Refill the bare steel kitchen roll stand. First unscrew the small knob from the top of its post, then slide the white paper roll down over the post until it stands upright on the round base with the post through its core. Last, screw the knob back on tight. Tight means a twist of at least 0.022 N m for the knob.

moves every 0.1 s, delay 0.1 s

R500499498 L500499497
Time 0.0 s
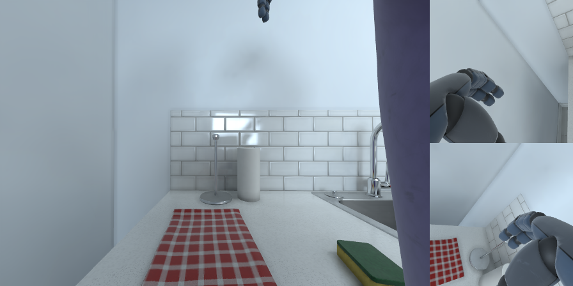C500 R539419331501600501429500571083t517489604i526592607m507592607e603429293 L455426298500600501571500429083t517511604i526408607m507408607e467431223

hold
R499498497500500501500
R497498497499501502500
R495498497499501503500
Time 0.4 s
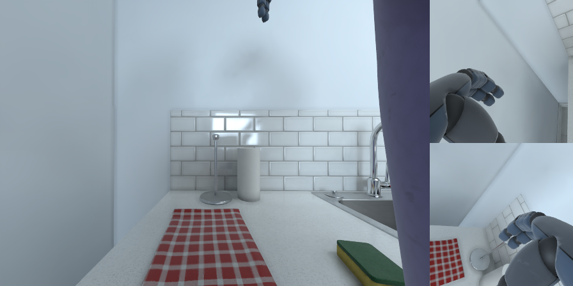C500 R539419330500600500430500571083t517489604i526592607m507592607e603429293 L455426297501600501571500429083t517511604i526408607m507408607e467431223

R494498496498502504500
R493498496497503506500
R491497495496503507500
R489496494496503508500e501499498
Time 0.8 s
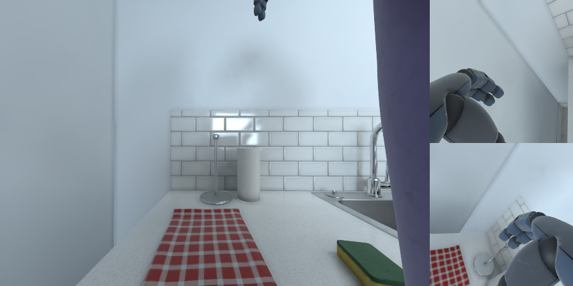C500 R536419330492600496432498574083t517489604i526592607m507592607e603429293 L455426297501600501571500429083t517511604i526408607m507408607e467431223

R487496494495504510500e501499497
R486496493493505511500e501501499
R485495492492505512500e501501500
R484493492491505513500e502501500
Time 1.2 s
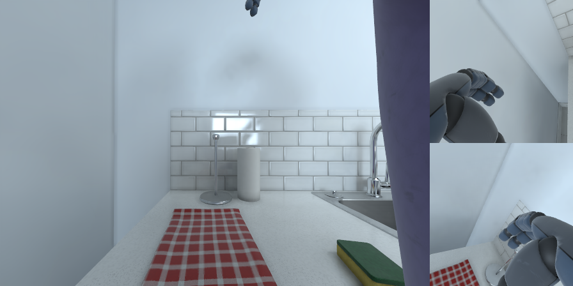C500 R529417327477597488438495578083t517489604i526592607m507592607e603429292 L455426297501600501571500429083t517511604i526408607m507408607e468431223

R483492491489505514500e502501500
R482492490488506515500e502501500
R482491490486507516500e502502500
R483489489484507517500e502502500
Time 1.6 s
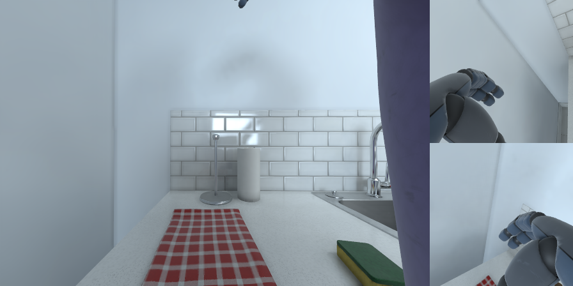C500 R521415324455586475446496584083t517489604i526592607m507592607e604429292 L455426297501600500571500429083t517511604i526408607m507408607e467431223

R483487489482507517500e502501500
R483486490480507517500e502501500
R483485490478507518500e502501499
R484484491476508519500
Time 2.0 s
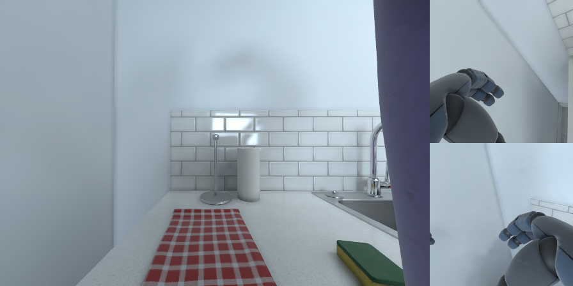C500 R513409319432561459455509589083t517489604i526592607m507592607e605430292 L455426297501600501571500429083t517511604i526408607m507408607e467431223

R486482492474508519500
R488481493472507519500
R490481495470507519500
R492481498467506519500e503500497
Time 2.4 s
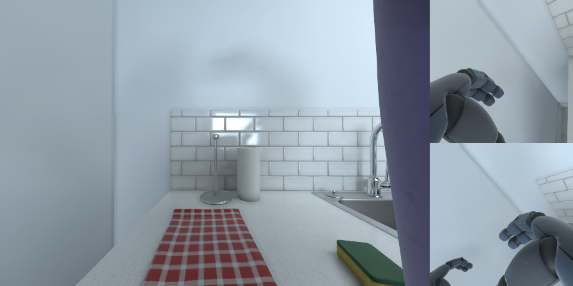C500 R506400317415520451459534585083t517489604i526592607m507592607e607431291 L455426297501600501571500429083t517511604i526408607m507408607e468431223

R494480500465506519500e502500497
R495481502464506518500e502501499
R498483506462505519500e503502500
R501484509460504519500
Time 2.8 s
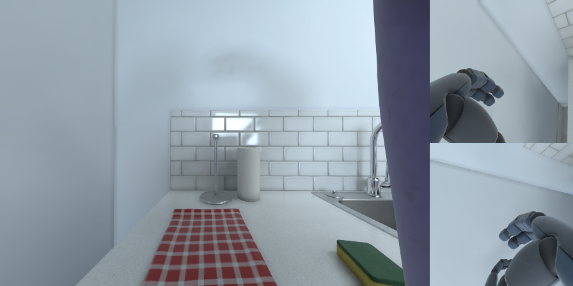C500 R504391318412470463453562562083t517489604i526592607m507592607e608431290 L455426297500600501571500429083t517511604i526408607m507408607e468431223

R502487511459503519500
R503489514459503519500
R504492517458503519500
R505496520458503520500
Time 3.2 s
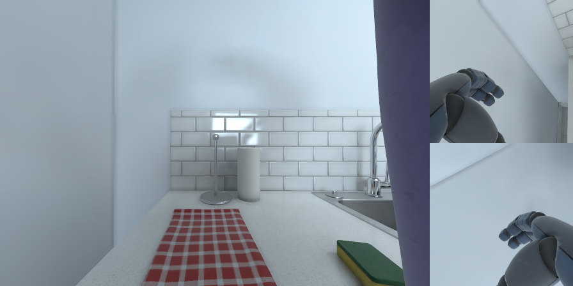C500 R505385326426433499434572521083t517489604i526592607m507592607e610432289 L455426297501600500571500429083t517511604i526408607m507408607e467431223

R505499522458503521500
R503503523459503521500
R502506524461504521500
R501508525463504522500e493498505
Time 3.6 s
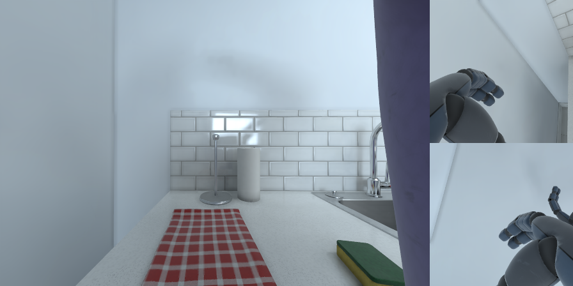C500 R507385339450428549414549484083t517489604i526592607m507592607e610432288 L455426297501600501571500429083t517511604i526408607m507408607e467431223

R501510524465505523500
R502512523466505525500e491495505
R502515521468505525500e490494505
R502517519471506525500e489494505
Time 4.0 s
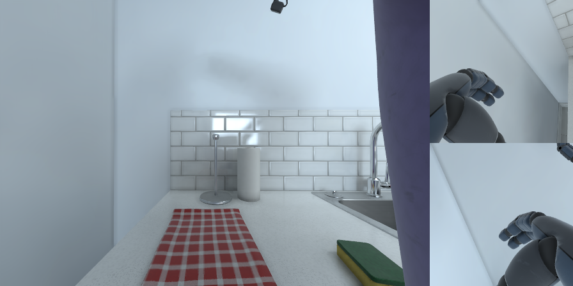C500 R509392351477452585403504476083t517489604i526592607m507592607e607430290 L455426297500600501571500429083t517511604i526408607m507408607e468431223

R504518518473506526500e489495505
R505518516475506527500e489495504
R507519514477507528500e488495504
R507519512479508528500e488495504
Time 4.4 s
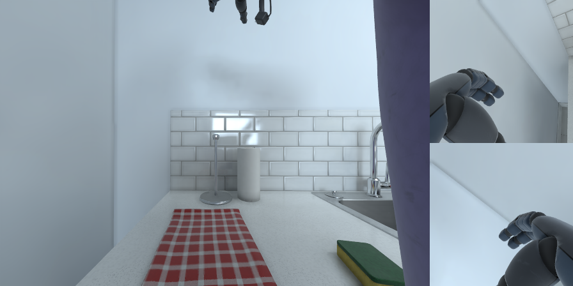C500 R511401360499485599409458493083t517489604i526592607m507592607e603428291 L455426297501600500571500429083t517511604i526408607m507408607e467431223

R508519510481508528500e488495504
R509519507484509527500e489496504
R510519506487509527500e489496505
R510518504489509526500e489496504
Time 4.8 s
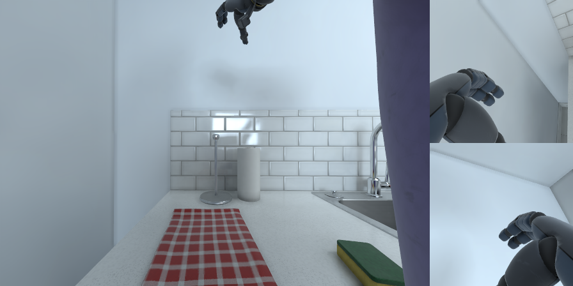C500 R516411365512515598435426519083t517489604i526592607m507592607e598426293 L455426297501600501571500429083t517511604i526408607m507408607e468431223

R511517503491510525500e489496504
R511517501493510524500e489497504
R511515499495510524500e489497504
R512513498496510522500e489497504
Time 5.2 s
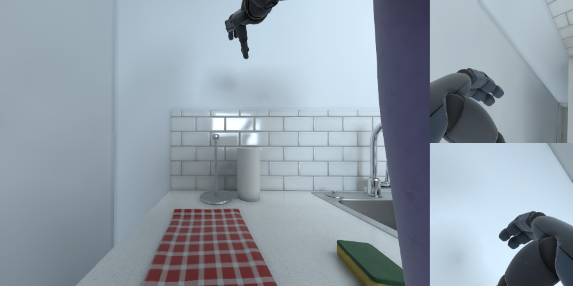C500 R521420367516533593471411536083t517489604i526592607m507592607e594424294 L455426297501600500571500429083t517511604i526408607m507408607e468431223

R512512497498510520500e490497504
R511512496500510519500e489498504
R511510495501510518500e490498504
R511509494502510516500e491498503
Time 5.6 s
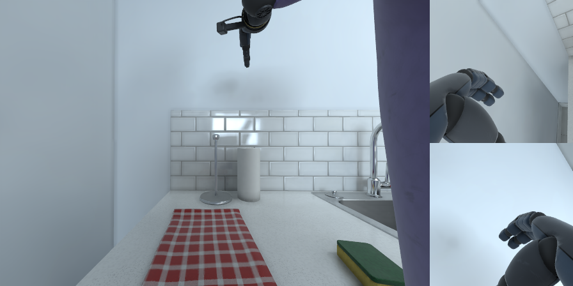C500 R526426366518540590505408540083t517489604i526592607m507592607e591423295 L455426297501600501571500429083t517511604i526408607m507408607e468431223

R510507493502509514500e491498503
R510507493503508513500e492499503
R509505493504508512500e492499503
R508505493504507510500e492499503
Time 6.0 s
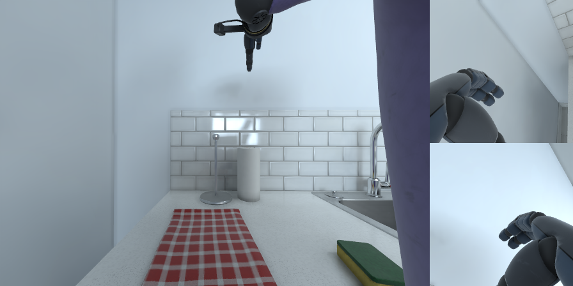C500 R531430364521541589530411534083t517489604i526592607m507592607e588423296 L455426297501600501571500429083t517511604i526408607m507408607e468431223

R508503493504506509500e494499503
R507502493504506508500e494499503
R506502493503505506500e494500503
R505502494503504505500e495500502
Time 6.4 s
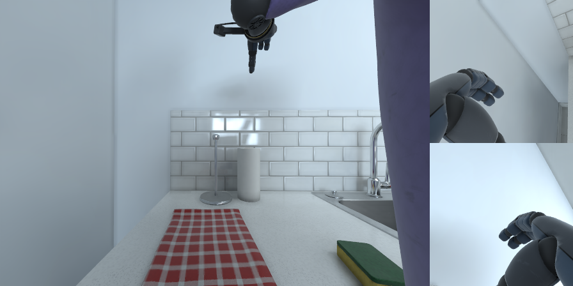C500 R534432362524538589545414525083t517489604i526592607m507592607e586423297 L455426297501600501571500429083t517511604i526408607m507408607e467431223

R504501495503504505500
R503500495502503503500
R502499495502502502500
R502499496
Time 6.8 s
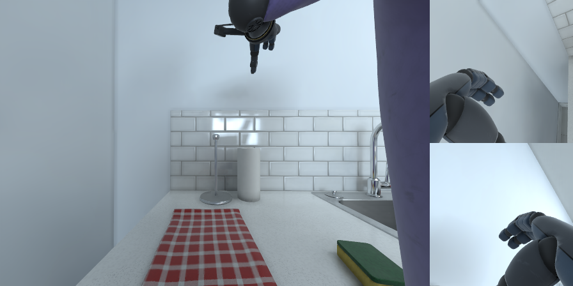C500 R536433360526537589551416520083t517489604i526592607m507592607e584422298 L455426297501600500571500429083t517511604i526408607m507408607e467431223

hold
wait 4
R500497497
R500497496
hold
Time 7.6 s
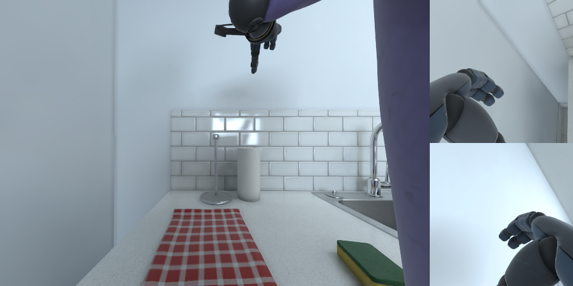C500 R536433360526536590551416519083t517489604i526592607m507592607e584423298 L455426297501600501571500429083t517511604i526408607m507408607e467431223

hold
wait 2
R503499500500500502500
R508500505499500504500
R514503510498499505500e512506502
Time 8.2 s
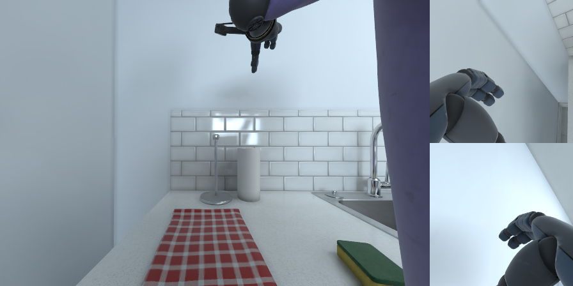C500 R536433360526537590552417519083t517489604i526592607m507592607e585423298 L455426297501600501571500429083t517511604i526408607m507408607e467431223

R520506514498497507500e519509502
R524510518497496510500e525515505
R526514521496495513500e528520507
R526520524496494514500e530525507
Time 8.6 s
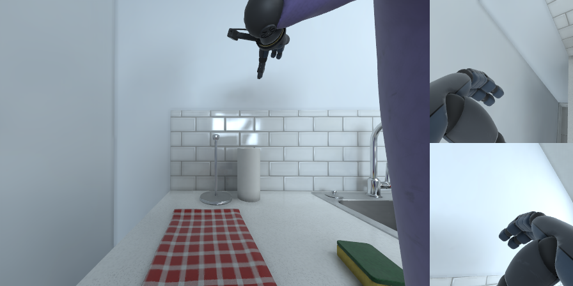C500 R544437367518543589561424524083t517489604i526592607m507592607e594427299 L455426297501600501571500429083t517511604i526408607m507408607e467431223

R525525524496493516500e531530508
R521530524495492517500e530535510
R514534522494490518500e527538511 Le495499499
R505537520494488519500e524541512
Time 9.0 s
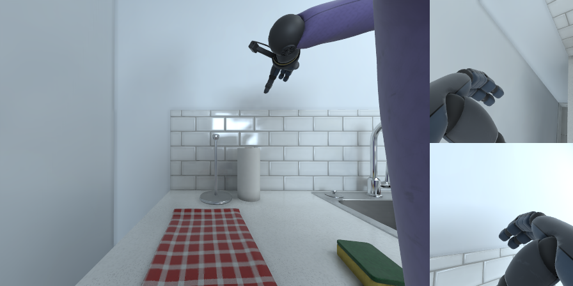C500 R554448379497551586573443537083t517489604i526592607m507592607e608440302 L455426297501600501571500429083t517511604i526408607m507408607e468431223

R496538517495487519500e519542512
R489538514495487519500e513542513
R482535509495487518500
R476531505496487516500
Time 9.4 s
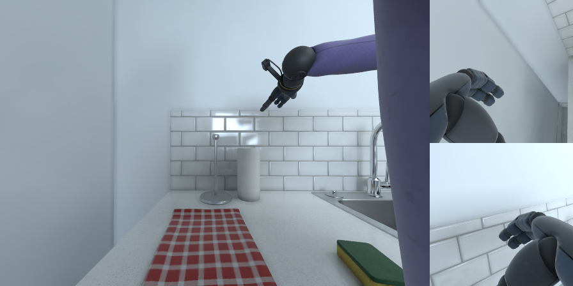C500 R552466387466553577577469556083t517489604i526592607m507592607e616459307 L455426297500600501571500429083t517511604i526408607m507408607e467431223

R473526502497487515500e500535512
R474521499498489513500e498532511 L500500497
R477515497498491510500e496525510 Le498501500
R481510497498492508500e496518507
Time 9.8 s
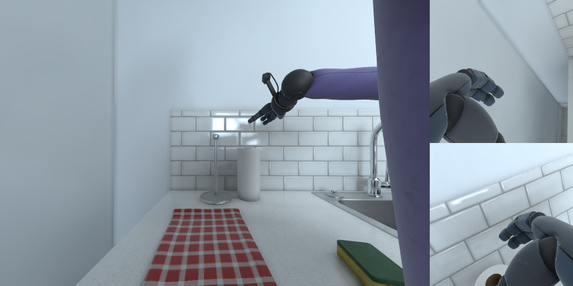C500 R541478389440546566570490571083t517489604i526592607m507592607e617473312 L455426297501600501571500429083t517511604i526408607m507408607e468431223

R486505497499495505500
R493502497500498502500
R499500498500499501500
R501498498
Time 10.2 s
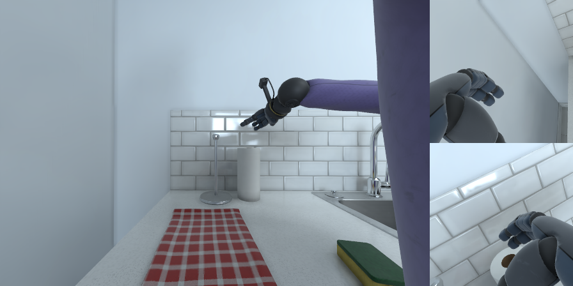C500 R534482388432543560565497576083t517489604i526592607m507592607e616479315 L455426297501600501571500429083t517511604i526408607m507408607e467431223

hold
hold
R495497501499503499500t500510501i500489500m500489500
R490497503498505498500t500504501i500497500m500498500e470557525
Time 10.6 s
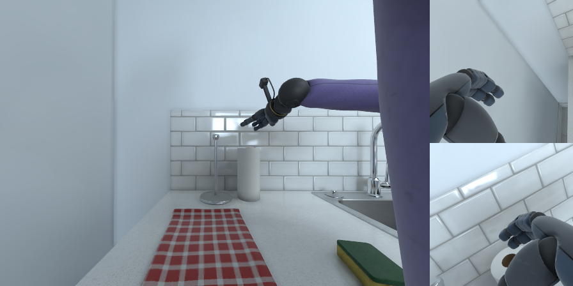C500 R534482388431542559564497577083t517489604i526592607m507592607e616479314 L455426297501600501571500429083t517511604i526408607m507408607e467431223

R485499505496507498500t500514503i500489501m500494501e456556527
R479495506495510497500t500504500i500496500m500496500e444542528
R474494506494511497500i500496500m500496500
R470493507494512496500i500497499m500497499
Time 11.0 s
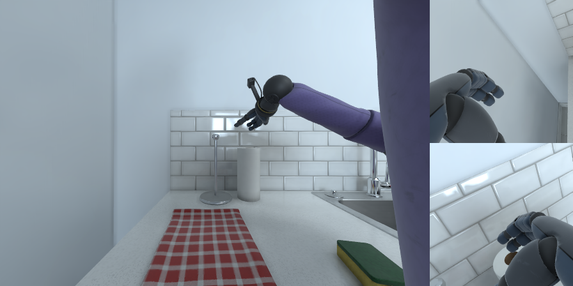C500 R528481391440548564572499569068t517500607i526584607m507584607e598501326 L455426298500600500571500429083t517511604i526408607m507408607e467431222

R469494509493514495500t500507501i500494500m500497500
R469493509493514495500t500518501i500487500m500493500
R471494509494513496500t500499500i500501500m500501500
R475497510495511497500i500503500m500503500
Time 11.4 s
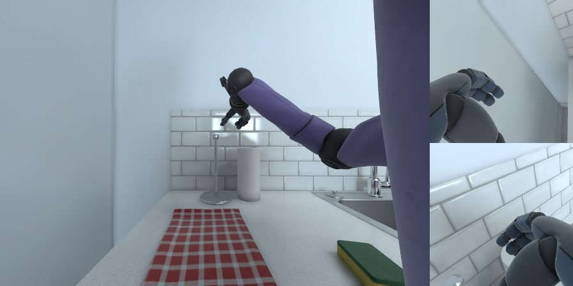C500 R515479396456559568584501553057t517505607i526578607m507578607e569501333 L455426297501600501571500429083t517511604i526408607m507408607e467431222

R479501511496508497500
R486506512
R492508510500502500500
R497505505
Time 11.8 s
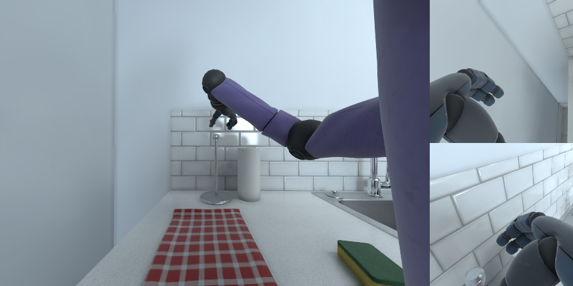C500 R506480401467565569590500543065t517500606i526581607m507581607e554497334 L455426297501600501571500429083t517511604i526408607m507408607e467431223

hold
hold
R499498498
R497500500500503500500t500511500i500489500m500489500
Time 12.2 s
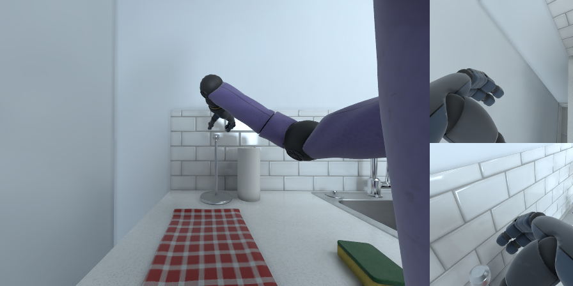C500 R505482403468564570591500542066t517500606i526581607m507581607e552497334 L455426297500600501571500429083t517511604i526408607m507408607e467431222

R494502502500507500500
R492504505500512500500t500510500i500489500m500489500
R491506507500514500500t500502499i500498499m500499499
R493506507500515500500t500511499i500492498m500496499
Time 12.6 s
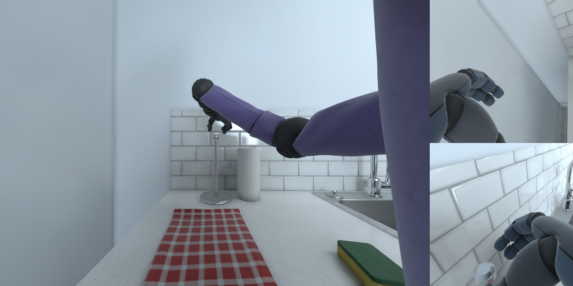C500 R503484406477565573596500529045t517510606i526570607m507570607e546496333 L455426297501600501571500429083t517511604i526408607m507408607e467431222

R496507507501515499500t500501500i500497500m500498500
R497506507501513499500t500510499i500490498m500494499
R498505506500511500500t500497500i500501500m500501500
R499504504500509500500i500502500m500502500
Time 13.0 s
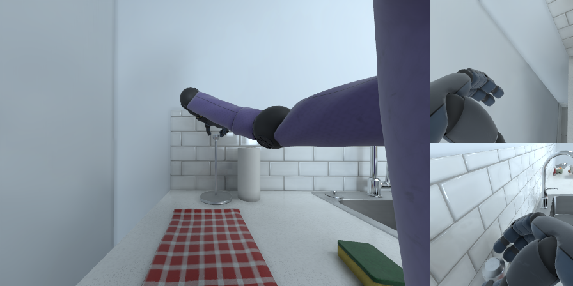C500 R501488410494564576600500508034t517516605i526565606m507565606e534490329 L455426297500600500571500429083t517511604i526408607m507408607e467431222

R500503502501507500500
hold
Rt500499500
hold
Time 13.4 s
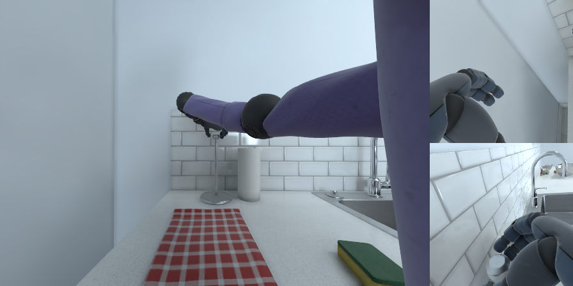C500 R501489412500564577600500500041t517512605i526568606m507568606e526485326 L455426297501600501571500429083t517511604i526408607m507408607e467431222

hold
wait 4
R502499497
hold
R501498497
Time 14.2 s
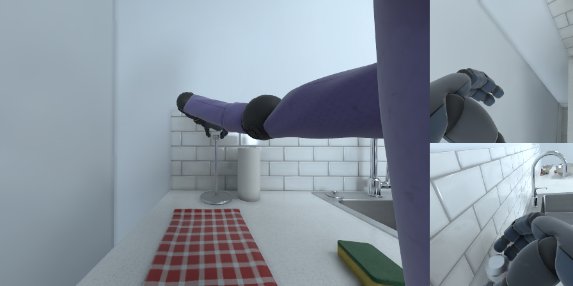C500 R502489412500564577600500500041t517512605i526568606m507568606e527486326 L455426297501600501571500429083t517511604i526408607m507408607e467431222

hold
R501497497500500500500t500511500i500489500m500489500
R502497498t500504500i500498500m500499500
R502497498500501500500t500504500i500497500m500497500
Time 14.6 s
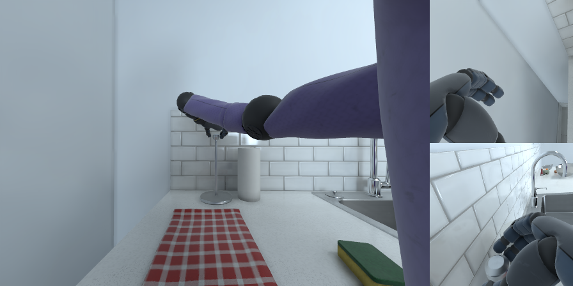C500 R502489412500564577600500500033t517516606i526564606m507564606e527486326 L455426297501600501571500429083t517511604i526408607m507408607e467431222

Rt500503500i500495500m500502500
R501498497500500500500i500495500
Rt500504500m500501500
Rt500499500i500495500
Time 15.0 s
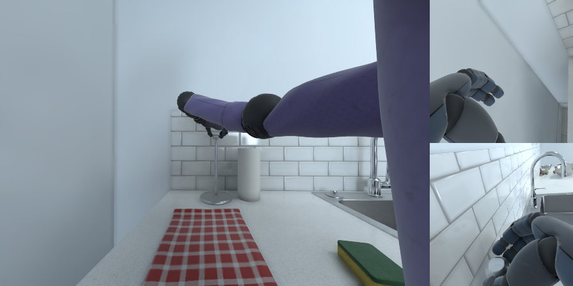C500 R502489412500564577600500500029t517519606i526563607m507563607e527485326 L455426297501600501571500429083t517511604i526408607m507408607e467431222

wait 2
R501499497500495500500t500501500i500499500m500499500
R502499497500489500500t500506499i500497499m500498499
R504498498500483500500t501509498i500494498m500497499
R504498499500479501500t501509498m500497499
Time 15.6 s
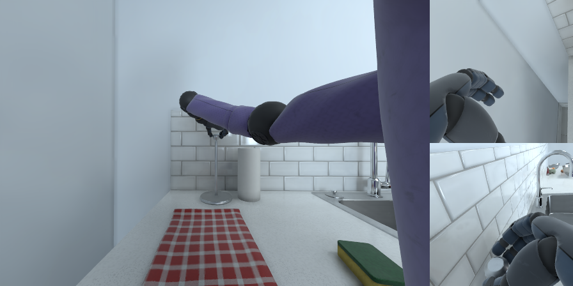C500 R502489411494564576600500508028t517518606i526562607m507562607e532490328 L455426297501600501571500429083t517511604i526408607m507408607e467431223

R504498499500476501500i500494499
R504497499500474500500i500495499
R504497500501473500500t500509499e540512505
R504497500501473501500
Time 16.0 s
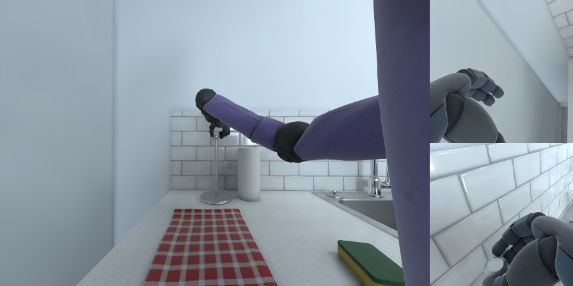C500 R503489411468565569591500542026t517519605i526561606m507561606e548499333 L455426297501600500571500429083t517511604i526408607m507408607e467431222

R504497500500473501500
R503497501500474500500
R503497501500474500500
R503497501500473501500
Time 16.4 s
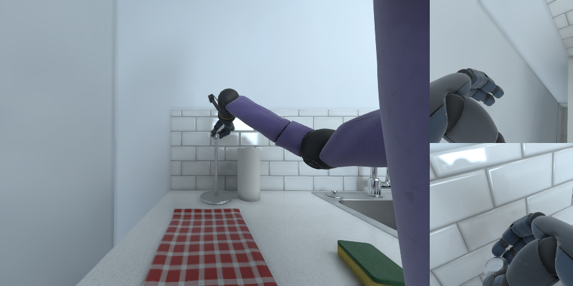C500 R503489412443565551567500574026t517520606i526561606m507561606e564502333 L455426297501600501571500429083t517511604i526408607m507408607e467431222

R503497501500473501500
R502497501500473500500
R502497502500473500500
R501497502500474501500
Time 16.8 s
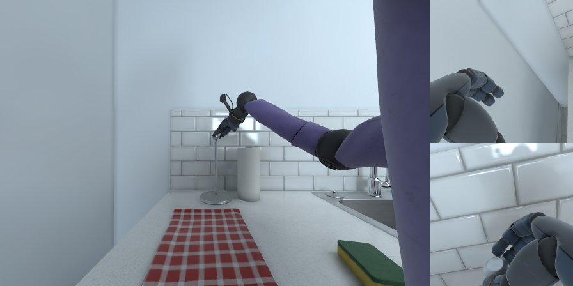C500 R503489412428565524531500595026t517520606i526562606m507562606e572502333 L455426297501600500571500429083t517511604i526408607m507408607e467431222

R501497502500474501500
R501498502500474501500
R500498501500477501500
R500497501501480500500
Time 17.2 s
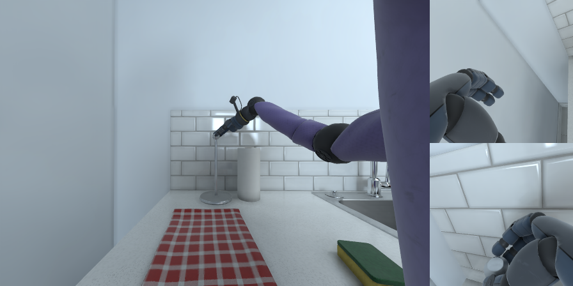C500 R503489413424565493492501600026t517520606i526562606m507562606e570498334 L455426297501600501571500429083t517511604i526408607m507408607e467431222

R500498500501482500500
R499498498500488500500
hold
hold
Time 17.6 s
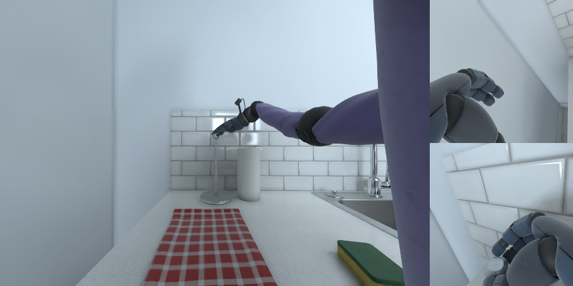C500 R504489413428564474467501594026t517520606i526562606m507562606e561488335 L455426297501600501571500429083t517511604i526408607m507408607e467431222

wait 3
R499497497
hold
hold
Rt500507498
R500498496501502500500t500503500i500498500m500499500
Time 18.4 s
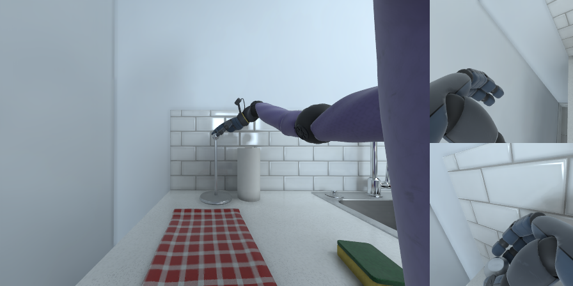C500 R503488413428564474466501594026t516520606i526562606m507562606e561488335 L455426297500600500571500429083t517511604i526408607m507408607e467431222

R500498496501506500500t500499500i500501500m500501500
R501498497500509500500t501497500i500503500m500503500
R501499496500515501500t501496500i500505500m500505500
R501499495500521500500t501496500i500503500
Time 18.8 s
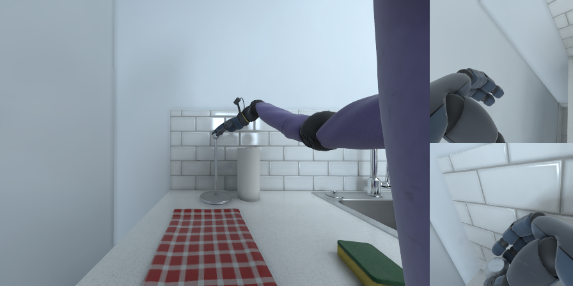C500 R503488413426565480474500597029t516519606i526563606m507563606e564493335 L455426297501600500571500429083t517511604i526408607m507408607e467431222

R501499494500524500500t500496500i500501500m500501500e514521496
R500498495500527500500e503520496
R500499495499532500500t500499500e496516497
R499498495499535500500
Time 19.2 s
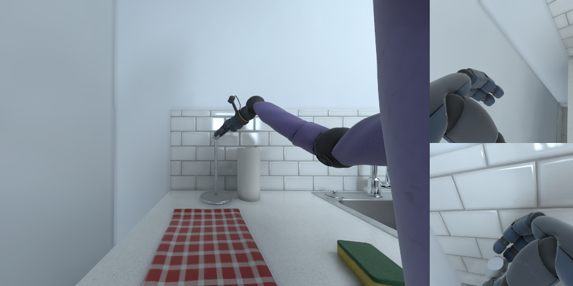C500 R503489412424565507510500600036t516514606i526566606m507566606e571502333 L455426297501600500571500429083t517511604i526408607m507408607e468431223

R498498494500538500500
R497498494500540500500
R496498495500540500500i500501500m500501500
R496498496500540500500
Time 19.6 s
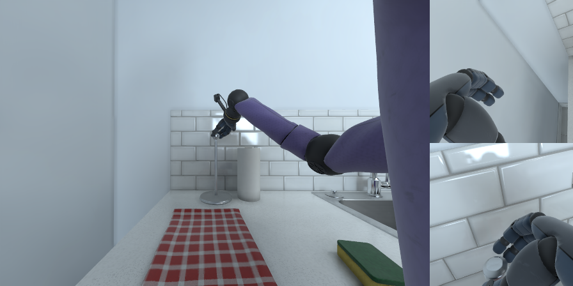C500 R503489412440565547562500579036t516514606i526565606m507565606e563505333 L455426297501600501571500429083t517511604i526408607m507408607e468431223

R496498496500540499500
R496498496500536499500
R496498496500527499500
R498498497500520499500
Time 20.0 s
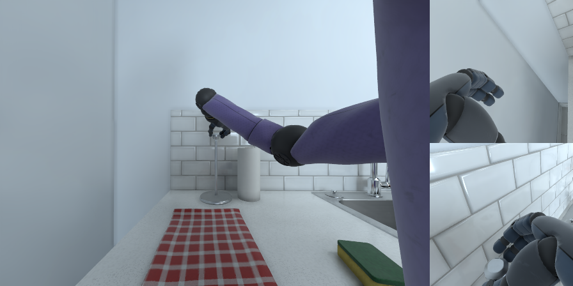C500 R503488412475564573595500532036t516514606i526566606m507566606e542499331 L455426297501600500571500429083t517511604i526408607m507408607e468431223

R499499497500518500500
R498499497500517500500
R498498497500511499500
hold
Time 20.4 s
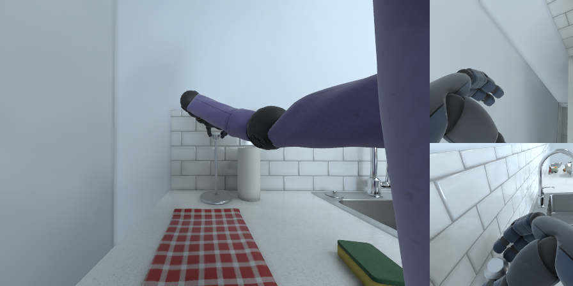C500 R502488412497564577600500503036t516514606i526566606m507566606e528489327 L456426297500600500571500429083t517511604i526408607m507408607e468431223

hold
hold
hold
hold
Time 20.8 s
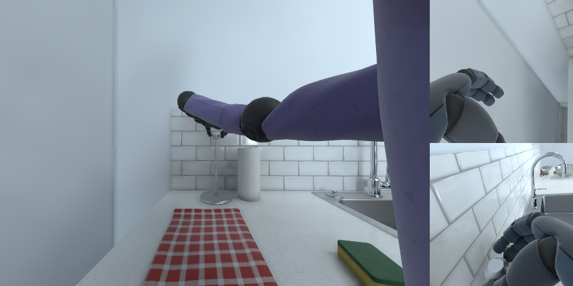C500 R502488411500564577600500500036t516514606i526566606m507566606e526487325 L456426297500600500571500429083t517511604i526408607m507408607e468431223

Rt500506500i500495500m500495500
R501498497500498500500
R502499498500495501500i500495500m500495500
R502499498500491501500t500505500i500495500m500495500
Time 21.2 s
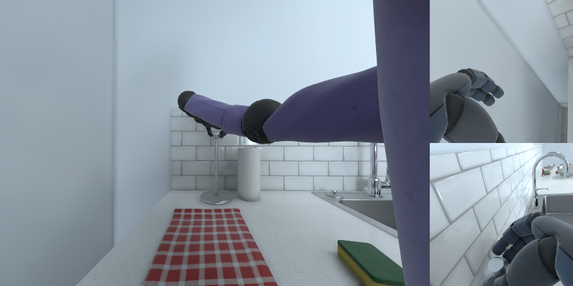C500 R502488411498564577600500502028t517518606i526562606m507562606e527488326 L455426297501600501571500429083t517511604i526408607m507408607e468431223

R503498498500485500500t500502499i500499500m500499500e527519510
R504498499500479500500t501506498i500497499
R504498499500475500500t501508498i500496498m500499499
R504498499500474500500m500498499
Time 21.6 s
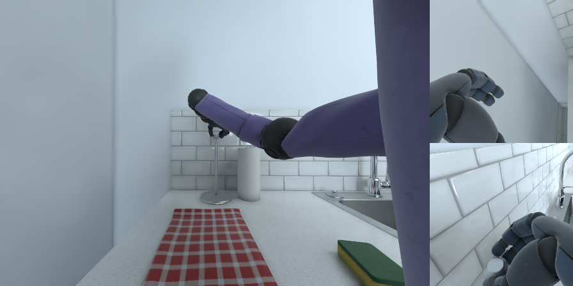C500 R503488411478564573596500528027t517519605i526561607m507561607e538496330 L456426297501600500571500429083t517511604i526408607m507408607e468431223

R504498500500474500500
R504498500500474500500i500496499
R503498500500473501500e533507502
R503498501500473501500
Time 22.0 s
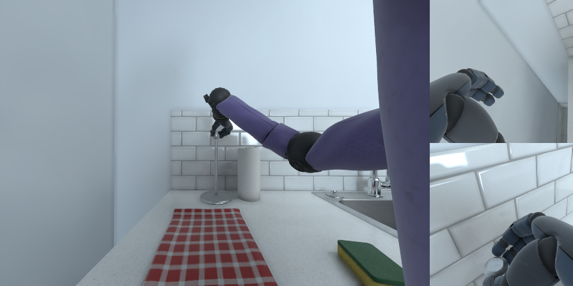C500 R503489411452565559577500563026t517520605i526561606m507561606e554504332 L456426297501600501571500429083t517511604i526408607m507408607e468431223

R503498501500473500500
R503498501500473500500
R502497501500474501500
R502498501500474501500
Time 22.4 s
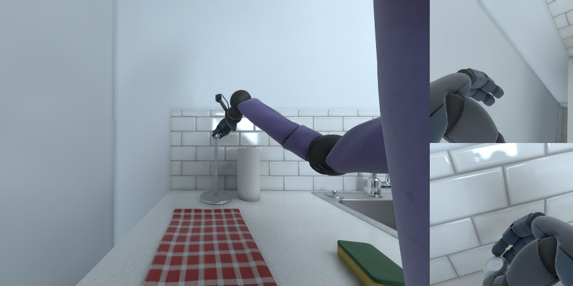C500 R503489412432565535546500589026t517520605i526561606m507561606e566505333 L455426297501600500571500429083t517511604i526408607m507408607e467431222

R502498501500473501500
R501498501500473500500
R500498502500473500500
R500498502500474501500
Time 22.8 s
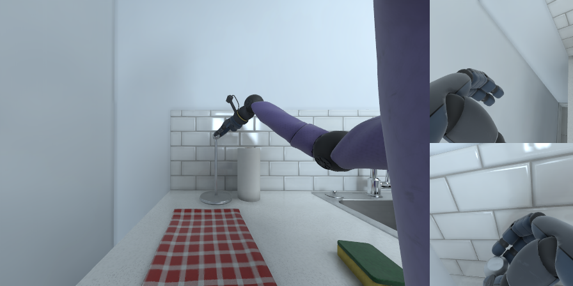C500 R503489412424565505507500600026t517520605i526562606m507562606e570503333 L455426297501600501571500429083t517511604i526408607m507408607e467431222

R500498501500477501500
R499498500500480500500
R499498500500483500500
R499498498501488500500
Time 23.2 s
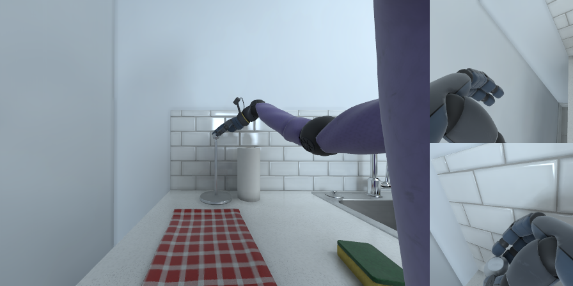C500 R503488413426564479473501596026t517520605i526562606m507562606e564495335 L455426297500600501571500429083t517511604i526408607m507408607e467431222

R499498497501495500500
hold
hold
R500498497500501500500t500506499
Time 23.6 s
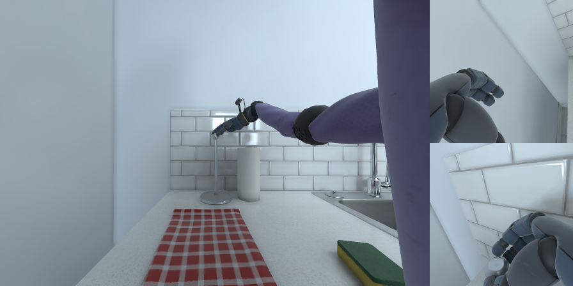C500 R503488413428564474466500594026t517520605i526562606m507562606e560488335 L455426297500600500571500429083t517511604i526408607m507408607e467431222

R500498497500503500500t500503500i500498500m500499500
R500498497500506500500t500499500i500501500m500501500
R501498497500509500500t500497500i500503500m500503500
R501498496500515500500t501496500i500504500m500504500
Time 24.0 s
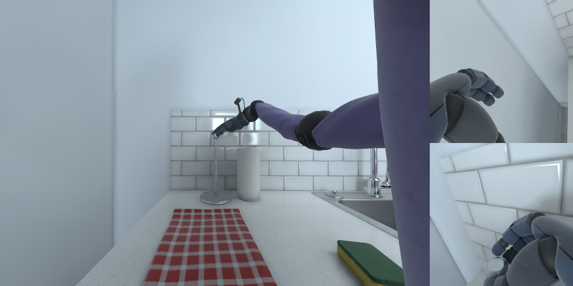C500 R503488413427564479472500596028t516519606i526562606m507562606e561491335 L455426297501600501571500429083t517511604i526408607m507408607e467431222

R501499496500521500500
R500499495500523500500i500501500m500501500
R500498494500526500500t500498500e506518496
R500498494500532500500
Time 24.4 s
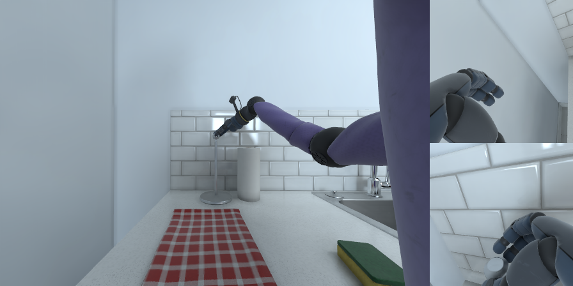C500 R503489412424565503503500600034t517516606i526565606m507565606e569501333 L455426297501600500571500429083t517511604i526408607m507408607e467431222

R499498494500536500500i500501500m500501500
R498498494500538500500
R497499495500540500500
R497498495500541500500
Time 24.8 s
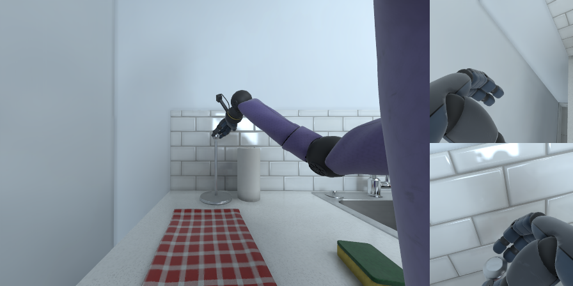C500 R503489412436565542555500583036t517515606i526566606m507566606e566506332 L455426297501600500571500429083t517511604i526408607m507408607e467431222

R496498495500540500500
R496498496499540500500
R496498496499536500500
R497498496500527499500
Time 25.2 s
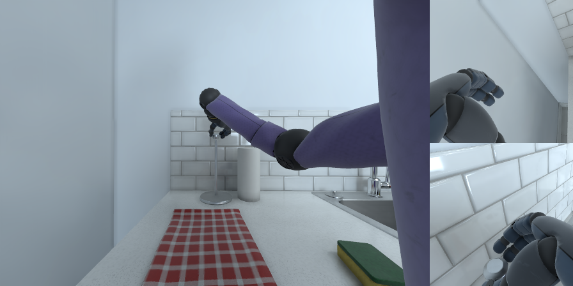C500 R503488412471564571593501538036t517515606i526566606m507566606e546502331 L455426297501600500571500429083t517511604i526408607m507408607e467431222

R498498497500521499500
R499498498500518500500
R498498497500516500500
R499499497500511499500
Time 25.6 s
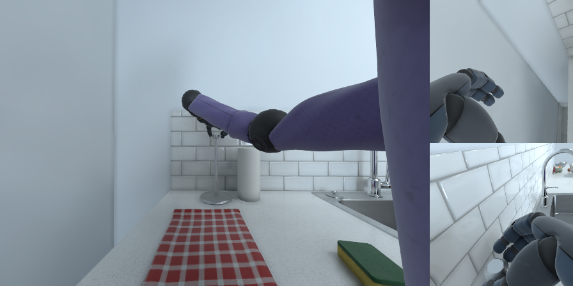C500 R503488412495564576600501506036t517515606i526566606m507566606e531492328 L455426297500600501571500429083t517511604i526408607m507408607e467431222

hold
R501498497
hold
Rt500504500i500497500m500497500
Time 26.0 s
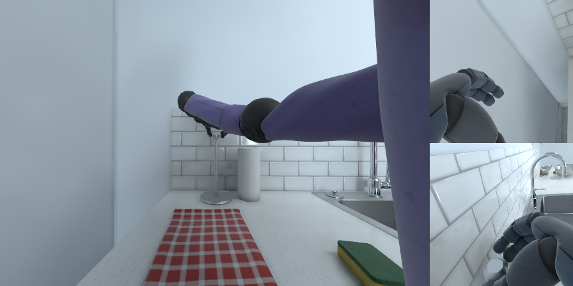C500 R503488411500564577600500500036t517515606i526566606m507566606e526487325 L456426297501600500571500429083t517511604i526408607m507408607e467431222

Rt500505500i500495500m500495500
R500499498500498500500t500505500
R501499498500495500500t500505500i500495500m500495500
R502498498500492501500t500499500i500495500m500495500
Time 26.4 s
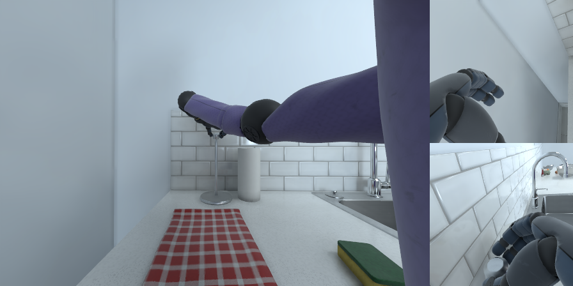C500 R502488411499564576600500502028t517518606i526562606m507562606e526488326 L455426297501600501571500429083t517511604i526408607m507408607e467431222

R503498498500486501500t500502500i500499500m500499500e524519510
R504499499500480500500t500507499i500497499
R504499499500476500500
R503498499500475500500t501510498i500496499m500498499
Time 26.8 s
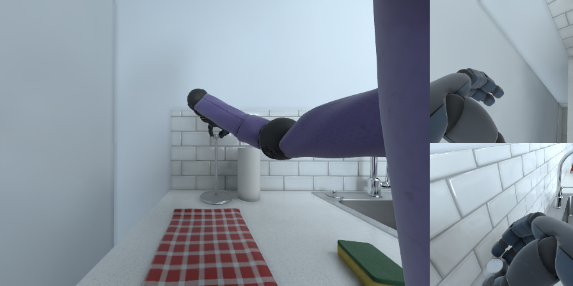C500 R503488411480565574596500526027t517518606i526560606m507560606e537496330 L456426297501600501571500429083t517511604i526408607m507408607e468431223

R504498500500474500500
R504498500500473501500i500495499
R504498501500473501500t500507499e533508503
R503498501501474500500e532504502
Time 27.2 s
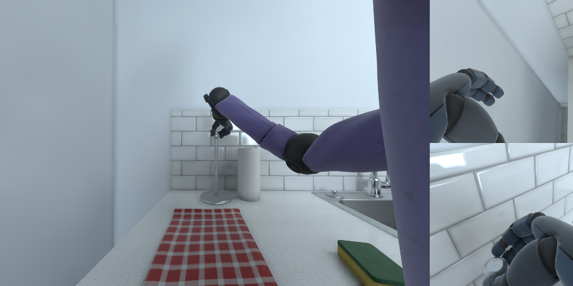C500 R503488411452565560578500562025t517520606i526561606m507561606e552505332 L455426297501600501571500429083t517511604i526408607m507408607e468431223

R503498501501474500500
R503498501500473501500
R502498501500473501500
R502498501500473500500
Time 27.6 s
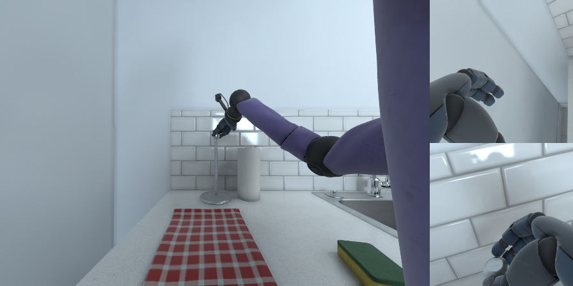C500 R503488412433564536547500588026t517519606i526561606m507561606e565506332 L455426297501600501571500429083t517511604i526408607m507408607e468431223

R501498501500473500500
R501498502500474501500
R501498502500474501500
R500498502500473500500
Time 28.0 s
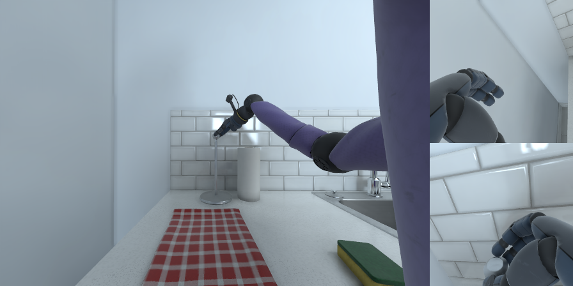C500 R503488412424564507509500600026t517520606i526561607m507561607e569504333 L455426297501600501571500429083t517511604i526408607m507408607e468431222

R499498501500476500500
R499498500500480500500
R499498500500483500500
R499498498500487500500
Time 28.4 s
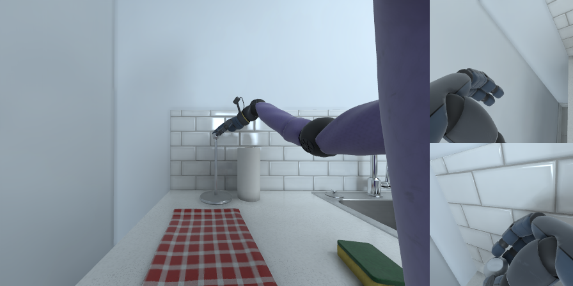C500 R503488413426564480475500597026t517520606i526561606m507561606e563495334 L455426297501600501571500429083t517511604i526408607m507408607e467431222

R499498497500493500500
hold
hold
R499498497501501500500t501506499i500496499
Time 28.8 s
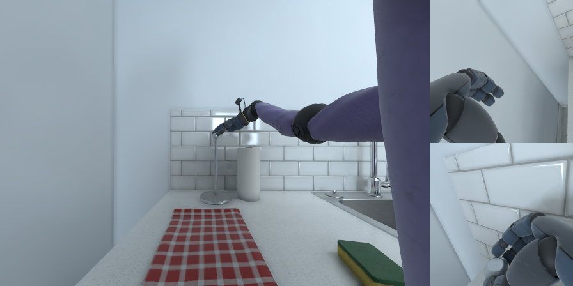C500 R503488413428564473466501594026t516520606i526561606m507561606e559488335 L455426297501600500571500429083t517511604i526408607m507408607e468431222

R500499497501503500500t500502500i500498500m500499500
R500499497500506500500t500499500i500501500m500501500
R501498497500509500500t500497500i500503500m500503500
R501498496500515500500t500496500i500504500m500504500
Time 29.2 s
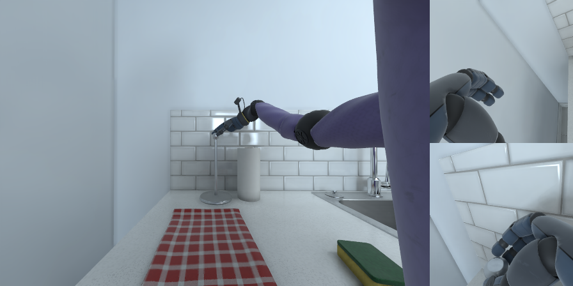C500 R503488413427564478472500596028t516518606i526562607m507562607e561491335 L455426297501600501571500429083t517511604i526408607m507408607e467431222

R501499495500521500500
R501499495500523500500
R501498494500527500500e504520496
R500498494500532500500
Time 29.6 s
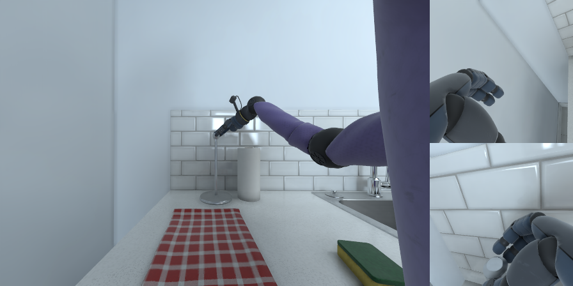C500 R504488413424565503503500600034t516515606i526565607m507565607e568501333 L455426297501600500571500429083t517511604i526408607m507408607e467431222

R498498494500536500500
R498498494500538500500
R497498494500539501500
R497498495500540500500
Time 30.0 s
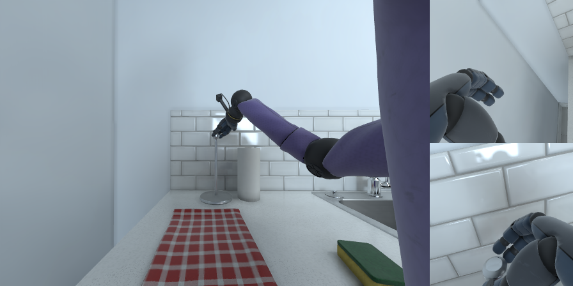C500 R503488412436565542555500583034t516515606i526565607m507565607e564507332 L455426297501600500571500429083t517511604i526408607m507408607e467431223

R496498496499541500500t501500500
R496498496499541500500
R496498495500536499500
R497498496500527499500
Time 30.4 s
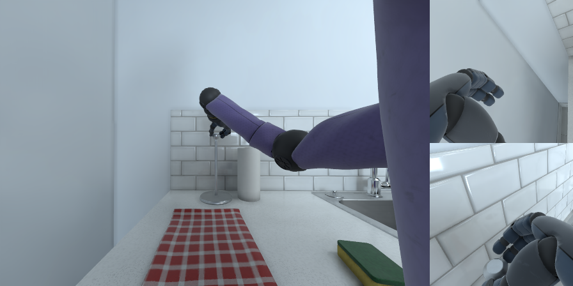C500 R503488412471564571593501537034t517515606i526565607m507565607e545503331 L455426297501600500571500429083t517511604i526408607m507408607e468431223

R498498497500520499500
R498498497500517500500
R498498497500516500500
R499498497500511499500
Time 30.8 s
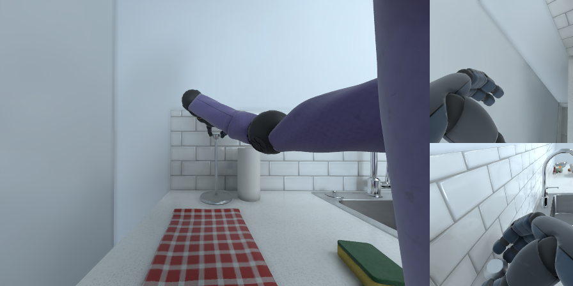C500 R503488411495564577600501507035t517515606i526565607m507565607e530493327 L456426297500600500571500429083t517511604i526408607m507408607e468431222

hold
R501499498500501500500
hold
hold
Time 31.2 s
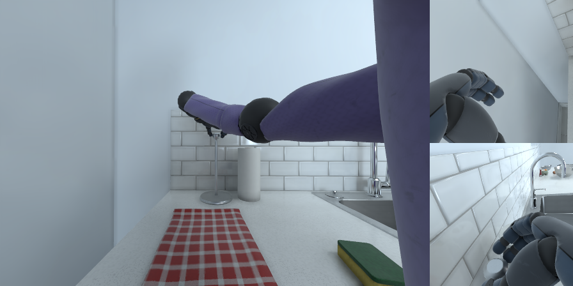C500 R503488412501564577600500499035t517515606i526565607m507565607e525487325 L456426297500600500571500429083t517511604i526408607m507408607e468431223

R500498497500498500500t500504500i500496500m500496500
R500498497500497500500t500506500i500495500m500495500
R502499498500495500500i500495500m500495500
R502499498500492500500t500502500i500495500m500495500
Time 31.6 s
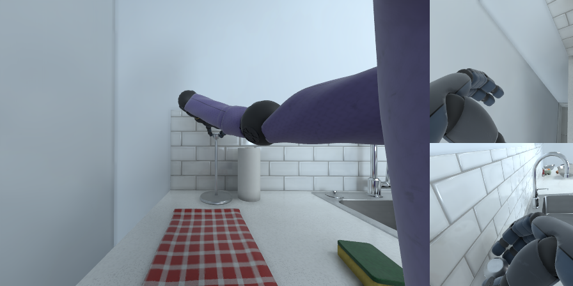C500 R502488411498564577600500503028t517518606i526562607m507562607e526489326 L455426297501600501571500429083t517511604i526408607m507408607e468431223

R503499498500485501500t500504499i500498499m500499499e525520510
R504499499500479501500t500508498i500496498m500499499
R504499499500475500500
R504498499500474500500t500509498i500496499m500498500
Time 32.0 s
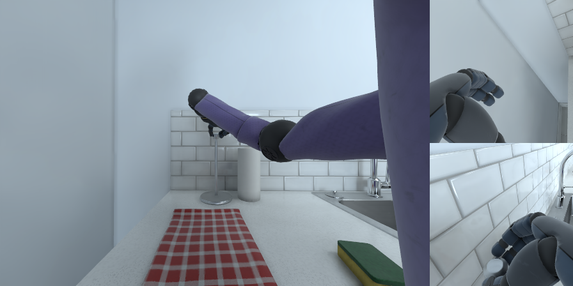C500 R503488411478564574596500528026t517519606i526560606m507560606e537498330 L456426297500600500571500429083t517511604i526408607m507408607e467431222

R504498500500474500500
R504498500500474500500i500495499
R504498500500473501500
R504498501500473501500e530505502
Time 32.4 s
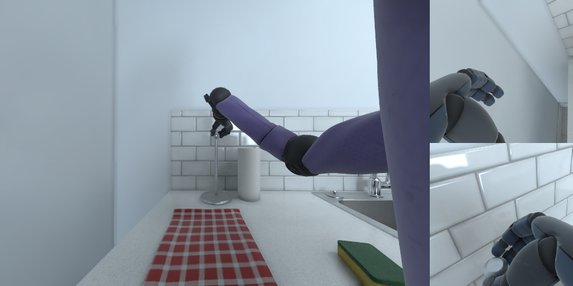C500 R503488411452565559577500564026t517519606i526561607m507561607e552506332 L455426297501600500571500429083t517511604i526408607m507408607e467431222

R503498501500474500500e528501501
R503498501500474500500
R502498501500473501500
R502498502500473501500
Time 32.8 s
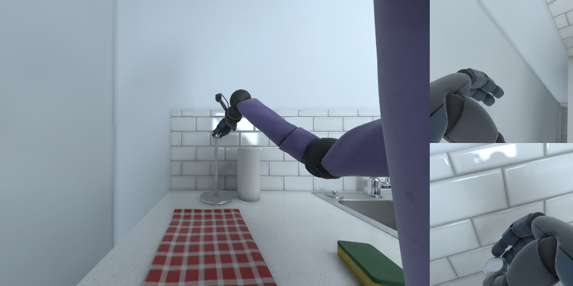C500 R503488412432565535546500589025t517520605i526561607m507561607e564507332 L455427297501600501571500429083t517511604i526408607m507408607e467431222

R502498502500473500500
R501498501500473500500
R501498502500474501500
R500498502500474501500
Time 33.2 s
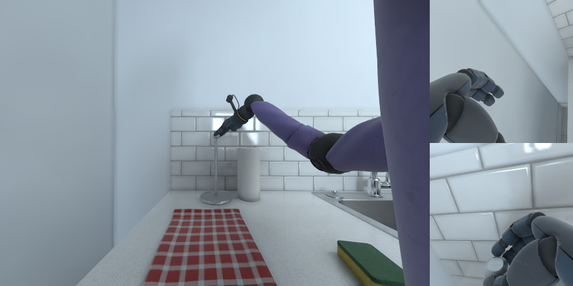C500 R503488412424565505507500600025t517520605i526561607m507561607e568504333 L455426297501600501571500429083t517511604i526408607m507408607e467431222

R500498501500477501500
R499498500500481500500
R499498500500483500500
R499498498500487500500
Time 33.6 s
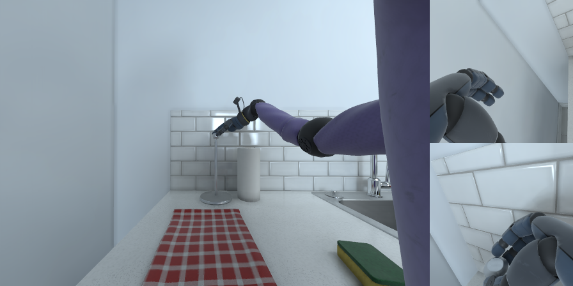C500 R503488413426564480474500597025t517520605i526561607m507561607e562495335 L455426297501600501571500429083t517511604i526408607m507408607e467431222

hold
hold
hold
Rt501507499m500497499
R500499497500501500500t501503500i500497500m500498500
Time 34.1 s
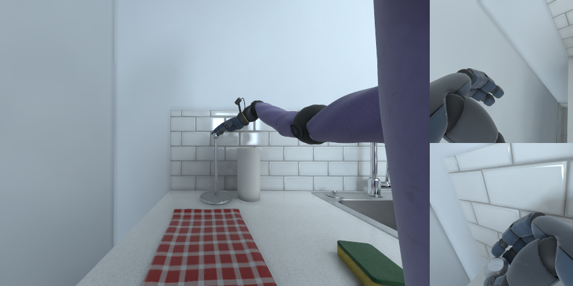C500 R503488413428564474466500594025t516520605i526561607m507561607e559488335 L455426297501600500571500429083t517511604i526408607m507408607e466431222

R500499497500503500500t500499500i500501500m500501500
R500498497500506500500t500498500i500503500m500503500
R500499497500509500500t500496500i500504500m500504500
R501499496500515500500t500497500
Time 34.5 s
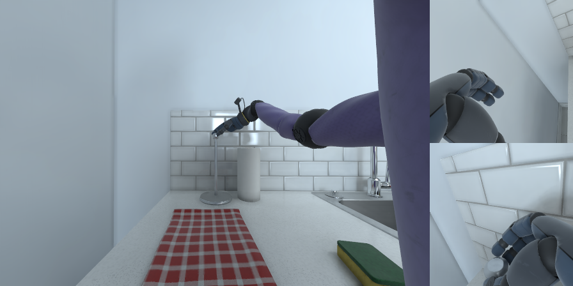C500 R503488413427564477471500596028t516518606i526562607m507562607e560491335 L455426297501600501571500429083t517511604i526408607m507408607e466431222

R502498495500520500500
R501498495500523500500e510524496
R500498495500527500500e503522495 Le502502502
R499498494500533500500e497518496
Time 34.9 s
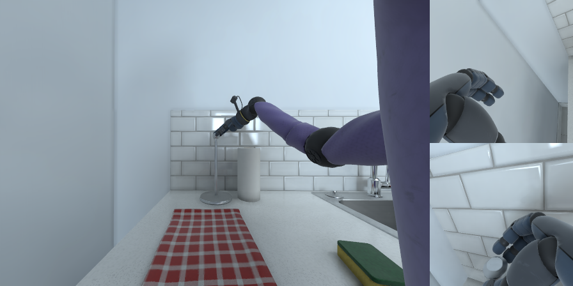C500 R504488413424565499498500600034t516516606i526565607m507565607e566502333 L455426297501600500571500429083t517511604i526408607m507408607e468431223

R499498493500537500500 Le498501501
R498499494500539500500t501500500
R498497495500540500500
R497498495500540500500
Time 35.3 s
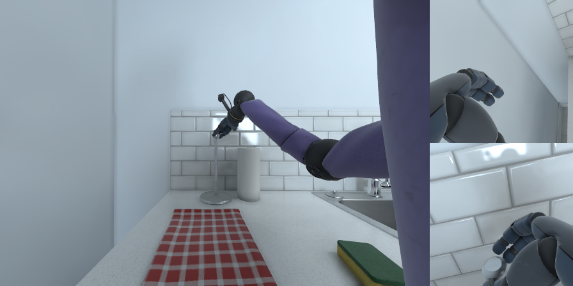C500 R503488412434565538550500587034t516515606i526565607m507565607e563508332 L455426297501600500571500429083t517511604i526408607m507408607e467431222

R496499495500541500500
R495498496500541500500
R496497496500535499500
R497497496500526499500
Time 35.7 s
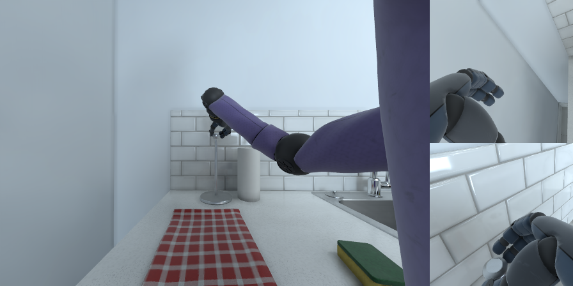C500 R503488412467564570591501542034t517515606i526565607m507565607e543503330 L455426297501600500571500429083t517511604i526408607m507408607e467431223

R498498497500520499500
R498499497499518500500
R498499497500516500500
R499498497500510499500
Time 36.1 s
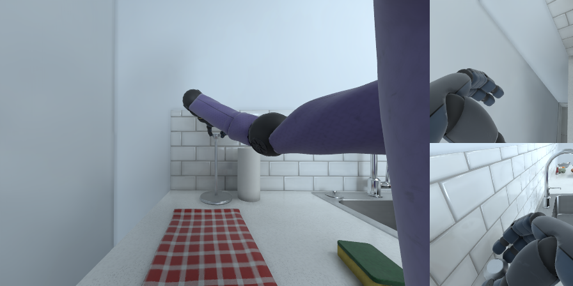C500 R503488411493564576600500508034t517515606i526565607m507565607e529493327 L456426297500600500571500429083t517511604i526408607m507408607e467431222

hold
hold
hold
hold
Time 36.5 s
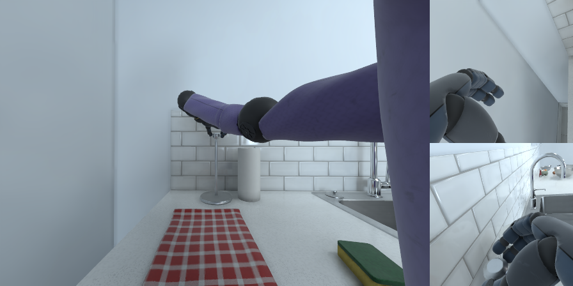C500 R503488411501564576600500499034t517515606i526565607m507565607e525487325 L456426297501600500571500429083t517511604i526408607m507408607e467431223

hold
R501498497500499500500t500505500i500494500m500494500
R501498497500497500500
R501499498500495501500t500505500i500494500m500494500
R502499498500491501500t500502499i500499499m500500499
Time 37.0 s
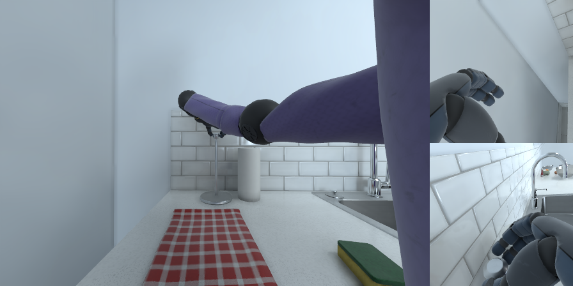C500 R503488411499565576600500501028t517517606i526561607m507561607e526489325 L455426297501600500571500429083t517511604i526408607m507408607e467431223

R503498499500484500500t500505499i500497498m500499499
R504499499500478500500t500506499e533526511
R504498499501475500500t500507499i500495499m500498500e537524510
R504498499501474500500i500496499m500498500 Le497500500
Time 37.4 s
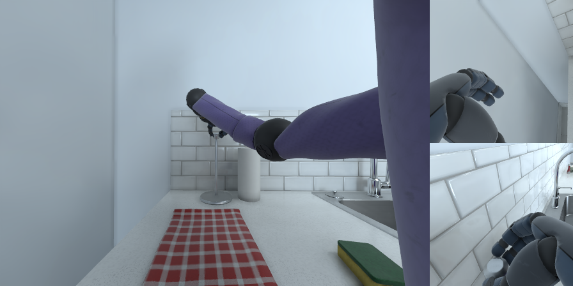C500 R503488411481565574597500524027t517518605i526560606m507560606e536498329 L455426297501600500571500429083t517511604i526408607m507408607e468431223

R504498500500474501500t500507499
R504498500500473501500
R503498500500473500500
R503498501500473500500
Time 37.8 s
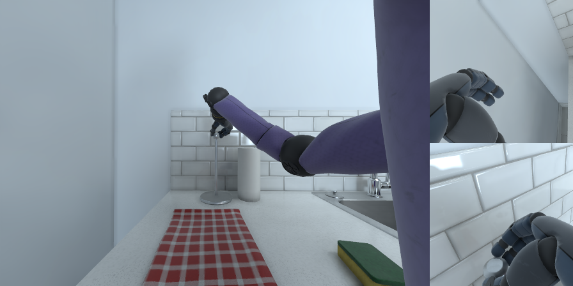C500 R503488412454564561580500560026t517518605i526560606m507560606e551506331 L455426297501600501571500429083t517511604i526408607m507408607e467431222

R503498501500473500500
R502498501500474501500
R502498501500474501500
R502498501500473500500
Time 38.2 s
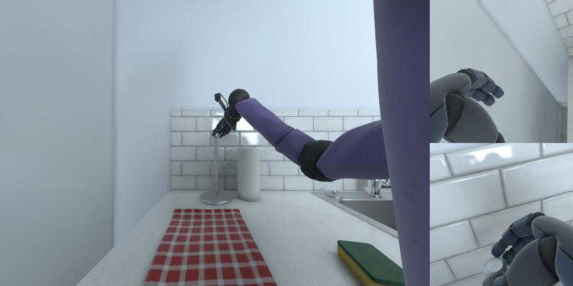C500 R503488412434565538549500587026t517519606i526560606m507560606e562509332 L455426297501600501571500429083t517511604i526408607m507408607e467431222

R501498501500473500500
R501498502500473501500
R501498502500473501500
R500498501500474500500
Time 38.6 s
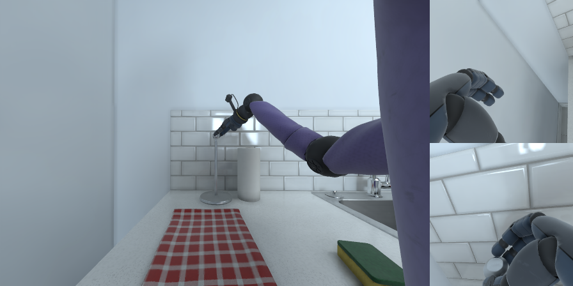C500 R503488412424565508511500599026t517519605i526561607m507561607e566505333 L455426297501600501571500429083t517511604i526408607m507408607e467431222

R499498501500477500500
R499498500500481501500
R499498499500483500500
R499498498500489500500
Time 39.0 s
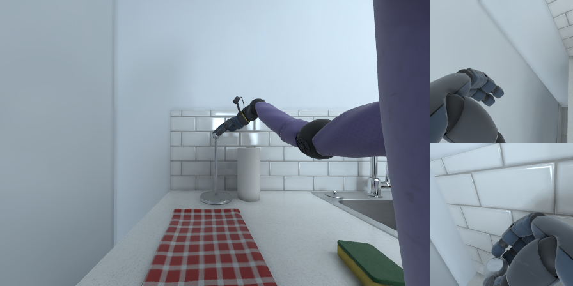C500 R504488413426564482476500597026t517519605i526561607m507561607e561495334 L455426297501600501571500429083t517511604i526408607m507408607e467431222

R499498497500496500500
hold
hold
Rt501505499
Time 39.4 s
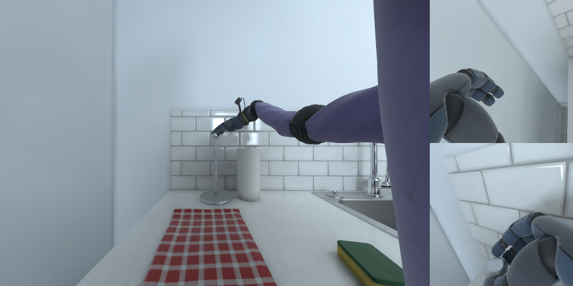C500 R503488413428564474466500594026t516519605i526561607m507561607e558488335 L455426297500600500571500429083t517511604i526408607m507408607e467431222

R500499497500502500500t500502500i500498500m500499500
R500499497500506500500t500499500i500501500m500501500
R501498496500509500500t500497500i500503500m500503500
R501499496500515500500t500497500i500504500m500504500
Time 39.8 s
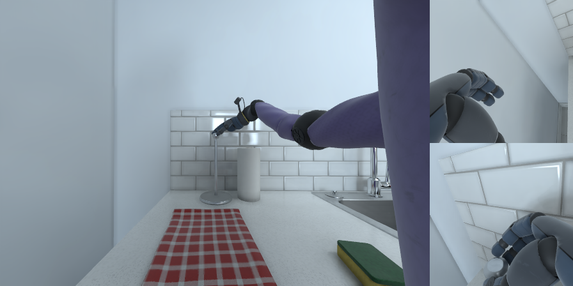C500 R503488413427564478472500596028t516518606i526561607m507561607e559491335 L455426297501600501571500429083t517511604i526408607m507408607e467431222

R501499495500521500500
R501498495500523500500
R500498494500527500500e503522495
R500498494500533500500
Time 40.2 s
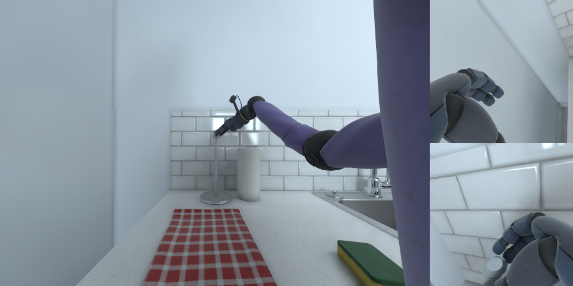C500 R504488413424565502503500600033t516516606i526565607m507565607e565503333 L455426297501600500571500429083t517511604i526408607m507408607e467431222

R499498494500537500500
R498498494500539500500
R497498495500540500500
R496498495500540500500
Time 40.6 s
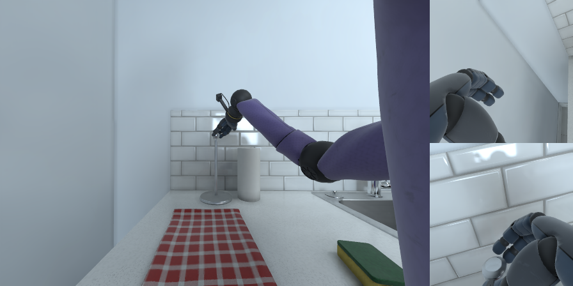C500 R503488412437565543556500583034t516516606i526565607m507565607e561509332 L455426297501600500571500429083t517511604i526408607m507408607e467431222

R496498495500541500500
R496498495500541500500
R496498496500535499500
R497498497499526499500
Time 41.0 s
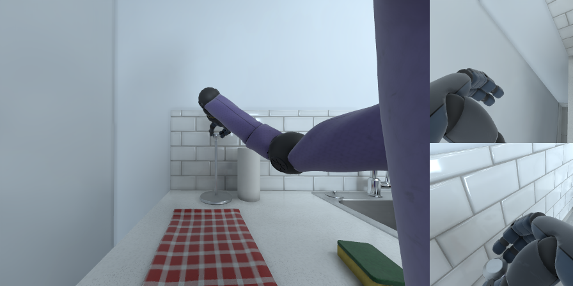C500 R503488411472564572593501536034t516515606i526565607m507565607e542504330 L455426297500600500571500429083t517511604i526408607m507408607e467431222

R499498497499520499500
R499498497500518499500
R498498497500516500500
R498498497500510500500t501500500
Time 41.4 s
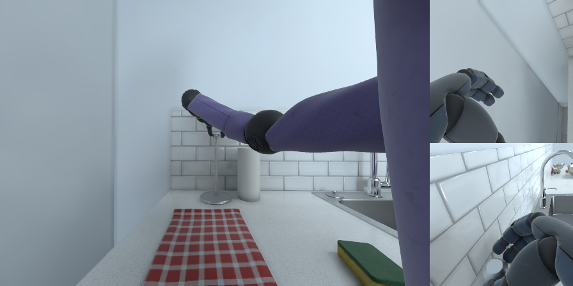C500 R503488411496565576600500505034t516515606i526565607m507565607e529493327 L456426297500600500571500429083t517511604i526408607m507408607e467431222

R500498497
hold
hold
hold
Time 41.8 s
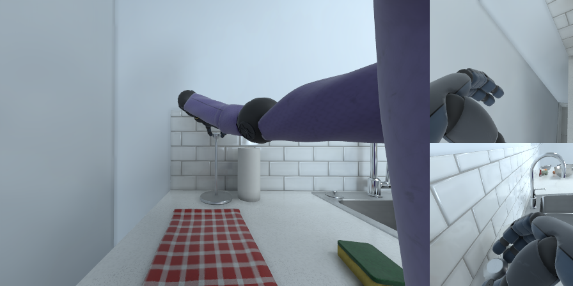C500 R503488411500565576600500499034t517515606i526565607m507565607e524487324 L456426297501600500571500429083t517511604i526408607m507408607e467431222

hold
R500498497500499500500t500505500i500495500m500495500
R501498497500497500500
R502499498500495500500t500505500i500495500m500495500
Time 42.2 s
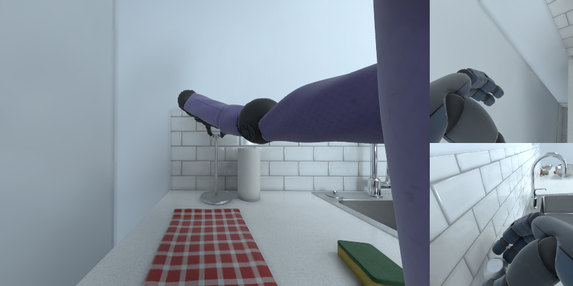C500 R502487411499565576600500501030t517517606i526563607m507563607e524488325 L455426297501600501571500429083t517511604i526408607m507408607e467431222

R502499498500492500500t500501500i500499500m500500499
R503498499500485501500t500505499i500498499m500499499
R504499499500479501500t500507498i500496498e532527510
R504499499501475500500t500507499i500496499
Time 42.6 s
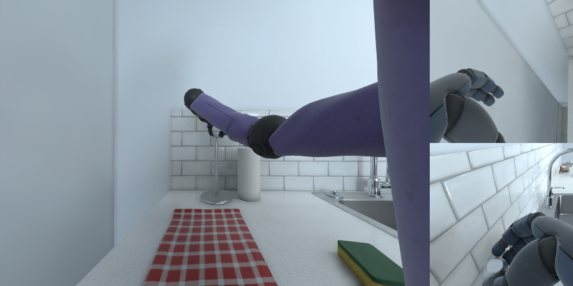C500 R503487411485565575598501519027t517518606i526561606m507561606e531495327 L455426297501600501571500429083t517511604i526408607m507408607e468431223

R504498500501474500500t500507499i500496499m500498500
R504498500500474500500t500507499
R504498500500473500500
R503498501500473500500
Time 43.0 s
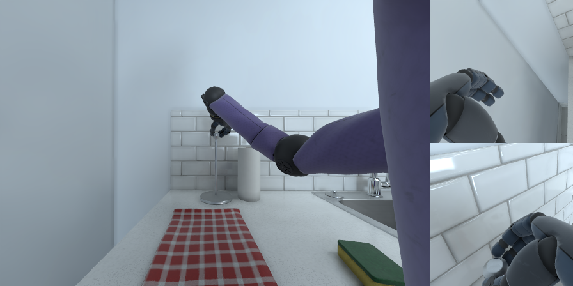C500 R503487412458565564583500555026t517518606i526560606m507560606e546505331 L456426297501600501571500429083t517511604i526408607m507408607e468431223

R503498501500473501500
R503498501500473501500e527502502
R502498501500473500500
R502498501500473500500
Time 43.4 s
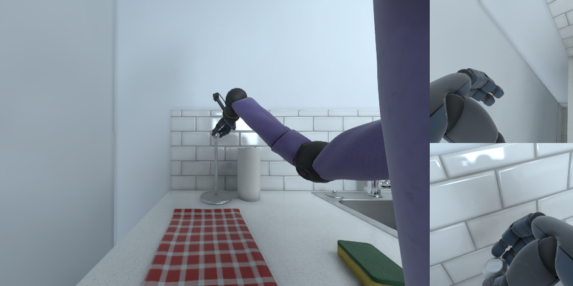C500 R503488412436565542554500584026t517518606i526560606m507560606e558509331 L455426297501600500571500429083t517511604i526408607m507408607e468431223

R502498501500473501500
R501498501500474501500
R501497501500474500500
R500497502500473500500
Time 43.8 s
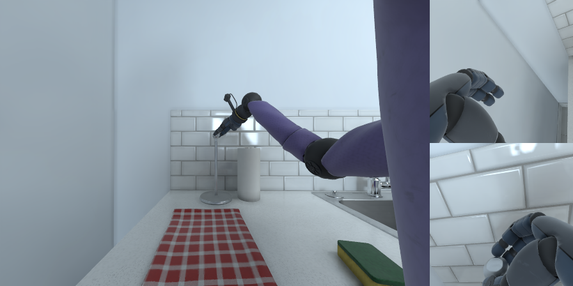C500 R503488412425565513517500599026t517519605i526561606m507561606e564507332 L455426297501600500571500429083t517511604i526408607m507408607e467431222

R500498502500473501500
R499498500500477501500
R499497500500481501500
R499497500500483500500
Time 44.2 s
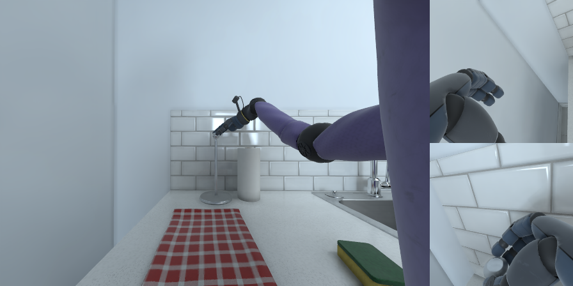C500 R504487413425564485480500598026t517519605i526561606m507561606e562498334 L455426297501600501571500429083t517511604i526408607m507408607e467431222

R498497498501488500500
R499497497501495500500
hold
R499498497500500500500
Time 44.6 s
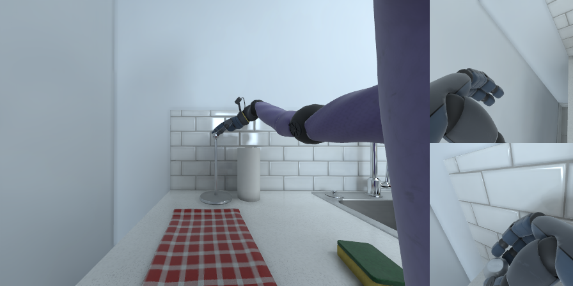C500 R503487413428564474466500594026t516519605i526560606m507560606e557488335 L455426297500600500571500429083t517511604i526408607m507408607e467431222

hold
hold
R500498496500501500500t501503500i500498500m500499500
R501499496500502500500t500499500i500499500m500499500
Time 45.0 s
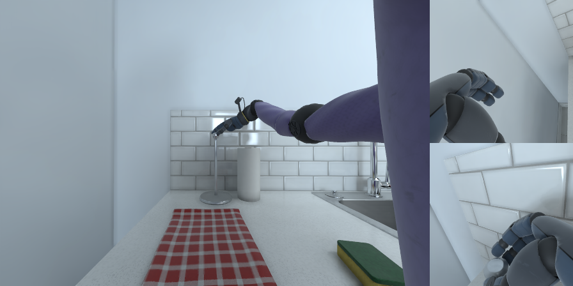C500 R503487413428564474466500594026t516519605i526560606m507560606e557488335 L455426297500600501571500429083t517511604i526408607m507408607e467431222

R502499496500505500500t500498500i500502500m500502500
R501499496500509500500t500496500i500504500m500504500
R502499496500515500500
R502499495500521500500t500498500i500502500
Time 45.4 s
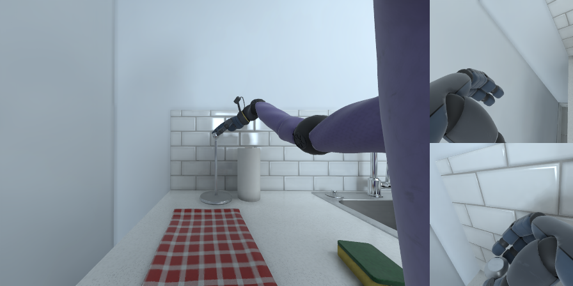C500 R504487413426564482477500597031t516516606i526563607m507563607e560494334 L455426297501600500571500429083t517511604i526408607m507408607e467431222

R501499495500523500500
R500498495500527500500
R499498494500533500500t501500500
R499498494500537500500
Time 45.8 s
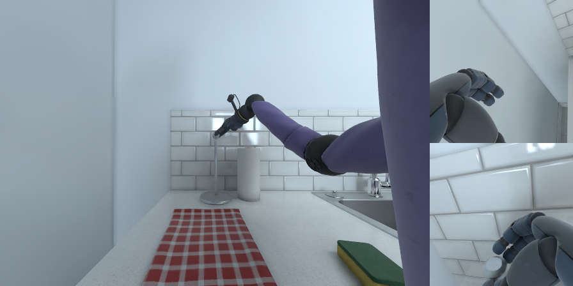C500 R504488412425565512516500599034t516515606i526565607m507565607e565505333 L455426297501600500571500429083t517511604i526408607m507408607e467431222

R498498494500539500500
R497498494500540500500
R497498495499540500500
R496498495499541500500e456484498
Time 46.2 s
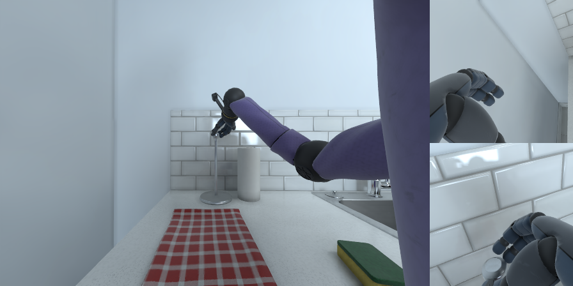C500 R503488411444564552568500573034t517515606i526565607m507565607e558509332 L455426297501600500571500429083t517511604i526408607m507408607e467431222

R496498496500541500500e452476496
R497498496500535499500
R497497496500526499500
R498498497500520499500
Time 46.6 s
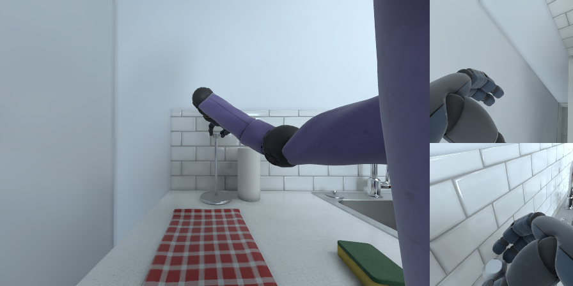C500 R503487411480564574597500526034t517515606i526565607m507565607e539500330 L455426297501600501571500429083t517511604i526408607m507408607e467431222

R498499498500518500500
R498498497500516500500
R499498497500510499500
R500498497
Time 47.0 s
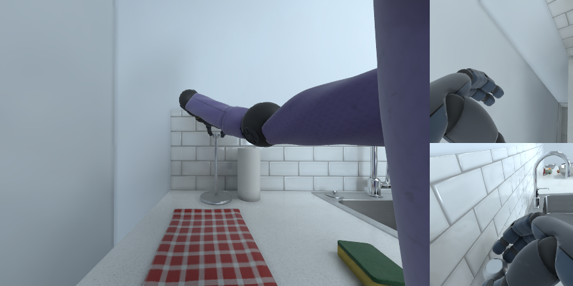C500 R503487411500564577600500500034t517515606i526565607m507565607e527489326 L455426297501600500571500429083t517511604i526408607m507408607e467431222

hold
hold
hold
hold
R501498497500499500500t500505500i500495500m500495500
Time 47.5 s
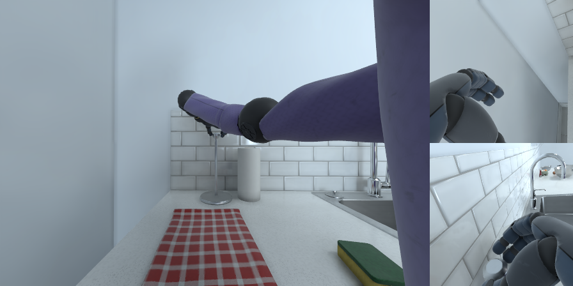C500 R503487411501564576600500499034t517515606i526565607m507565607e525487325 L456426297500600500571500429083t517511604i526408607m507408607e467431222

R501498497500497501500
R501499498500495501500t500505500i500494500m500494500
R503499499500492500500t500501500i500499500m500500499
R504498499500484500500t500505499i500498499m500499499
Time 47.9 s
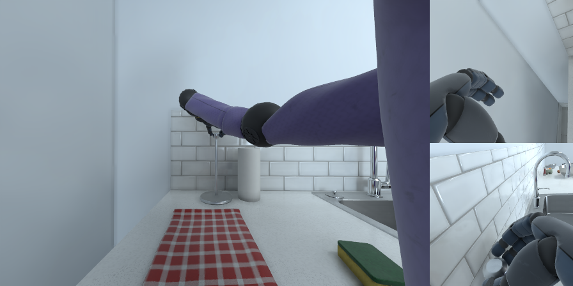C500 R503487411497565576600500504027t517518606i526561607m507561607e527490326 L455426297501600501571500429083t517511604i526408607m507408607e467431222

R504499499500478500500t500507498i500497498
R504498499501475500500t500509499i500495499m500497500
R504498500500474500500t500508499m500498500e535519507
R504498500500473500500
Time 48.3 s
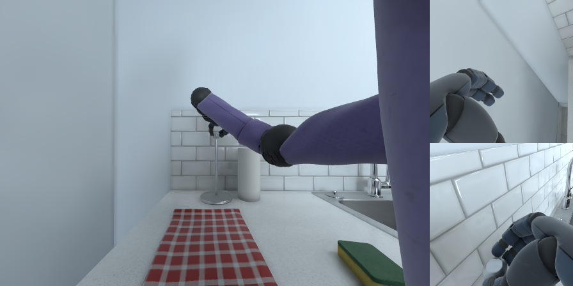C500 R503487411474564572594500533026t517518605i526560606m507560606e539501330 L456426297501600500571500429083t517511604i526408607m507408607e467431222

R504498500500473501500
R504498500500473501500
R503498501500473500500
R503498501500473500500
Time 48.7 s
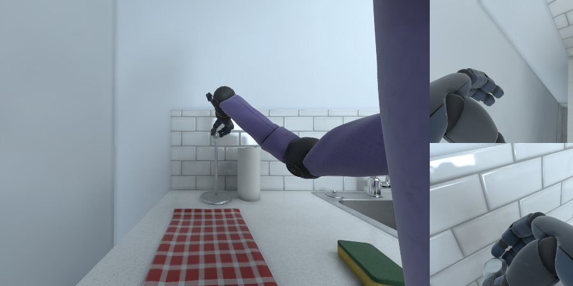C500 R503487411448564556573500568026t517518606i526560607m507560607e554507331 L455426297501600501571500429083t517511604i526408607m507408607e468431223

R503498501500473501500
R502498501500473501500
R502498501500474500500e515493502
R501498501500473500500
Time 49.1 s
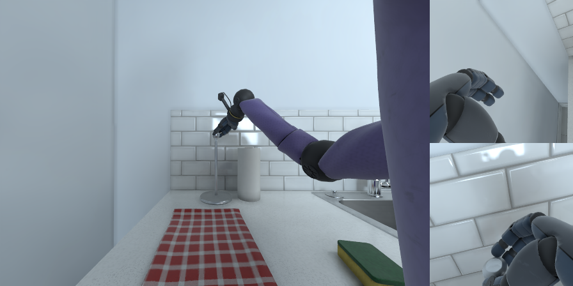C500 R504487412430565530540500592026t517519606i526560607m507560607e563508332 L455426297501600500571500429083t517511604i526408607m507408607e468431222

R501497501500473501500
R500498501500473501500
R500498501500474500500
R499497500501477500500
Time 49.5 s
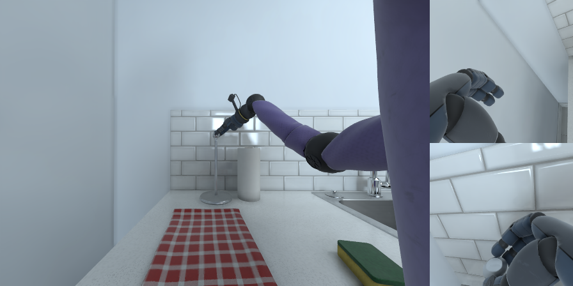C500 R504487412424565500501501600026t517519606i526561607m507561607e565503333 L455426297501600500571500429083t517511604i526408607m507408607e467431222

R499497499500481501500
R499497499500483501500
R498498498500488500500
R498498497500495500500
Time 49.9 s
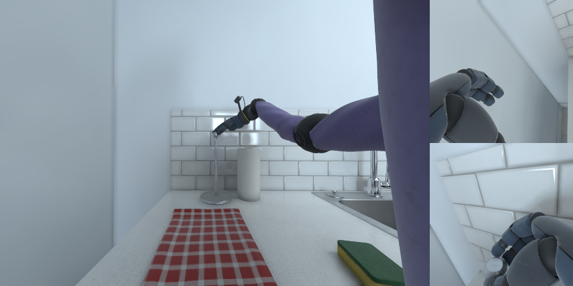C500 R504487413427564477470500596026t516519606i526561607m507561607e559491335 L455426297501600501571500429083t517511604i526408607m507408607e467431222

hold
Rt502505499i500494498m500496499
hold
R500495496
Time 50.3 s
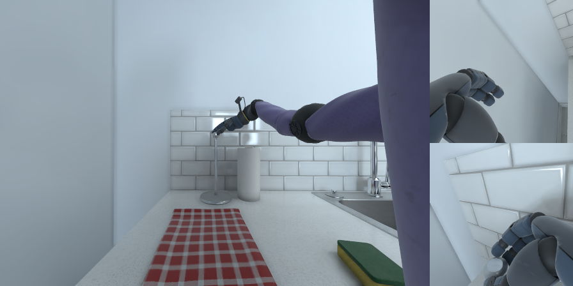C500 R504487413428564474466500594026t516519606i526560607m507560607e558487335 L455426297500600500571500429083t517511604i526408607m507408607e467431222

R500491496
R500487496
R500486496
R500489497
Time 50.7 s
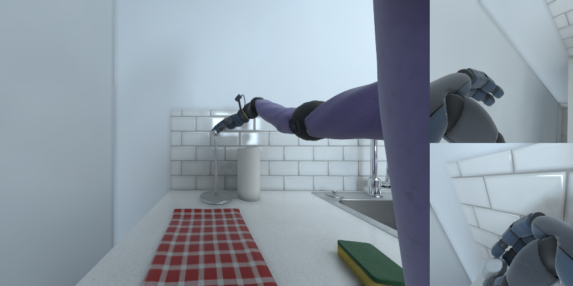C500 R504484413428564474466500594026t517518606i526560606m507560606e557485335 L455426297501600500571500429083t517511604i526408607m507408607e467431222

hold
hold
R501499497501500500500
hold
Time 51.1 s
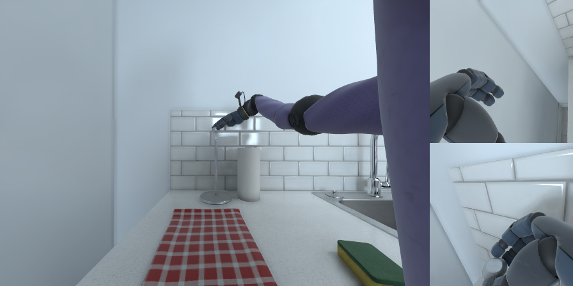C500 R503482413428564474466500594026t517518606i526559606m507559606e557483335 L455426297501600501571500429083t517511604i526408607m507408607e467431222

hold
R492499490500501500500
R482501481
R474506473500502500500
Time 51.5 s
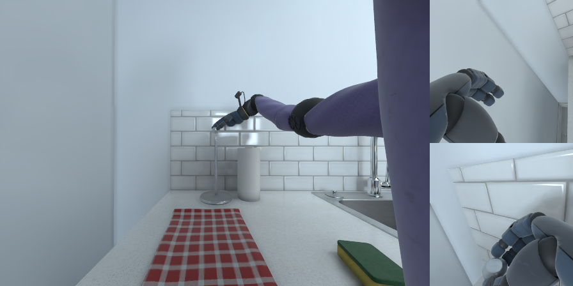C500 R502482412428564475467500594026t517518606i526559606m507559606e557486335 L455426297501600501571500429083t517511604i526408607m507408607e467431222

R469508468500503500500
R466513467500503500500
R465517469500503501500
R467525473500503501500
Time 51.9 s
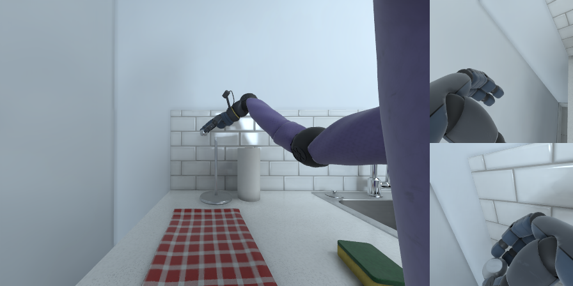C500 R489486399427565478471500596026t517518606i526559606m507559606e558503333 L455426297501600500571500429083t517511604i526408607m507408607e467431222

R470531478500503500500
R476538486499503500500e497524491
R481543493499503500500
R487546500500503500500
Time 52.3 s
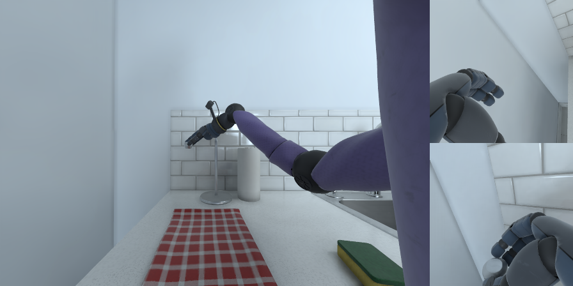C500 R476501391426564481475500597026t517518606i526559606m507559606e556515329 L455426297501600500571500429083t517511604i526408607m507408607e468431223

R492547505501503500500
R495548508500502500500
R496547509500502500500
R496546508500503500500
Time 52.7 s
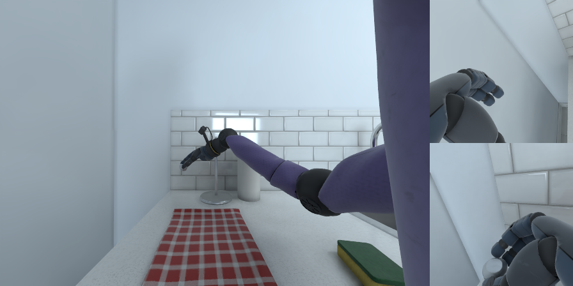C500 R471522393425564484479500598026t517518606i526559606m507559606e555524325 L455426297500600501571500429083t517511604i526408607m507408607e468431223

R496544507500503500500
R497540504
R499533502
R500526500
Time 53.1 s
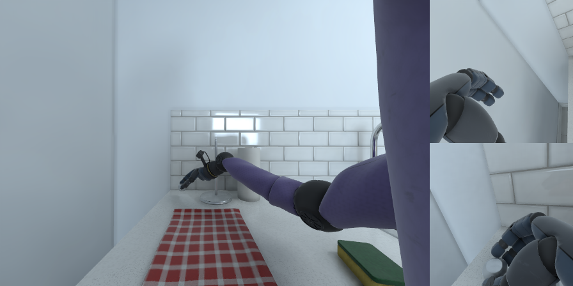C500 R469542397425564486482501598026t517518606i526559606m507559606e552529321 L455426297501600501571500429083t517511604i526408607m507408607e468431223

R500519498500501500500
R500510498
hold
hold
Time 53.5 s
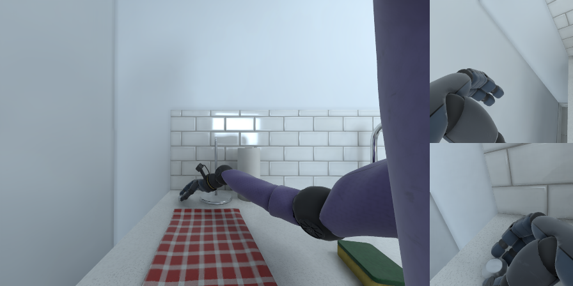C500 R469552397424564486483501599026t517518606i526559606m507559606e551531320 L455426297501600501571500429083t517511604i526408607m507408607e468431223

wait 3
R501497499
hold
Rt500507499i500496499m500498499
hold
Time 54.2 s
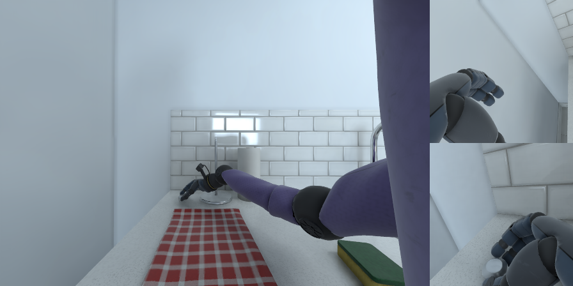C500 R469552398424564486483501599026t517518606i526559606m507559606e551531320 L455426297501600501571500429083t517511604i526408607m507408607e468431223

hold
R500499498501500500500
R500501498
R500502498
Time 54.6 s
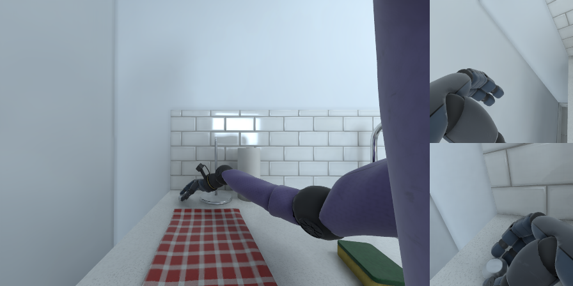C500 R470552398424564487483500599026t516518606i526559606m507559606e551531320 L455426297501600500571500429083t517511604i526408607m507408607e468431223

R500503498
R500503498
R501503498
R501502498
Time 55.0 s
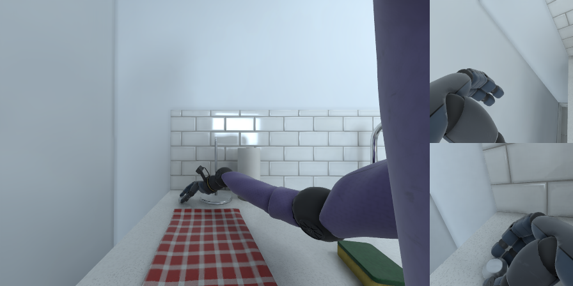C500 R469554398425564487483500599026t516518606i526559606m507559606e551531319 L455426297501600500571500429083t517511604i526408607m507408607e468431223

R500503498
R500498498
R500497498
hold
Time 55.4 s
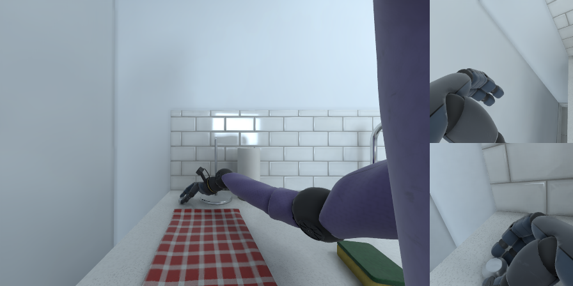C500 R470554398424564487483500599026t517518606i526559606m507559606e550532319 L455426297501600501571500429083t517511604i526408607m507408607e468431223

hold
hold
hold
Rt500506499i500497499m500499499
Rt500495501i500508500m500509500
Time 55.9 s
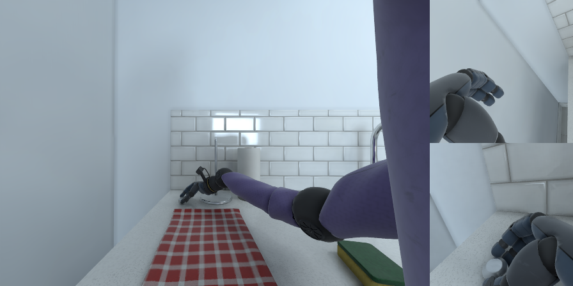C500 R469554398425564487483500599026t517518606i526559606m507559606e550531319 L455426297501600500571500429083t517511604i526408607m507408607e468431223

Rt498477500i500526499m500529498
Rt501460492i500542492m500545490
Rt499458485i500541488m500544487
Rt500471486
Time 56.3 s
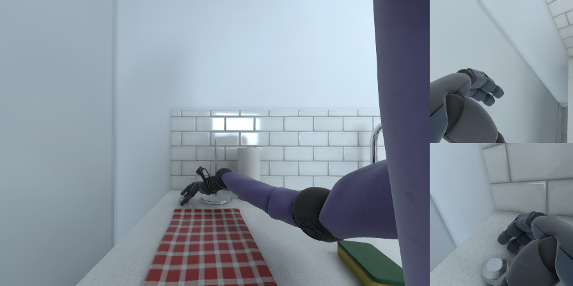C500 R469554398425564487483500599083t517492605i526591603m507591603e551531319 L455426297501600501571500429083t517511604i526408607m507408607e468431223

Rt500485489i500514492
Ri500507496m500507496
Rt501497497
R500494498i500501499m500501499
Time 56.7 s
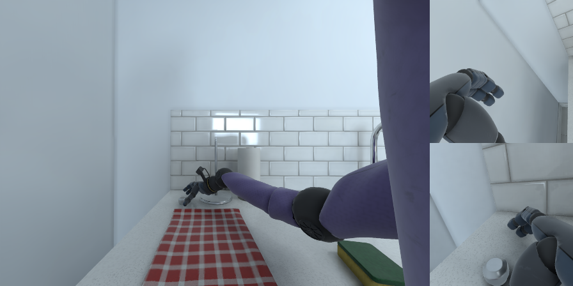C500 R469554398424564487483500599083t517470591i526612593m507612593e550532319 L455426297501600501571500429083t517511604i526408607m507408607e468431223

R501483498
R503470496501502500500
R509460492501505500500
R515454486500508500500
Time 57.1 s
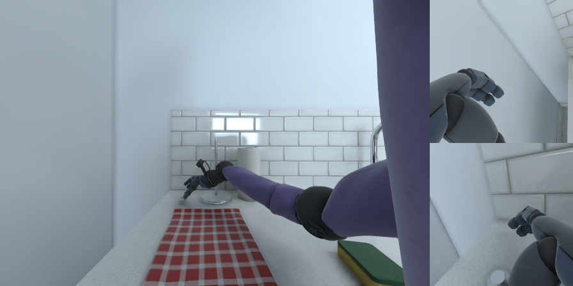C500 R470546397424564489485499599083t517469591i526612593m507612593e552531320 L455426297501600500571500429083t517511604i526408607m507408607e468431223

R520452482500511501500
R522453479500512501500
R522454479500513501500
R523455479500513501500
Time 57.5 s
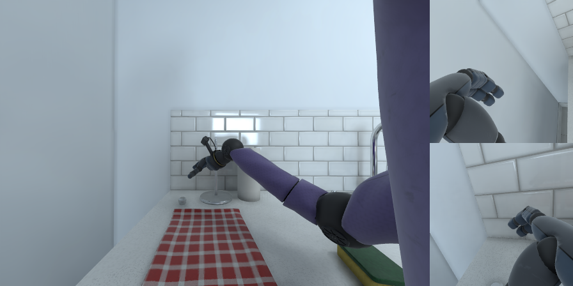C500 R479526390423564502502499600083t517469591i526612593m507612593e561534319 L455426297501600500571500429083t517511604i526408607m507408607e468431223

R524455480500513501500
R527457482500514501500
R532458486501515501500
R536462491501515501500
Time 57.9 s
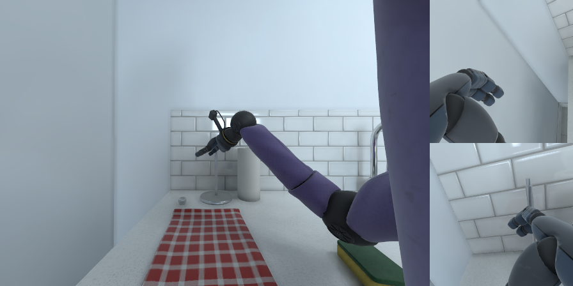C500 R491507383424562520524498597083t517469591i526612593m507612593e565533319 L455426297501600500571500429083t517511604i526408607m507408607e468431223

R540467496500516501500e511488508
R544472502500516501500
R547478507500516501500
R548483511500515501500
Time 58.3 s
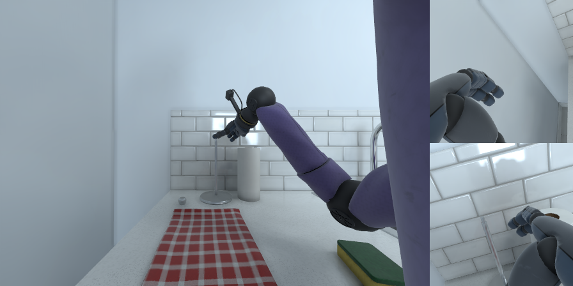C500 R509494383430560538547499588083t517469591i526612593m507612593e570529322 L455426297501600500571500429083t517511604i526408607m507408607e468431223

R547488515501515501500
R547492518501514501500
R546496519500513500500e519495499
R544497518500513500500e518495498
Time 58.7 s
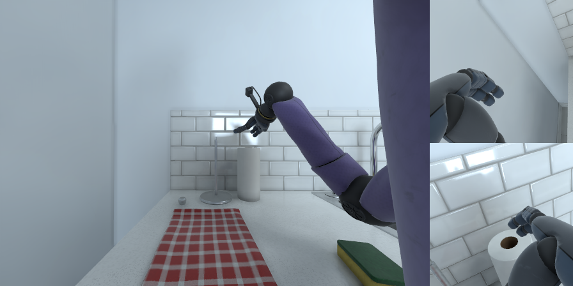C500 R530489391438558553565499576083t517469591i526612593m507612593e577526323 L455426297501600501571500429083t517511604i526408607m507408607e468431223

R539497516501511501500e514496498
R532498514501509501500
R525498511500508500500
R518498507500506500500
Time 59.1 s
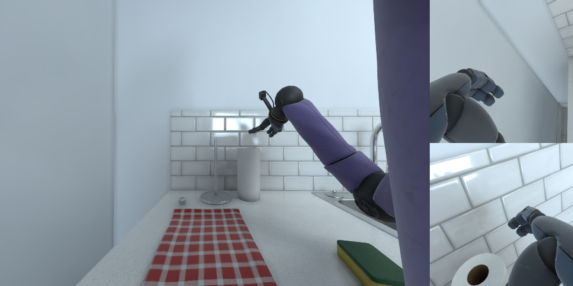C500 R547489399447558562576500565083t517469591i526612593m507612593e584525322 L455426297501600501571500429083t517511604i526408607m507408607e467431223

R509498502
hold
hold
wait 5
R496511501
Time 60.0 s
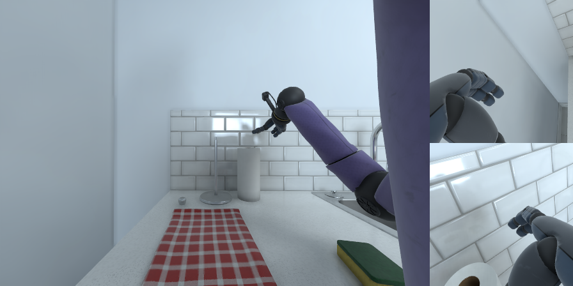C500 R550489401449558564578500562083t517469591i526612593m507612593e585524322 L455426297501600501571500429083t517511604i526408607m507408607e467431223

R493524504
R490535506
R489540509e497519488
R486536513e494513492
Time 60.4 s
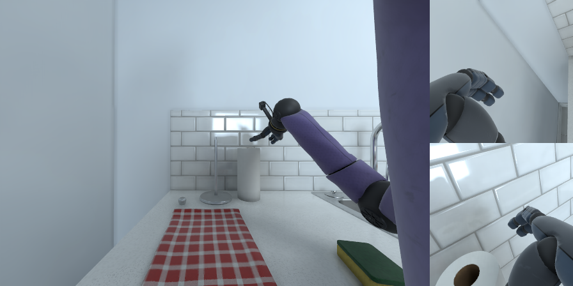C500 R547499403449558564578500562083t517469591i526612593m507612593e584530319 L455426297501600500571500429083t517511604i526408607m507408607e467431223

R484527515e489507498
R484516515
R487508513
R493502507
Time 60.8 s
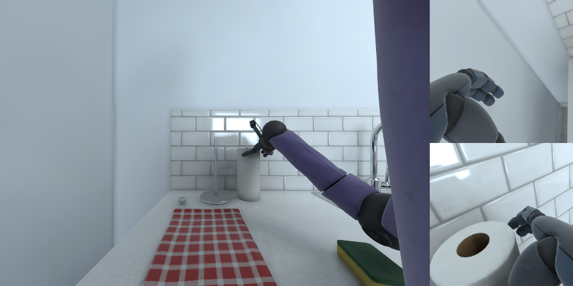C500 R541512410449558564578500562083t517469591i526612593m507612593e580533317 L455426297501600501571500429083t517511604i526408607m507408607e468431223

hold
hold
hold
Rt500503503i500494505m500494505
Rt500510508i500488509m500488509
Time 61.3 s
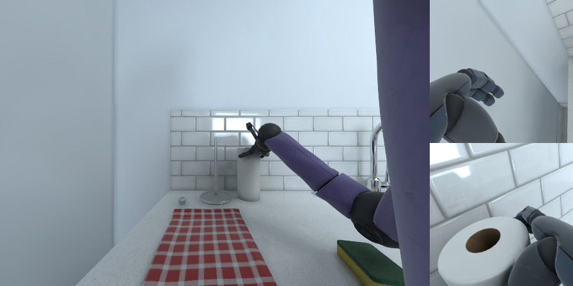C500 R539513412449557564578500562083t517469591i526612593m507612593e578533318 L455426297500600501571500429083t517511604i526408607m507408607e468431223

Rt500511508i500488509m500488509
Rt500501501i500488508m500488508
Rt500493494i500491505m500488506
Ri500502499m500487505
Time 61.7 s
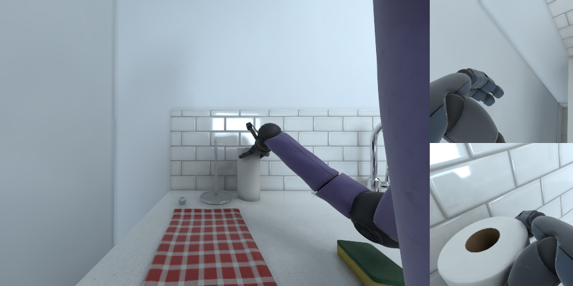C500 R539513412449557564578500562083t517478598i526601602m507601602e578533318 L455426297501600501571500429083t517511604i526408607m507408607e468431223

Ri500504497m500487503
Rm500488502
Rm500489502
Rm500491502
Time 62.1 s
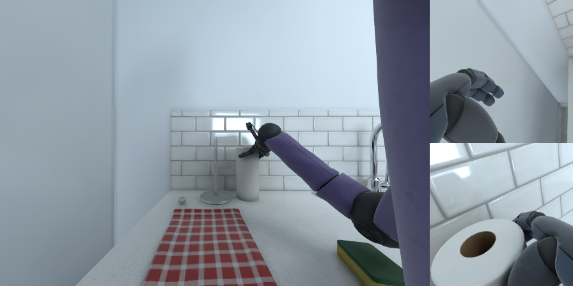C500 R539513412449557564578500562083t517469591i526594604m507594604e578533318 L455426297501600500571500429083t517511604i526408607m507408607e468431223

Rt500500499
hold
Rm500492503
R500498499t500502502i500501500m500502500
Rt500507505i500496501m500500501
Rt500511508i500490502m500496501
Rt500510507i500489502
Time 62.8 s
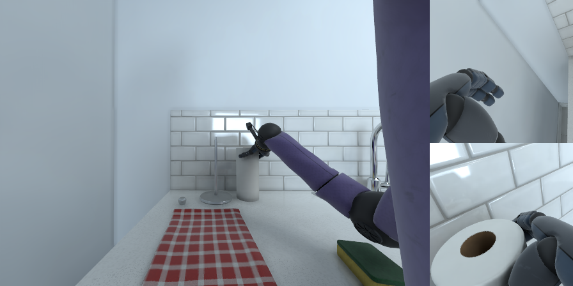C500 R539513412449557564578500562083t517471592i526595604m507595604e578533318 L455426297501600501571500429083t517511604i526408607m507408607e468431223

Rt500509505i500488503m500495502
Rt500509505i500482503m500489503
Rt500513505i500481502m500489502
hold
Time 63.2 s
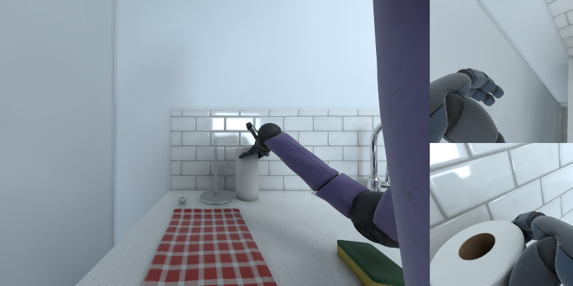C500 R539513412449557564578500562083t517481599i526589606m507589606e578533318 L455426297501600500571500429083t517511604i526408607m507408607e468431223

R500496498t500510504
R500486498t499508503m500491501
R500473498t498507502
R499460498501499500500
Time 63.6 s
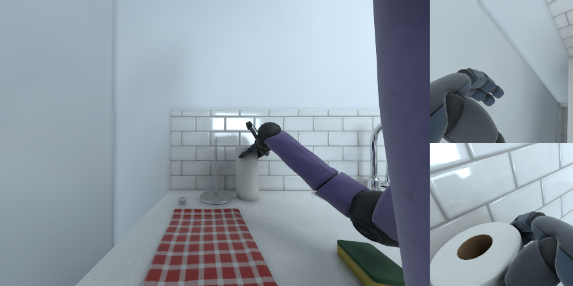C500 R539511412449558564578500562083t517484601i526586607m507586607e577532319 L455426297501600500571500429083t517511604i526408607m507408607e468431223

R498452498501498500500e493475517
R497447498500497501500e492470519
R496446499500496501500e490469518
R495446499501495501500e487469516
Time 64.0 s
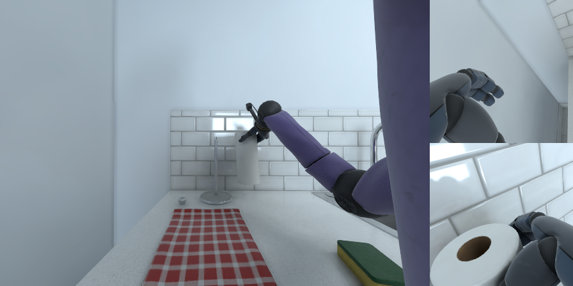C500 R538492412448557563577500564083t516486602i526584607m507584607e574522325 L455426297501600501571500429083t517511604i526408607m507408607e467431223

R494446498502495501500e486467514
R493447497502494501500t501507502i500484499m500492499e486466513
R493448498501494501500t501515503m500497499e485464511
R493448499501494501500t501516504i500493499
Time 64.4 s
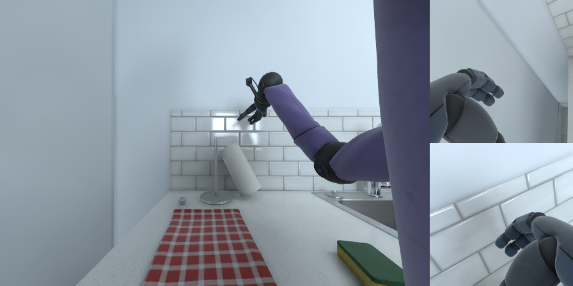C500 R536469412442555560572500570069t516491603i526575607m507575607e569508332 L455426297501600501571500429083t517511604i526408607m507408607e468431223

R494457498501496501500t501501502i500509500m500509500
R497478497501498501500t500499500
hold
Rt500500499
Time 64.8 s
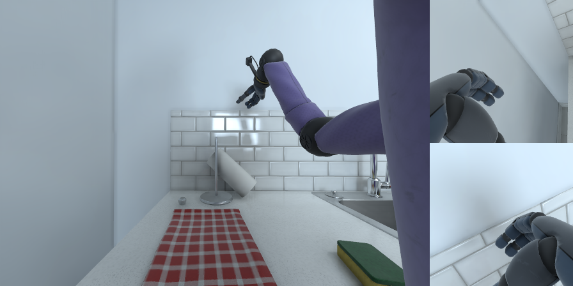C500 R534453412438554557567500574065t517498607i526579607m507579607e564495335 L455426297501600501571500429083t517511604i526408607m507408607e467431223

R500498498500500500500
Rt500496500i500503500m500503500
R498505497500501497500t500488497i500515497m500515497
R496514496500501494500t500480493i500522492m500526489
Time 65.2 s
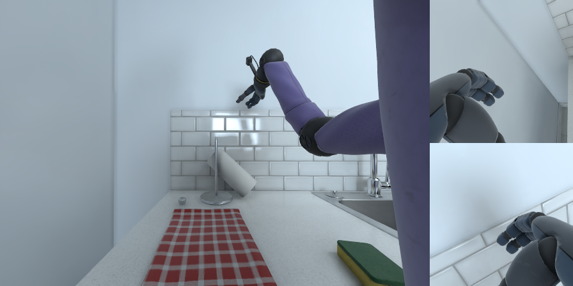C500 R534453412438554556567500574069t517498606i526582607m507582607e563495335 L455426297501600500571500429083t517511604i526408607m507408607e467431222

R493524494499502490500t499476487i500524488
R491533493499503486500i500517490
R490538493499503484500t500490492m500508494
R489540493498503484500i500504497m500504497
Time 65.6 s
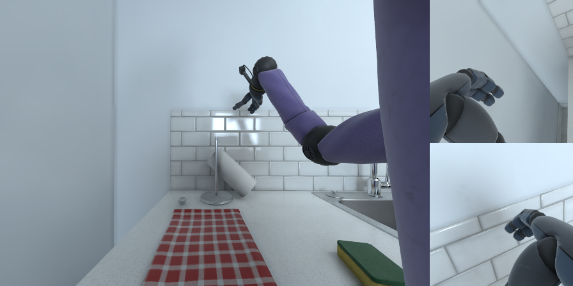C500 R531464410448563558569491572083t516476597i526607597m507607597e565501334 L455426297501600500571500429083t517511604i526408607m507408607e467431222

R489540492498503484500t501498497
R488540492498503484500e504515495
R488540492498503483500
R489540493499503483500
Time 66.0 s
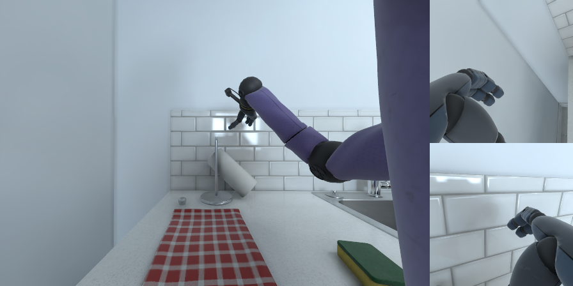C500 R526483408468575558568476569083t517471592i526611594m507611594e567510331 L455427297500600500571500429083t517511604i526408607m507408607e467431222

R489540493499503484500
R489538493498503485500
R491534497498502488500
R493531501499502491500
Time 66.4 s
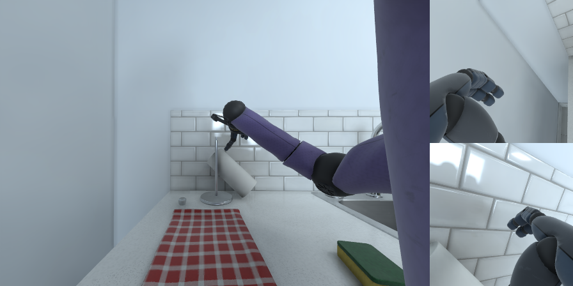C500 R522502406491581557563460567083t517470591i526611594m507611594e566516329 L455427297501600500571500429083t517511604i526408607m507408607e466431222

R496525505500501495500
R498518507500500498500
R500509505
hold
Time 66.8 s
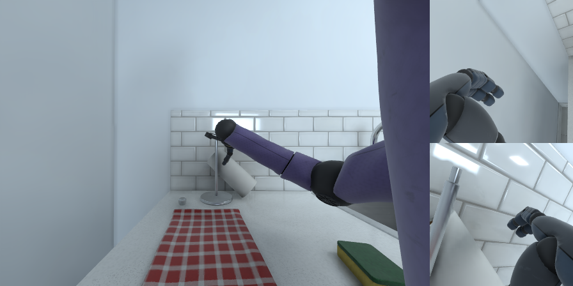C500 R520514408499582557561455566083t517470591i526611594m507611594e564520327 L455427297501600501571500429083t517511604i526408607m507408607e466431222

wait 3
R501498499
hold
hold
R501506504e500499501
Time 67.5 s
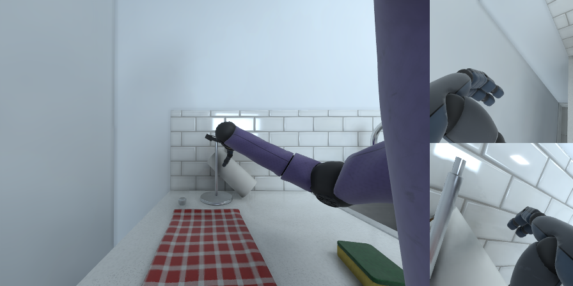C500 R520514409499582557561456566083t517470591i526611594m507611594e564520327 L455427297501600501571500429083t517511604i526408607m507408607e466431222

R501514510e498500501
R500518513e495502499
R499518512501500499500
R500517511
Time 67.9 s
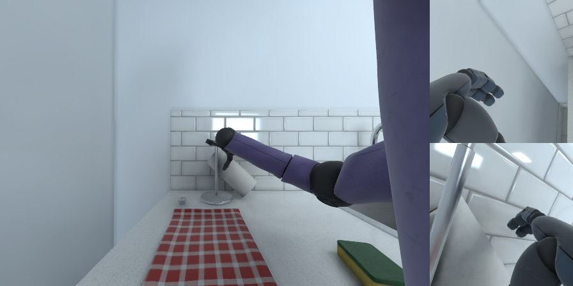C500 R521520413499583556561456566083t517470591i526611594m507611594e563520327 L455426297500600500571500429083t517511604i526408607m507408607e467431222

R500515510
R500513508
R500511507
R500506503
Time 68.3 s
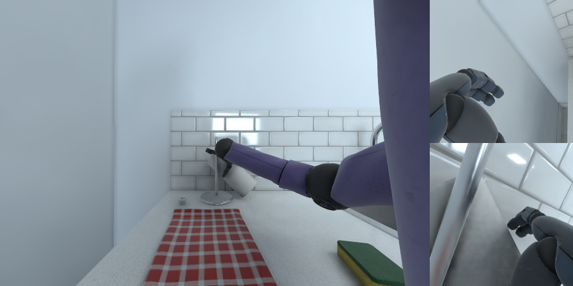C500 R521528419500582557560455566083t517470591i526611594m507611594e561521327 L455426297501600500571500429083t517511604i526408607m507408607e467431222

hold
R500498498
hold
Rt500503504i500494505m500494505
Rt500510509i500488509m500488509
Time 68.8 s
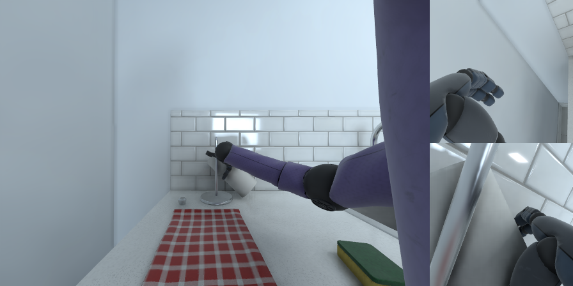C500 R521530420500582557560455566083t517470591i526611594m507611594e560521327 L455426297501600501571500429083t517511604i526408607m507408607e467431222

Ri500488509m500488509
Rt500499499i500487508m500487508
Rt501494494i500487505m500487505
Ri500487503m500487503
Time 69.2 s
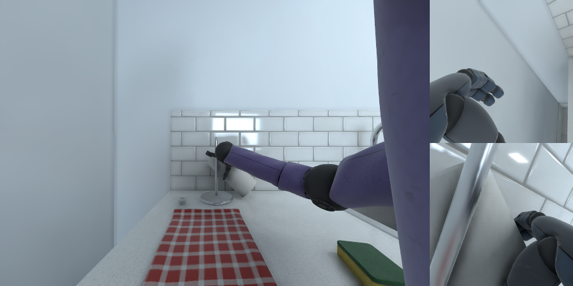C500 R521530420500582557560455566083t516476597i526597604m507597604e560521327 L455426297501600501571500429083t517511604i526408607m507408607e467431222

Ri500488501m500488501
Ri500498501m500493501
Rm500498501
Rt500505503i500493501m500496501
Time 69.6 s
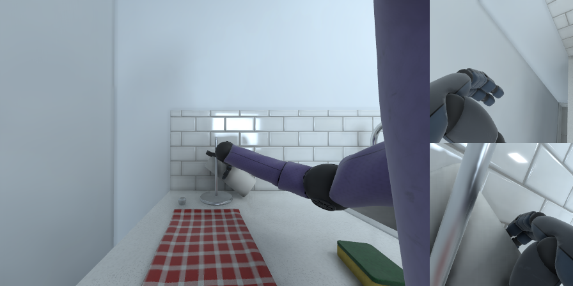C500 R521530420500582557560454565083t517471592i526587606m507587606e560521327 L455426297500600500571500429083t517511604i526408607m507408607e467431222

Rt500512507i500486501m500492501
Rt500516509i500481500m500489500
Rt500514507m500490501
Rt500515506i500480499m500488500
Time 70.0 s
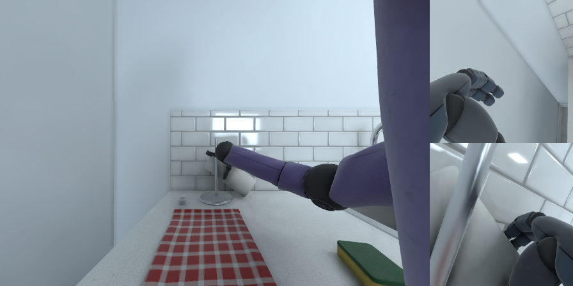C500 R521529420500582557560454565083t517479598i526583607m507583607e560521327 L455426297501600500571500429083t517511604i526408607m507408607e467431222

Ri500480498m500488499
Rt500508503i500484499m500490500
Rt499502500i500489500m500493500
Rt499499499i500494500m500496500
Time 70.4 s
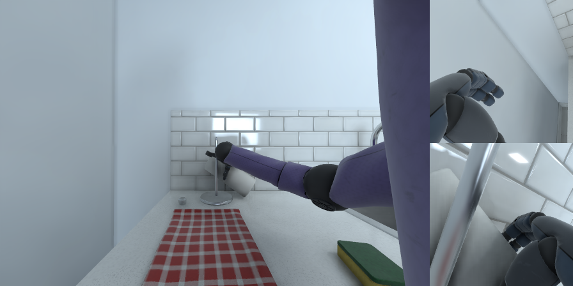C500 R521530420500582557560454566083t517481601i526580607m507580607e560521327 L455427297501600500571500429083t517511604i526408607m507408607e467431222

hold
Rt500501500m500499500
Rt501504502i500494500m500496500
hold
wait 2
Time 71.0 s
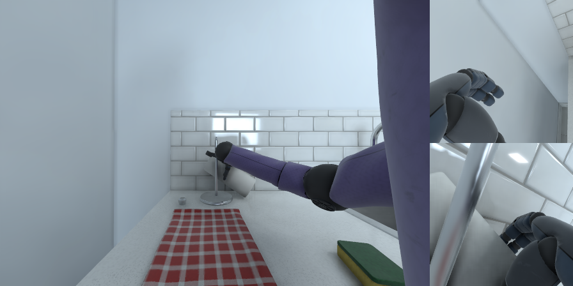C500 R521530420500582557560454566082t516480600i526578607m507578607e560521327 L455426297501600501571500429083t517511604i526408607m507408607e467431222

Rt500502501i500497500m500498500
Rt500501500i500499500m500499500
Rt498498499i500502500m500502500
Rt501496497i500504500m500504500
Rt501493495i500515499m500513499
Rt500490490i500531487m500531487
Rt501493492m500527488
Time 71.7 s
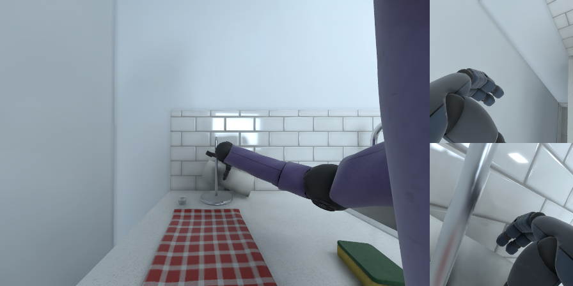C500 R521530420500582557560454566083t516476597i526583607m507583607e560521327 L455426297501600500571500429083t517511604i526408607m507408607e467431222

Rt500496495i500518489m500517490
Ri500508494m500508494
Rt500500501
hold
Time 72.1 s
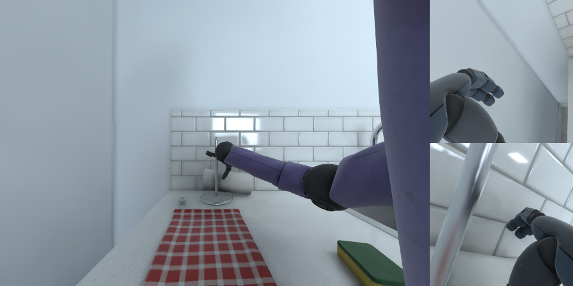C500 R521530420500582557560455566083t517469590i526609595m507609595e560521327 L455426297501600500571500429083t517511604i526408607m507408607e467431222

hold
hold
hold
R500496498 L500498497e502500501
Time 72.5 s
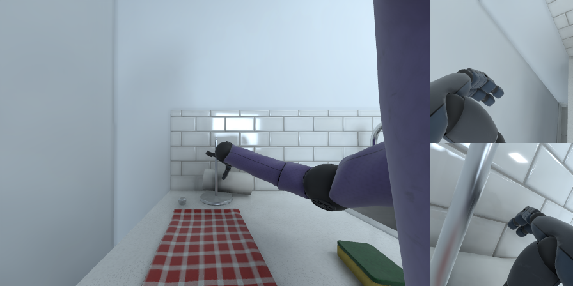C500 R521530420500582557560455566083t517469591i526612593m507612593e560521327 L455426297501600501571500429083t517511604i526408607m507408607e467431222

R501489498e489499494 L501491496e508494502
R501480498e482496489 L502482495e515488502
R501476497e480490488 L502477494e515483501
R501475498500500500500e480485489 L503474494501500501500e510480499
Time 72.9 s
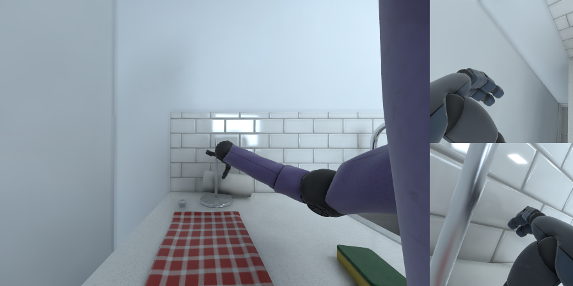C500 R520529420499582557560455566083t517469591i526612593m507612593e557524324 L455426297501600501571500429083t517511604i526408607m507408607e470432223

R500479499e481483490 L503474494501500501500e505478497
R499484499e483485490 L503479494e500481497
Re484494492 L501490495e498490498
Le499499500
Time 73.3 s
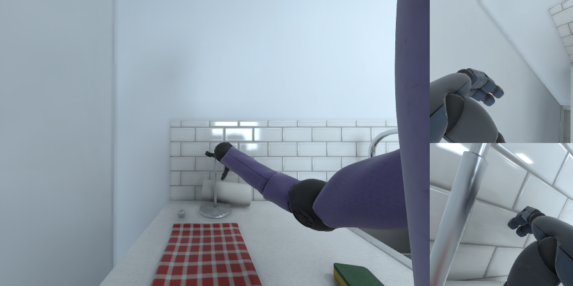C500 R520530421499582557560455566083t517469591i526612593m507612593e548528320 L456426297500600502571501429083t517511604i526408607m507408607e472432222

L500500497
hold
hold
R499500495501497497500t500502501i500496503m500496503
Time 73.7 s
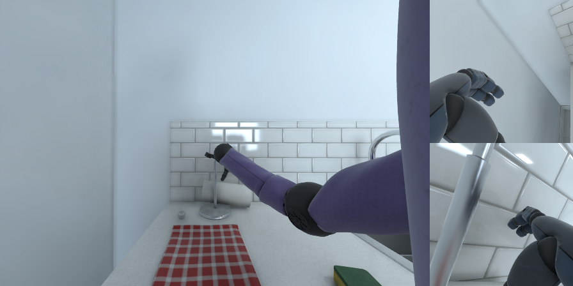C500 R519531421499582557560455566083t517469591i526612593m507612593e546529319 L456426297500600502571501429083t517511604i526408607m507408607e472432222

R497504493501494494500t500504503i500495504m500495504
R496508491502491491500i500495504m500495504
R495509490503489490500t500503503i500495504m500495504
R494510489503488489500t500502502
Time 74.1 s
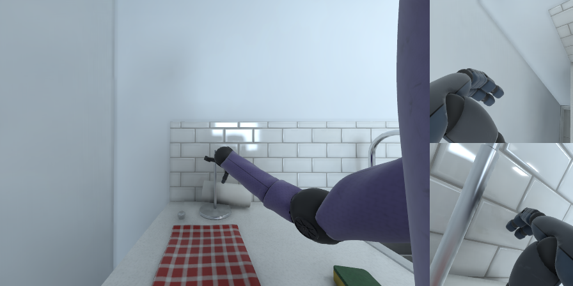C500 R518533419501581559551449570083t517472593i526607596m507607596e550533318 L456426296500600502571501429083t517511604i526408607m507408607e472432222

R494510489503488488500t500502502
R494511489504488488500t500500499
R494510489503488489500t500505502i500494502m500497501
R495510491503489490500t500502501i500499500m500499500
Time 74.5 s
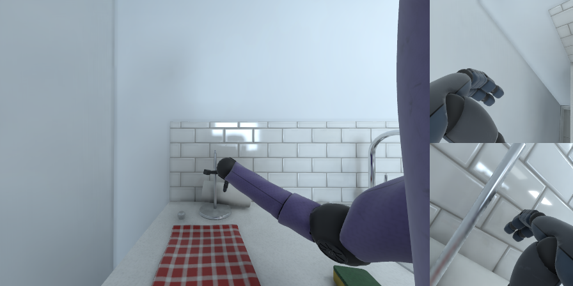C500 R515539415505577563527438574083t517474595i526604599m507604599e557538314 L456426296500600502571501429083t517511604i526408607m507408607e472432222

R496510495503491492500t500504503i500496502m500498501
R498512501501494495500t500508504i500493502m500497501
R499512505500497497500t500511505i500490503m500495502
R499506504t500498499i500502499m500503499
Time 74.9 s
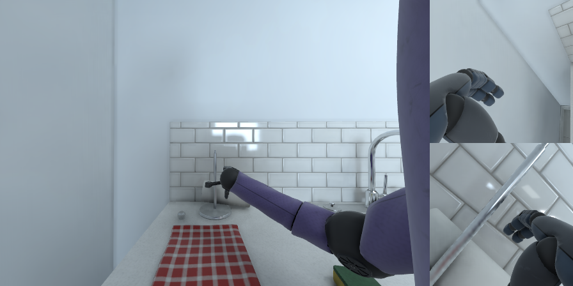C500 R514544414505575566509434574083t517479598i526601600m507601600e562540313 L456426296500600502571501429083t517511604i526408607m507408607e472432222

R500501500i500506498
hold
hold
R501504505501500500500
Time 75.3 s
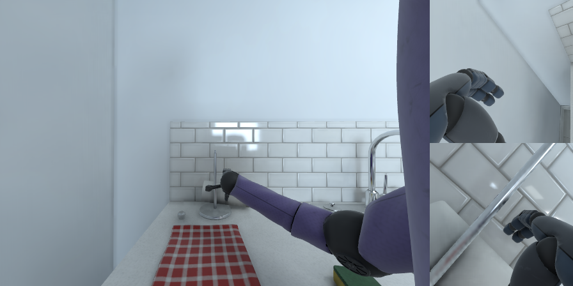C500 R514547415506575566508434574083t517478598i526603600m507603600e561540313 L456426296500600502571501429083t517511604i526408607m507408607e472432222

R501511511
R500514513
R500513512500499500500
R500511510
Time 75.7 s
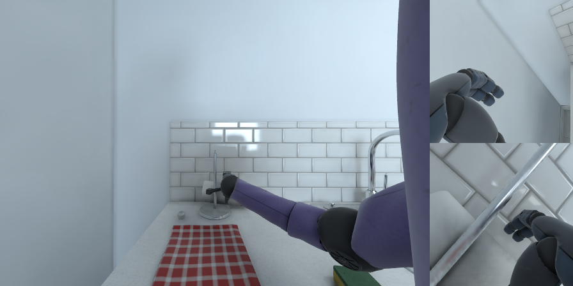C500 R514551420506574567508433574083t517477597i526604599m507604599e559539314 L456426296500600502571501429083t517511604i526408607m507408607e472432222

R500508507
R500506505
R501505504
R501502502
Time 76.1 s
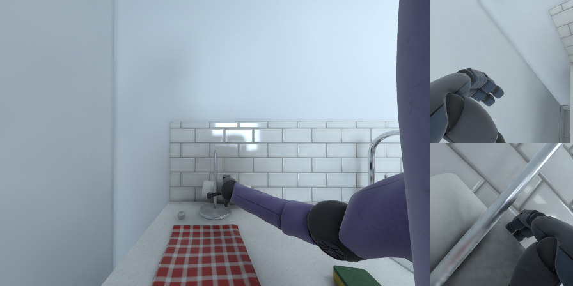C500 R514556424505574567507433574083t517477597i526604599m507604599e555536316 L456426296500600502571501429083t517511604i526408607m507408607e472432222

hold
hold
hold
Rt500507505i500488507m500488507
Rt500512507
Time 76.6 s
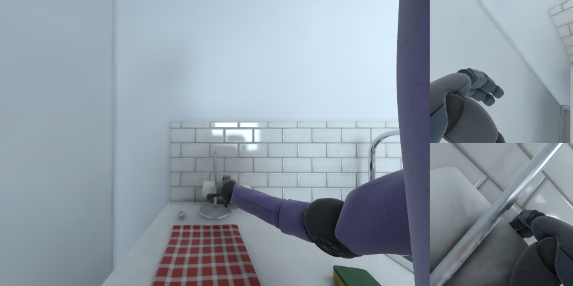C500 R514557425505574567507433574083t517477597i526604599m507604599e554536316 L456426296500600502571501429083t517511604i526408607m507408607e472432222

Ri500488506m500488506
Rt500504502i500499500m500500499
Rt500501499i500496500m500498500
Rt501506501i500491501m500496500
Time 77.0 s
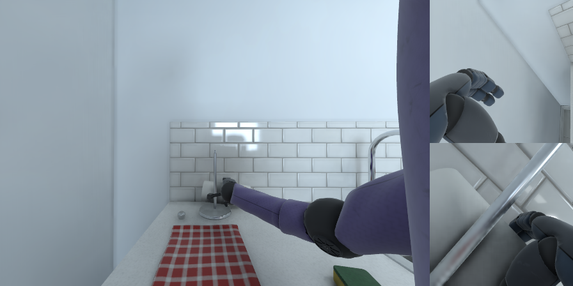C500 R514557425505574567507433574083t516483602i526596605m507596605e554536316 L456426296500600502571501429083t517511604i526408607m507408607e472432222

Rt501510502i500487502m500494501
hold
Rt500511503i500487503m500493502
Ri500487503
Ri500487503
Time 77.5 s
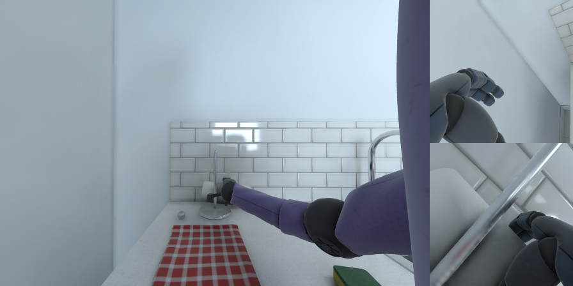C500 R514557425505574567507433574083t517488603i526593605m507593605e554536316 L456426296500600502571501429083t517511604i526408607m507408607e472432222

Rm500494502
hold
R501494498500500502500
R503488499501500505500t500513503i500485502m500491502
R506482499501500508500
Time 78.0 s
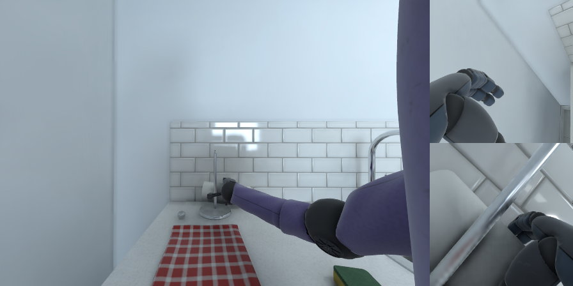C500 R514556425504575567509433574083t517489603i526590606m507590606e555536316 L456426296500600502571501429083t517511604i526408607m507408607e472432222

R507481499500500510500
R509481498501500513500
R510481498501500516500t500515504i500489501m500495501
R511481499501500518500
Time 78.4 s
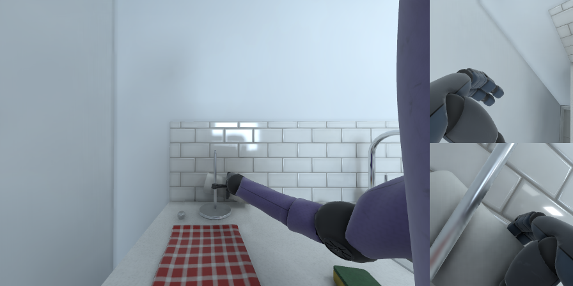C500 R517549425490573567520435574083t516488603i526588607m507588607e559537316 L456426296500600502571501429083t517511604i526408607m507408607e472432222

R511482499501500518500
R512482498501500518500
R512482498501500519500
R511483498500500519500t502514503
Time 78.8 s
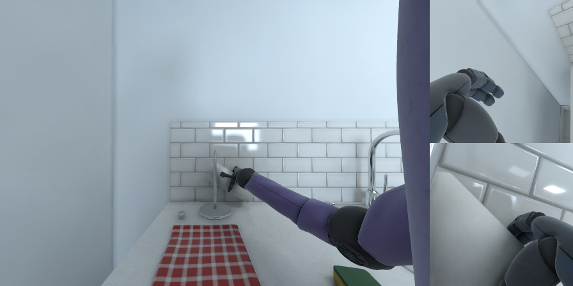C500 R522542425470567568537443573083t516489604i526588607m507588607e565539314 L456426296500600502571501429083t517511604i526408607m507408607e472432222

R510483497500500519500
R510484497501500518500
R509486496501499518500e509502498
R507487495500498519500e509502498 Le499501500
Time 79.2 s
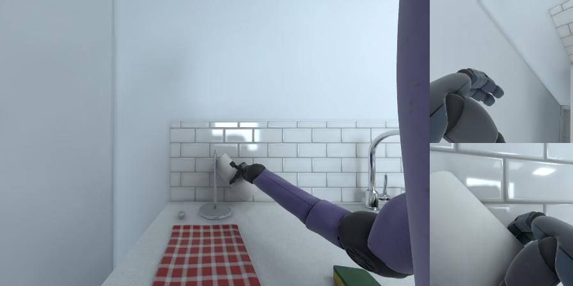C500 R525536425452556567551456574083t516490604i526588607m507588607e568540313 L456426296500600502571501429083t517511604i526408607m507408607e472432222

R507486495500498519500
R506487494500498518500
R504487493500497518500
R503487492500496518500
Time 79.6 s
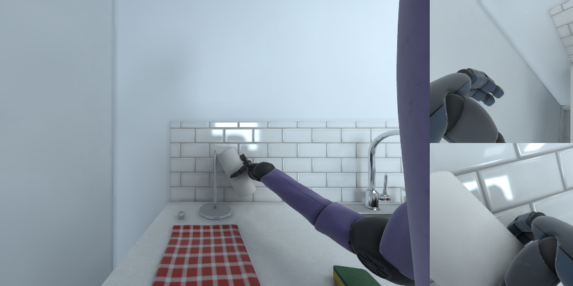C500 R528530423436540565559472576083t516490604i526588607m507588607e572542311 L456426296500600502571502429083t517511604i526408607m507408607e472432222

R503487491499496517500
R502488491499496515500
R500489491499496513500
R499490491499496512500
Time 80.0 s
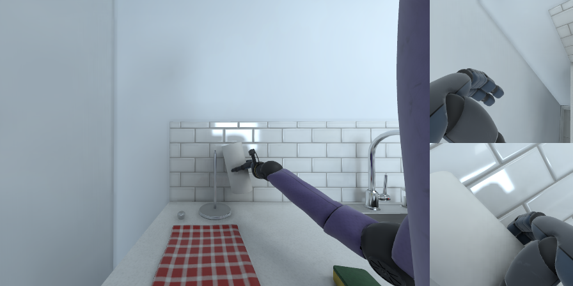C500 R528525420423524560559488580082t516490604i526588607m507588607e575543309 L456426296500600502571501429083t517511604i526408607m507408607e472432222

R500491492500497510500
R500492494500497509500
R499494494500497507500
R500495495500498505500t502512502
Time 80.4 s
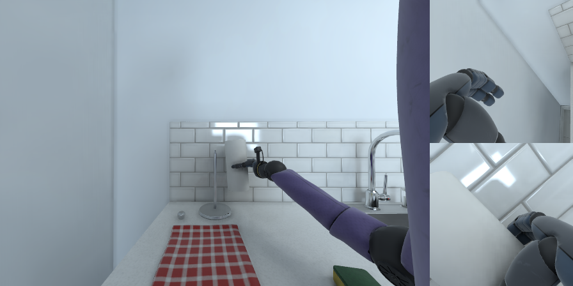C500 R528522417418513555556498583082t516490604i526588607m507588607e577544308 L456426296500600502571501429083t517511604i526408607m507408607e472432222

hold
R500497498
Rt502510502i500487501m500493501
hold
R499492498
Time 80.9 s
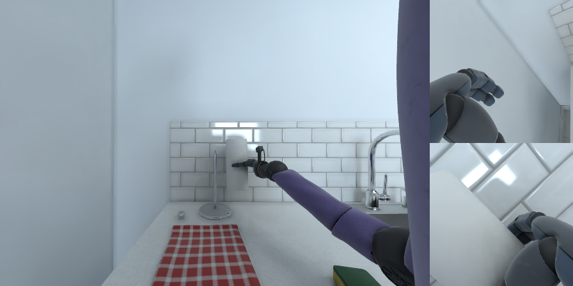C500 R528522416417510554555500584082t517492605i526589607m507589607e578544307 L456426296500600502571501429083t517511604i526408607m507408607e472432222

R499481498
R498469498
R498461498501500501500e500488513
R497458498e500486515 Le499501501
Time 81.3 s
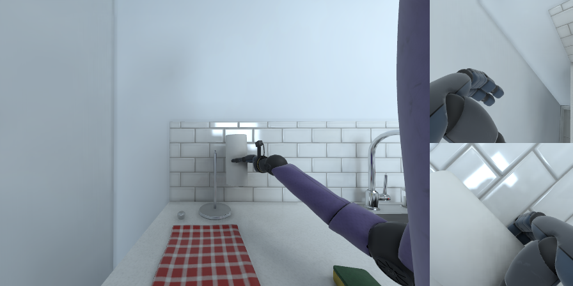C500 R527515416417510554555500584082t517491604i526589607m507589607e578542309 L456426296500600502571501429083t517511604i526408607m507408607e472432222

R498457498501500500500e498485515
R497456498501500500500e496484515 Le498501500
R497457498501500501500e496483516
R497456497502500501500 Le498501500
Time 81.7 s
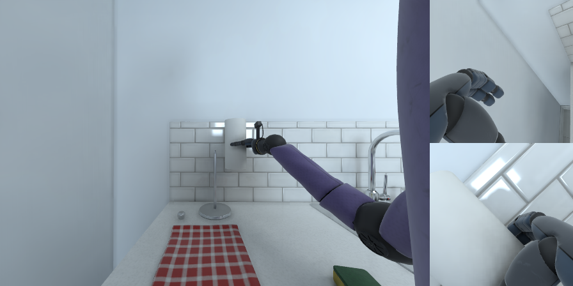C500 R526497416417509555555499584082t517491604i526589607m507589607e577536315 L456426296500600502571501429083t517511604i526408607m507408607e472432222

R497457497
R492460497
R484464495501500501500t500510502
R476472493
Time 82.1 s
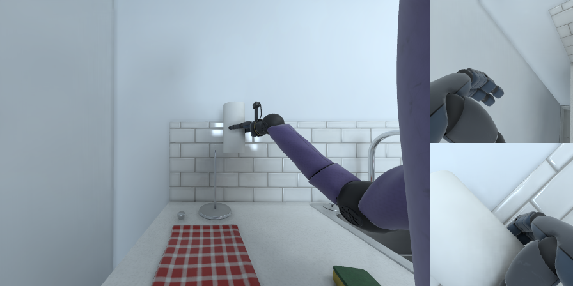C500 R524480416417507555555498584082t517491604i526589607m507589607e574528322 L456426296500600502571501429083t517511604i526408607m507408607e472432222

R470483492
R469492492
R469496491
R472498492e482499500
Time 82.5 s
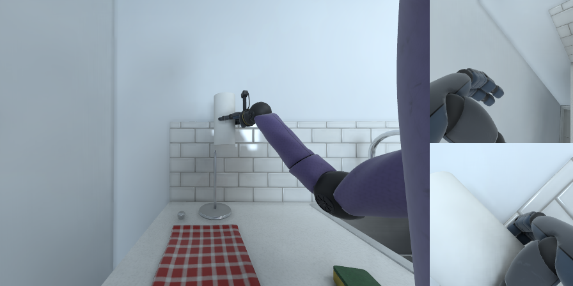C500 R512472413417507555555498583082t516491604i526588607m507588607e563525324 L456426296500600502571501429083t517511604i526408607m507408607e472432222

R477499493
R485499495
hold
hold
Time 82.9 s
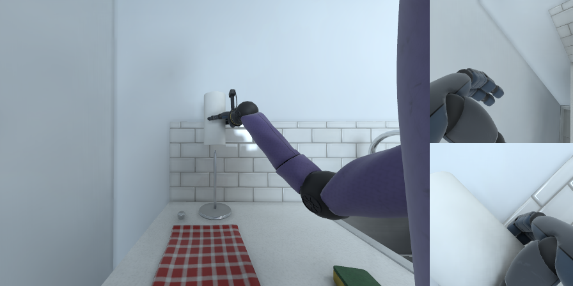C500 R502472411417506555555498583082t516491604i526588607m507588607e557524324 L456426296500600502571501429083t517511604i526408607m507408607e473433222

hold
hold
R503506497
R505514497
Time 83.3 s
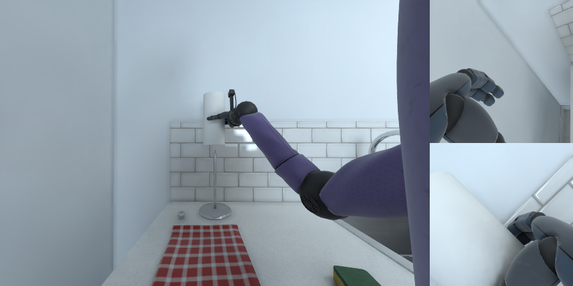C500 R502472411417506555555498583082t516491604i526588607m507588607e556524324 L456426296500600502571501429083t517511604i526408607m507408607e473433222

R505517498t502510502i500488501
R502519498
R500527498
R500535498
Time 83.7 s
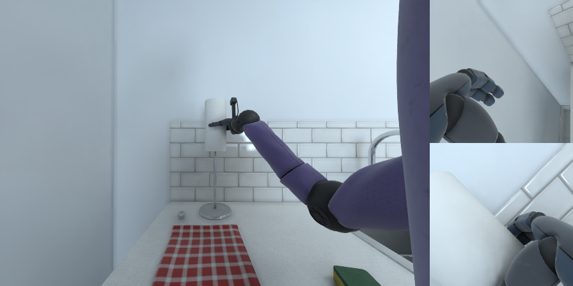C500 R503480411417506555555498584082t516491604i526588607m507588607e559530321 L456426296500600502571501429083t517511604i526408607m507408607e473433222

R500540498e507520486
R501542498e507519486 Le496500499
R501544498e504519484
R500544497e500518484 Le498501500
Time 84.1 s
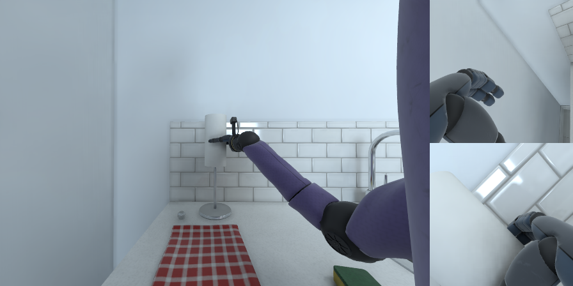C500 R503498411417506555555498584082t517491604i526588607m507588607e562538315 L456426296500600502571501429083t517511604i526408607m507408607e472432222

R500544498e498517484
R500544498e497515485 Le498501500
R500544498
R500542498
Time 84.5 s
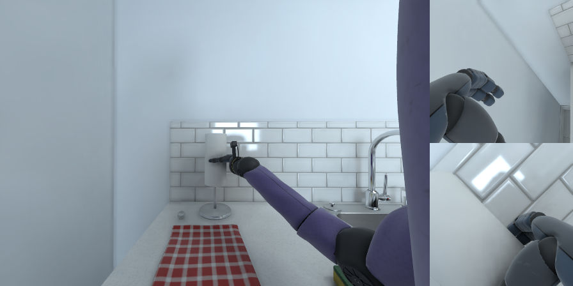C500 R503519411416506555555498584082t517491604i526588607m507588607e562546307 L456426296500600502571501429083t517511604i526408607m507408607e472432222

R500538498
R500533497
R500526498
R500520498
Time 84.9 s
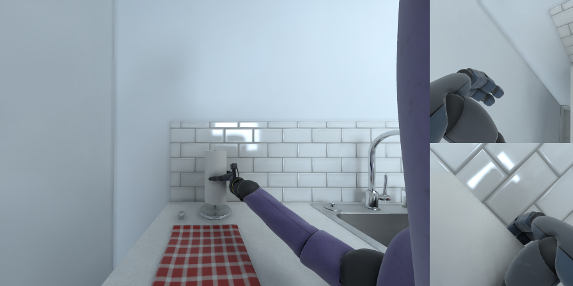C500 R503536411416506555555498584082t517491604i526588607m507588607e559550301 L456426296500600502571501429083t517511604i526408607m507408607e472432222

R500513498
R500508498
hold
hold
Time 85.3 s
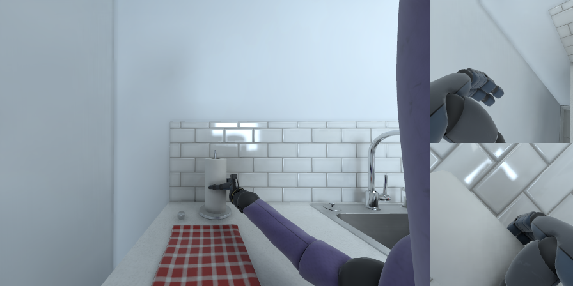C500 R503544411416506555555498584082t517491604i526588607m507588607e557552299 L456426296500600502571501429083t517511604i526408607m507408607e472432222

hold
Rt500506502i500491501m500495501
R500498498500500500500t500502500i500497500m500498500
Rt500499500i500501500m500501500
Rt501499500i500504499m500504499
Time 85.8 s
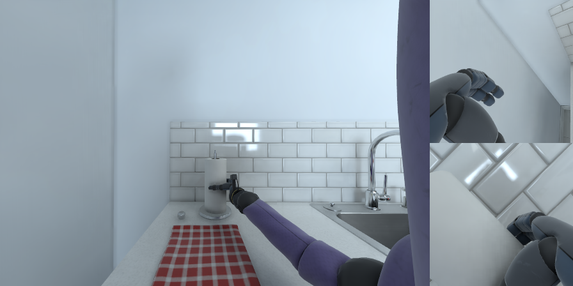C500 R503544411417506555555497584083t517489604i526588607m507588607e557552299 L456426296500600502571501429083t517511604i526408607m507408607e472432222

Rt501497499i500506498m500506498
R501497498t500489495i500518490m500512493
R505493496498500497500t500486491i500517489m500511493
R510489494496501494500t500487490i500511493m500509495
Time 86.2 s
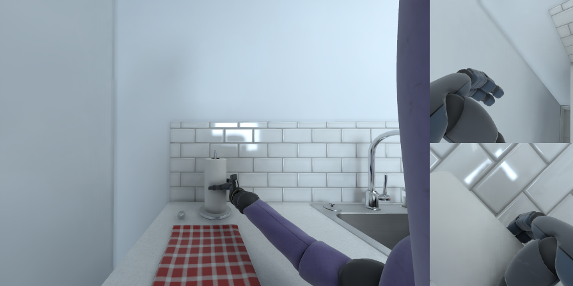C500 R504544411417506555555498584083t517484602i526595605m507595605e557552299 L456426296500600502571501429083t517511604i526408607m507408607e472432222

R514486490494501491500t499496496i500503499e530497506
R516484487492501489500t499501500e536494509 Le499501501
R517483485491501488500t500503502e533491509
R515483483490500487500t500502501i500499500e528490509
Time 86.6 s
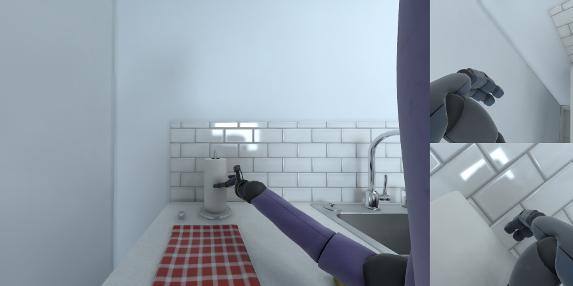C500 R509539407419522555556498583083t517474596i526605599m507605599e569551301 L456426296499600502571502429083t517511604i526408607m507408607e472432222

R514484481490500487500t500502501e523489509 Le497500500
R513485481491501488500e518490509
R510487483492501490500e513490509 Le498501500
R508489485493500491500
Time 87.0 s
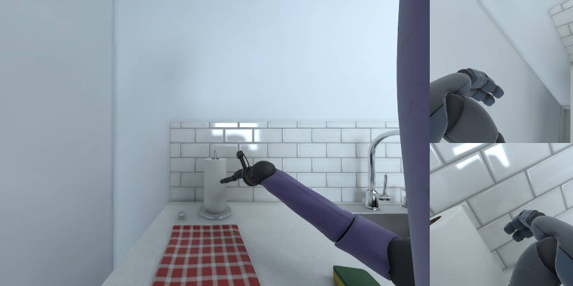C500 R516534400426544551557499582083t517477597i526604599m507604599e580546305 L456426296500600502571501429083t517511604i526408607m507408607e472433223

R507491488495500492500
R505492491496501495500
R502495495498500497500
R501497498
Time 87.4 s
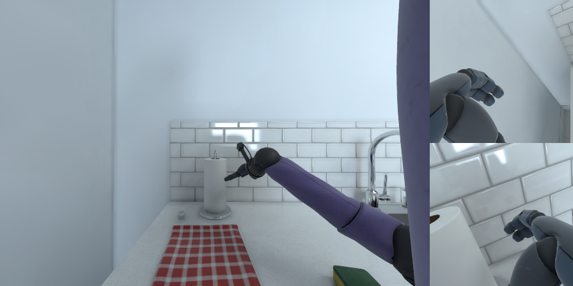C500 R519531395433557548558500582083t517477597i526604599m507604599e583543307 L456426296500600502571501429083t517511604i526408607m507408607e472432222

R501498498500500500500
R500498498
R498498497t500502502i500493504m500493504
R490500491500501500500t500511507i500487507m500487507
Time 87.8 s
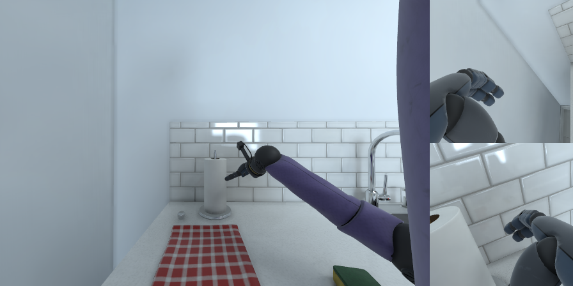C500 R519531394433558547557500582083t517477597i526604599m507604599e583543307 L456426296500600502571501429083t517511604i526408607m507408607e472432222

R480503483499503499500
R470505475498504498500t500510505i500488504m500488504
R463508470498504497500t500513503i500489501m500489501e469510497
R458511471498505497500t500513502i500494500m500494500e465509496 Le499501500
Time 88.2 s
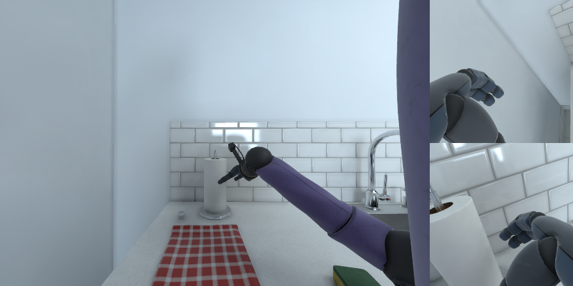C500 R511533388436559548560500580083t516487603i526591606m507591606e576546306 L456426296500600502571501429083t517511604i526408607m507408607e472432222

R456515476498505498500i500495500m500495500e461508495
R456522487499504498500t500503500m500499500e461505494 Le497500500
R459528498499503498500t500507501i500493500m500496500e464502496
R465531510t500503500i500498500m500499500e469498499 Le498501500
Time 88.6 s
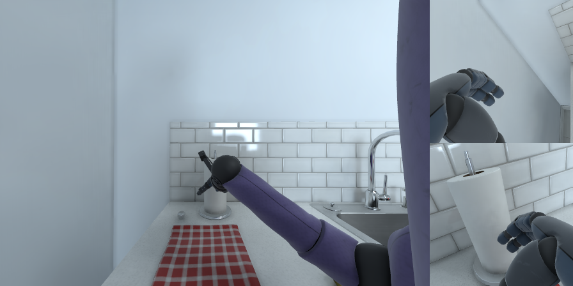C500 R493541379442563551566500575069t517499605i526584606m507584606e561549303 L456426296500600502571501429083t517511604i526408607m507408607e472432223

R471531519t501500500i500498500m500498500e473494502
R477529521500500500500t500497500e477492505
R481525519 Le497501500
R486519515
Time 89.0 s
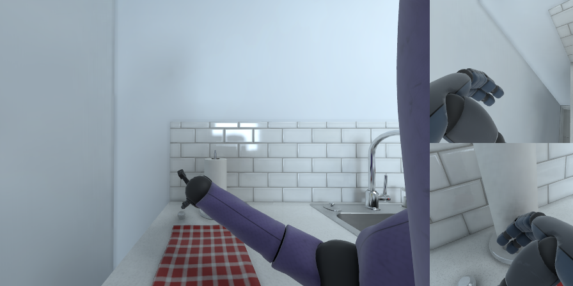C500 R479555386443564552567500574065t517501606i526581606m507581606e549547304 L456426296500600502571501429083t517511604i526408607m507408607e473433223

R490513511
R495506506
hold
hold
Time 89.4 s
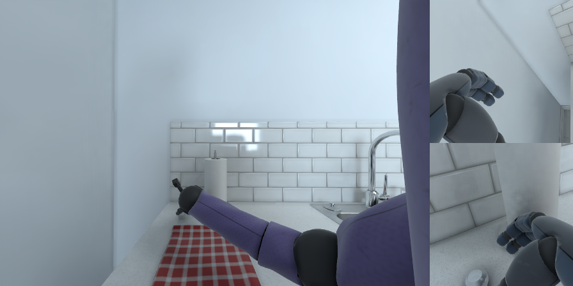C500 R475562392443564552567500574066t517499606i526581606m507581606e543544305 L456426296500600502571501429083t517511604i526408607m507408607e472432222

hold
R496504502t500505500i500494500m500494500 Le491499498
R491509506t500511500i500488500m500488500 Le491499498
R488510508i500488500m500488500 Le496501500
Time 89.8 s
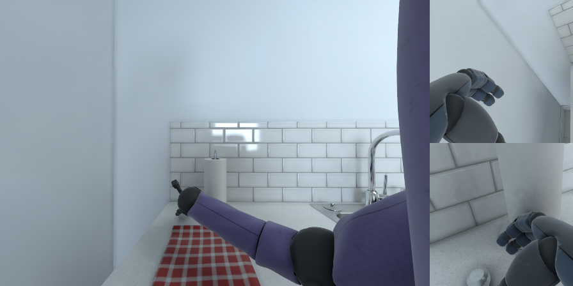C500 R473564393443564552567500574062t517501606i526578606m507578606e542544305 L456426296499600502571502429083t517511604i526408607m507408607e471432222

R489510509t500509500i500495500m500495500 Le499502501
R490509507t500502500i500497500m500497500 Le500502501
R493507505t500502500 Le500501500
R496503502t500500499i500498500 Le499501500
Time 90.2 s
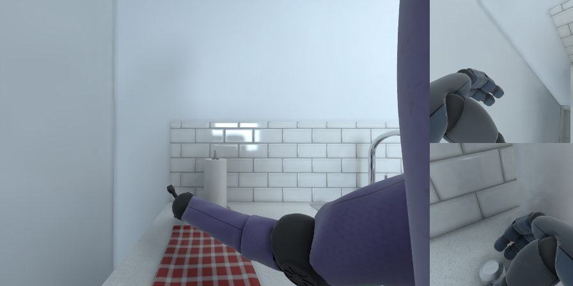C500 R469569397443564552567500574044t517510606i526570606m507570606e535539306 L456426297500600501571501429083t517511604i526408607m507408607e470432222

Rt500506499i500494499m500497499 Le499501500
R500498498500499500500t500502500i500498500m500499500 Le499502501
Ri500501500 Le500502501
Rt500499500 Le500502501
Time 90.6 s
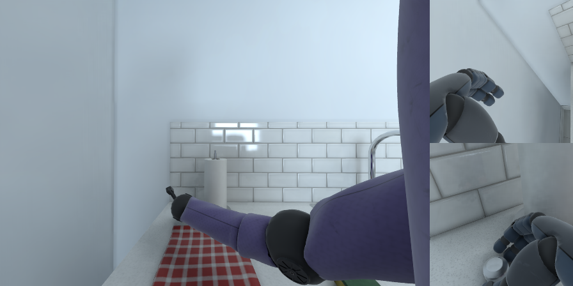C500 R468570398443564551567500574038t517513605i526567606m507567606e533537307 L456426296500600502571501429083t517511604i526408607m507408607e470432222

Rt500499500i500501500m500501500 Le500501500
Le499501500
Le499502501
Le499502501
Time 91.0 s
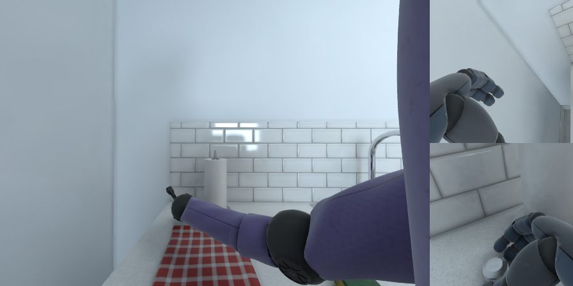C500 R468569398443564551567500574040t517512606i526568606m507568606e533537307 L456426296500600502571501429083t517511604i526408607m507408607e470432222

Le500501500
Le500501500
Le499502501
Le499502501
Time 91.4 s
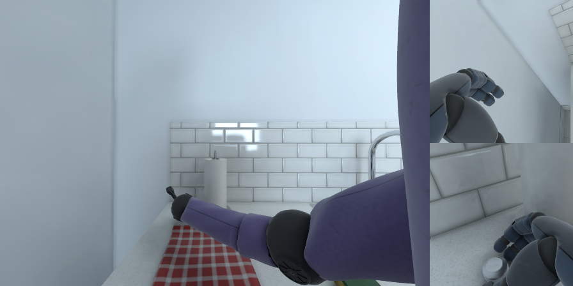C500 R468569398443564551567500574040t517512606i526568606m507568606e533537307 L456426296500600502571501429083t517511604i526408607m507408607e470432222

Le499501500
Le500501500
Le500502501
Le499502501
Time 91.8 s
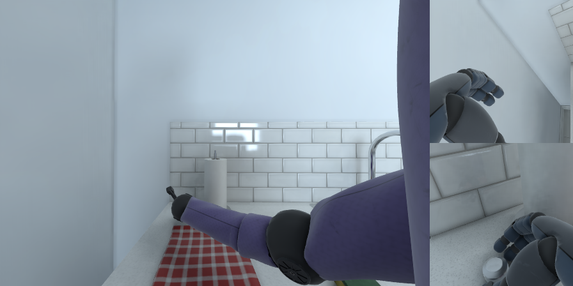C500 R468570398443564551567500574040t517512606i526568606m507568606e533537307 L456426296500600502571501429083t517511604i526408607m507408607e470432222

Le499501500
Le499501500
Le499502501
Le500502501
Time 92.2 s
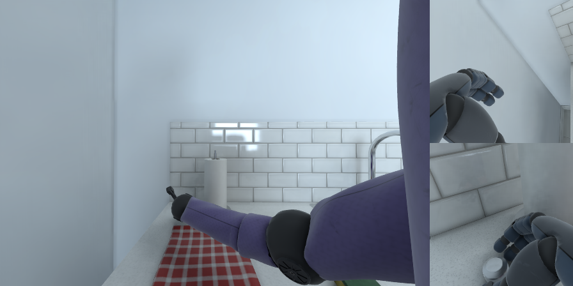C500 R468570398443564551567500574040t517512606i526568606m507568606e533537307 L456426296500600502571501429083t517511604i526408607m507408607e470432222

Le500501500
Le500501500
Le499502501
Le499502501
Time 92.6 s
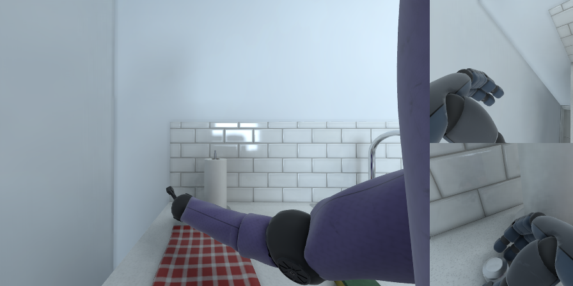C500 R468569398443564551567500574040t517512606i526568606m507568606e533537307 L456426296500600502571501429083t517511604i526408607m507408607e470432222

Le499501500
Rt500506500i500494500m500494500
Rt500502500i500499500m500499500
R501497499t500506500i500496500m500498500
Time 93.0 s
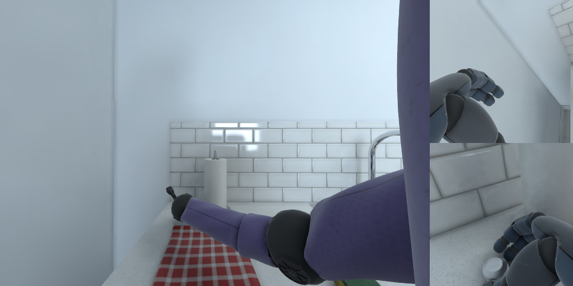C500 R468570398443564551567500574036t517514606i526566606m507566606e533537307 L456426296500600501571501429083t517511604i526408607m507408607e470432222

Rt500504500i500495500m500495500
R500497499500501500500t500504500i500495500m500495500
Rt500504500i500495500m500495500
Rt500500499i500499500m500501500
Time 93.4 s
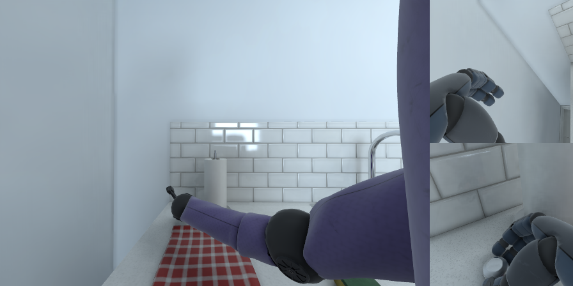C500 R468569398443564552567500574028t517518606i526561606m507561606e533537307 L456426296500600501571501429083t517511604i526408607m507408607e470432222

Rt500504499i500498499m500499499
Rt500508498i500496498m500498499
Ri500496499
R501496498t501507499i500496499
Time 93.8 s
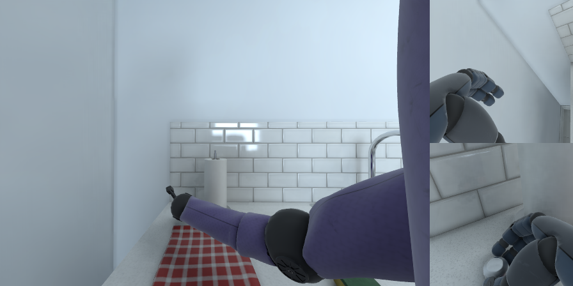C500 R468569398443564552567500574026t517519605i526561606m507561606e533537307 L456426296500600501571501429083t517511604i526408607m507408607e470432222

R501485499i500495499
R501472499500499500500
R500458498500496500500
R498450497500493500500
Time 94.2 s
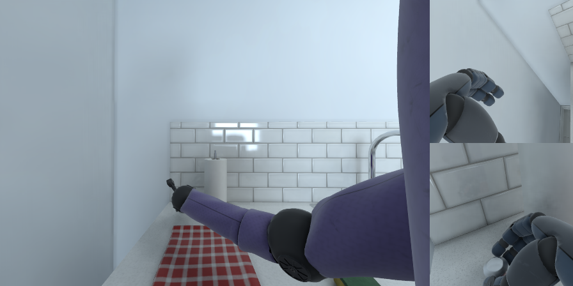C500 R468561398443564551566500575026t517519605i526561606m507561606e534537308 L456426296500600501571501429083t517511604i526408607m507408607e471432222

R497447497500489500500
R496447496500484500500e512490515
R495448495500482500500e513487517
R496450496500481500500e510484517 Le498501501
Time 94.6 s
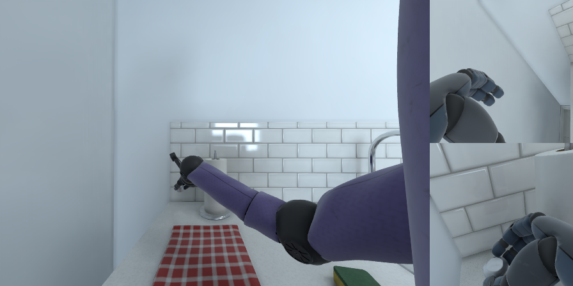C500 R466539397434564539551500586026t517519605i526561606m507561606e539535312 L456426296500600501571501429083t517511604i526408607m507408607e471432222

R498453497500481500500e510482517
R501454499501481500500 Le497501501
R507458502500481500500
R513460506500481501500
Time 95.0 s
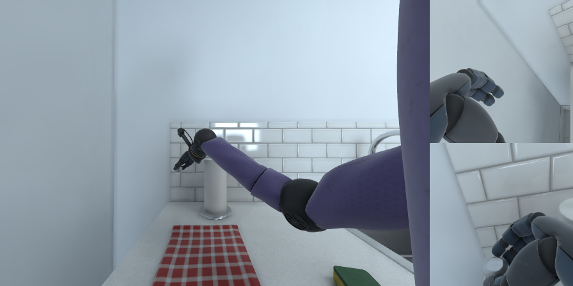C500 R466519396426565518524500597026t517519605i526561606m507561606e544527320 L456426297500600501571501429083t517511604i526408607m507408607e471432222

R519465509500481501500
R524467511500481500500
R530470514500481500500
R534474517500481500500
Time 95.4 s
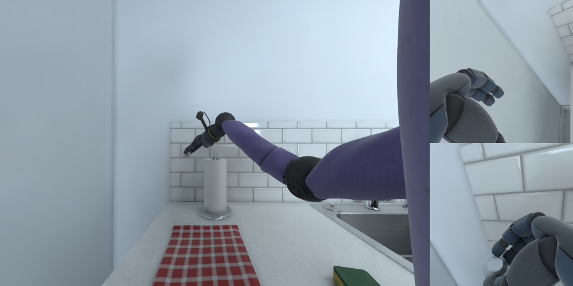C500 R475505400424565496495500600026t517519605i526561606m507561606e550517327 L456426297500600501571501429083t517511604i526408607m507408607e470432222

R535478518500483500500
R535481517500485500500
R535487515501488500500
R534494513501492500500
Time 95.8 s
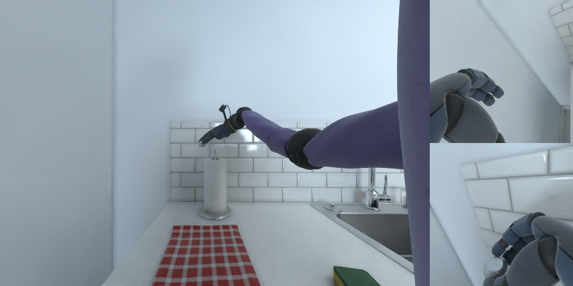C500 R491496409427564478471501596026t517519605i526561606m507561606e554502332 L456426296500600501571501429083t517511604i526408607m507408607e470432222

R529500510
R523502507
R514502503
R505500499
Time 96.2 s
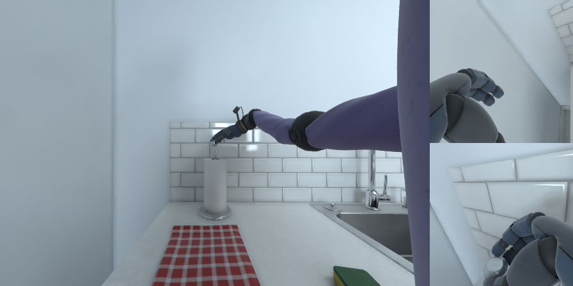C500 R503497414428564474467500594026t517519605i526561606m507561606e556492333 L456426296500600501571501429083t517511604i526408607m507408607e470432222

hold
hold
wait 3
R500499496500499500500
hold
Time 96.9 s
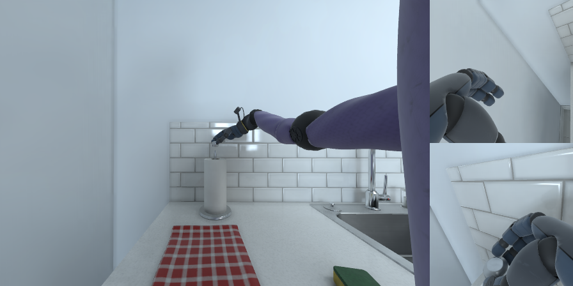C500 R503497414428565474467500594026t517519605i526561606m507561606e557492333 L456426296500600501571501429083t517511604i526408607m507408607e470432222

hold
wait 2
R500500496
R500501496
R500501496
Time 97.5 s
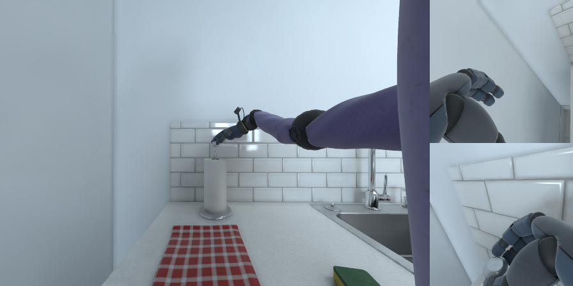C500 R503498414428565474466501594026t517519605i526561606m507561606e557492334 L456426296500600501571501429083t517511604i526408607m507408607e470432222

R500502496
R500503497
R500502497
R500502496
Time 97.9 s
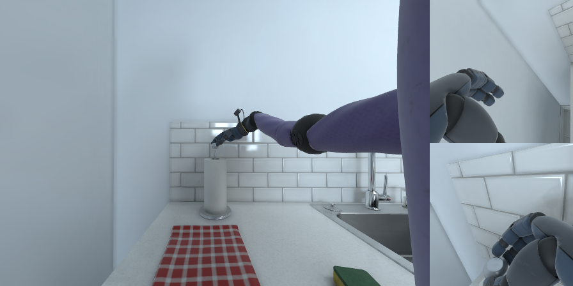C500 R503499414428565474466501594026t517519605i526561606m507561606e557494333 L456426296500600501571501429083t517511604i526408607m507408607e470432222

R500503497
R500503497
R500503497
R501503497
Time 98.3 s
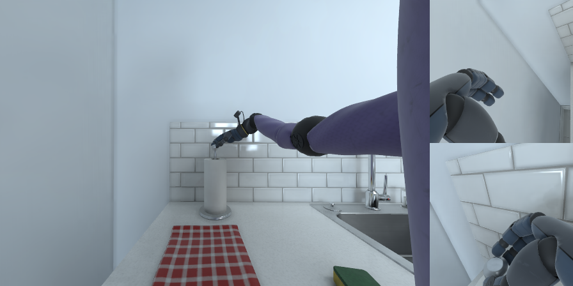C500 R503501413428564474466501594026t517519605i526561606m507561606e557495333 L456426296500600501571501429083t517511604i526408607m507408607e470432222

R501502497
R500502497
R500503497
R500498497
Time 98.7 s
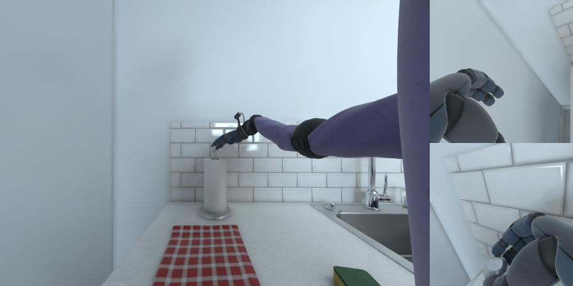C500 R503503414428564474466500594026t517520605i526561606m507561606e558496333 L456426296500600501571501429083t517511604i526408607m507408607e470432222

hold
hold
hold
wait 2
R501499497500506501500
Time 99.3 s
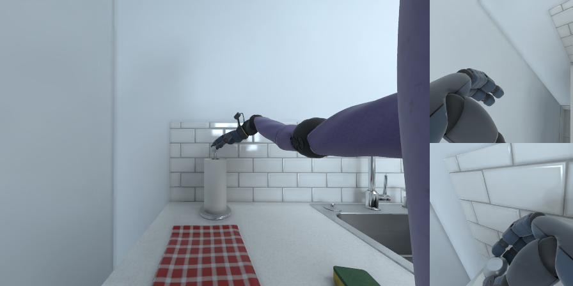C500 R503503414428565474466501594026t517520605i526561606m507561606e557496333 L456426296500600501571501429083t517511604i526408607m507408607e470432222

R502499496500513501500
R502499495500519500500t500505499i500496499
R502499495500523500500
R502499495500525500500m500498500
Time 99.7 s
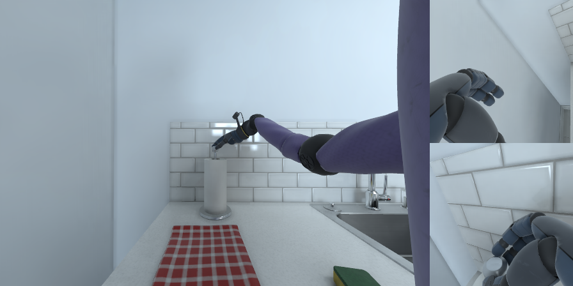C500 R503503413425564487483500599026t518519605i526561606m507561606e562507331 L456426296500600501571501429083t517511604i526408607m507408607e470432222

R501499495500526500500
R500499495500527500500t499504499
R500499495500527500500
R500499495500526500500
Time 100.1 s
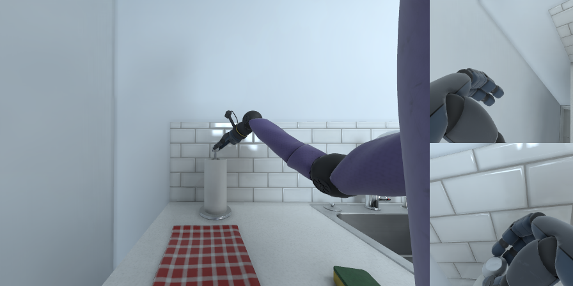C500 R503503413425564517522500598026t517519605i526561606m507561606e566517328 L456426296500600501571501429083t517511604i526408607m507408607e470432222

R500499496499526500500
R499499496499526499500
R499499496500527499500
R499499496500527500500
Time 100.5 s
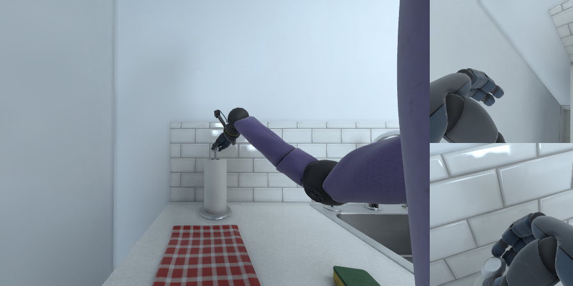C500 R503503412437564544558501581026t517518605i526560606m507560606e558519327 L456426296500600501571501429083t517511604i526408607m507408607e470432222

R498499497500526500500
R498499497500526499500
R498499497500526499500
R498499498500526499500
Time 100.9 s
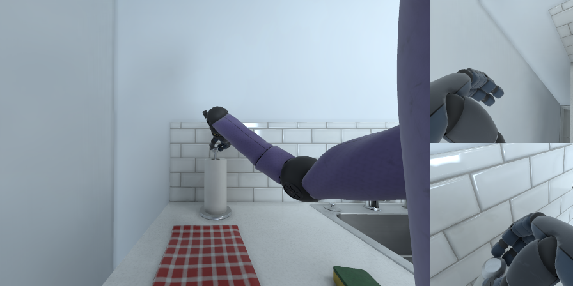C500 R502503412460564565586501552026t517518605i526559606m507559606e545516326 L456426296500600501571501429083t517511604i526408607m507408607e470432222

R497499498500526499500i500499499m500501500
R497499498500523499500
R498499498500518500500
R499499499500516500500
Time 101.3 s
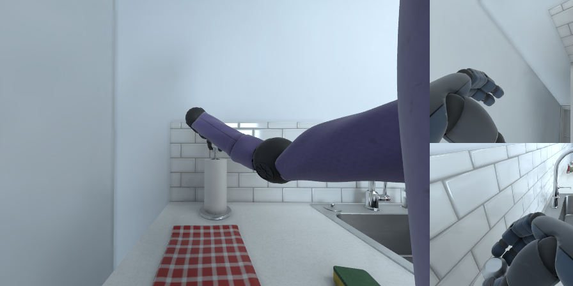C500 R502503412488564575599500516026t517518605i526560606m507560606e531506324 L456426296500600501571501429083t517511604i526408607m507408607e470432222

R500499498500511500500m500499500
hold
R502499498500501500500i500497500
hold
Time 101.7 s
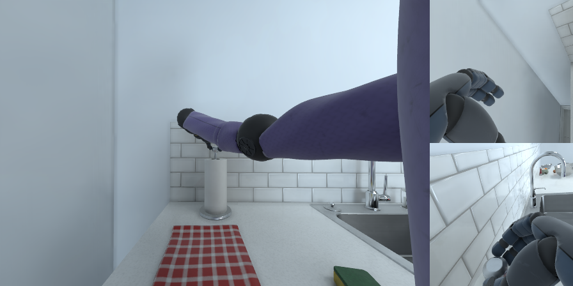C500 R502503412500564577600501500026t517518605i526560606m507560606e524496322 L456426296500600501571501429083t517511604i526408607m507408607e470432222

hold
Rt500505500
R502498498500499500500t500502500i500499500
R502498498500497500500t500499500i500501500m500501500
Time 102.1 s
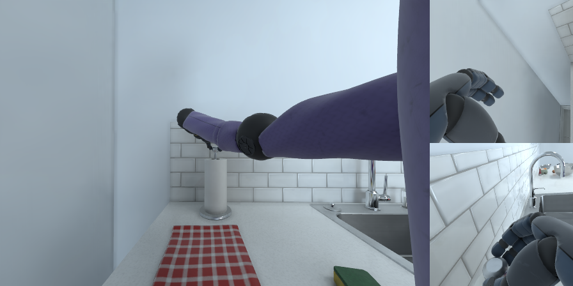C500 R502503412500564577600501499026t517518605i526560606m507560606e523496322 L456426296500600501571501429083t517511604i526408607m507408607e470432222

R502499499500495500500t500498500i500503500m500503500
R503499499500491500500t500498500
R503499498500485500500e524526507
R504498498500480500500
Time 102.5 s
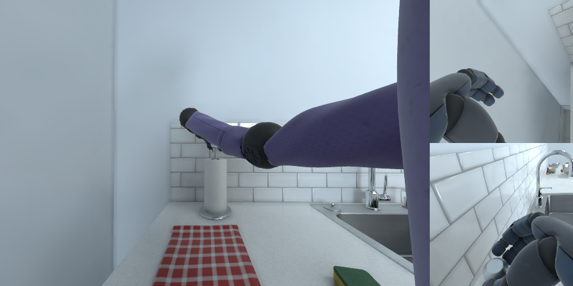C500 R502503412494565576600501508031t517515605i526562606m507562606e527502323 L456426296500600501571501429083t517511604i526408607m507408607e470432222

R504498499501477500500
R503498500501472500500
R504498500500465500500t500501499
R505498501500461501500
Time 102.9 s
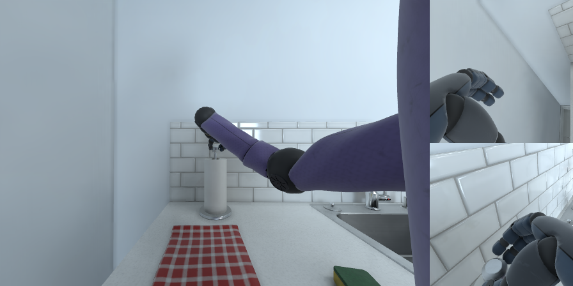C500 R502503412468564569591500542033t517514605i526563606m507563606e542514326 L456426296500600501571501429083t517511604i526408607m507408607e470432222

R504498501500460501500e543509503
R503498502500460500500e538500504
R502497502500460501500
R501498502500462501500t500501501i500502500m500502500
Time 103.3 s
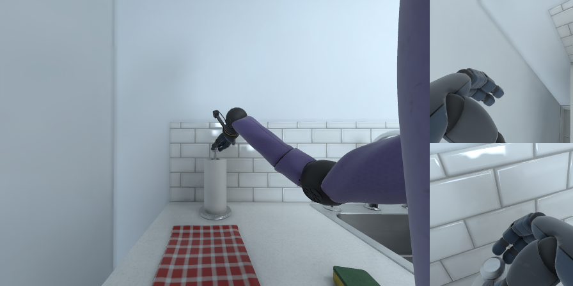C500 R503503412435565539551500586032t517515605i526563606m507563606e560519327 L456426296500600501571501429083t517511604i526408607m507408607e470432222

R500498503500464501500
R500498503500467501500t500500501
R500497501501475501500
R499497499501481501500
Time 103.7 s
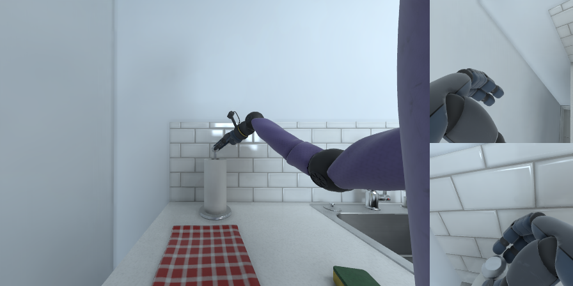C500 R503503413424565498498501600033t517516605i526565606m507565606e565512330 L456426296500600501571501429083t517511604i526408607m507408607e470432222

R498498499500483500500
R499499500500484500500
R499498498500487500500
R499498497
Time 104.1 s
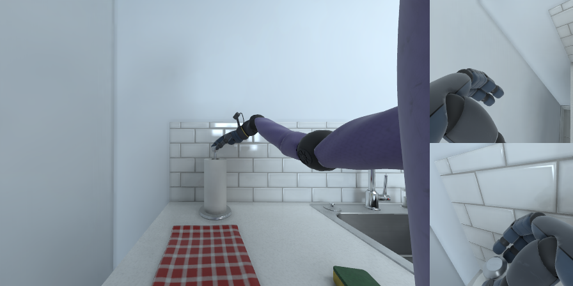C500 R503503414426564478472500596034t517515606i526565606m507565606e560501333 L456426296500600501571501429083t517511604i526408607m507408607e470432222

hold
hold
R501498497501500500500
hold
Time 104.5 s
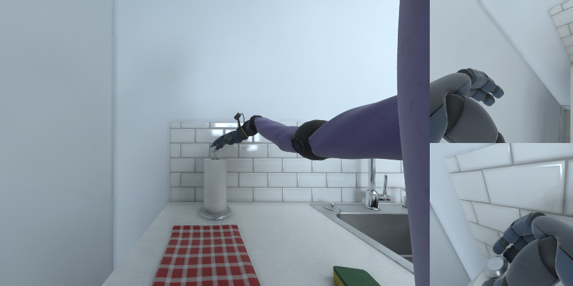C500 R503503413428564474466500594034t517515606i526565606m507565606e558497333 L456426296500600501571501429083t517511604i526408607m507408607e470432222

hold
R500498498500501500500t500506500i500496500m500496500
R500498497500503500500
R501499497500506500500i500496500m500496500
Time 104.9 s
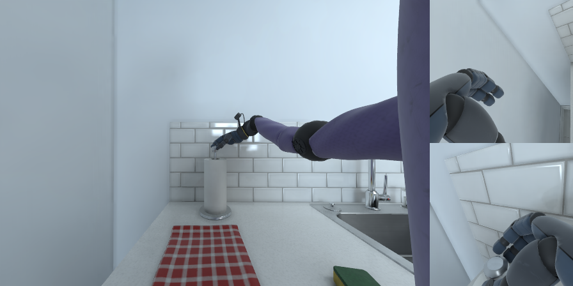C500 R503503414427564475467500594033t517516606i526564606m507564606e558497333 L456426296500600501571501429083t517511604i526408607m507408607e470432222

R501499497500509500500t500500499i500500501m500501500
R501499496500515499500t500503499i500498499m500499499
R502499495500521500500t500506499i500497499
R501498495500525500500
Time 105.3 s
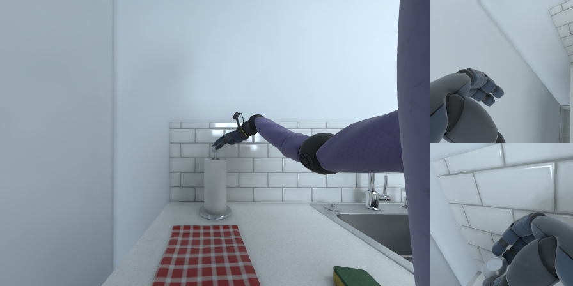C500 R503503413425565486481500598028t517518605i526562607m507562607e562506332 L456426296500600501571501429083t517511604i526408607m507408607e470432222

R501498495499526500500
R500498495500526500500m500498500
R499498496500526500500i500496499
R499498496500527501500
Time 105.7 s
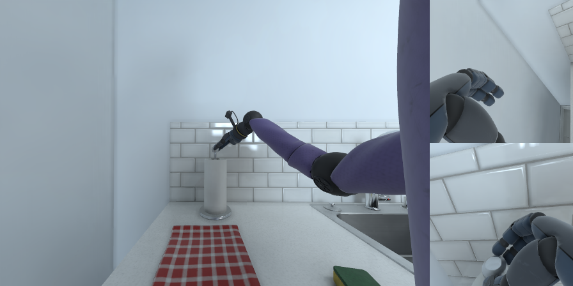C500 R503503413425565515520500598027t517520606i526562606m507562606e566516329 L456426296500600501571501429083t517511604i526408607m507408607e470432222

R499498496500527500500e485504498
R499499496500527500500e481500499
R499499497500527500500 Le499501501
R498499497500526500500
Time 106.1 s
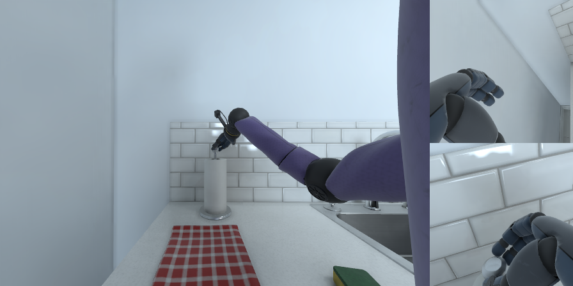C500 R502503412437564544557500582026t517519606i526561606m507561606e560518327 L456426297500600501571501429083t517511604i526408607m507408607e469432222

R498499497500526500500
R498499497500527499500
R497499497500527499500
R497499498500527499500
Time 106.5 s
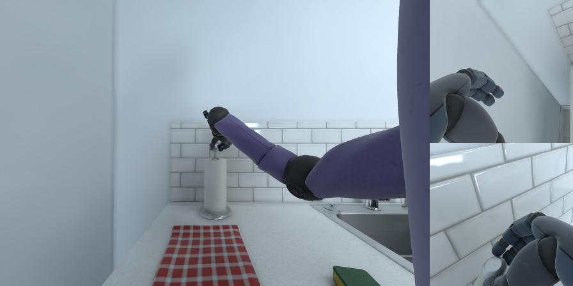C500 R502503412459564565585501553026t517519606i526561606m507561606e547516327 L456426296500600501571501429083t517511604i526408607m507408607e470432222

R497499498499526499500
R498499498500523500500
R498499498500518500500
R498499499500516499500
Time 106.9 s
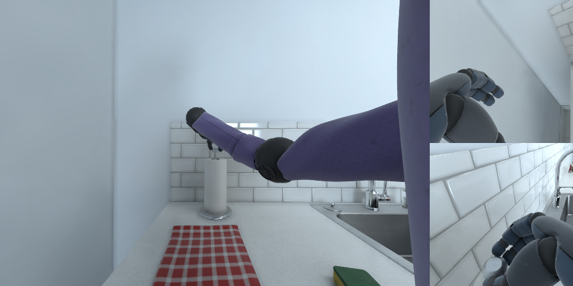C500 R502503412486564575599501517026t517519606i526561606m507561606e532506325 L456426296500600501571501429083t517511604i526408607m507408607e470432222

R499499499500512499500
R500499498500506500500
hold
hold
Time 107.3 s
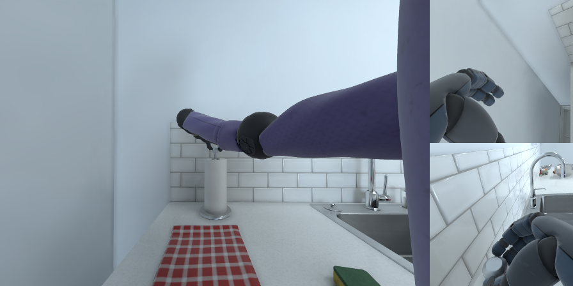C500 R502503412501564577600500499026t517519606i526561606m507561606e523495322 L456426296500600501571501429083t517511604i526408607m507408607e470432222

R502499498500498500500t501505499i500498500
R501498498500497500500t500502500i500499500m500499500
R502498499500495500500t500499500i500501500m500501500
R503499499500491500500t500497500i500503500m500503500
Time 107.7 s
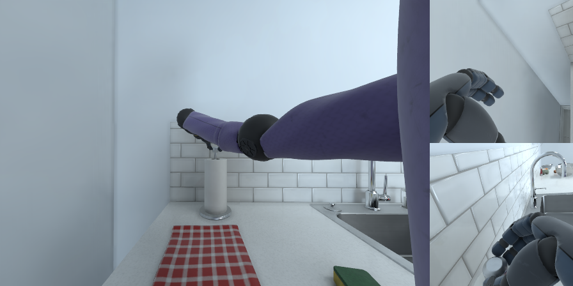C500 R501503412499564577600500501027t516519606i526561606m507561606e524496322 L456426296500600501571501429083t517511604i526408607m507408607e470432222

R504499499500484500500
R504499499500479500500i500502500m500502500
R504499499500478500500t500499500e533525506
R504499499500474501500
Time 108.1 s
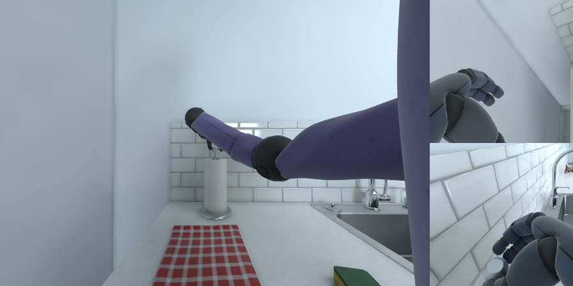C500 R502503412483564575597500523033t516516606i526564606m507564606e534508325 L456426296500600501571501429083t517511604i526408607m507408607e470432222

R504498500500466501500
R505498501500461500500
R504498501501460500500
R503498501501460501500e540502503
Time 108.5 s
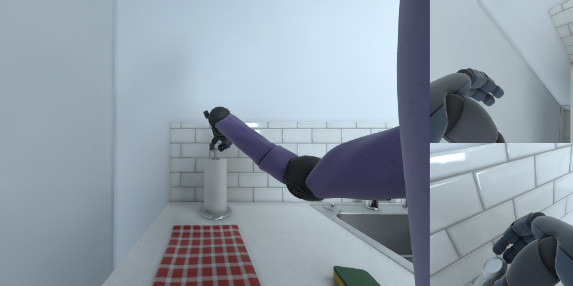C500 R502503412450565557576500566033t516515606i526564606m507564606e552518327 L456426296500600501571501429083t517511604i526408607m507408607e470432222

R502498502500460501500t500501500
R502497503500461500500
R501497502500463501500
R501497502500467501500i500501500m500501500
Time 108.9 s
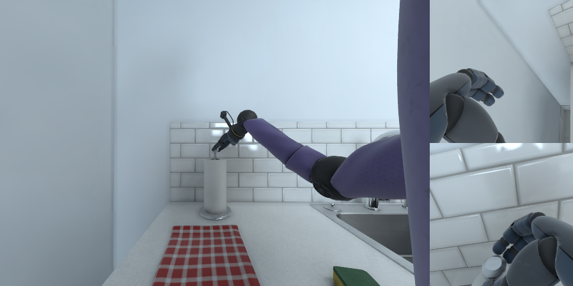C500 R502504413426565519525500597033t516516606i526564606m507564606e566516328 L456426296500600501571501429083t517511604i526408607m507408607e469432222

R500498501501474501500
R500498500501480501500
R499498500500483500500
R499498500500484500500
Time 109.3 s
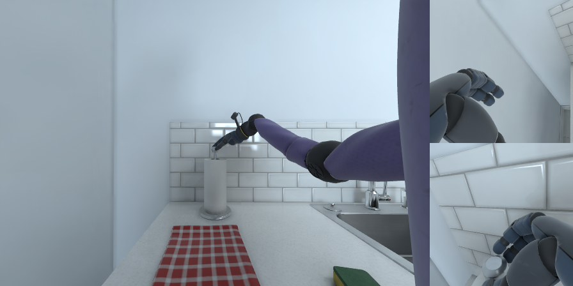C500 R503503413424564488484500599033t516516606i526565606m507565606e564508331 L456426297500600501571501429083t517511604i526408607m507408607e469432222

R498498498501487500500
R499498497501493500500
hold
hold
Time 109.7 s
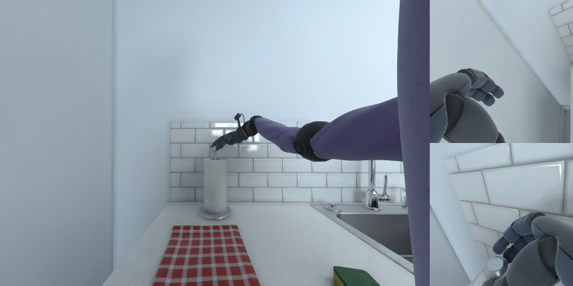C500 R503503413427564474466500594034t516516606i526565606m507565606e559497333 L456426296500600501571501429083t517511604i526408607m507408607e469432222

hold
R500498497500501499500t500505500i500496500m500496500
R501498497500502500500
R501498497500505500500t500505500i500496500m500496500
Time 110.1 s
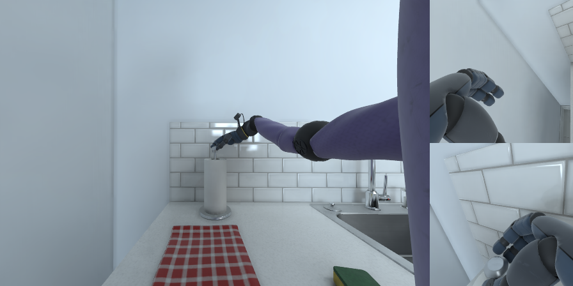C500 R503503413428564475467500594030t517518606i526563606m507563606e559498333 L456426296500600501571501429083t517511604i526408607m507408607e469432222

R501498497500509500500t500501500i500500501m500501500
R502499496500516500500t500504499i500498499m500499500e518525495
R502499495500522500500t501505499i500497499 Le503502502
R501499495500525500500t501507499i500496499m500497500
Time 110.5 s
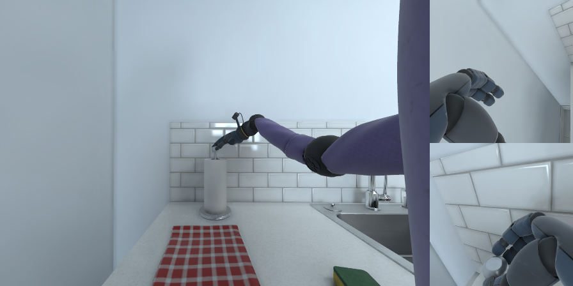C500 R503503413424564489485500599027t517520606i526562606m507562606e564506332 L456426296500600501571501429083t517511604i526408607m507408607e469432222

R500498495500526500500t500505499i500496499
R500498495500526500500
R499498496499526501500
R499498496499527501500
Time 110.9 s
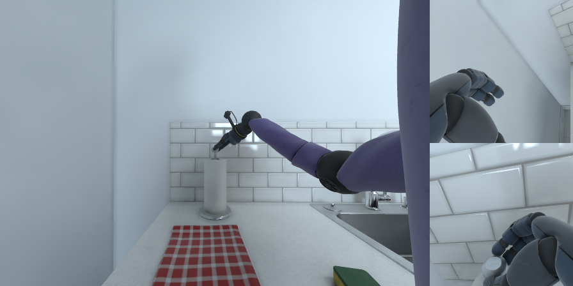C500 R503503412426565519524500597026t517520606i526561607m507561607e569514329 L456426296500600501571501429083t517511604i526408607m507408607e470432222

R499499496500527500500t501506499
R499499496500527499500
R498499496500527500500
R498499497500527500500
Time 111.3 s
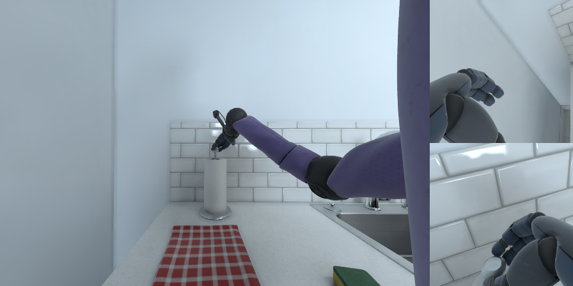C500 R502503412439564546561500579026t517519606i526561607m507561607e562517328 L456426296500600501571501429083t517511604i526408607m507408607e470432222

R498499497500526499500
R498499497500526499500
R498499498500527500500
R497499498500527500500
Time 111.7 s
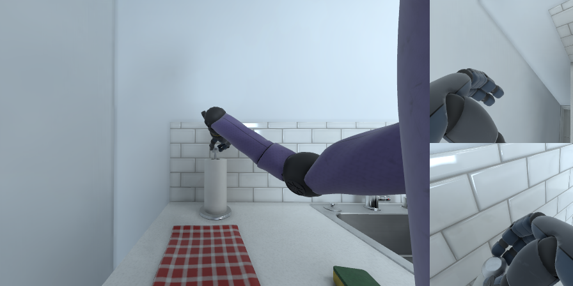C500 R502503412462564567587501549026t517519606i526561606m507561606e549515327 L456426296500600501571501429083t517511604i526408607m507408607e470432222

R497499498500526499500
R498499498500523499500
R498499498500519499500
R498499498500516500500
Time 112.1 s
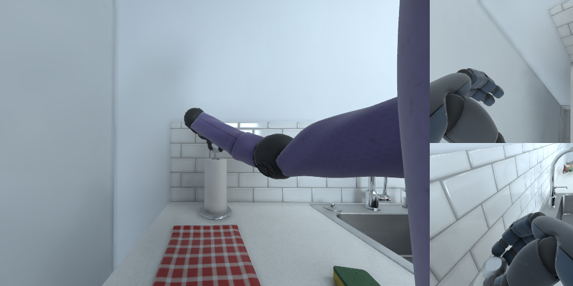C500 R502503412489564576599500514026t517519606i526561606m507561606e533505325 L456426296500600501571501429083t517511604i526408607m507408607e470432222

R499499498500512500500
hold
hold
R502499499500500500500
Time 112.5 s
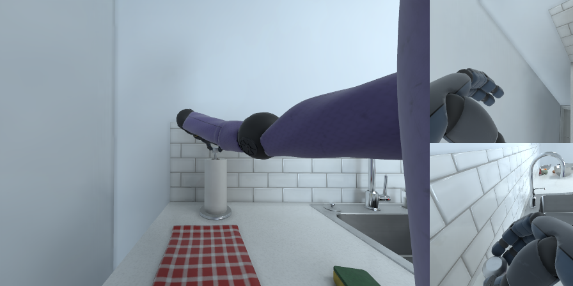C500 R501503412500564577600500499026t516520606i526561606m507561607e524495322 L456426296500600501571501429083t517511604i526408607m507408607e470432222

hold
R501499498
R501499498500499500500t500503500i500499500m500499500
R502499499500498500500t500499500i500499500m500499500
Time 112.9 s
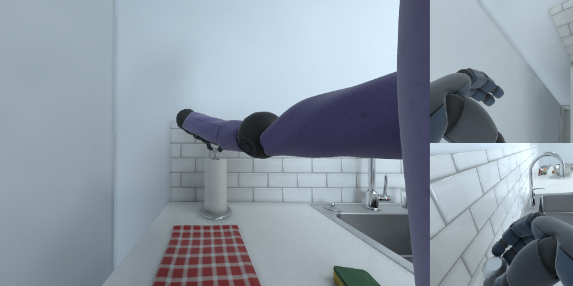C500 R501503412501564577600500499026t516520606i526561607m507561607e524495322 L456426296500600501571501429083t517511604i526408607m507408607e470432222

R502499499500496500500t500498500i500502500m500502500
R502499499500493500500t500497500i500504500m500504500
R503499499500488500500
R504498499500482500500e530526509
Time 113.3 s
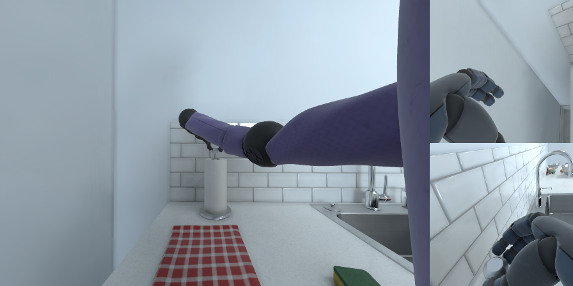C500 R502503412494564576600500507031t516517606i526564607m507564607e527499323 L456426296500600501571501429083t517511604i526408607m507408607e470432222

R504498498500478500500t500499500
R504498498500476501500
R504498500500470501500
R504498501500463500500
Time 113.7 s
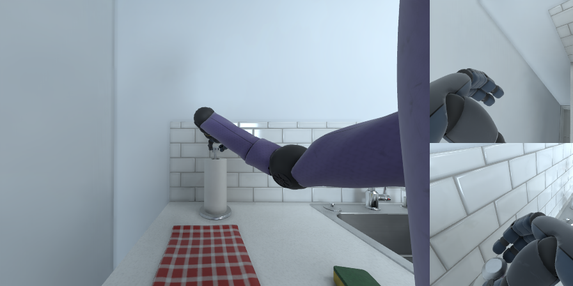C500 R502503412468564570591501541034t516515606i526565607m507565607e542511327 L456426296500600501571501429083t517511604i526408607m507408607e470432222

R504498501500461500500e548512503
R504498501501460501500e544504503 Le499501501
R503498502500460501500e536498502
R501497502500460501500
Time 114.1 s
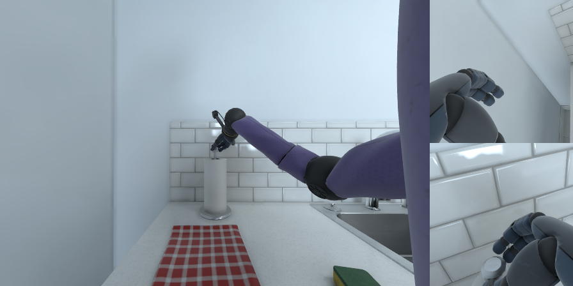C500 R503504412435565540552500585034t516515606i526565607m507565607e562517328 L456426296500600501571501429083t517511604i526408607m507408607e470432222

R501498503500462501500
R501498503501465501500
R500497502501471501500t501500500
R500497501500478501500e491479507
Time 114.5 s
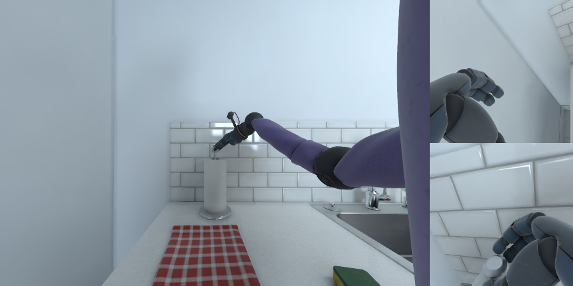C500 R503504413423564500500500600034t516515606i526565607m507565607e569512330 L456426296500600501571501429083t517511604i526408607m507408607e470432222

R500498500500482500500 Le499501501
R501498500501484499500
R498498499501484500500
R497499497500489500500
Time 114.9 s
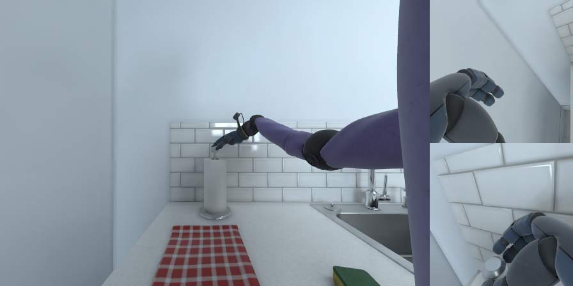C500 R503503414426564479473500596034t517515606i526565607m507565607e564503332 L456426296500600501571501429083t517511604i526408607m507408607e470432222

hold
hold
R501498498500500500500
hold
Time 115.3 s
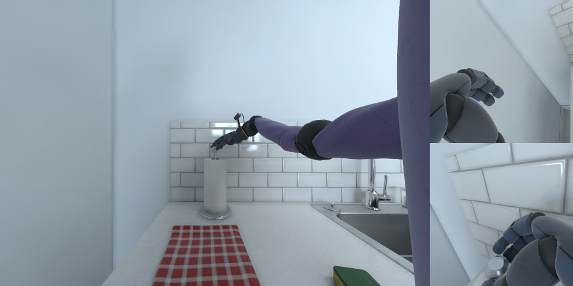C500 R503503413428564474467500594034t517515606i526565607m507565607e560497333 L456426296500600501571501429083t517511604i526408607m507408607e470432222

R500498497
hold
Rt500504500i500496500m500496500
R500498497501501500500t500505500i500495500m500495500
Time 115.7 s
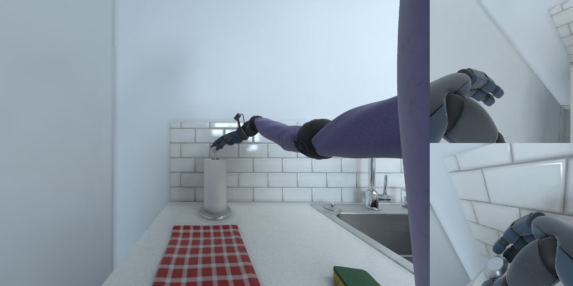C500 R503503413428564474466500594034t517515606i526565607m507565607e560496333 L456426296500600501571501429083t517511604i526408607m507408607e470432222

R500498497501502500500t500505500i500495500m500495500
R501498497500505500500t500505500i500495500m500499500
R501498497500508500500t500502499i500498499m500499499
R502498496500514500500t500505499i500496499m500498499
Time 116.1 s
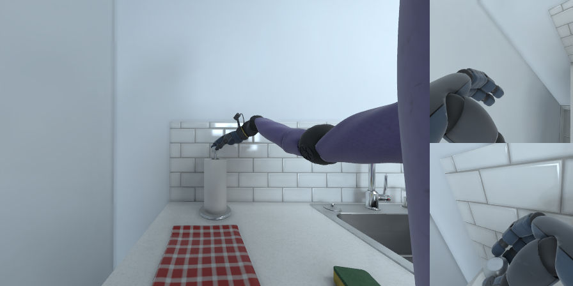C500 R503503413426564478472500596027t517519606i526562607m507562607e562499333 L456426296500600501571501429083t517511604i526408607m507408607e470432222

R502499495500520500500
R501499495500524500500t500506499i500495499m500497499
R501498495499526500500
R500498495499526500500
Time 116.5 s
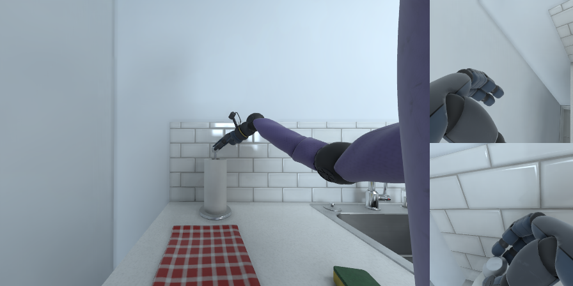C500 R503504413424565502503500600026t517519606i526561607m507561607e570510331 L456426296500600501571501429083t517511604i526408607m507408607e470432222

R500499495500526500500
R500499495500527500500
R499498495500527500500
R499498496500527500500
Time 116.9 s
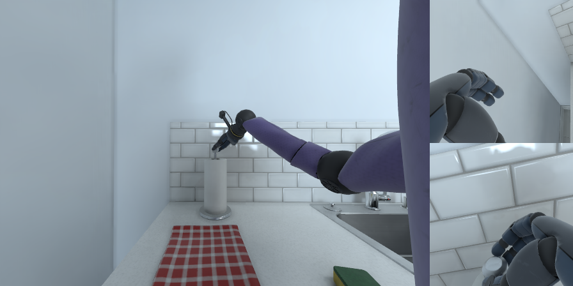C500 R502504412431565532542500591026t518519606i526561606m507561606e570514329 L456426296500600501571501429083t517511604i526408607m507408607e470432222

R499498496500527500500
R499499496500526500500
R498499496500526500500e470493500
R498499496500527500500
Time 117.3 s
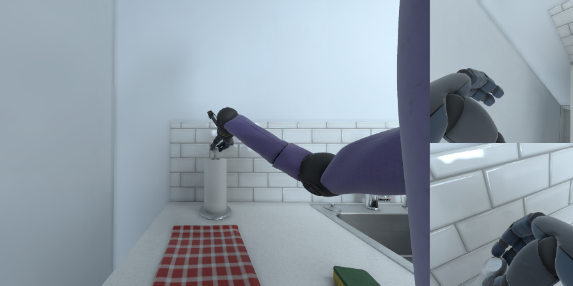C500 R502504412448564557574500567026t518518606i526560606m507560606e559515329 L456426296500600501571501429083t517511604i526408607m507408607e470432222

R498499497500527500500
R497499497500526499500
R497499497500526499500
R497499497500524500500
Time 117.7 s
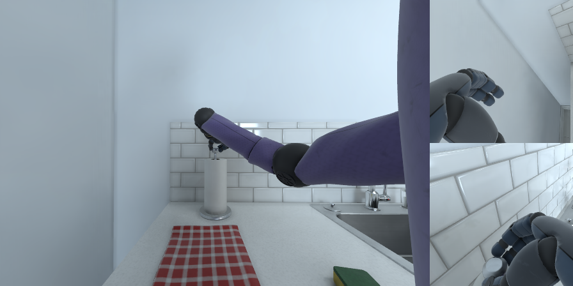C500 R502504412475564573595500532026t518518606i526560606m507560606e544510328 L456426296500600501571501429083t517511604i526408607m507408607e469432222

R498499498500519500500
R498499498500516499500
R499499498500513499500
R499499498500507500500
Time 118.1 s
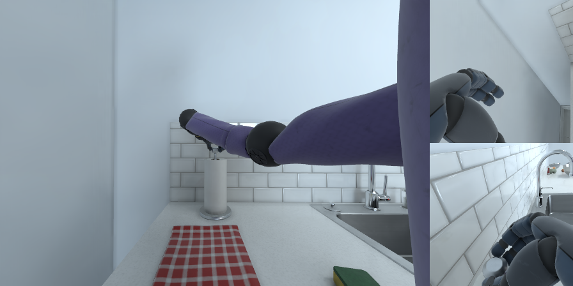C500 R502504412497564577600500503026t517518606i526560606m507560606e529499324 L456426296500600501571501429083t517511604i526408607m507408607e469432222

hold
R501499498
hold
Rt499504500i500498500m500499500
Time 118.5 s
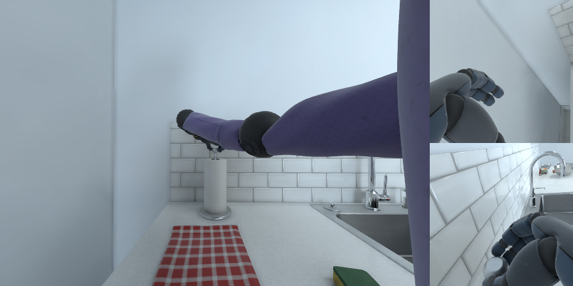C500 R501504412500564577600501499026t517519606i526560606m507560606e525495323 L456426296500600501571501429083t517511604i526408607m507408607e469432222

R501498498500499500500t500501500i500499500m500499500
R501498498500497500500t500498500i500502500m500502500
R502499498500494500500t500496500i500503500m500503500
R502499498500489500500i500503500m500503500
R503498499500483500500
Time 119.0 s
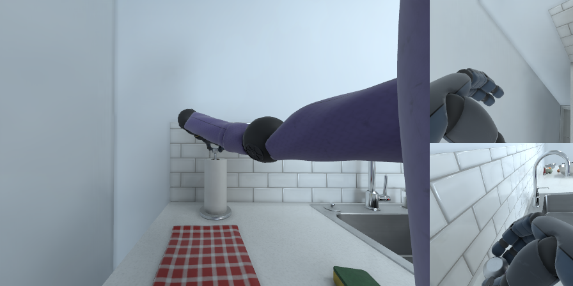C500 R502504412496564576600500504029t517517606i526562607m507562607e528498324 L456427297500600501571501429083t517511604i526408607m507408607e469432222

R504497499501479500500i500502500m500502500
R504498499501477500500t500500499e536522507
R504498499500472501500t500501500e542519506
R504498500500465501500e548517505 Le502501501
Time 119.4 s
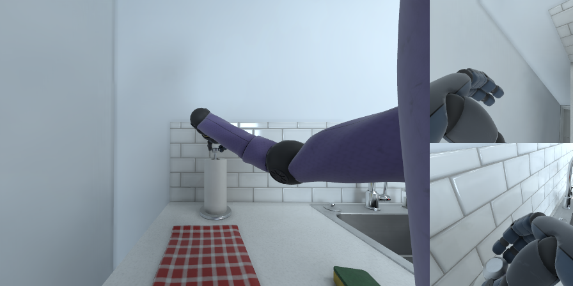C500 R502504412474564572594500534034t517515606i526565607m507565607e542510327 L456426296500600501571501429083t517511604i526408607m507408607e469432222

R504498501500461500500
R504498502500460500500
R503497502500460501500
R502498502500460501500
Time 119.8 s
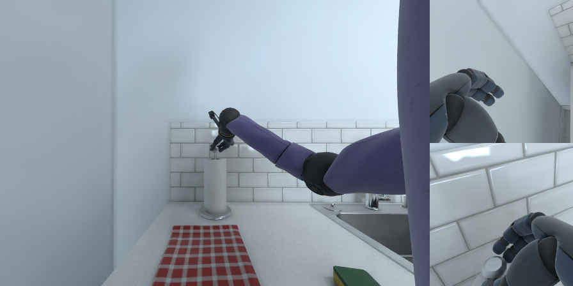C500 R502504412440565546561500579034t517516606i526565607m507565607e563515329 L456426296500600501571501429083t517511604i526408607m507408607e470432222

R502498503501462501500
R502497503501466501500
R501498502500470501500
R500498501500476501500e491480507
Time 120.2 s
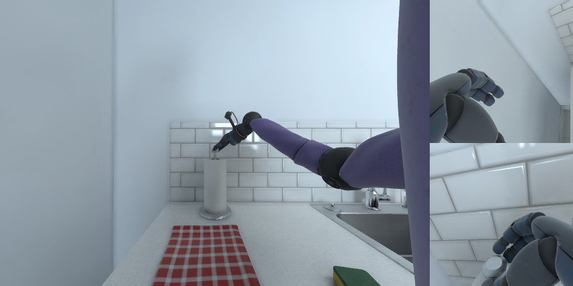C500 R503504413424565507509500600034t517516606i526565607m507565607e571511330 L456426296500600501571501429083t517511604i526408607m507408607e470432222

R499498500500481500500 Le500501501
R500498500500484500500
R498498499501484500500
R498498498501487500500
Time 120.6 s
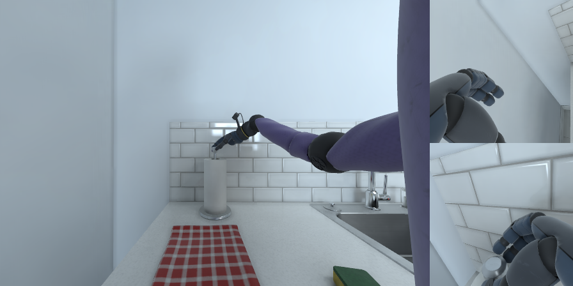C500 R503504413425564482478501597034t517516606i526565607m507565607e566503332 L456426296500600501571501429083t517511604i526408607m507408607e470432222

hold
hold
R501499497500500499500
hold
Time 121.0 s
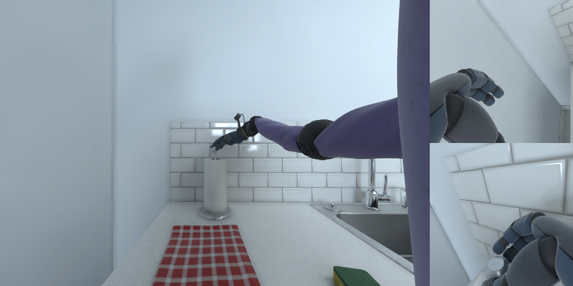C500 R503503413427564474467500594034t517516606i526565607m507565607e561497333 L456426296500600501571501429083t517511604i526408607m507408607e470432222

hold
R500498497500501500500t500505500i500495500m500495500
R500498497500502500500
R501498498501505500500t500505500i500495500m500495500
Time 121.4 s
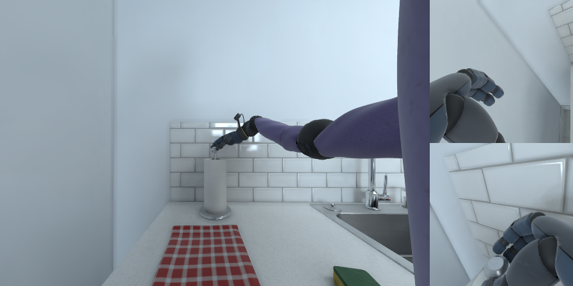C500 R503504413428564474467500594032t517517606i526564607m507564607e561497333 L456426296500600501571501429083t517511604i526408607m507408607e470432222

R502498497500509500500t500501500i500499500m500499500
R502498496500516500500t500505499i500497499m500499499
R502498495500522500500t500506499
R501498494500525500500t500507498i500495498m500497499
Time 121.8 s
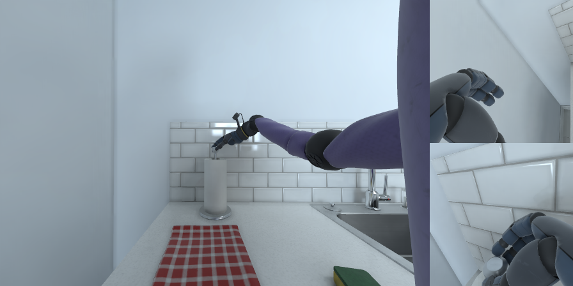C500 R503504413425565485481500598027t517519606i526562607m507562607e567504332 L456426296500600501571501429083t517511604i526408607m507408607e470432222

R501499495500526500500t500506499i500495499
R500498495500526501500
R500498495500526501500
R500498495500527500500
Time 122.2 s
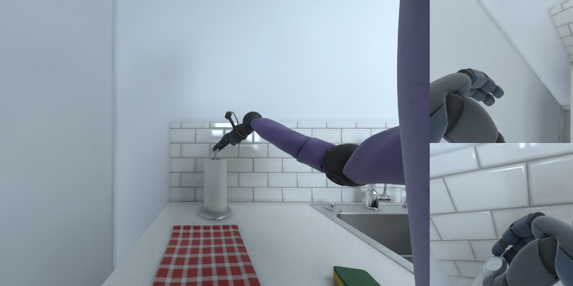C500 R503504413425565515520500598026t518520606i526561607m507561607e573511330 L456426296500600501571501429083t517511604i526408607m507408607e470432222

R499498496500527500500
R499498496500527500500e478501501
R499499496500527500500e475498501
R499499496500527500500 Le501502502
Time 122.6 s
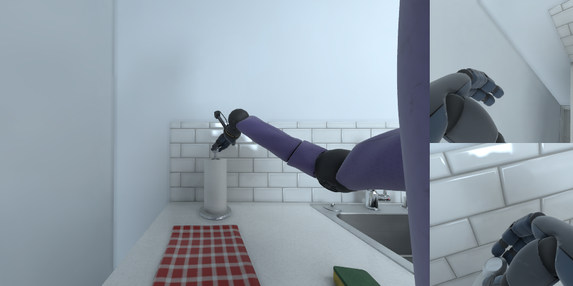C500 R502504412437564544557500582026t518519606i526561607m507561607e567513330 L456426296500600501571501429083t517511604i526408607m507408607e470432222

R498499496500526500500
R498499497500526500500
R498499497499527499500
R498499497499527499500
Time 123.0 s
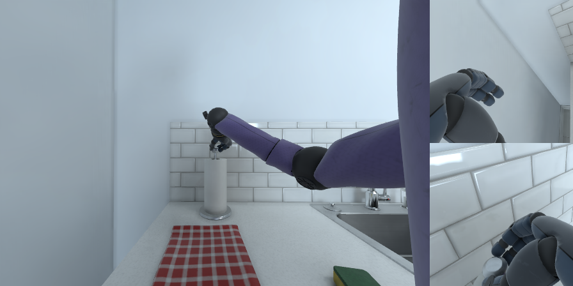C500 R502504412459564565585501553026t518519606i526560606m507560606e553512329 L456426296500600501571501429083t517511604i526408607m507408607e470432222

R497499498500526500500
R498499498501522500500
R498499498500518499500
R498499498500517499500
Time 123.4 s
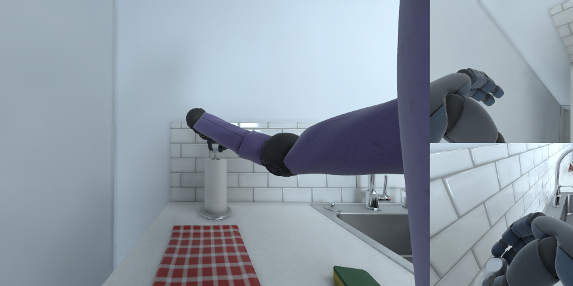C500 R502504412486564576598501517026t517518606i526560606m507560606e536504327 L456426296500600501571501429083t517511604i526408607m507408607e470432222

R499499498500512500500
R500499498500505500500
hold
hold
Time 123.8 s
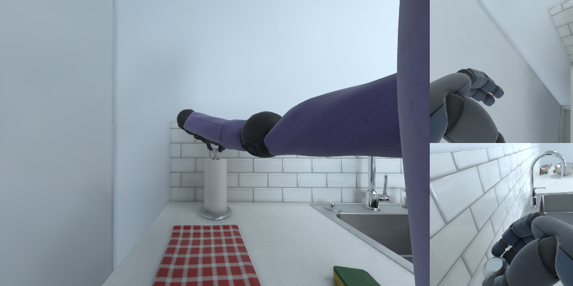C500 R502504412500564577600501499026t517519606i526560606m507560606e526494323 L456426296500600501571501429083t517511604i526408607m507408607e470432222

hold
R501499498500499500500t500504500i500499500m500499500
R502499498500498500500t500499500i500499500m500499500
R502499498500495500500t500498500i500502500m500502500
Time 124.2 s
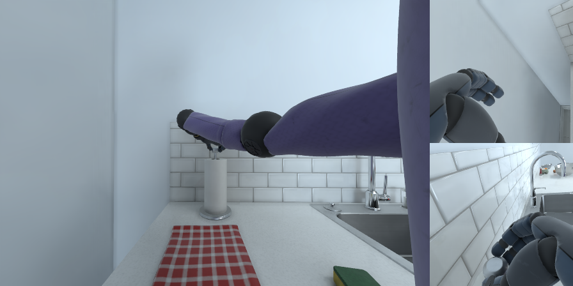C500 R502504412500564577600501500026t517519606i526560606m507560606e526495324 L456426296500600501571501429083t517511604i526408607m507408607e470432222

R502499499500491500500t500496500i500504500m500504500
R503499499500485500500
R504498499500480500500
R504497498501478500500e537520508
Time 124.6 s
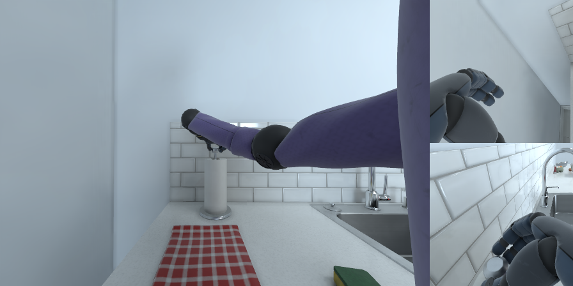C500 R502504412489565576599500514033t517515606i526564607m507564607e534503326 L456426297500600501571501429083t517511604i526408607m507408607e470432222

R503498499501474501500
R503498500500466501500
R504498501500461500500
R505497501500460500500t500501500
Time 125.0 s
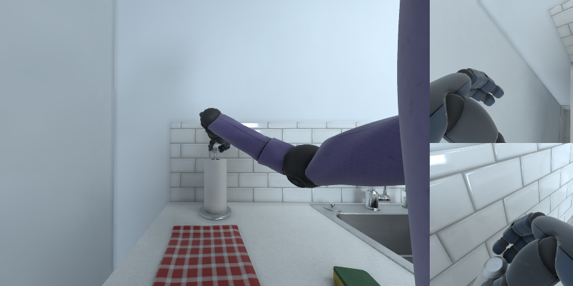C500 R502504412459564564585501553035t517514606i526565607m507565607e553512329 L456426296500600501571501429083t517511604i526408607m507408607e469432222

R503498502500460500500e542499501
R502498502500460501500 Le504502502
R503498502500462501500
R501497502501466501500
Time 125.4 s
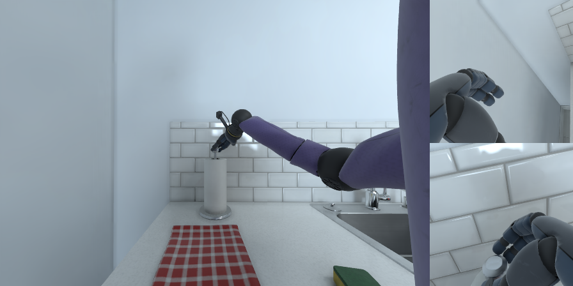C500 R502504412430565529539500592034t517515606i526565607m507565607e571512330 L456426296500600501571501429083t517511604i526408607m507408607e470432222

R500497503500469501500
R500497502500475501500
R500498500501480501500
R500499499501483500500
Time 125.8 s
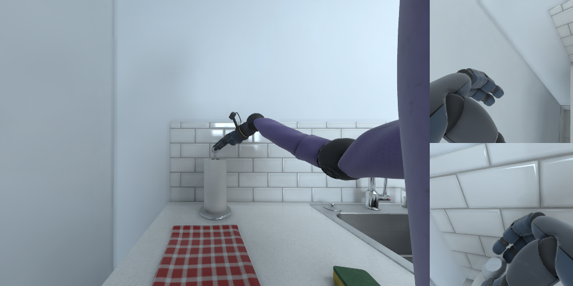C500 R503504413423564495493501600034t517515606i526565607m507565607e571507331 L456426297500600501571501429083t517511604i526408607m507408607e470432222

R499498500500484499500
R498498499500485499500
R498498497501491500500
R500498497501497500500
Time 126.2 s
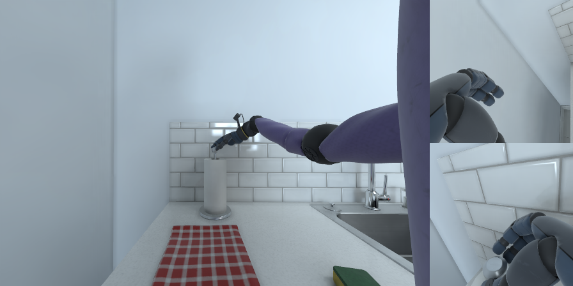C500 R503504414427564476469501595034t517515606i526565607m507565607e562498333 L456426296500600501571501429083t517511604i526408607m507408607e470432222

hold
hold
R500499497500501500500t499507500i500495500m500495500
R500499497500503500500
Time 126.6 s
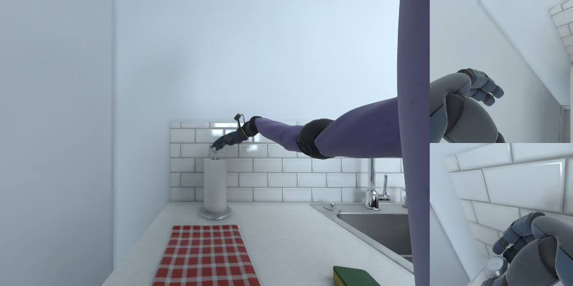C500 R503504413428564474466500594034t517515606i526565607m507565607e561496333 L456426296500600501571501429083t517511604i526408607m507408607e470432222

R501498497500506500500i500495500m500495500
R502498497500509500500t500503499i500499499m500499499
R502498496500515500500t501506498i500496498m500498499e521517496
R502498495500521500500
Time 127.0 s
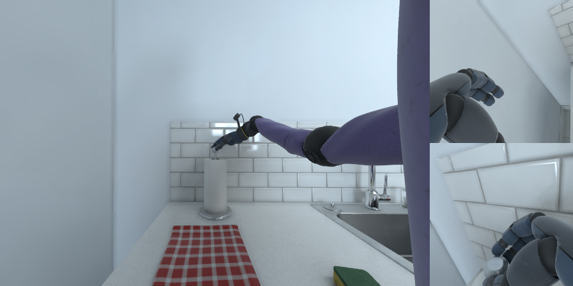C500 R503504413426564480474500597027t517519606i526562607m507562607e565501333 L456426296500600501571501429083t517511604i526408607m507408607e470432222

R501498494500525500500t500507498i500495499m500497499
R501498495500526500500
R500498495500526500500t500506499
R500498495499526500500
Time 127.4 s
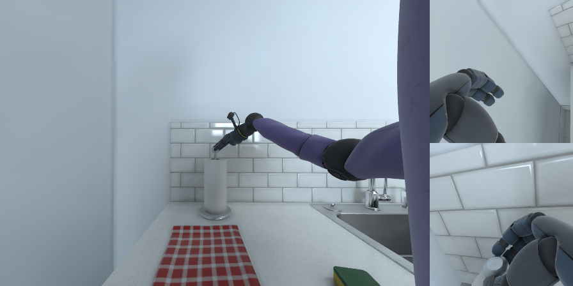C500 R503504413424565507510500600026t517520605i526562606m507562606e575508330 L456426296500600501571501429083t517511604i526408607m507408607e469432222

R500498495499527501500
R499498495500527501500
R499498496500527500500
R499499496500527499500
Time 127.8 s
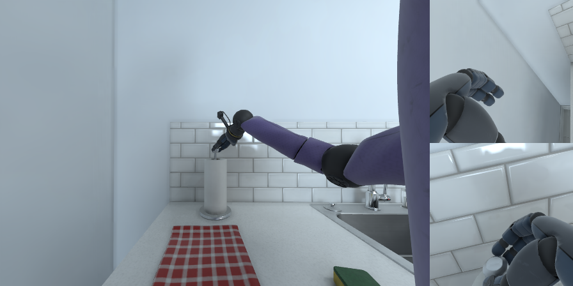C500 R502504412433564537548501588026t517520606i526561606m507561606e571511330 L456426296500600501571501429083t517511604i526408607m507408607e469432222

R499499496500527500500
R499499496500527500500e467494501
R498499496500526499500
R498499497500526499500
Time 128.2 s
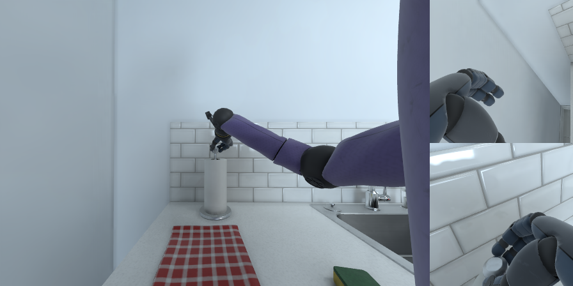C500 R502504412453564560579501561026t517519606i526561606m507561606e559511330 L456426296500600501571501429083t517511604i526408607m507408607e469432222

R498499497500527500500
R498499497500526500500
R498499497500523499500
R498499498500519499500
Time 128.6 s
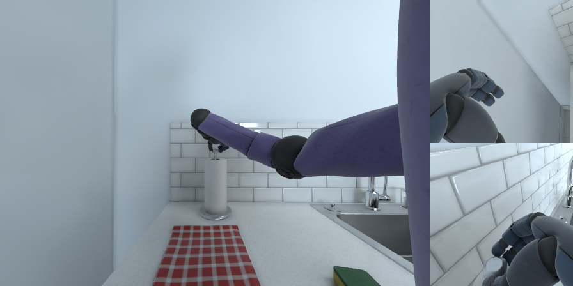C500 R502504412480564574597501525026t517519606i526560606m507560606e541505328 L456426296500600501571501429083t517511604i526408607m507408607e470432222

R498499498500516500500
R499499497500512500500
hold
hold
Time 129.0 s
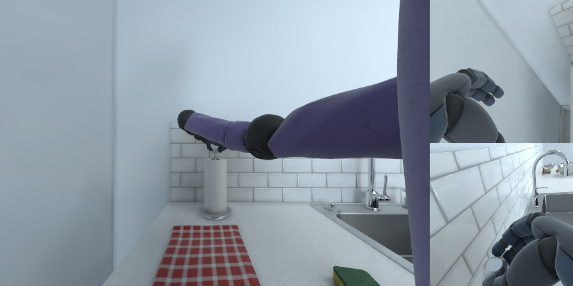C500 R502504412500564577600500500026t517519606i526560606m507560606e527495324 L456426296500600501571501429083t517511604i526408607m507408607e470432222

hold
R501499498500499500500t499506499i500498500m500499500
R501499498500498500500t500502500i500499500
R502499498500495500500t500499500i500501500m500501500
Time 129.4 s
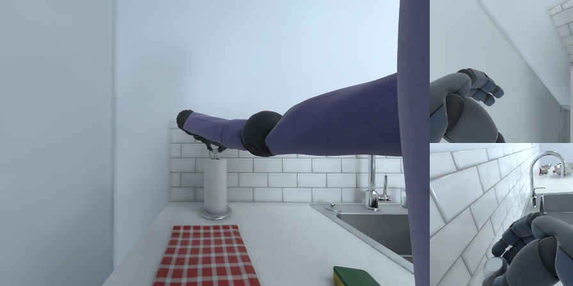C500 R501504412500564577600500500026t517519606i526561606m507561606e527494324 L456426296500600501571501429083t517511604i526408607m507408607e469432222

R503499498500491500500t500496500i500503500m500503500
R503498499500485500500
R503498499500480500500
R504498499500478500500e538519508
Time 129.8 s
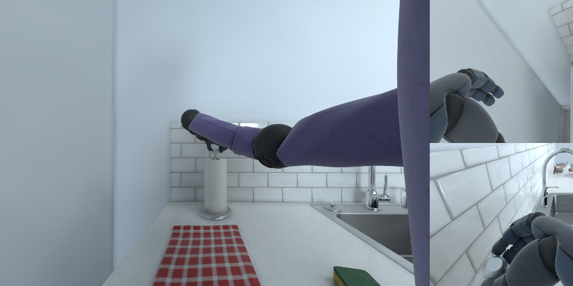C500 R502504412489564576599500514032t517516606i526563606m507563606e535502327 L456426296500600501571501429083t517511604i526408607m507408607e470432222

R504498499500473501500e544517507
R504497500500466501500i500501500m500501500e549516505
R504497501501462500500e552512502
R503498501501460500500e549505500
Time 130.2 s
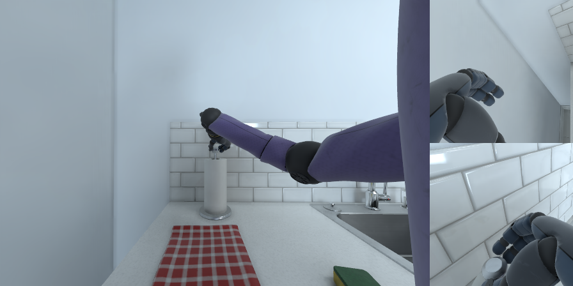C500 R502504412459565564585501553033t517515606i526564607m507564606e555510330 L456426296500600501571501429083t517511604i526408607m507408607e470432222

R503498501500460501500 Le499501501
R502497502500460501500
R502497503500462501500
R502497503500466501500
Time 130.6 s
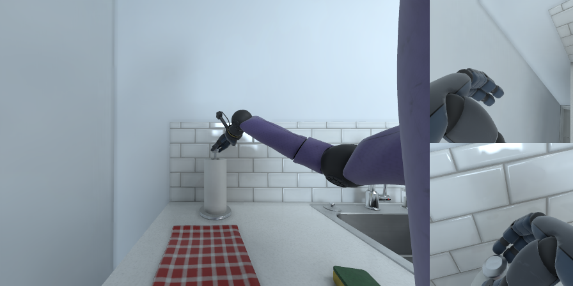C500 R502504412430565529539500592034t517515606i526565607m507565607e573510330 L456426296500600501571501429083t517511604i526408607m507408607e470432222

R501497502500470501500
R500498502501475501500e489486505
R499498501501480500500
R499498500500483500500
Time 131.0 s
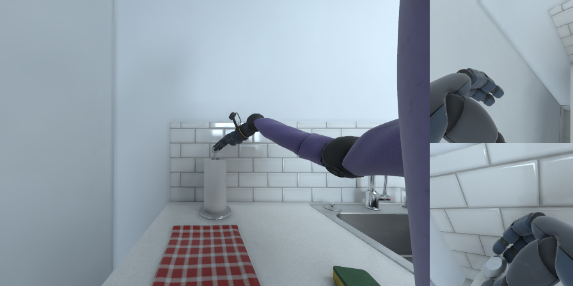C500 R503504413423564495494500600034t517515606i526565607m507565607e573505331 L456426297500600501571501429083t517511604i526408607m507408607e469432222

R499498499500483500500
R499498499501484500500
R499498497501491500500
hold
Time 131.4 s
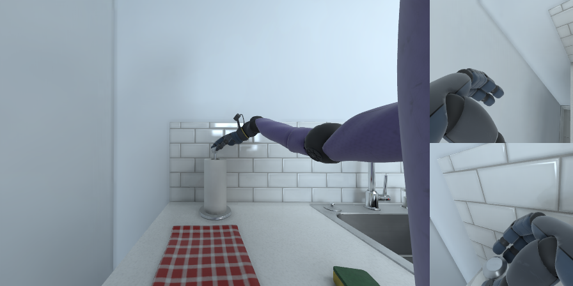C500 R503504414427564476469500595034t517515606i526565607m507565607e564497333 L456426296500600501571501429083t517511604i526408607m507408607e469432222

hold
hold
Rt500506500i500495500m500495500
R500498498500502500500
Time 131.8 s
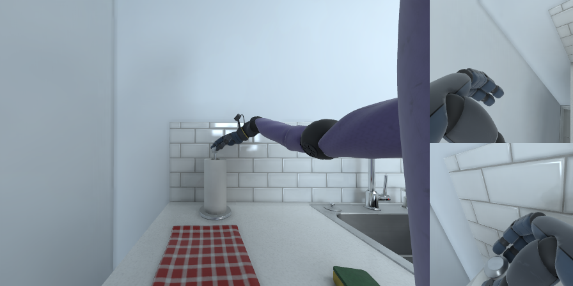C500 R503504413427564475467500594034t517515606i526565607m507565607e563497333 L456426296500600501571501429083t517511604i526408607m507408607e469432222

R501498498500505500500i500495500m500495500
R502499496500509499500t500502500i500501500m500501500
R502499496500516499500t500503499i500498499m500499499
R502498495500522500500t500506499i500496499m500498499
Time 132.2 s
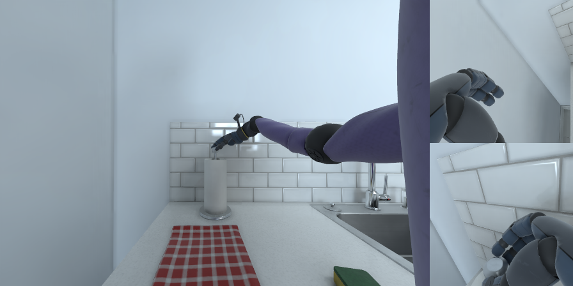C500 R503504413426564480474500597028t517519606i526562607m507562607e567500333 L456426296500600501571501429083t517511604i526408607m507408607e469432222

R500498494500524501500t500505499i500495499
R499498495500525501500t500505499i500495499m500497500
R499498495500526500500
R499498495500527500500
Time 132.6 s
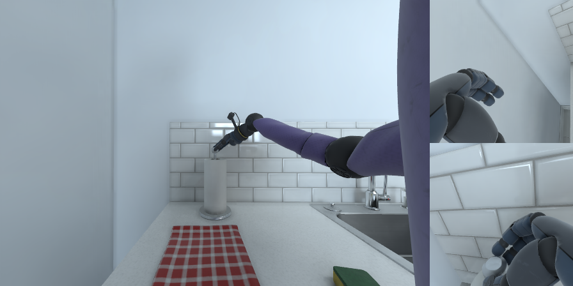C500 R503504413424564507509500600026t517520606i526561606m507561606e576507331 L456426296500600501571501429083t517511604i526408607m507408607e469432222

R498499495499527501500
R498499496500527501500e483503502
R498498496500527500500
R498498496500527500500
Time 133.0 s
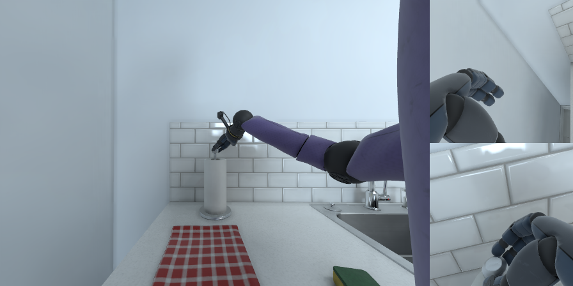C500 R503504412433564537548500588026t517519605i526561607m507561607e573509330 L456426296500600501571501429083t517511604i526408607m507408607e470432222

R498499497500527500500
R498499497499527500500
R498499497499527500500
R497499498500527499500
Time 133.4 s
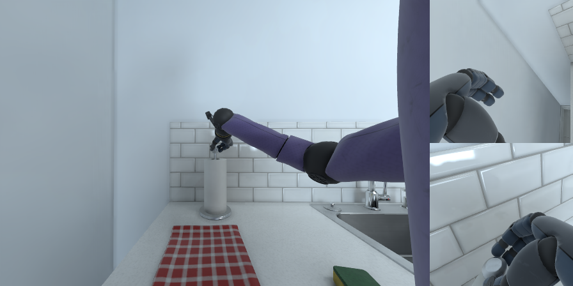C500 R502504412452564560579501561026t517519605i526560607m507560607e560509331 L456426296500600501571501429083t517511604i526408607m507408607e470432222

R497499498500527499500
R497500498499526499500
R498500498499523500500
R498500498500519500500
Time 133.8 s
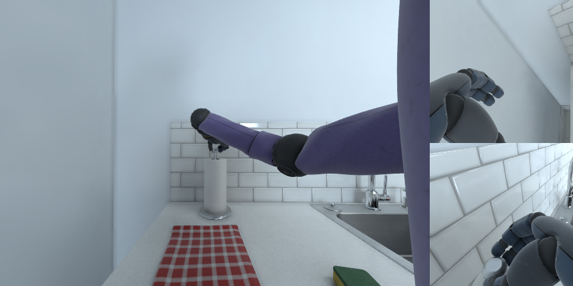C500 R502504412480564574597500526026t516519605i526560607m507560607e542504329 L456426296500600501571501429083t517511604i526408607m507408607e470432222

R498500499500517499500
R499500499499512499500
hold
R501500498500501500500
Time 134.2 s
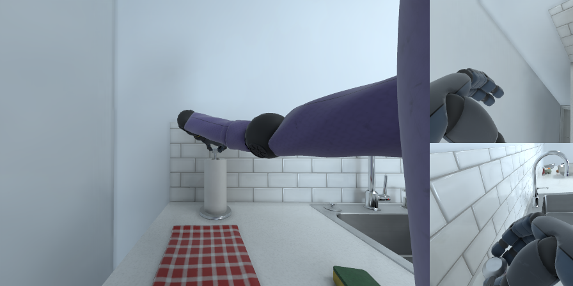C500 R501504412499564577600500501026t516519605i526560607m507560607e527494324 L456426296500600501571501429083t517511604i526408607m507408607e470432222

hold
hold
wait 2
Rt502506500
hold
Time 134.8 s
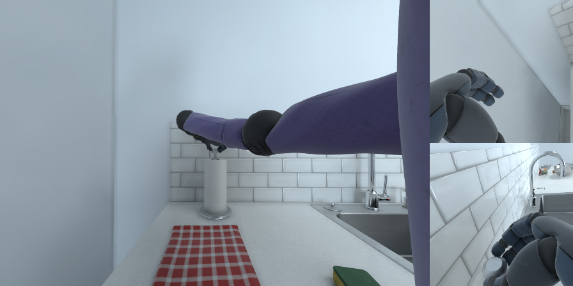C500 R501504412500564577600500499026t516519605i526561607m507561607e527494324 L456426296500600501571501429083t517511604i526408607m507408607e470432222

hold
hold
hold
hold
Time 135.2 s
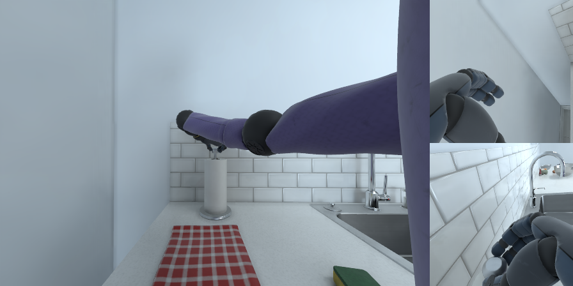C500 R501504412500564577600500499026t517520606i526561607m507561607e527494324 L456426296500600501571501429083t517511604i526408607m507408607e470432222

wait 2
R502499499500499500500t501503499i500498499m500499499
R502499499500497500500t500501500i500499500m500499500
R502499500499495500500t500498500i500502500m500502500
R503499500499491500500t500496500i500504500m500504500
R504499499500485501500i500504500m500504500e532519511
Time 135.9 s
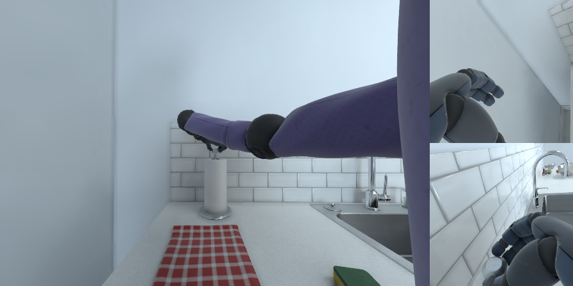C500 R501504412498564577600500503027t517518606i526561607m507561607e529496325 L456426296500600501571501429083t517511604i526408607m507408607e470432222

R504499499500480501500
R504498499500476500500
R503498499500472500500
R503498498500475500500
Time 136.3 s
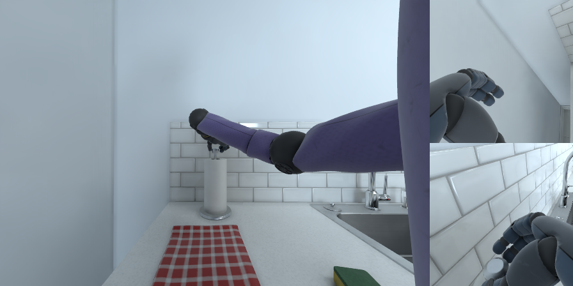C500 R502504412476564573595500531035t517515606i526565607m507565607e545505329 L456426296500600501571501429083t517511604i526408607m507408607e470432222

R502497498501486500500t500499500
Rt500500499
Rt500501500
Rt500501500
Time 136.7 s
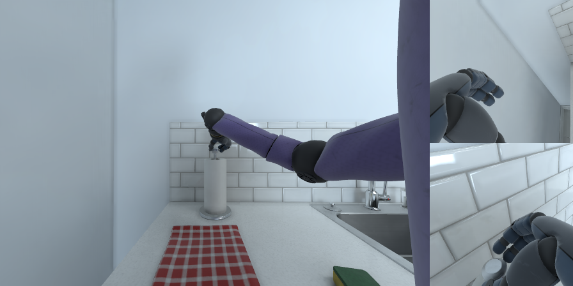C500 R502504412460564565585500553035t517515606i526565607m507565607e555509330 L456426296500600501571501429083t517511604i526408607m507408607e469432222

hold
hold
R501498499
hold
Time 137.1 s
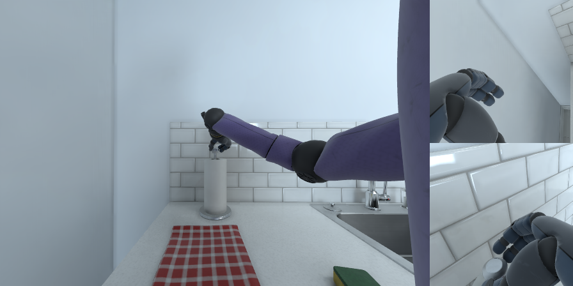C500 R502504412460564565585500553034t517515606i526565607m507565607e555509330 L456426296500600501571501429083t517511604i526408607m507408607e469432222

hold
R500498498500501500500t500504500i500496500m500496500
R500498498500503500500t500505500i500495500m500495500
R500499498500505500500t500501500i500495500m500495500
R500499498500508500500t500501500
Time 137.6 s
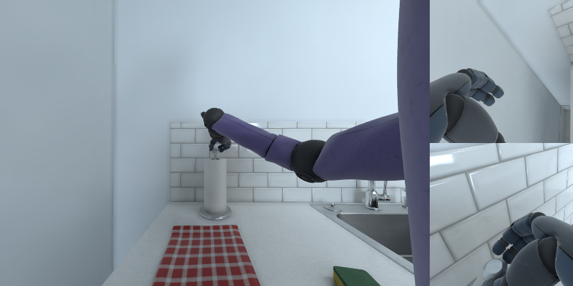C500 R502504412461564566586500551030t517517606i526562607m507562607e555508330 L456426296500600501571501429083t517511604i526408607m507408607e469432222

R499499498500514500500t500504499i500498499m500500499
R498499498500519500500t501507499i500498499m500500499
R497499498500521500500t501508499i500497499m500499500
R498499498500520499500m500499500
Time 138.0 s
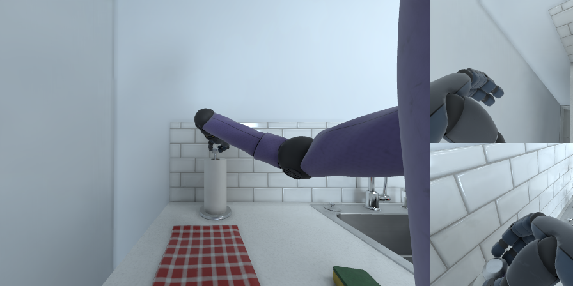C500 R502504412474564572594501533027t516517606i526560606m507560606e546506329 L456426296500600501571501429083t517511604i526408607m507408607e470432222

R499499498500518499500
R499499499500516500500
R499499498500513500500
hold
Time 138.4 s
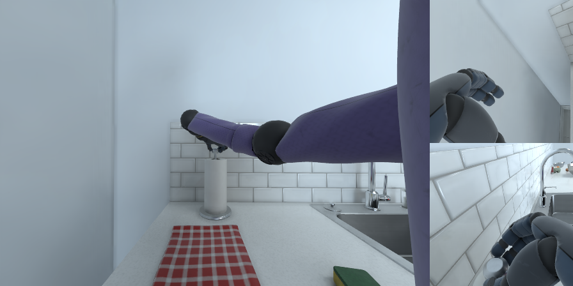C500 R502504412495564576600501506026t516518605i526560606m507560606e531497326 L456426297500600501571501429083t517511604i526408607m507408607e470432222

R502499498500502500500
hold
hold
Rt501503500i500498500
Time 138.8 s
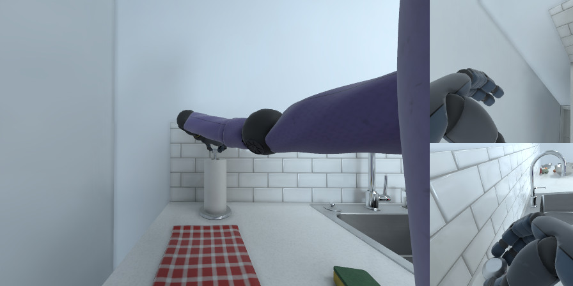C500 R502504412500564577600501500027t516518606i526560606m507560606e526493324 L456426296500600501571501429083t517511604i526408607m507408607e470432222

Rt500501500i500499500m500499500
Rt500498500i500502500m500502500
R502499498t500496500i500504500m500504500
Rt501492500i500510500m500509500
Rt501483499i500516500m500516500
Rt501484499i500514500m500514500
Rt501491500
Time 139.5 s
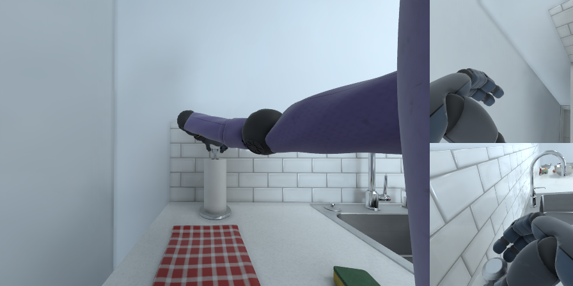C500 R502505412500565576600501499043t516510606i526569607m507569607e526493324 L456426297500600501571501429083t517511604i526408607m507408607e470432222

Rt500499500
hold
Rt500502500
hold
R501495494
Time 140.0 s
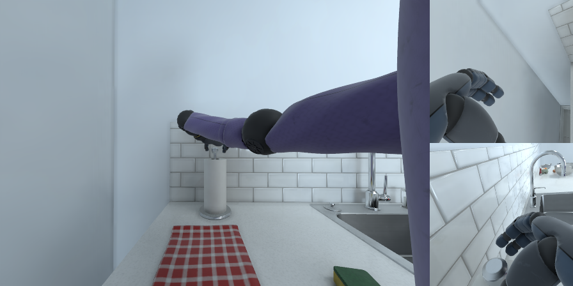C500 R502504412500564576600501499060t516502605i526578607m507578607e526493324 L456426296500600501571501429083t517511604i526408607m507408607e470432222

R501489486
R502486482
R502488484
R502490487
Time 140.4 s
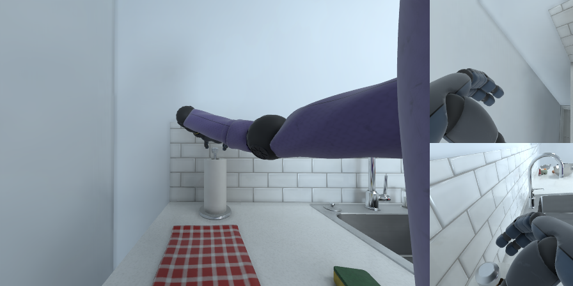C500 R502501408500564577600501500060t517502605i526578607m507578607e530496325 L456426296500600501571501429083t517511604i526408607m507408607e470432222

R503491488e506501503
R503490489e506499503
R502489489e502500501
R500489489501499500500e492509496
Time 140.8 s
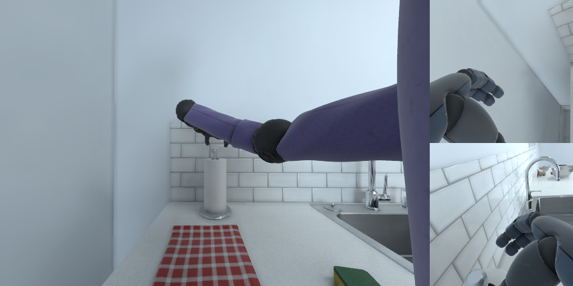C500 R503497404500564576600501500060t517502605i526578607m507578607e533498327 L456426296500600501571501429083t517511604i526408607m507408607e470432222

R502489487500500500500e483520488
R508485481e478525483 Le500501501
R515479476e479524482
R517478475e481518483
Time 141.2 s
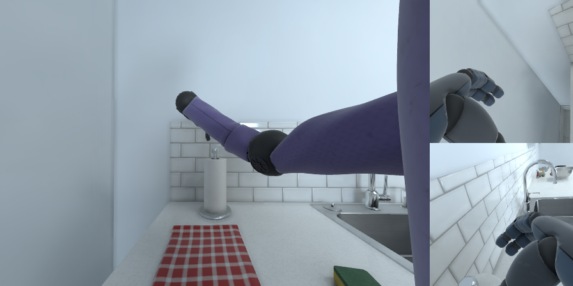C500 R504492398499565576600501500060t517502605i526578607m507578607e528505323 L456426296500600501571501429083t517511604i526408607m507408607e471432222

R515479477e483511486
R512482480500501499500e487505489 Le498501501
R509486484e490502492
R504490490e494500496
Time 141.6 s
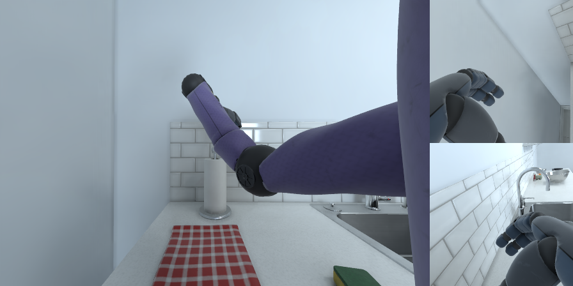C500 R511484389500565576600501500060t517502605i526578607m507578607e522511317 L456426297500600501571501429083t517511604i526408607m507408607e471432222

R501495495 Le499501501
hold
hold
hold
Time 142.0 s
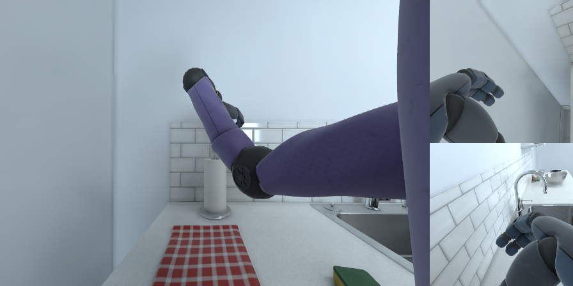C500 R512482386500565576600500499060t517502605i526578607m507578607e520512315 L456426296500600501571501429083t517511604i526408607m507408607e470432222

hold
hold
R499498498
hold
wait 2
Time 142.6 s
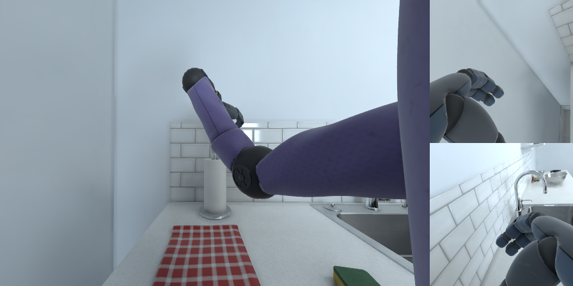C500 R512482386500565576600500499060t517502605i526578607m507578607e520511315 L456426296500600501571501429083t517511604i526408607m507408607e470432222

hold
hold
hold
hold
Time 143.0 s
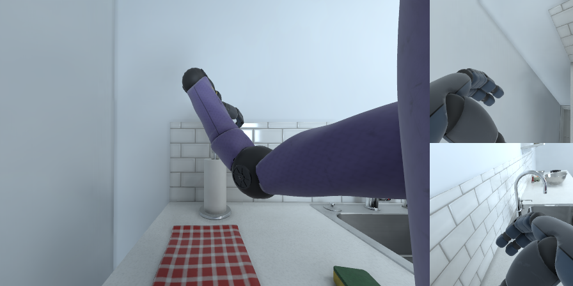C500 R512482386500565576600500499060t517502605i526578607m507578607e520511315 L456426296500600501571501429083t517511604i526408607m507408607e470432222

hold
hold
hold
hold
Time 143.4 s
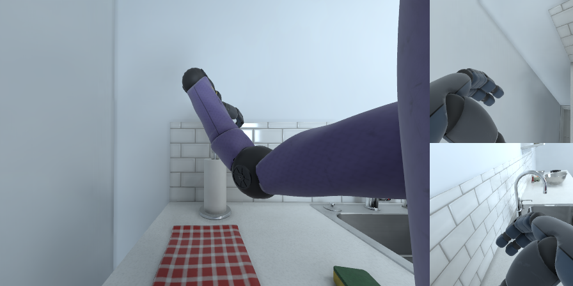C500 R512482386500565576600500499060t517502605i526578607m507578607e520511315 L456426296500600501571501429083t517511604i526408607m507408607e470432222

done
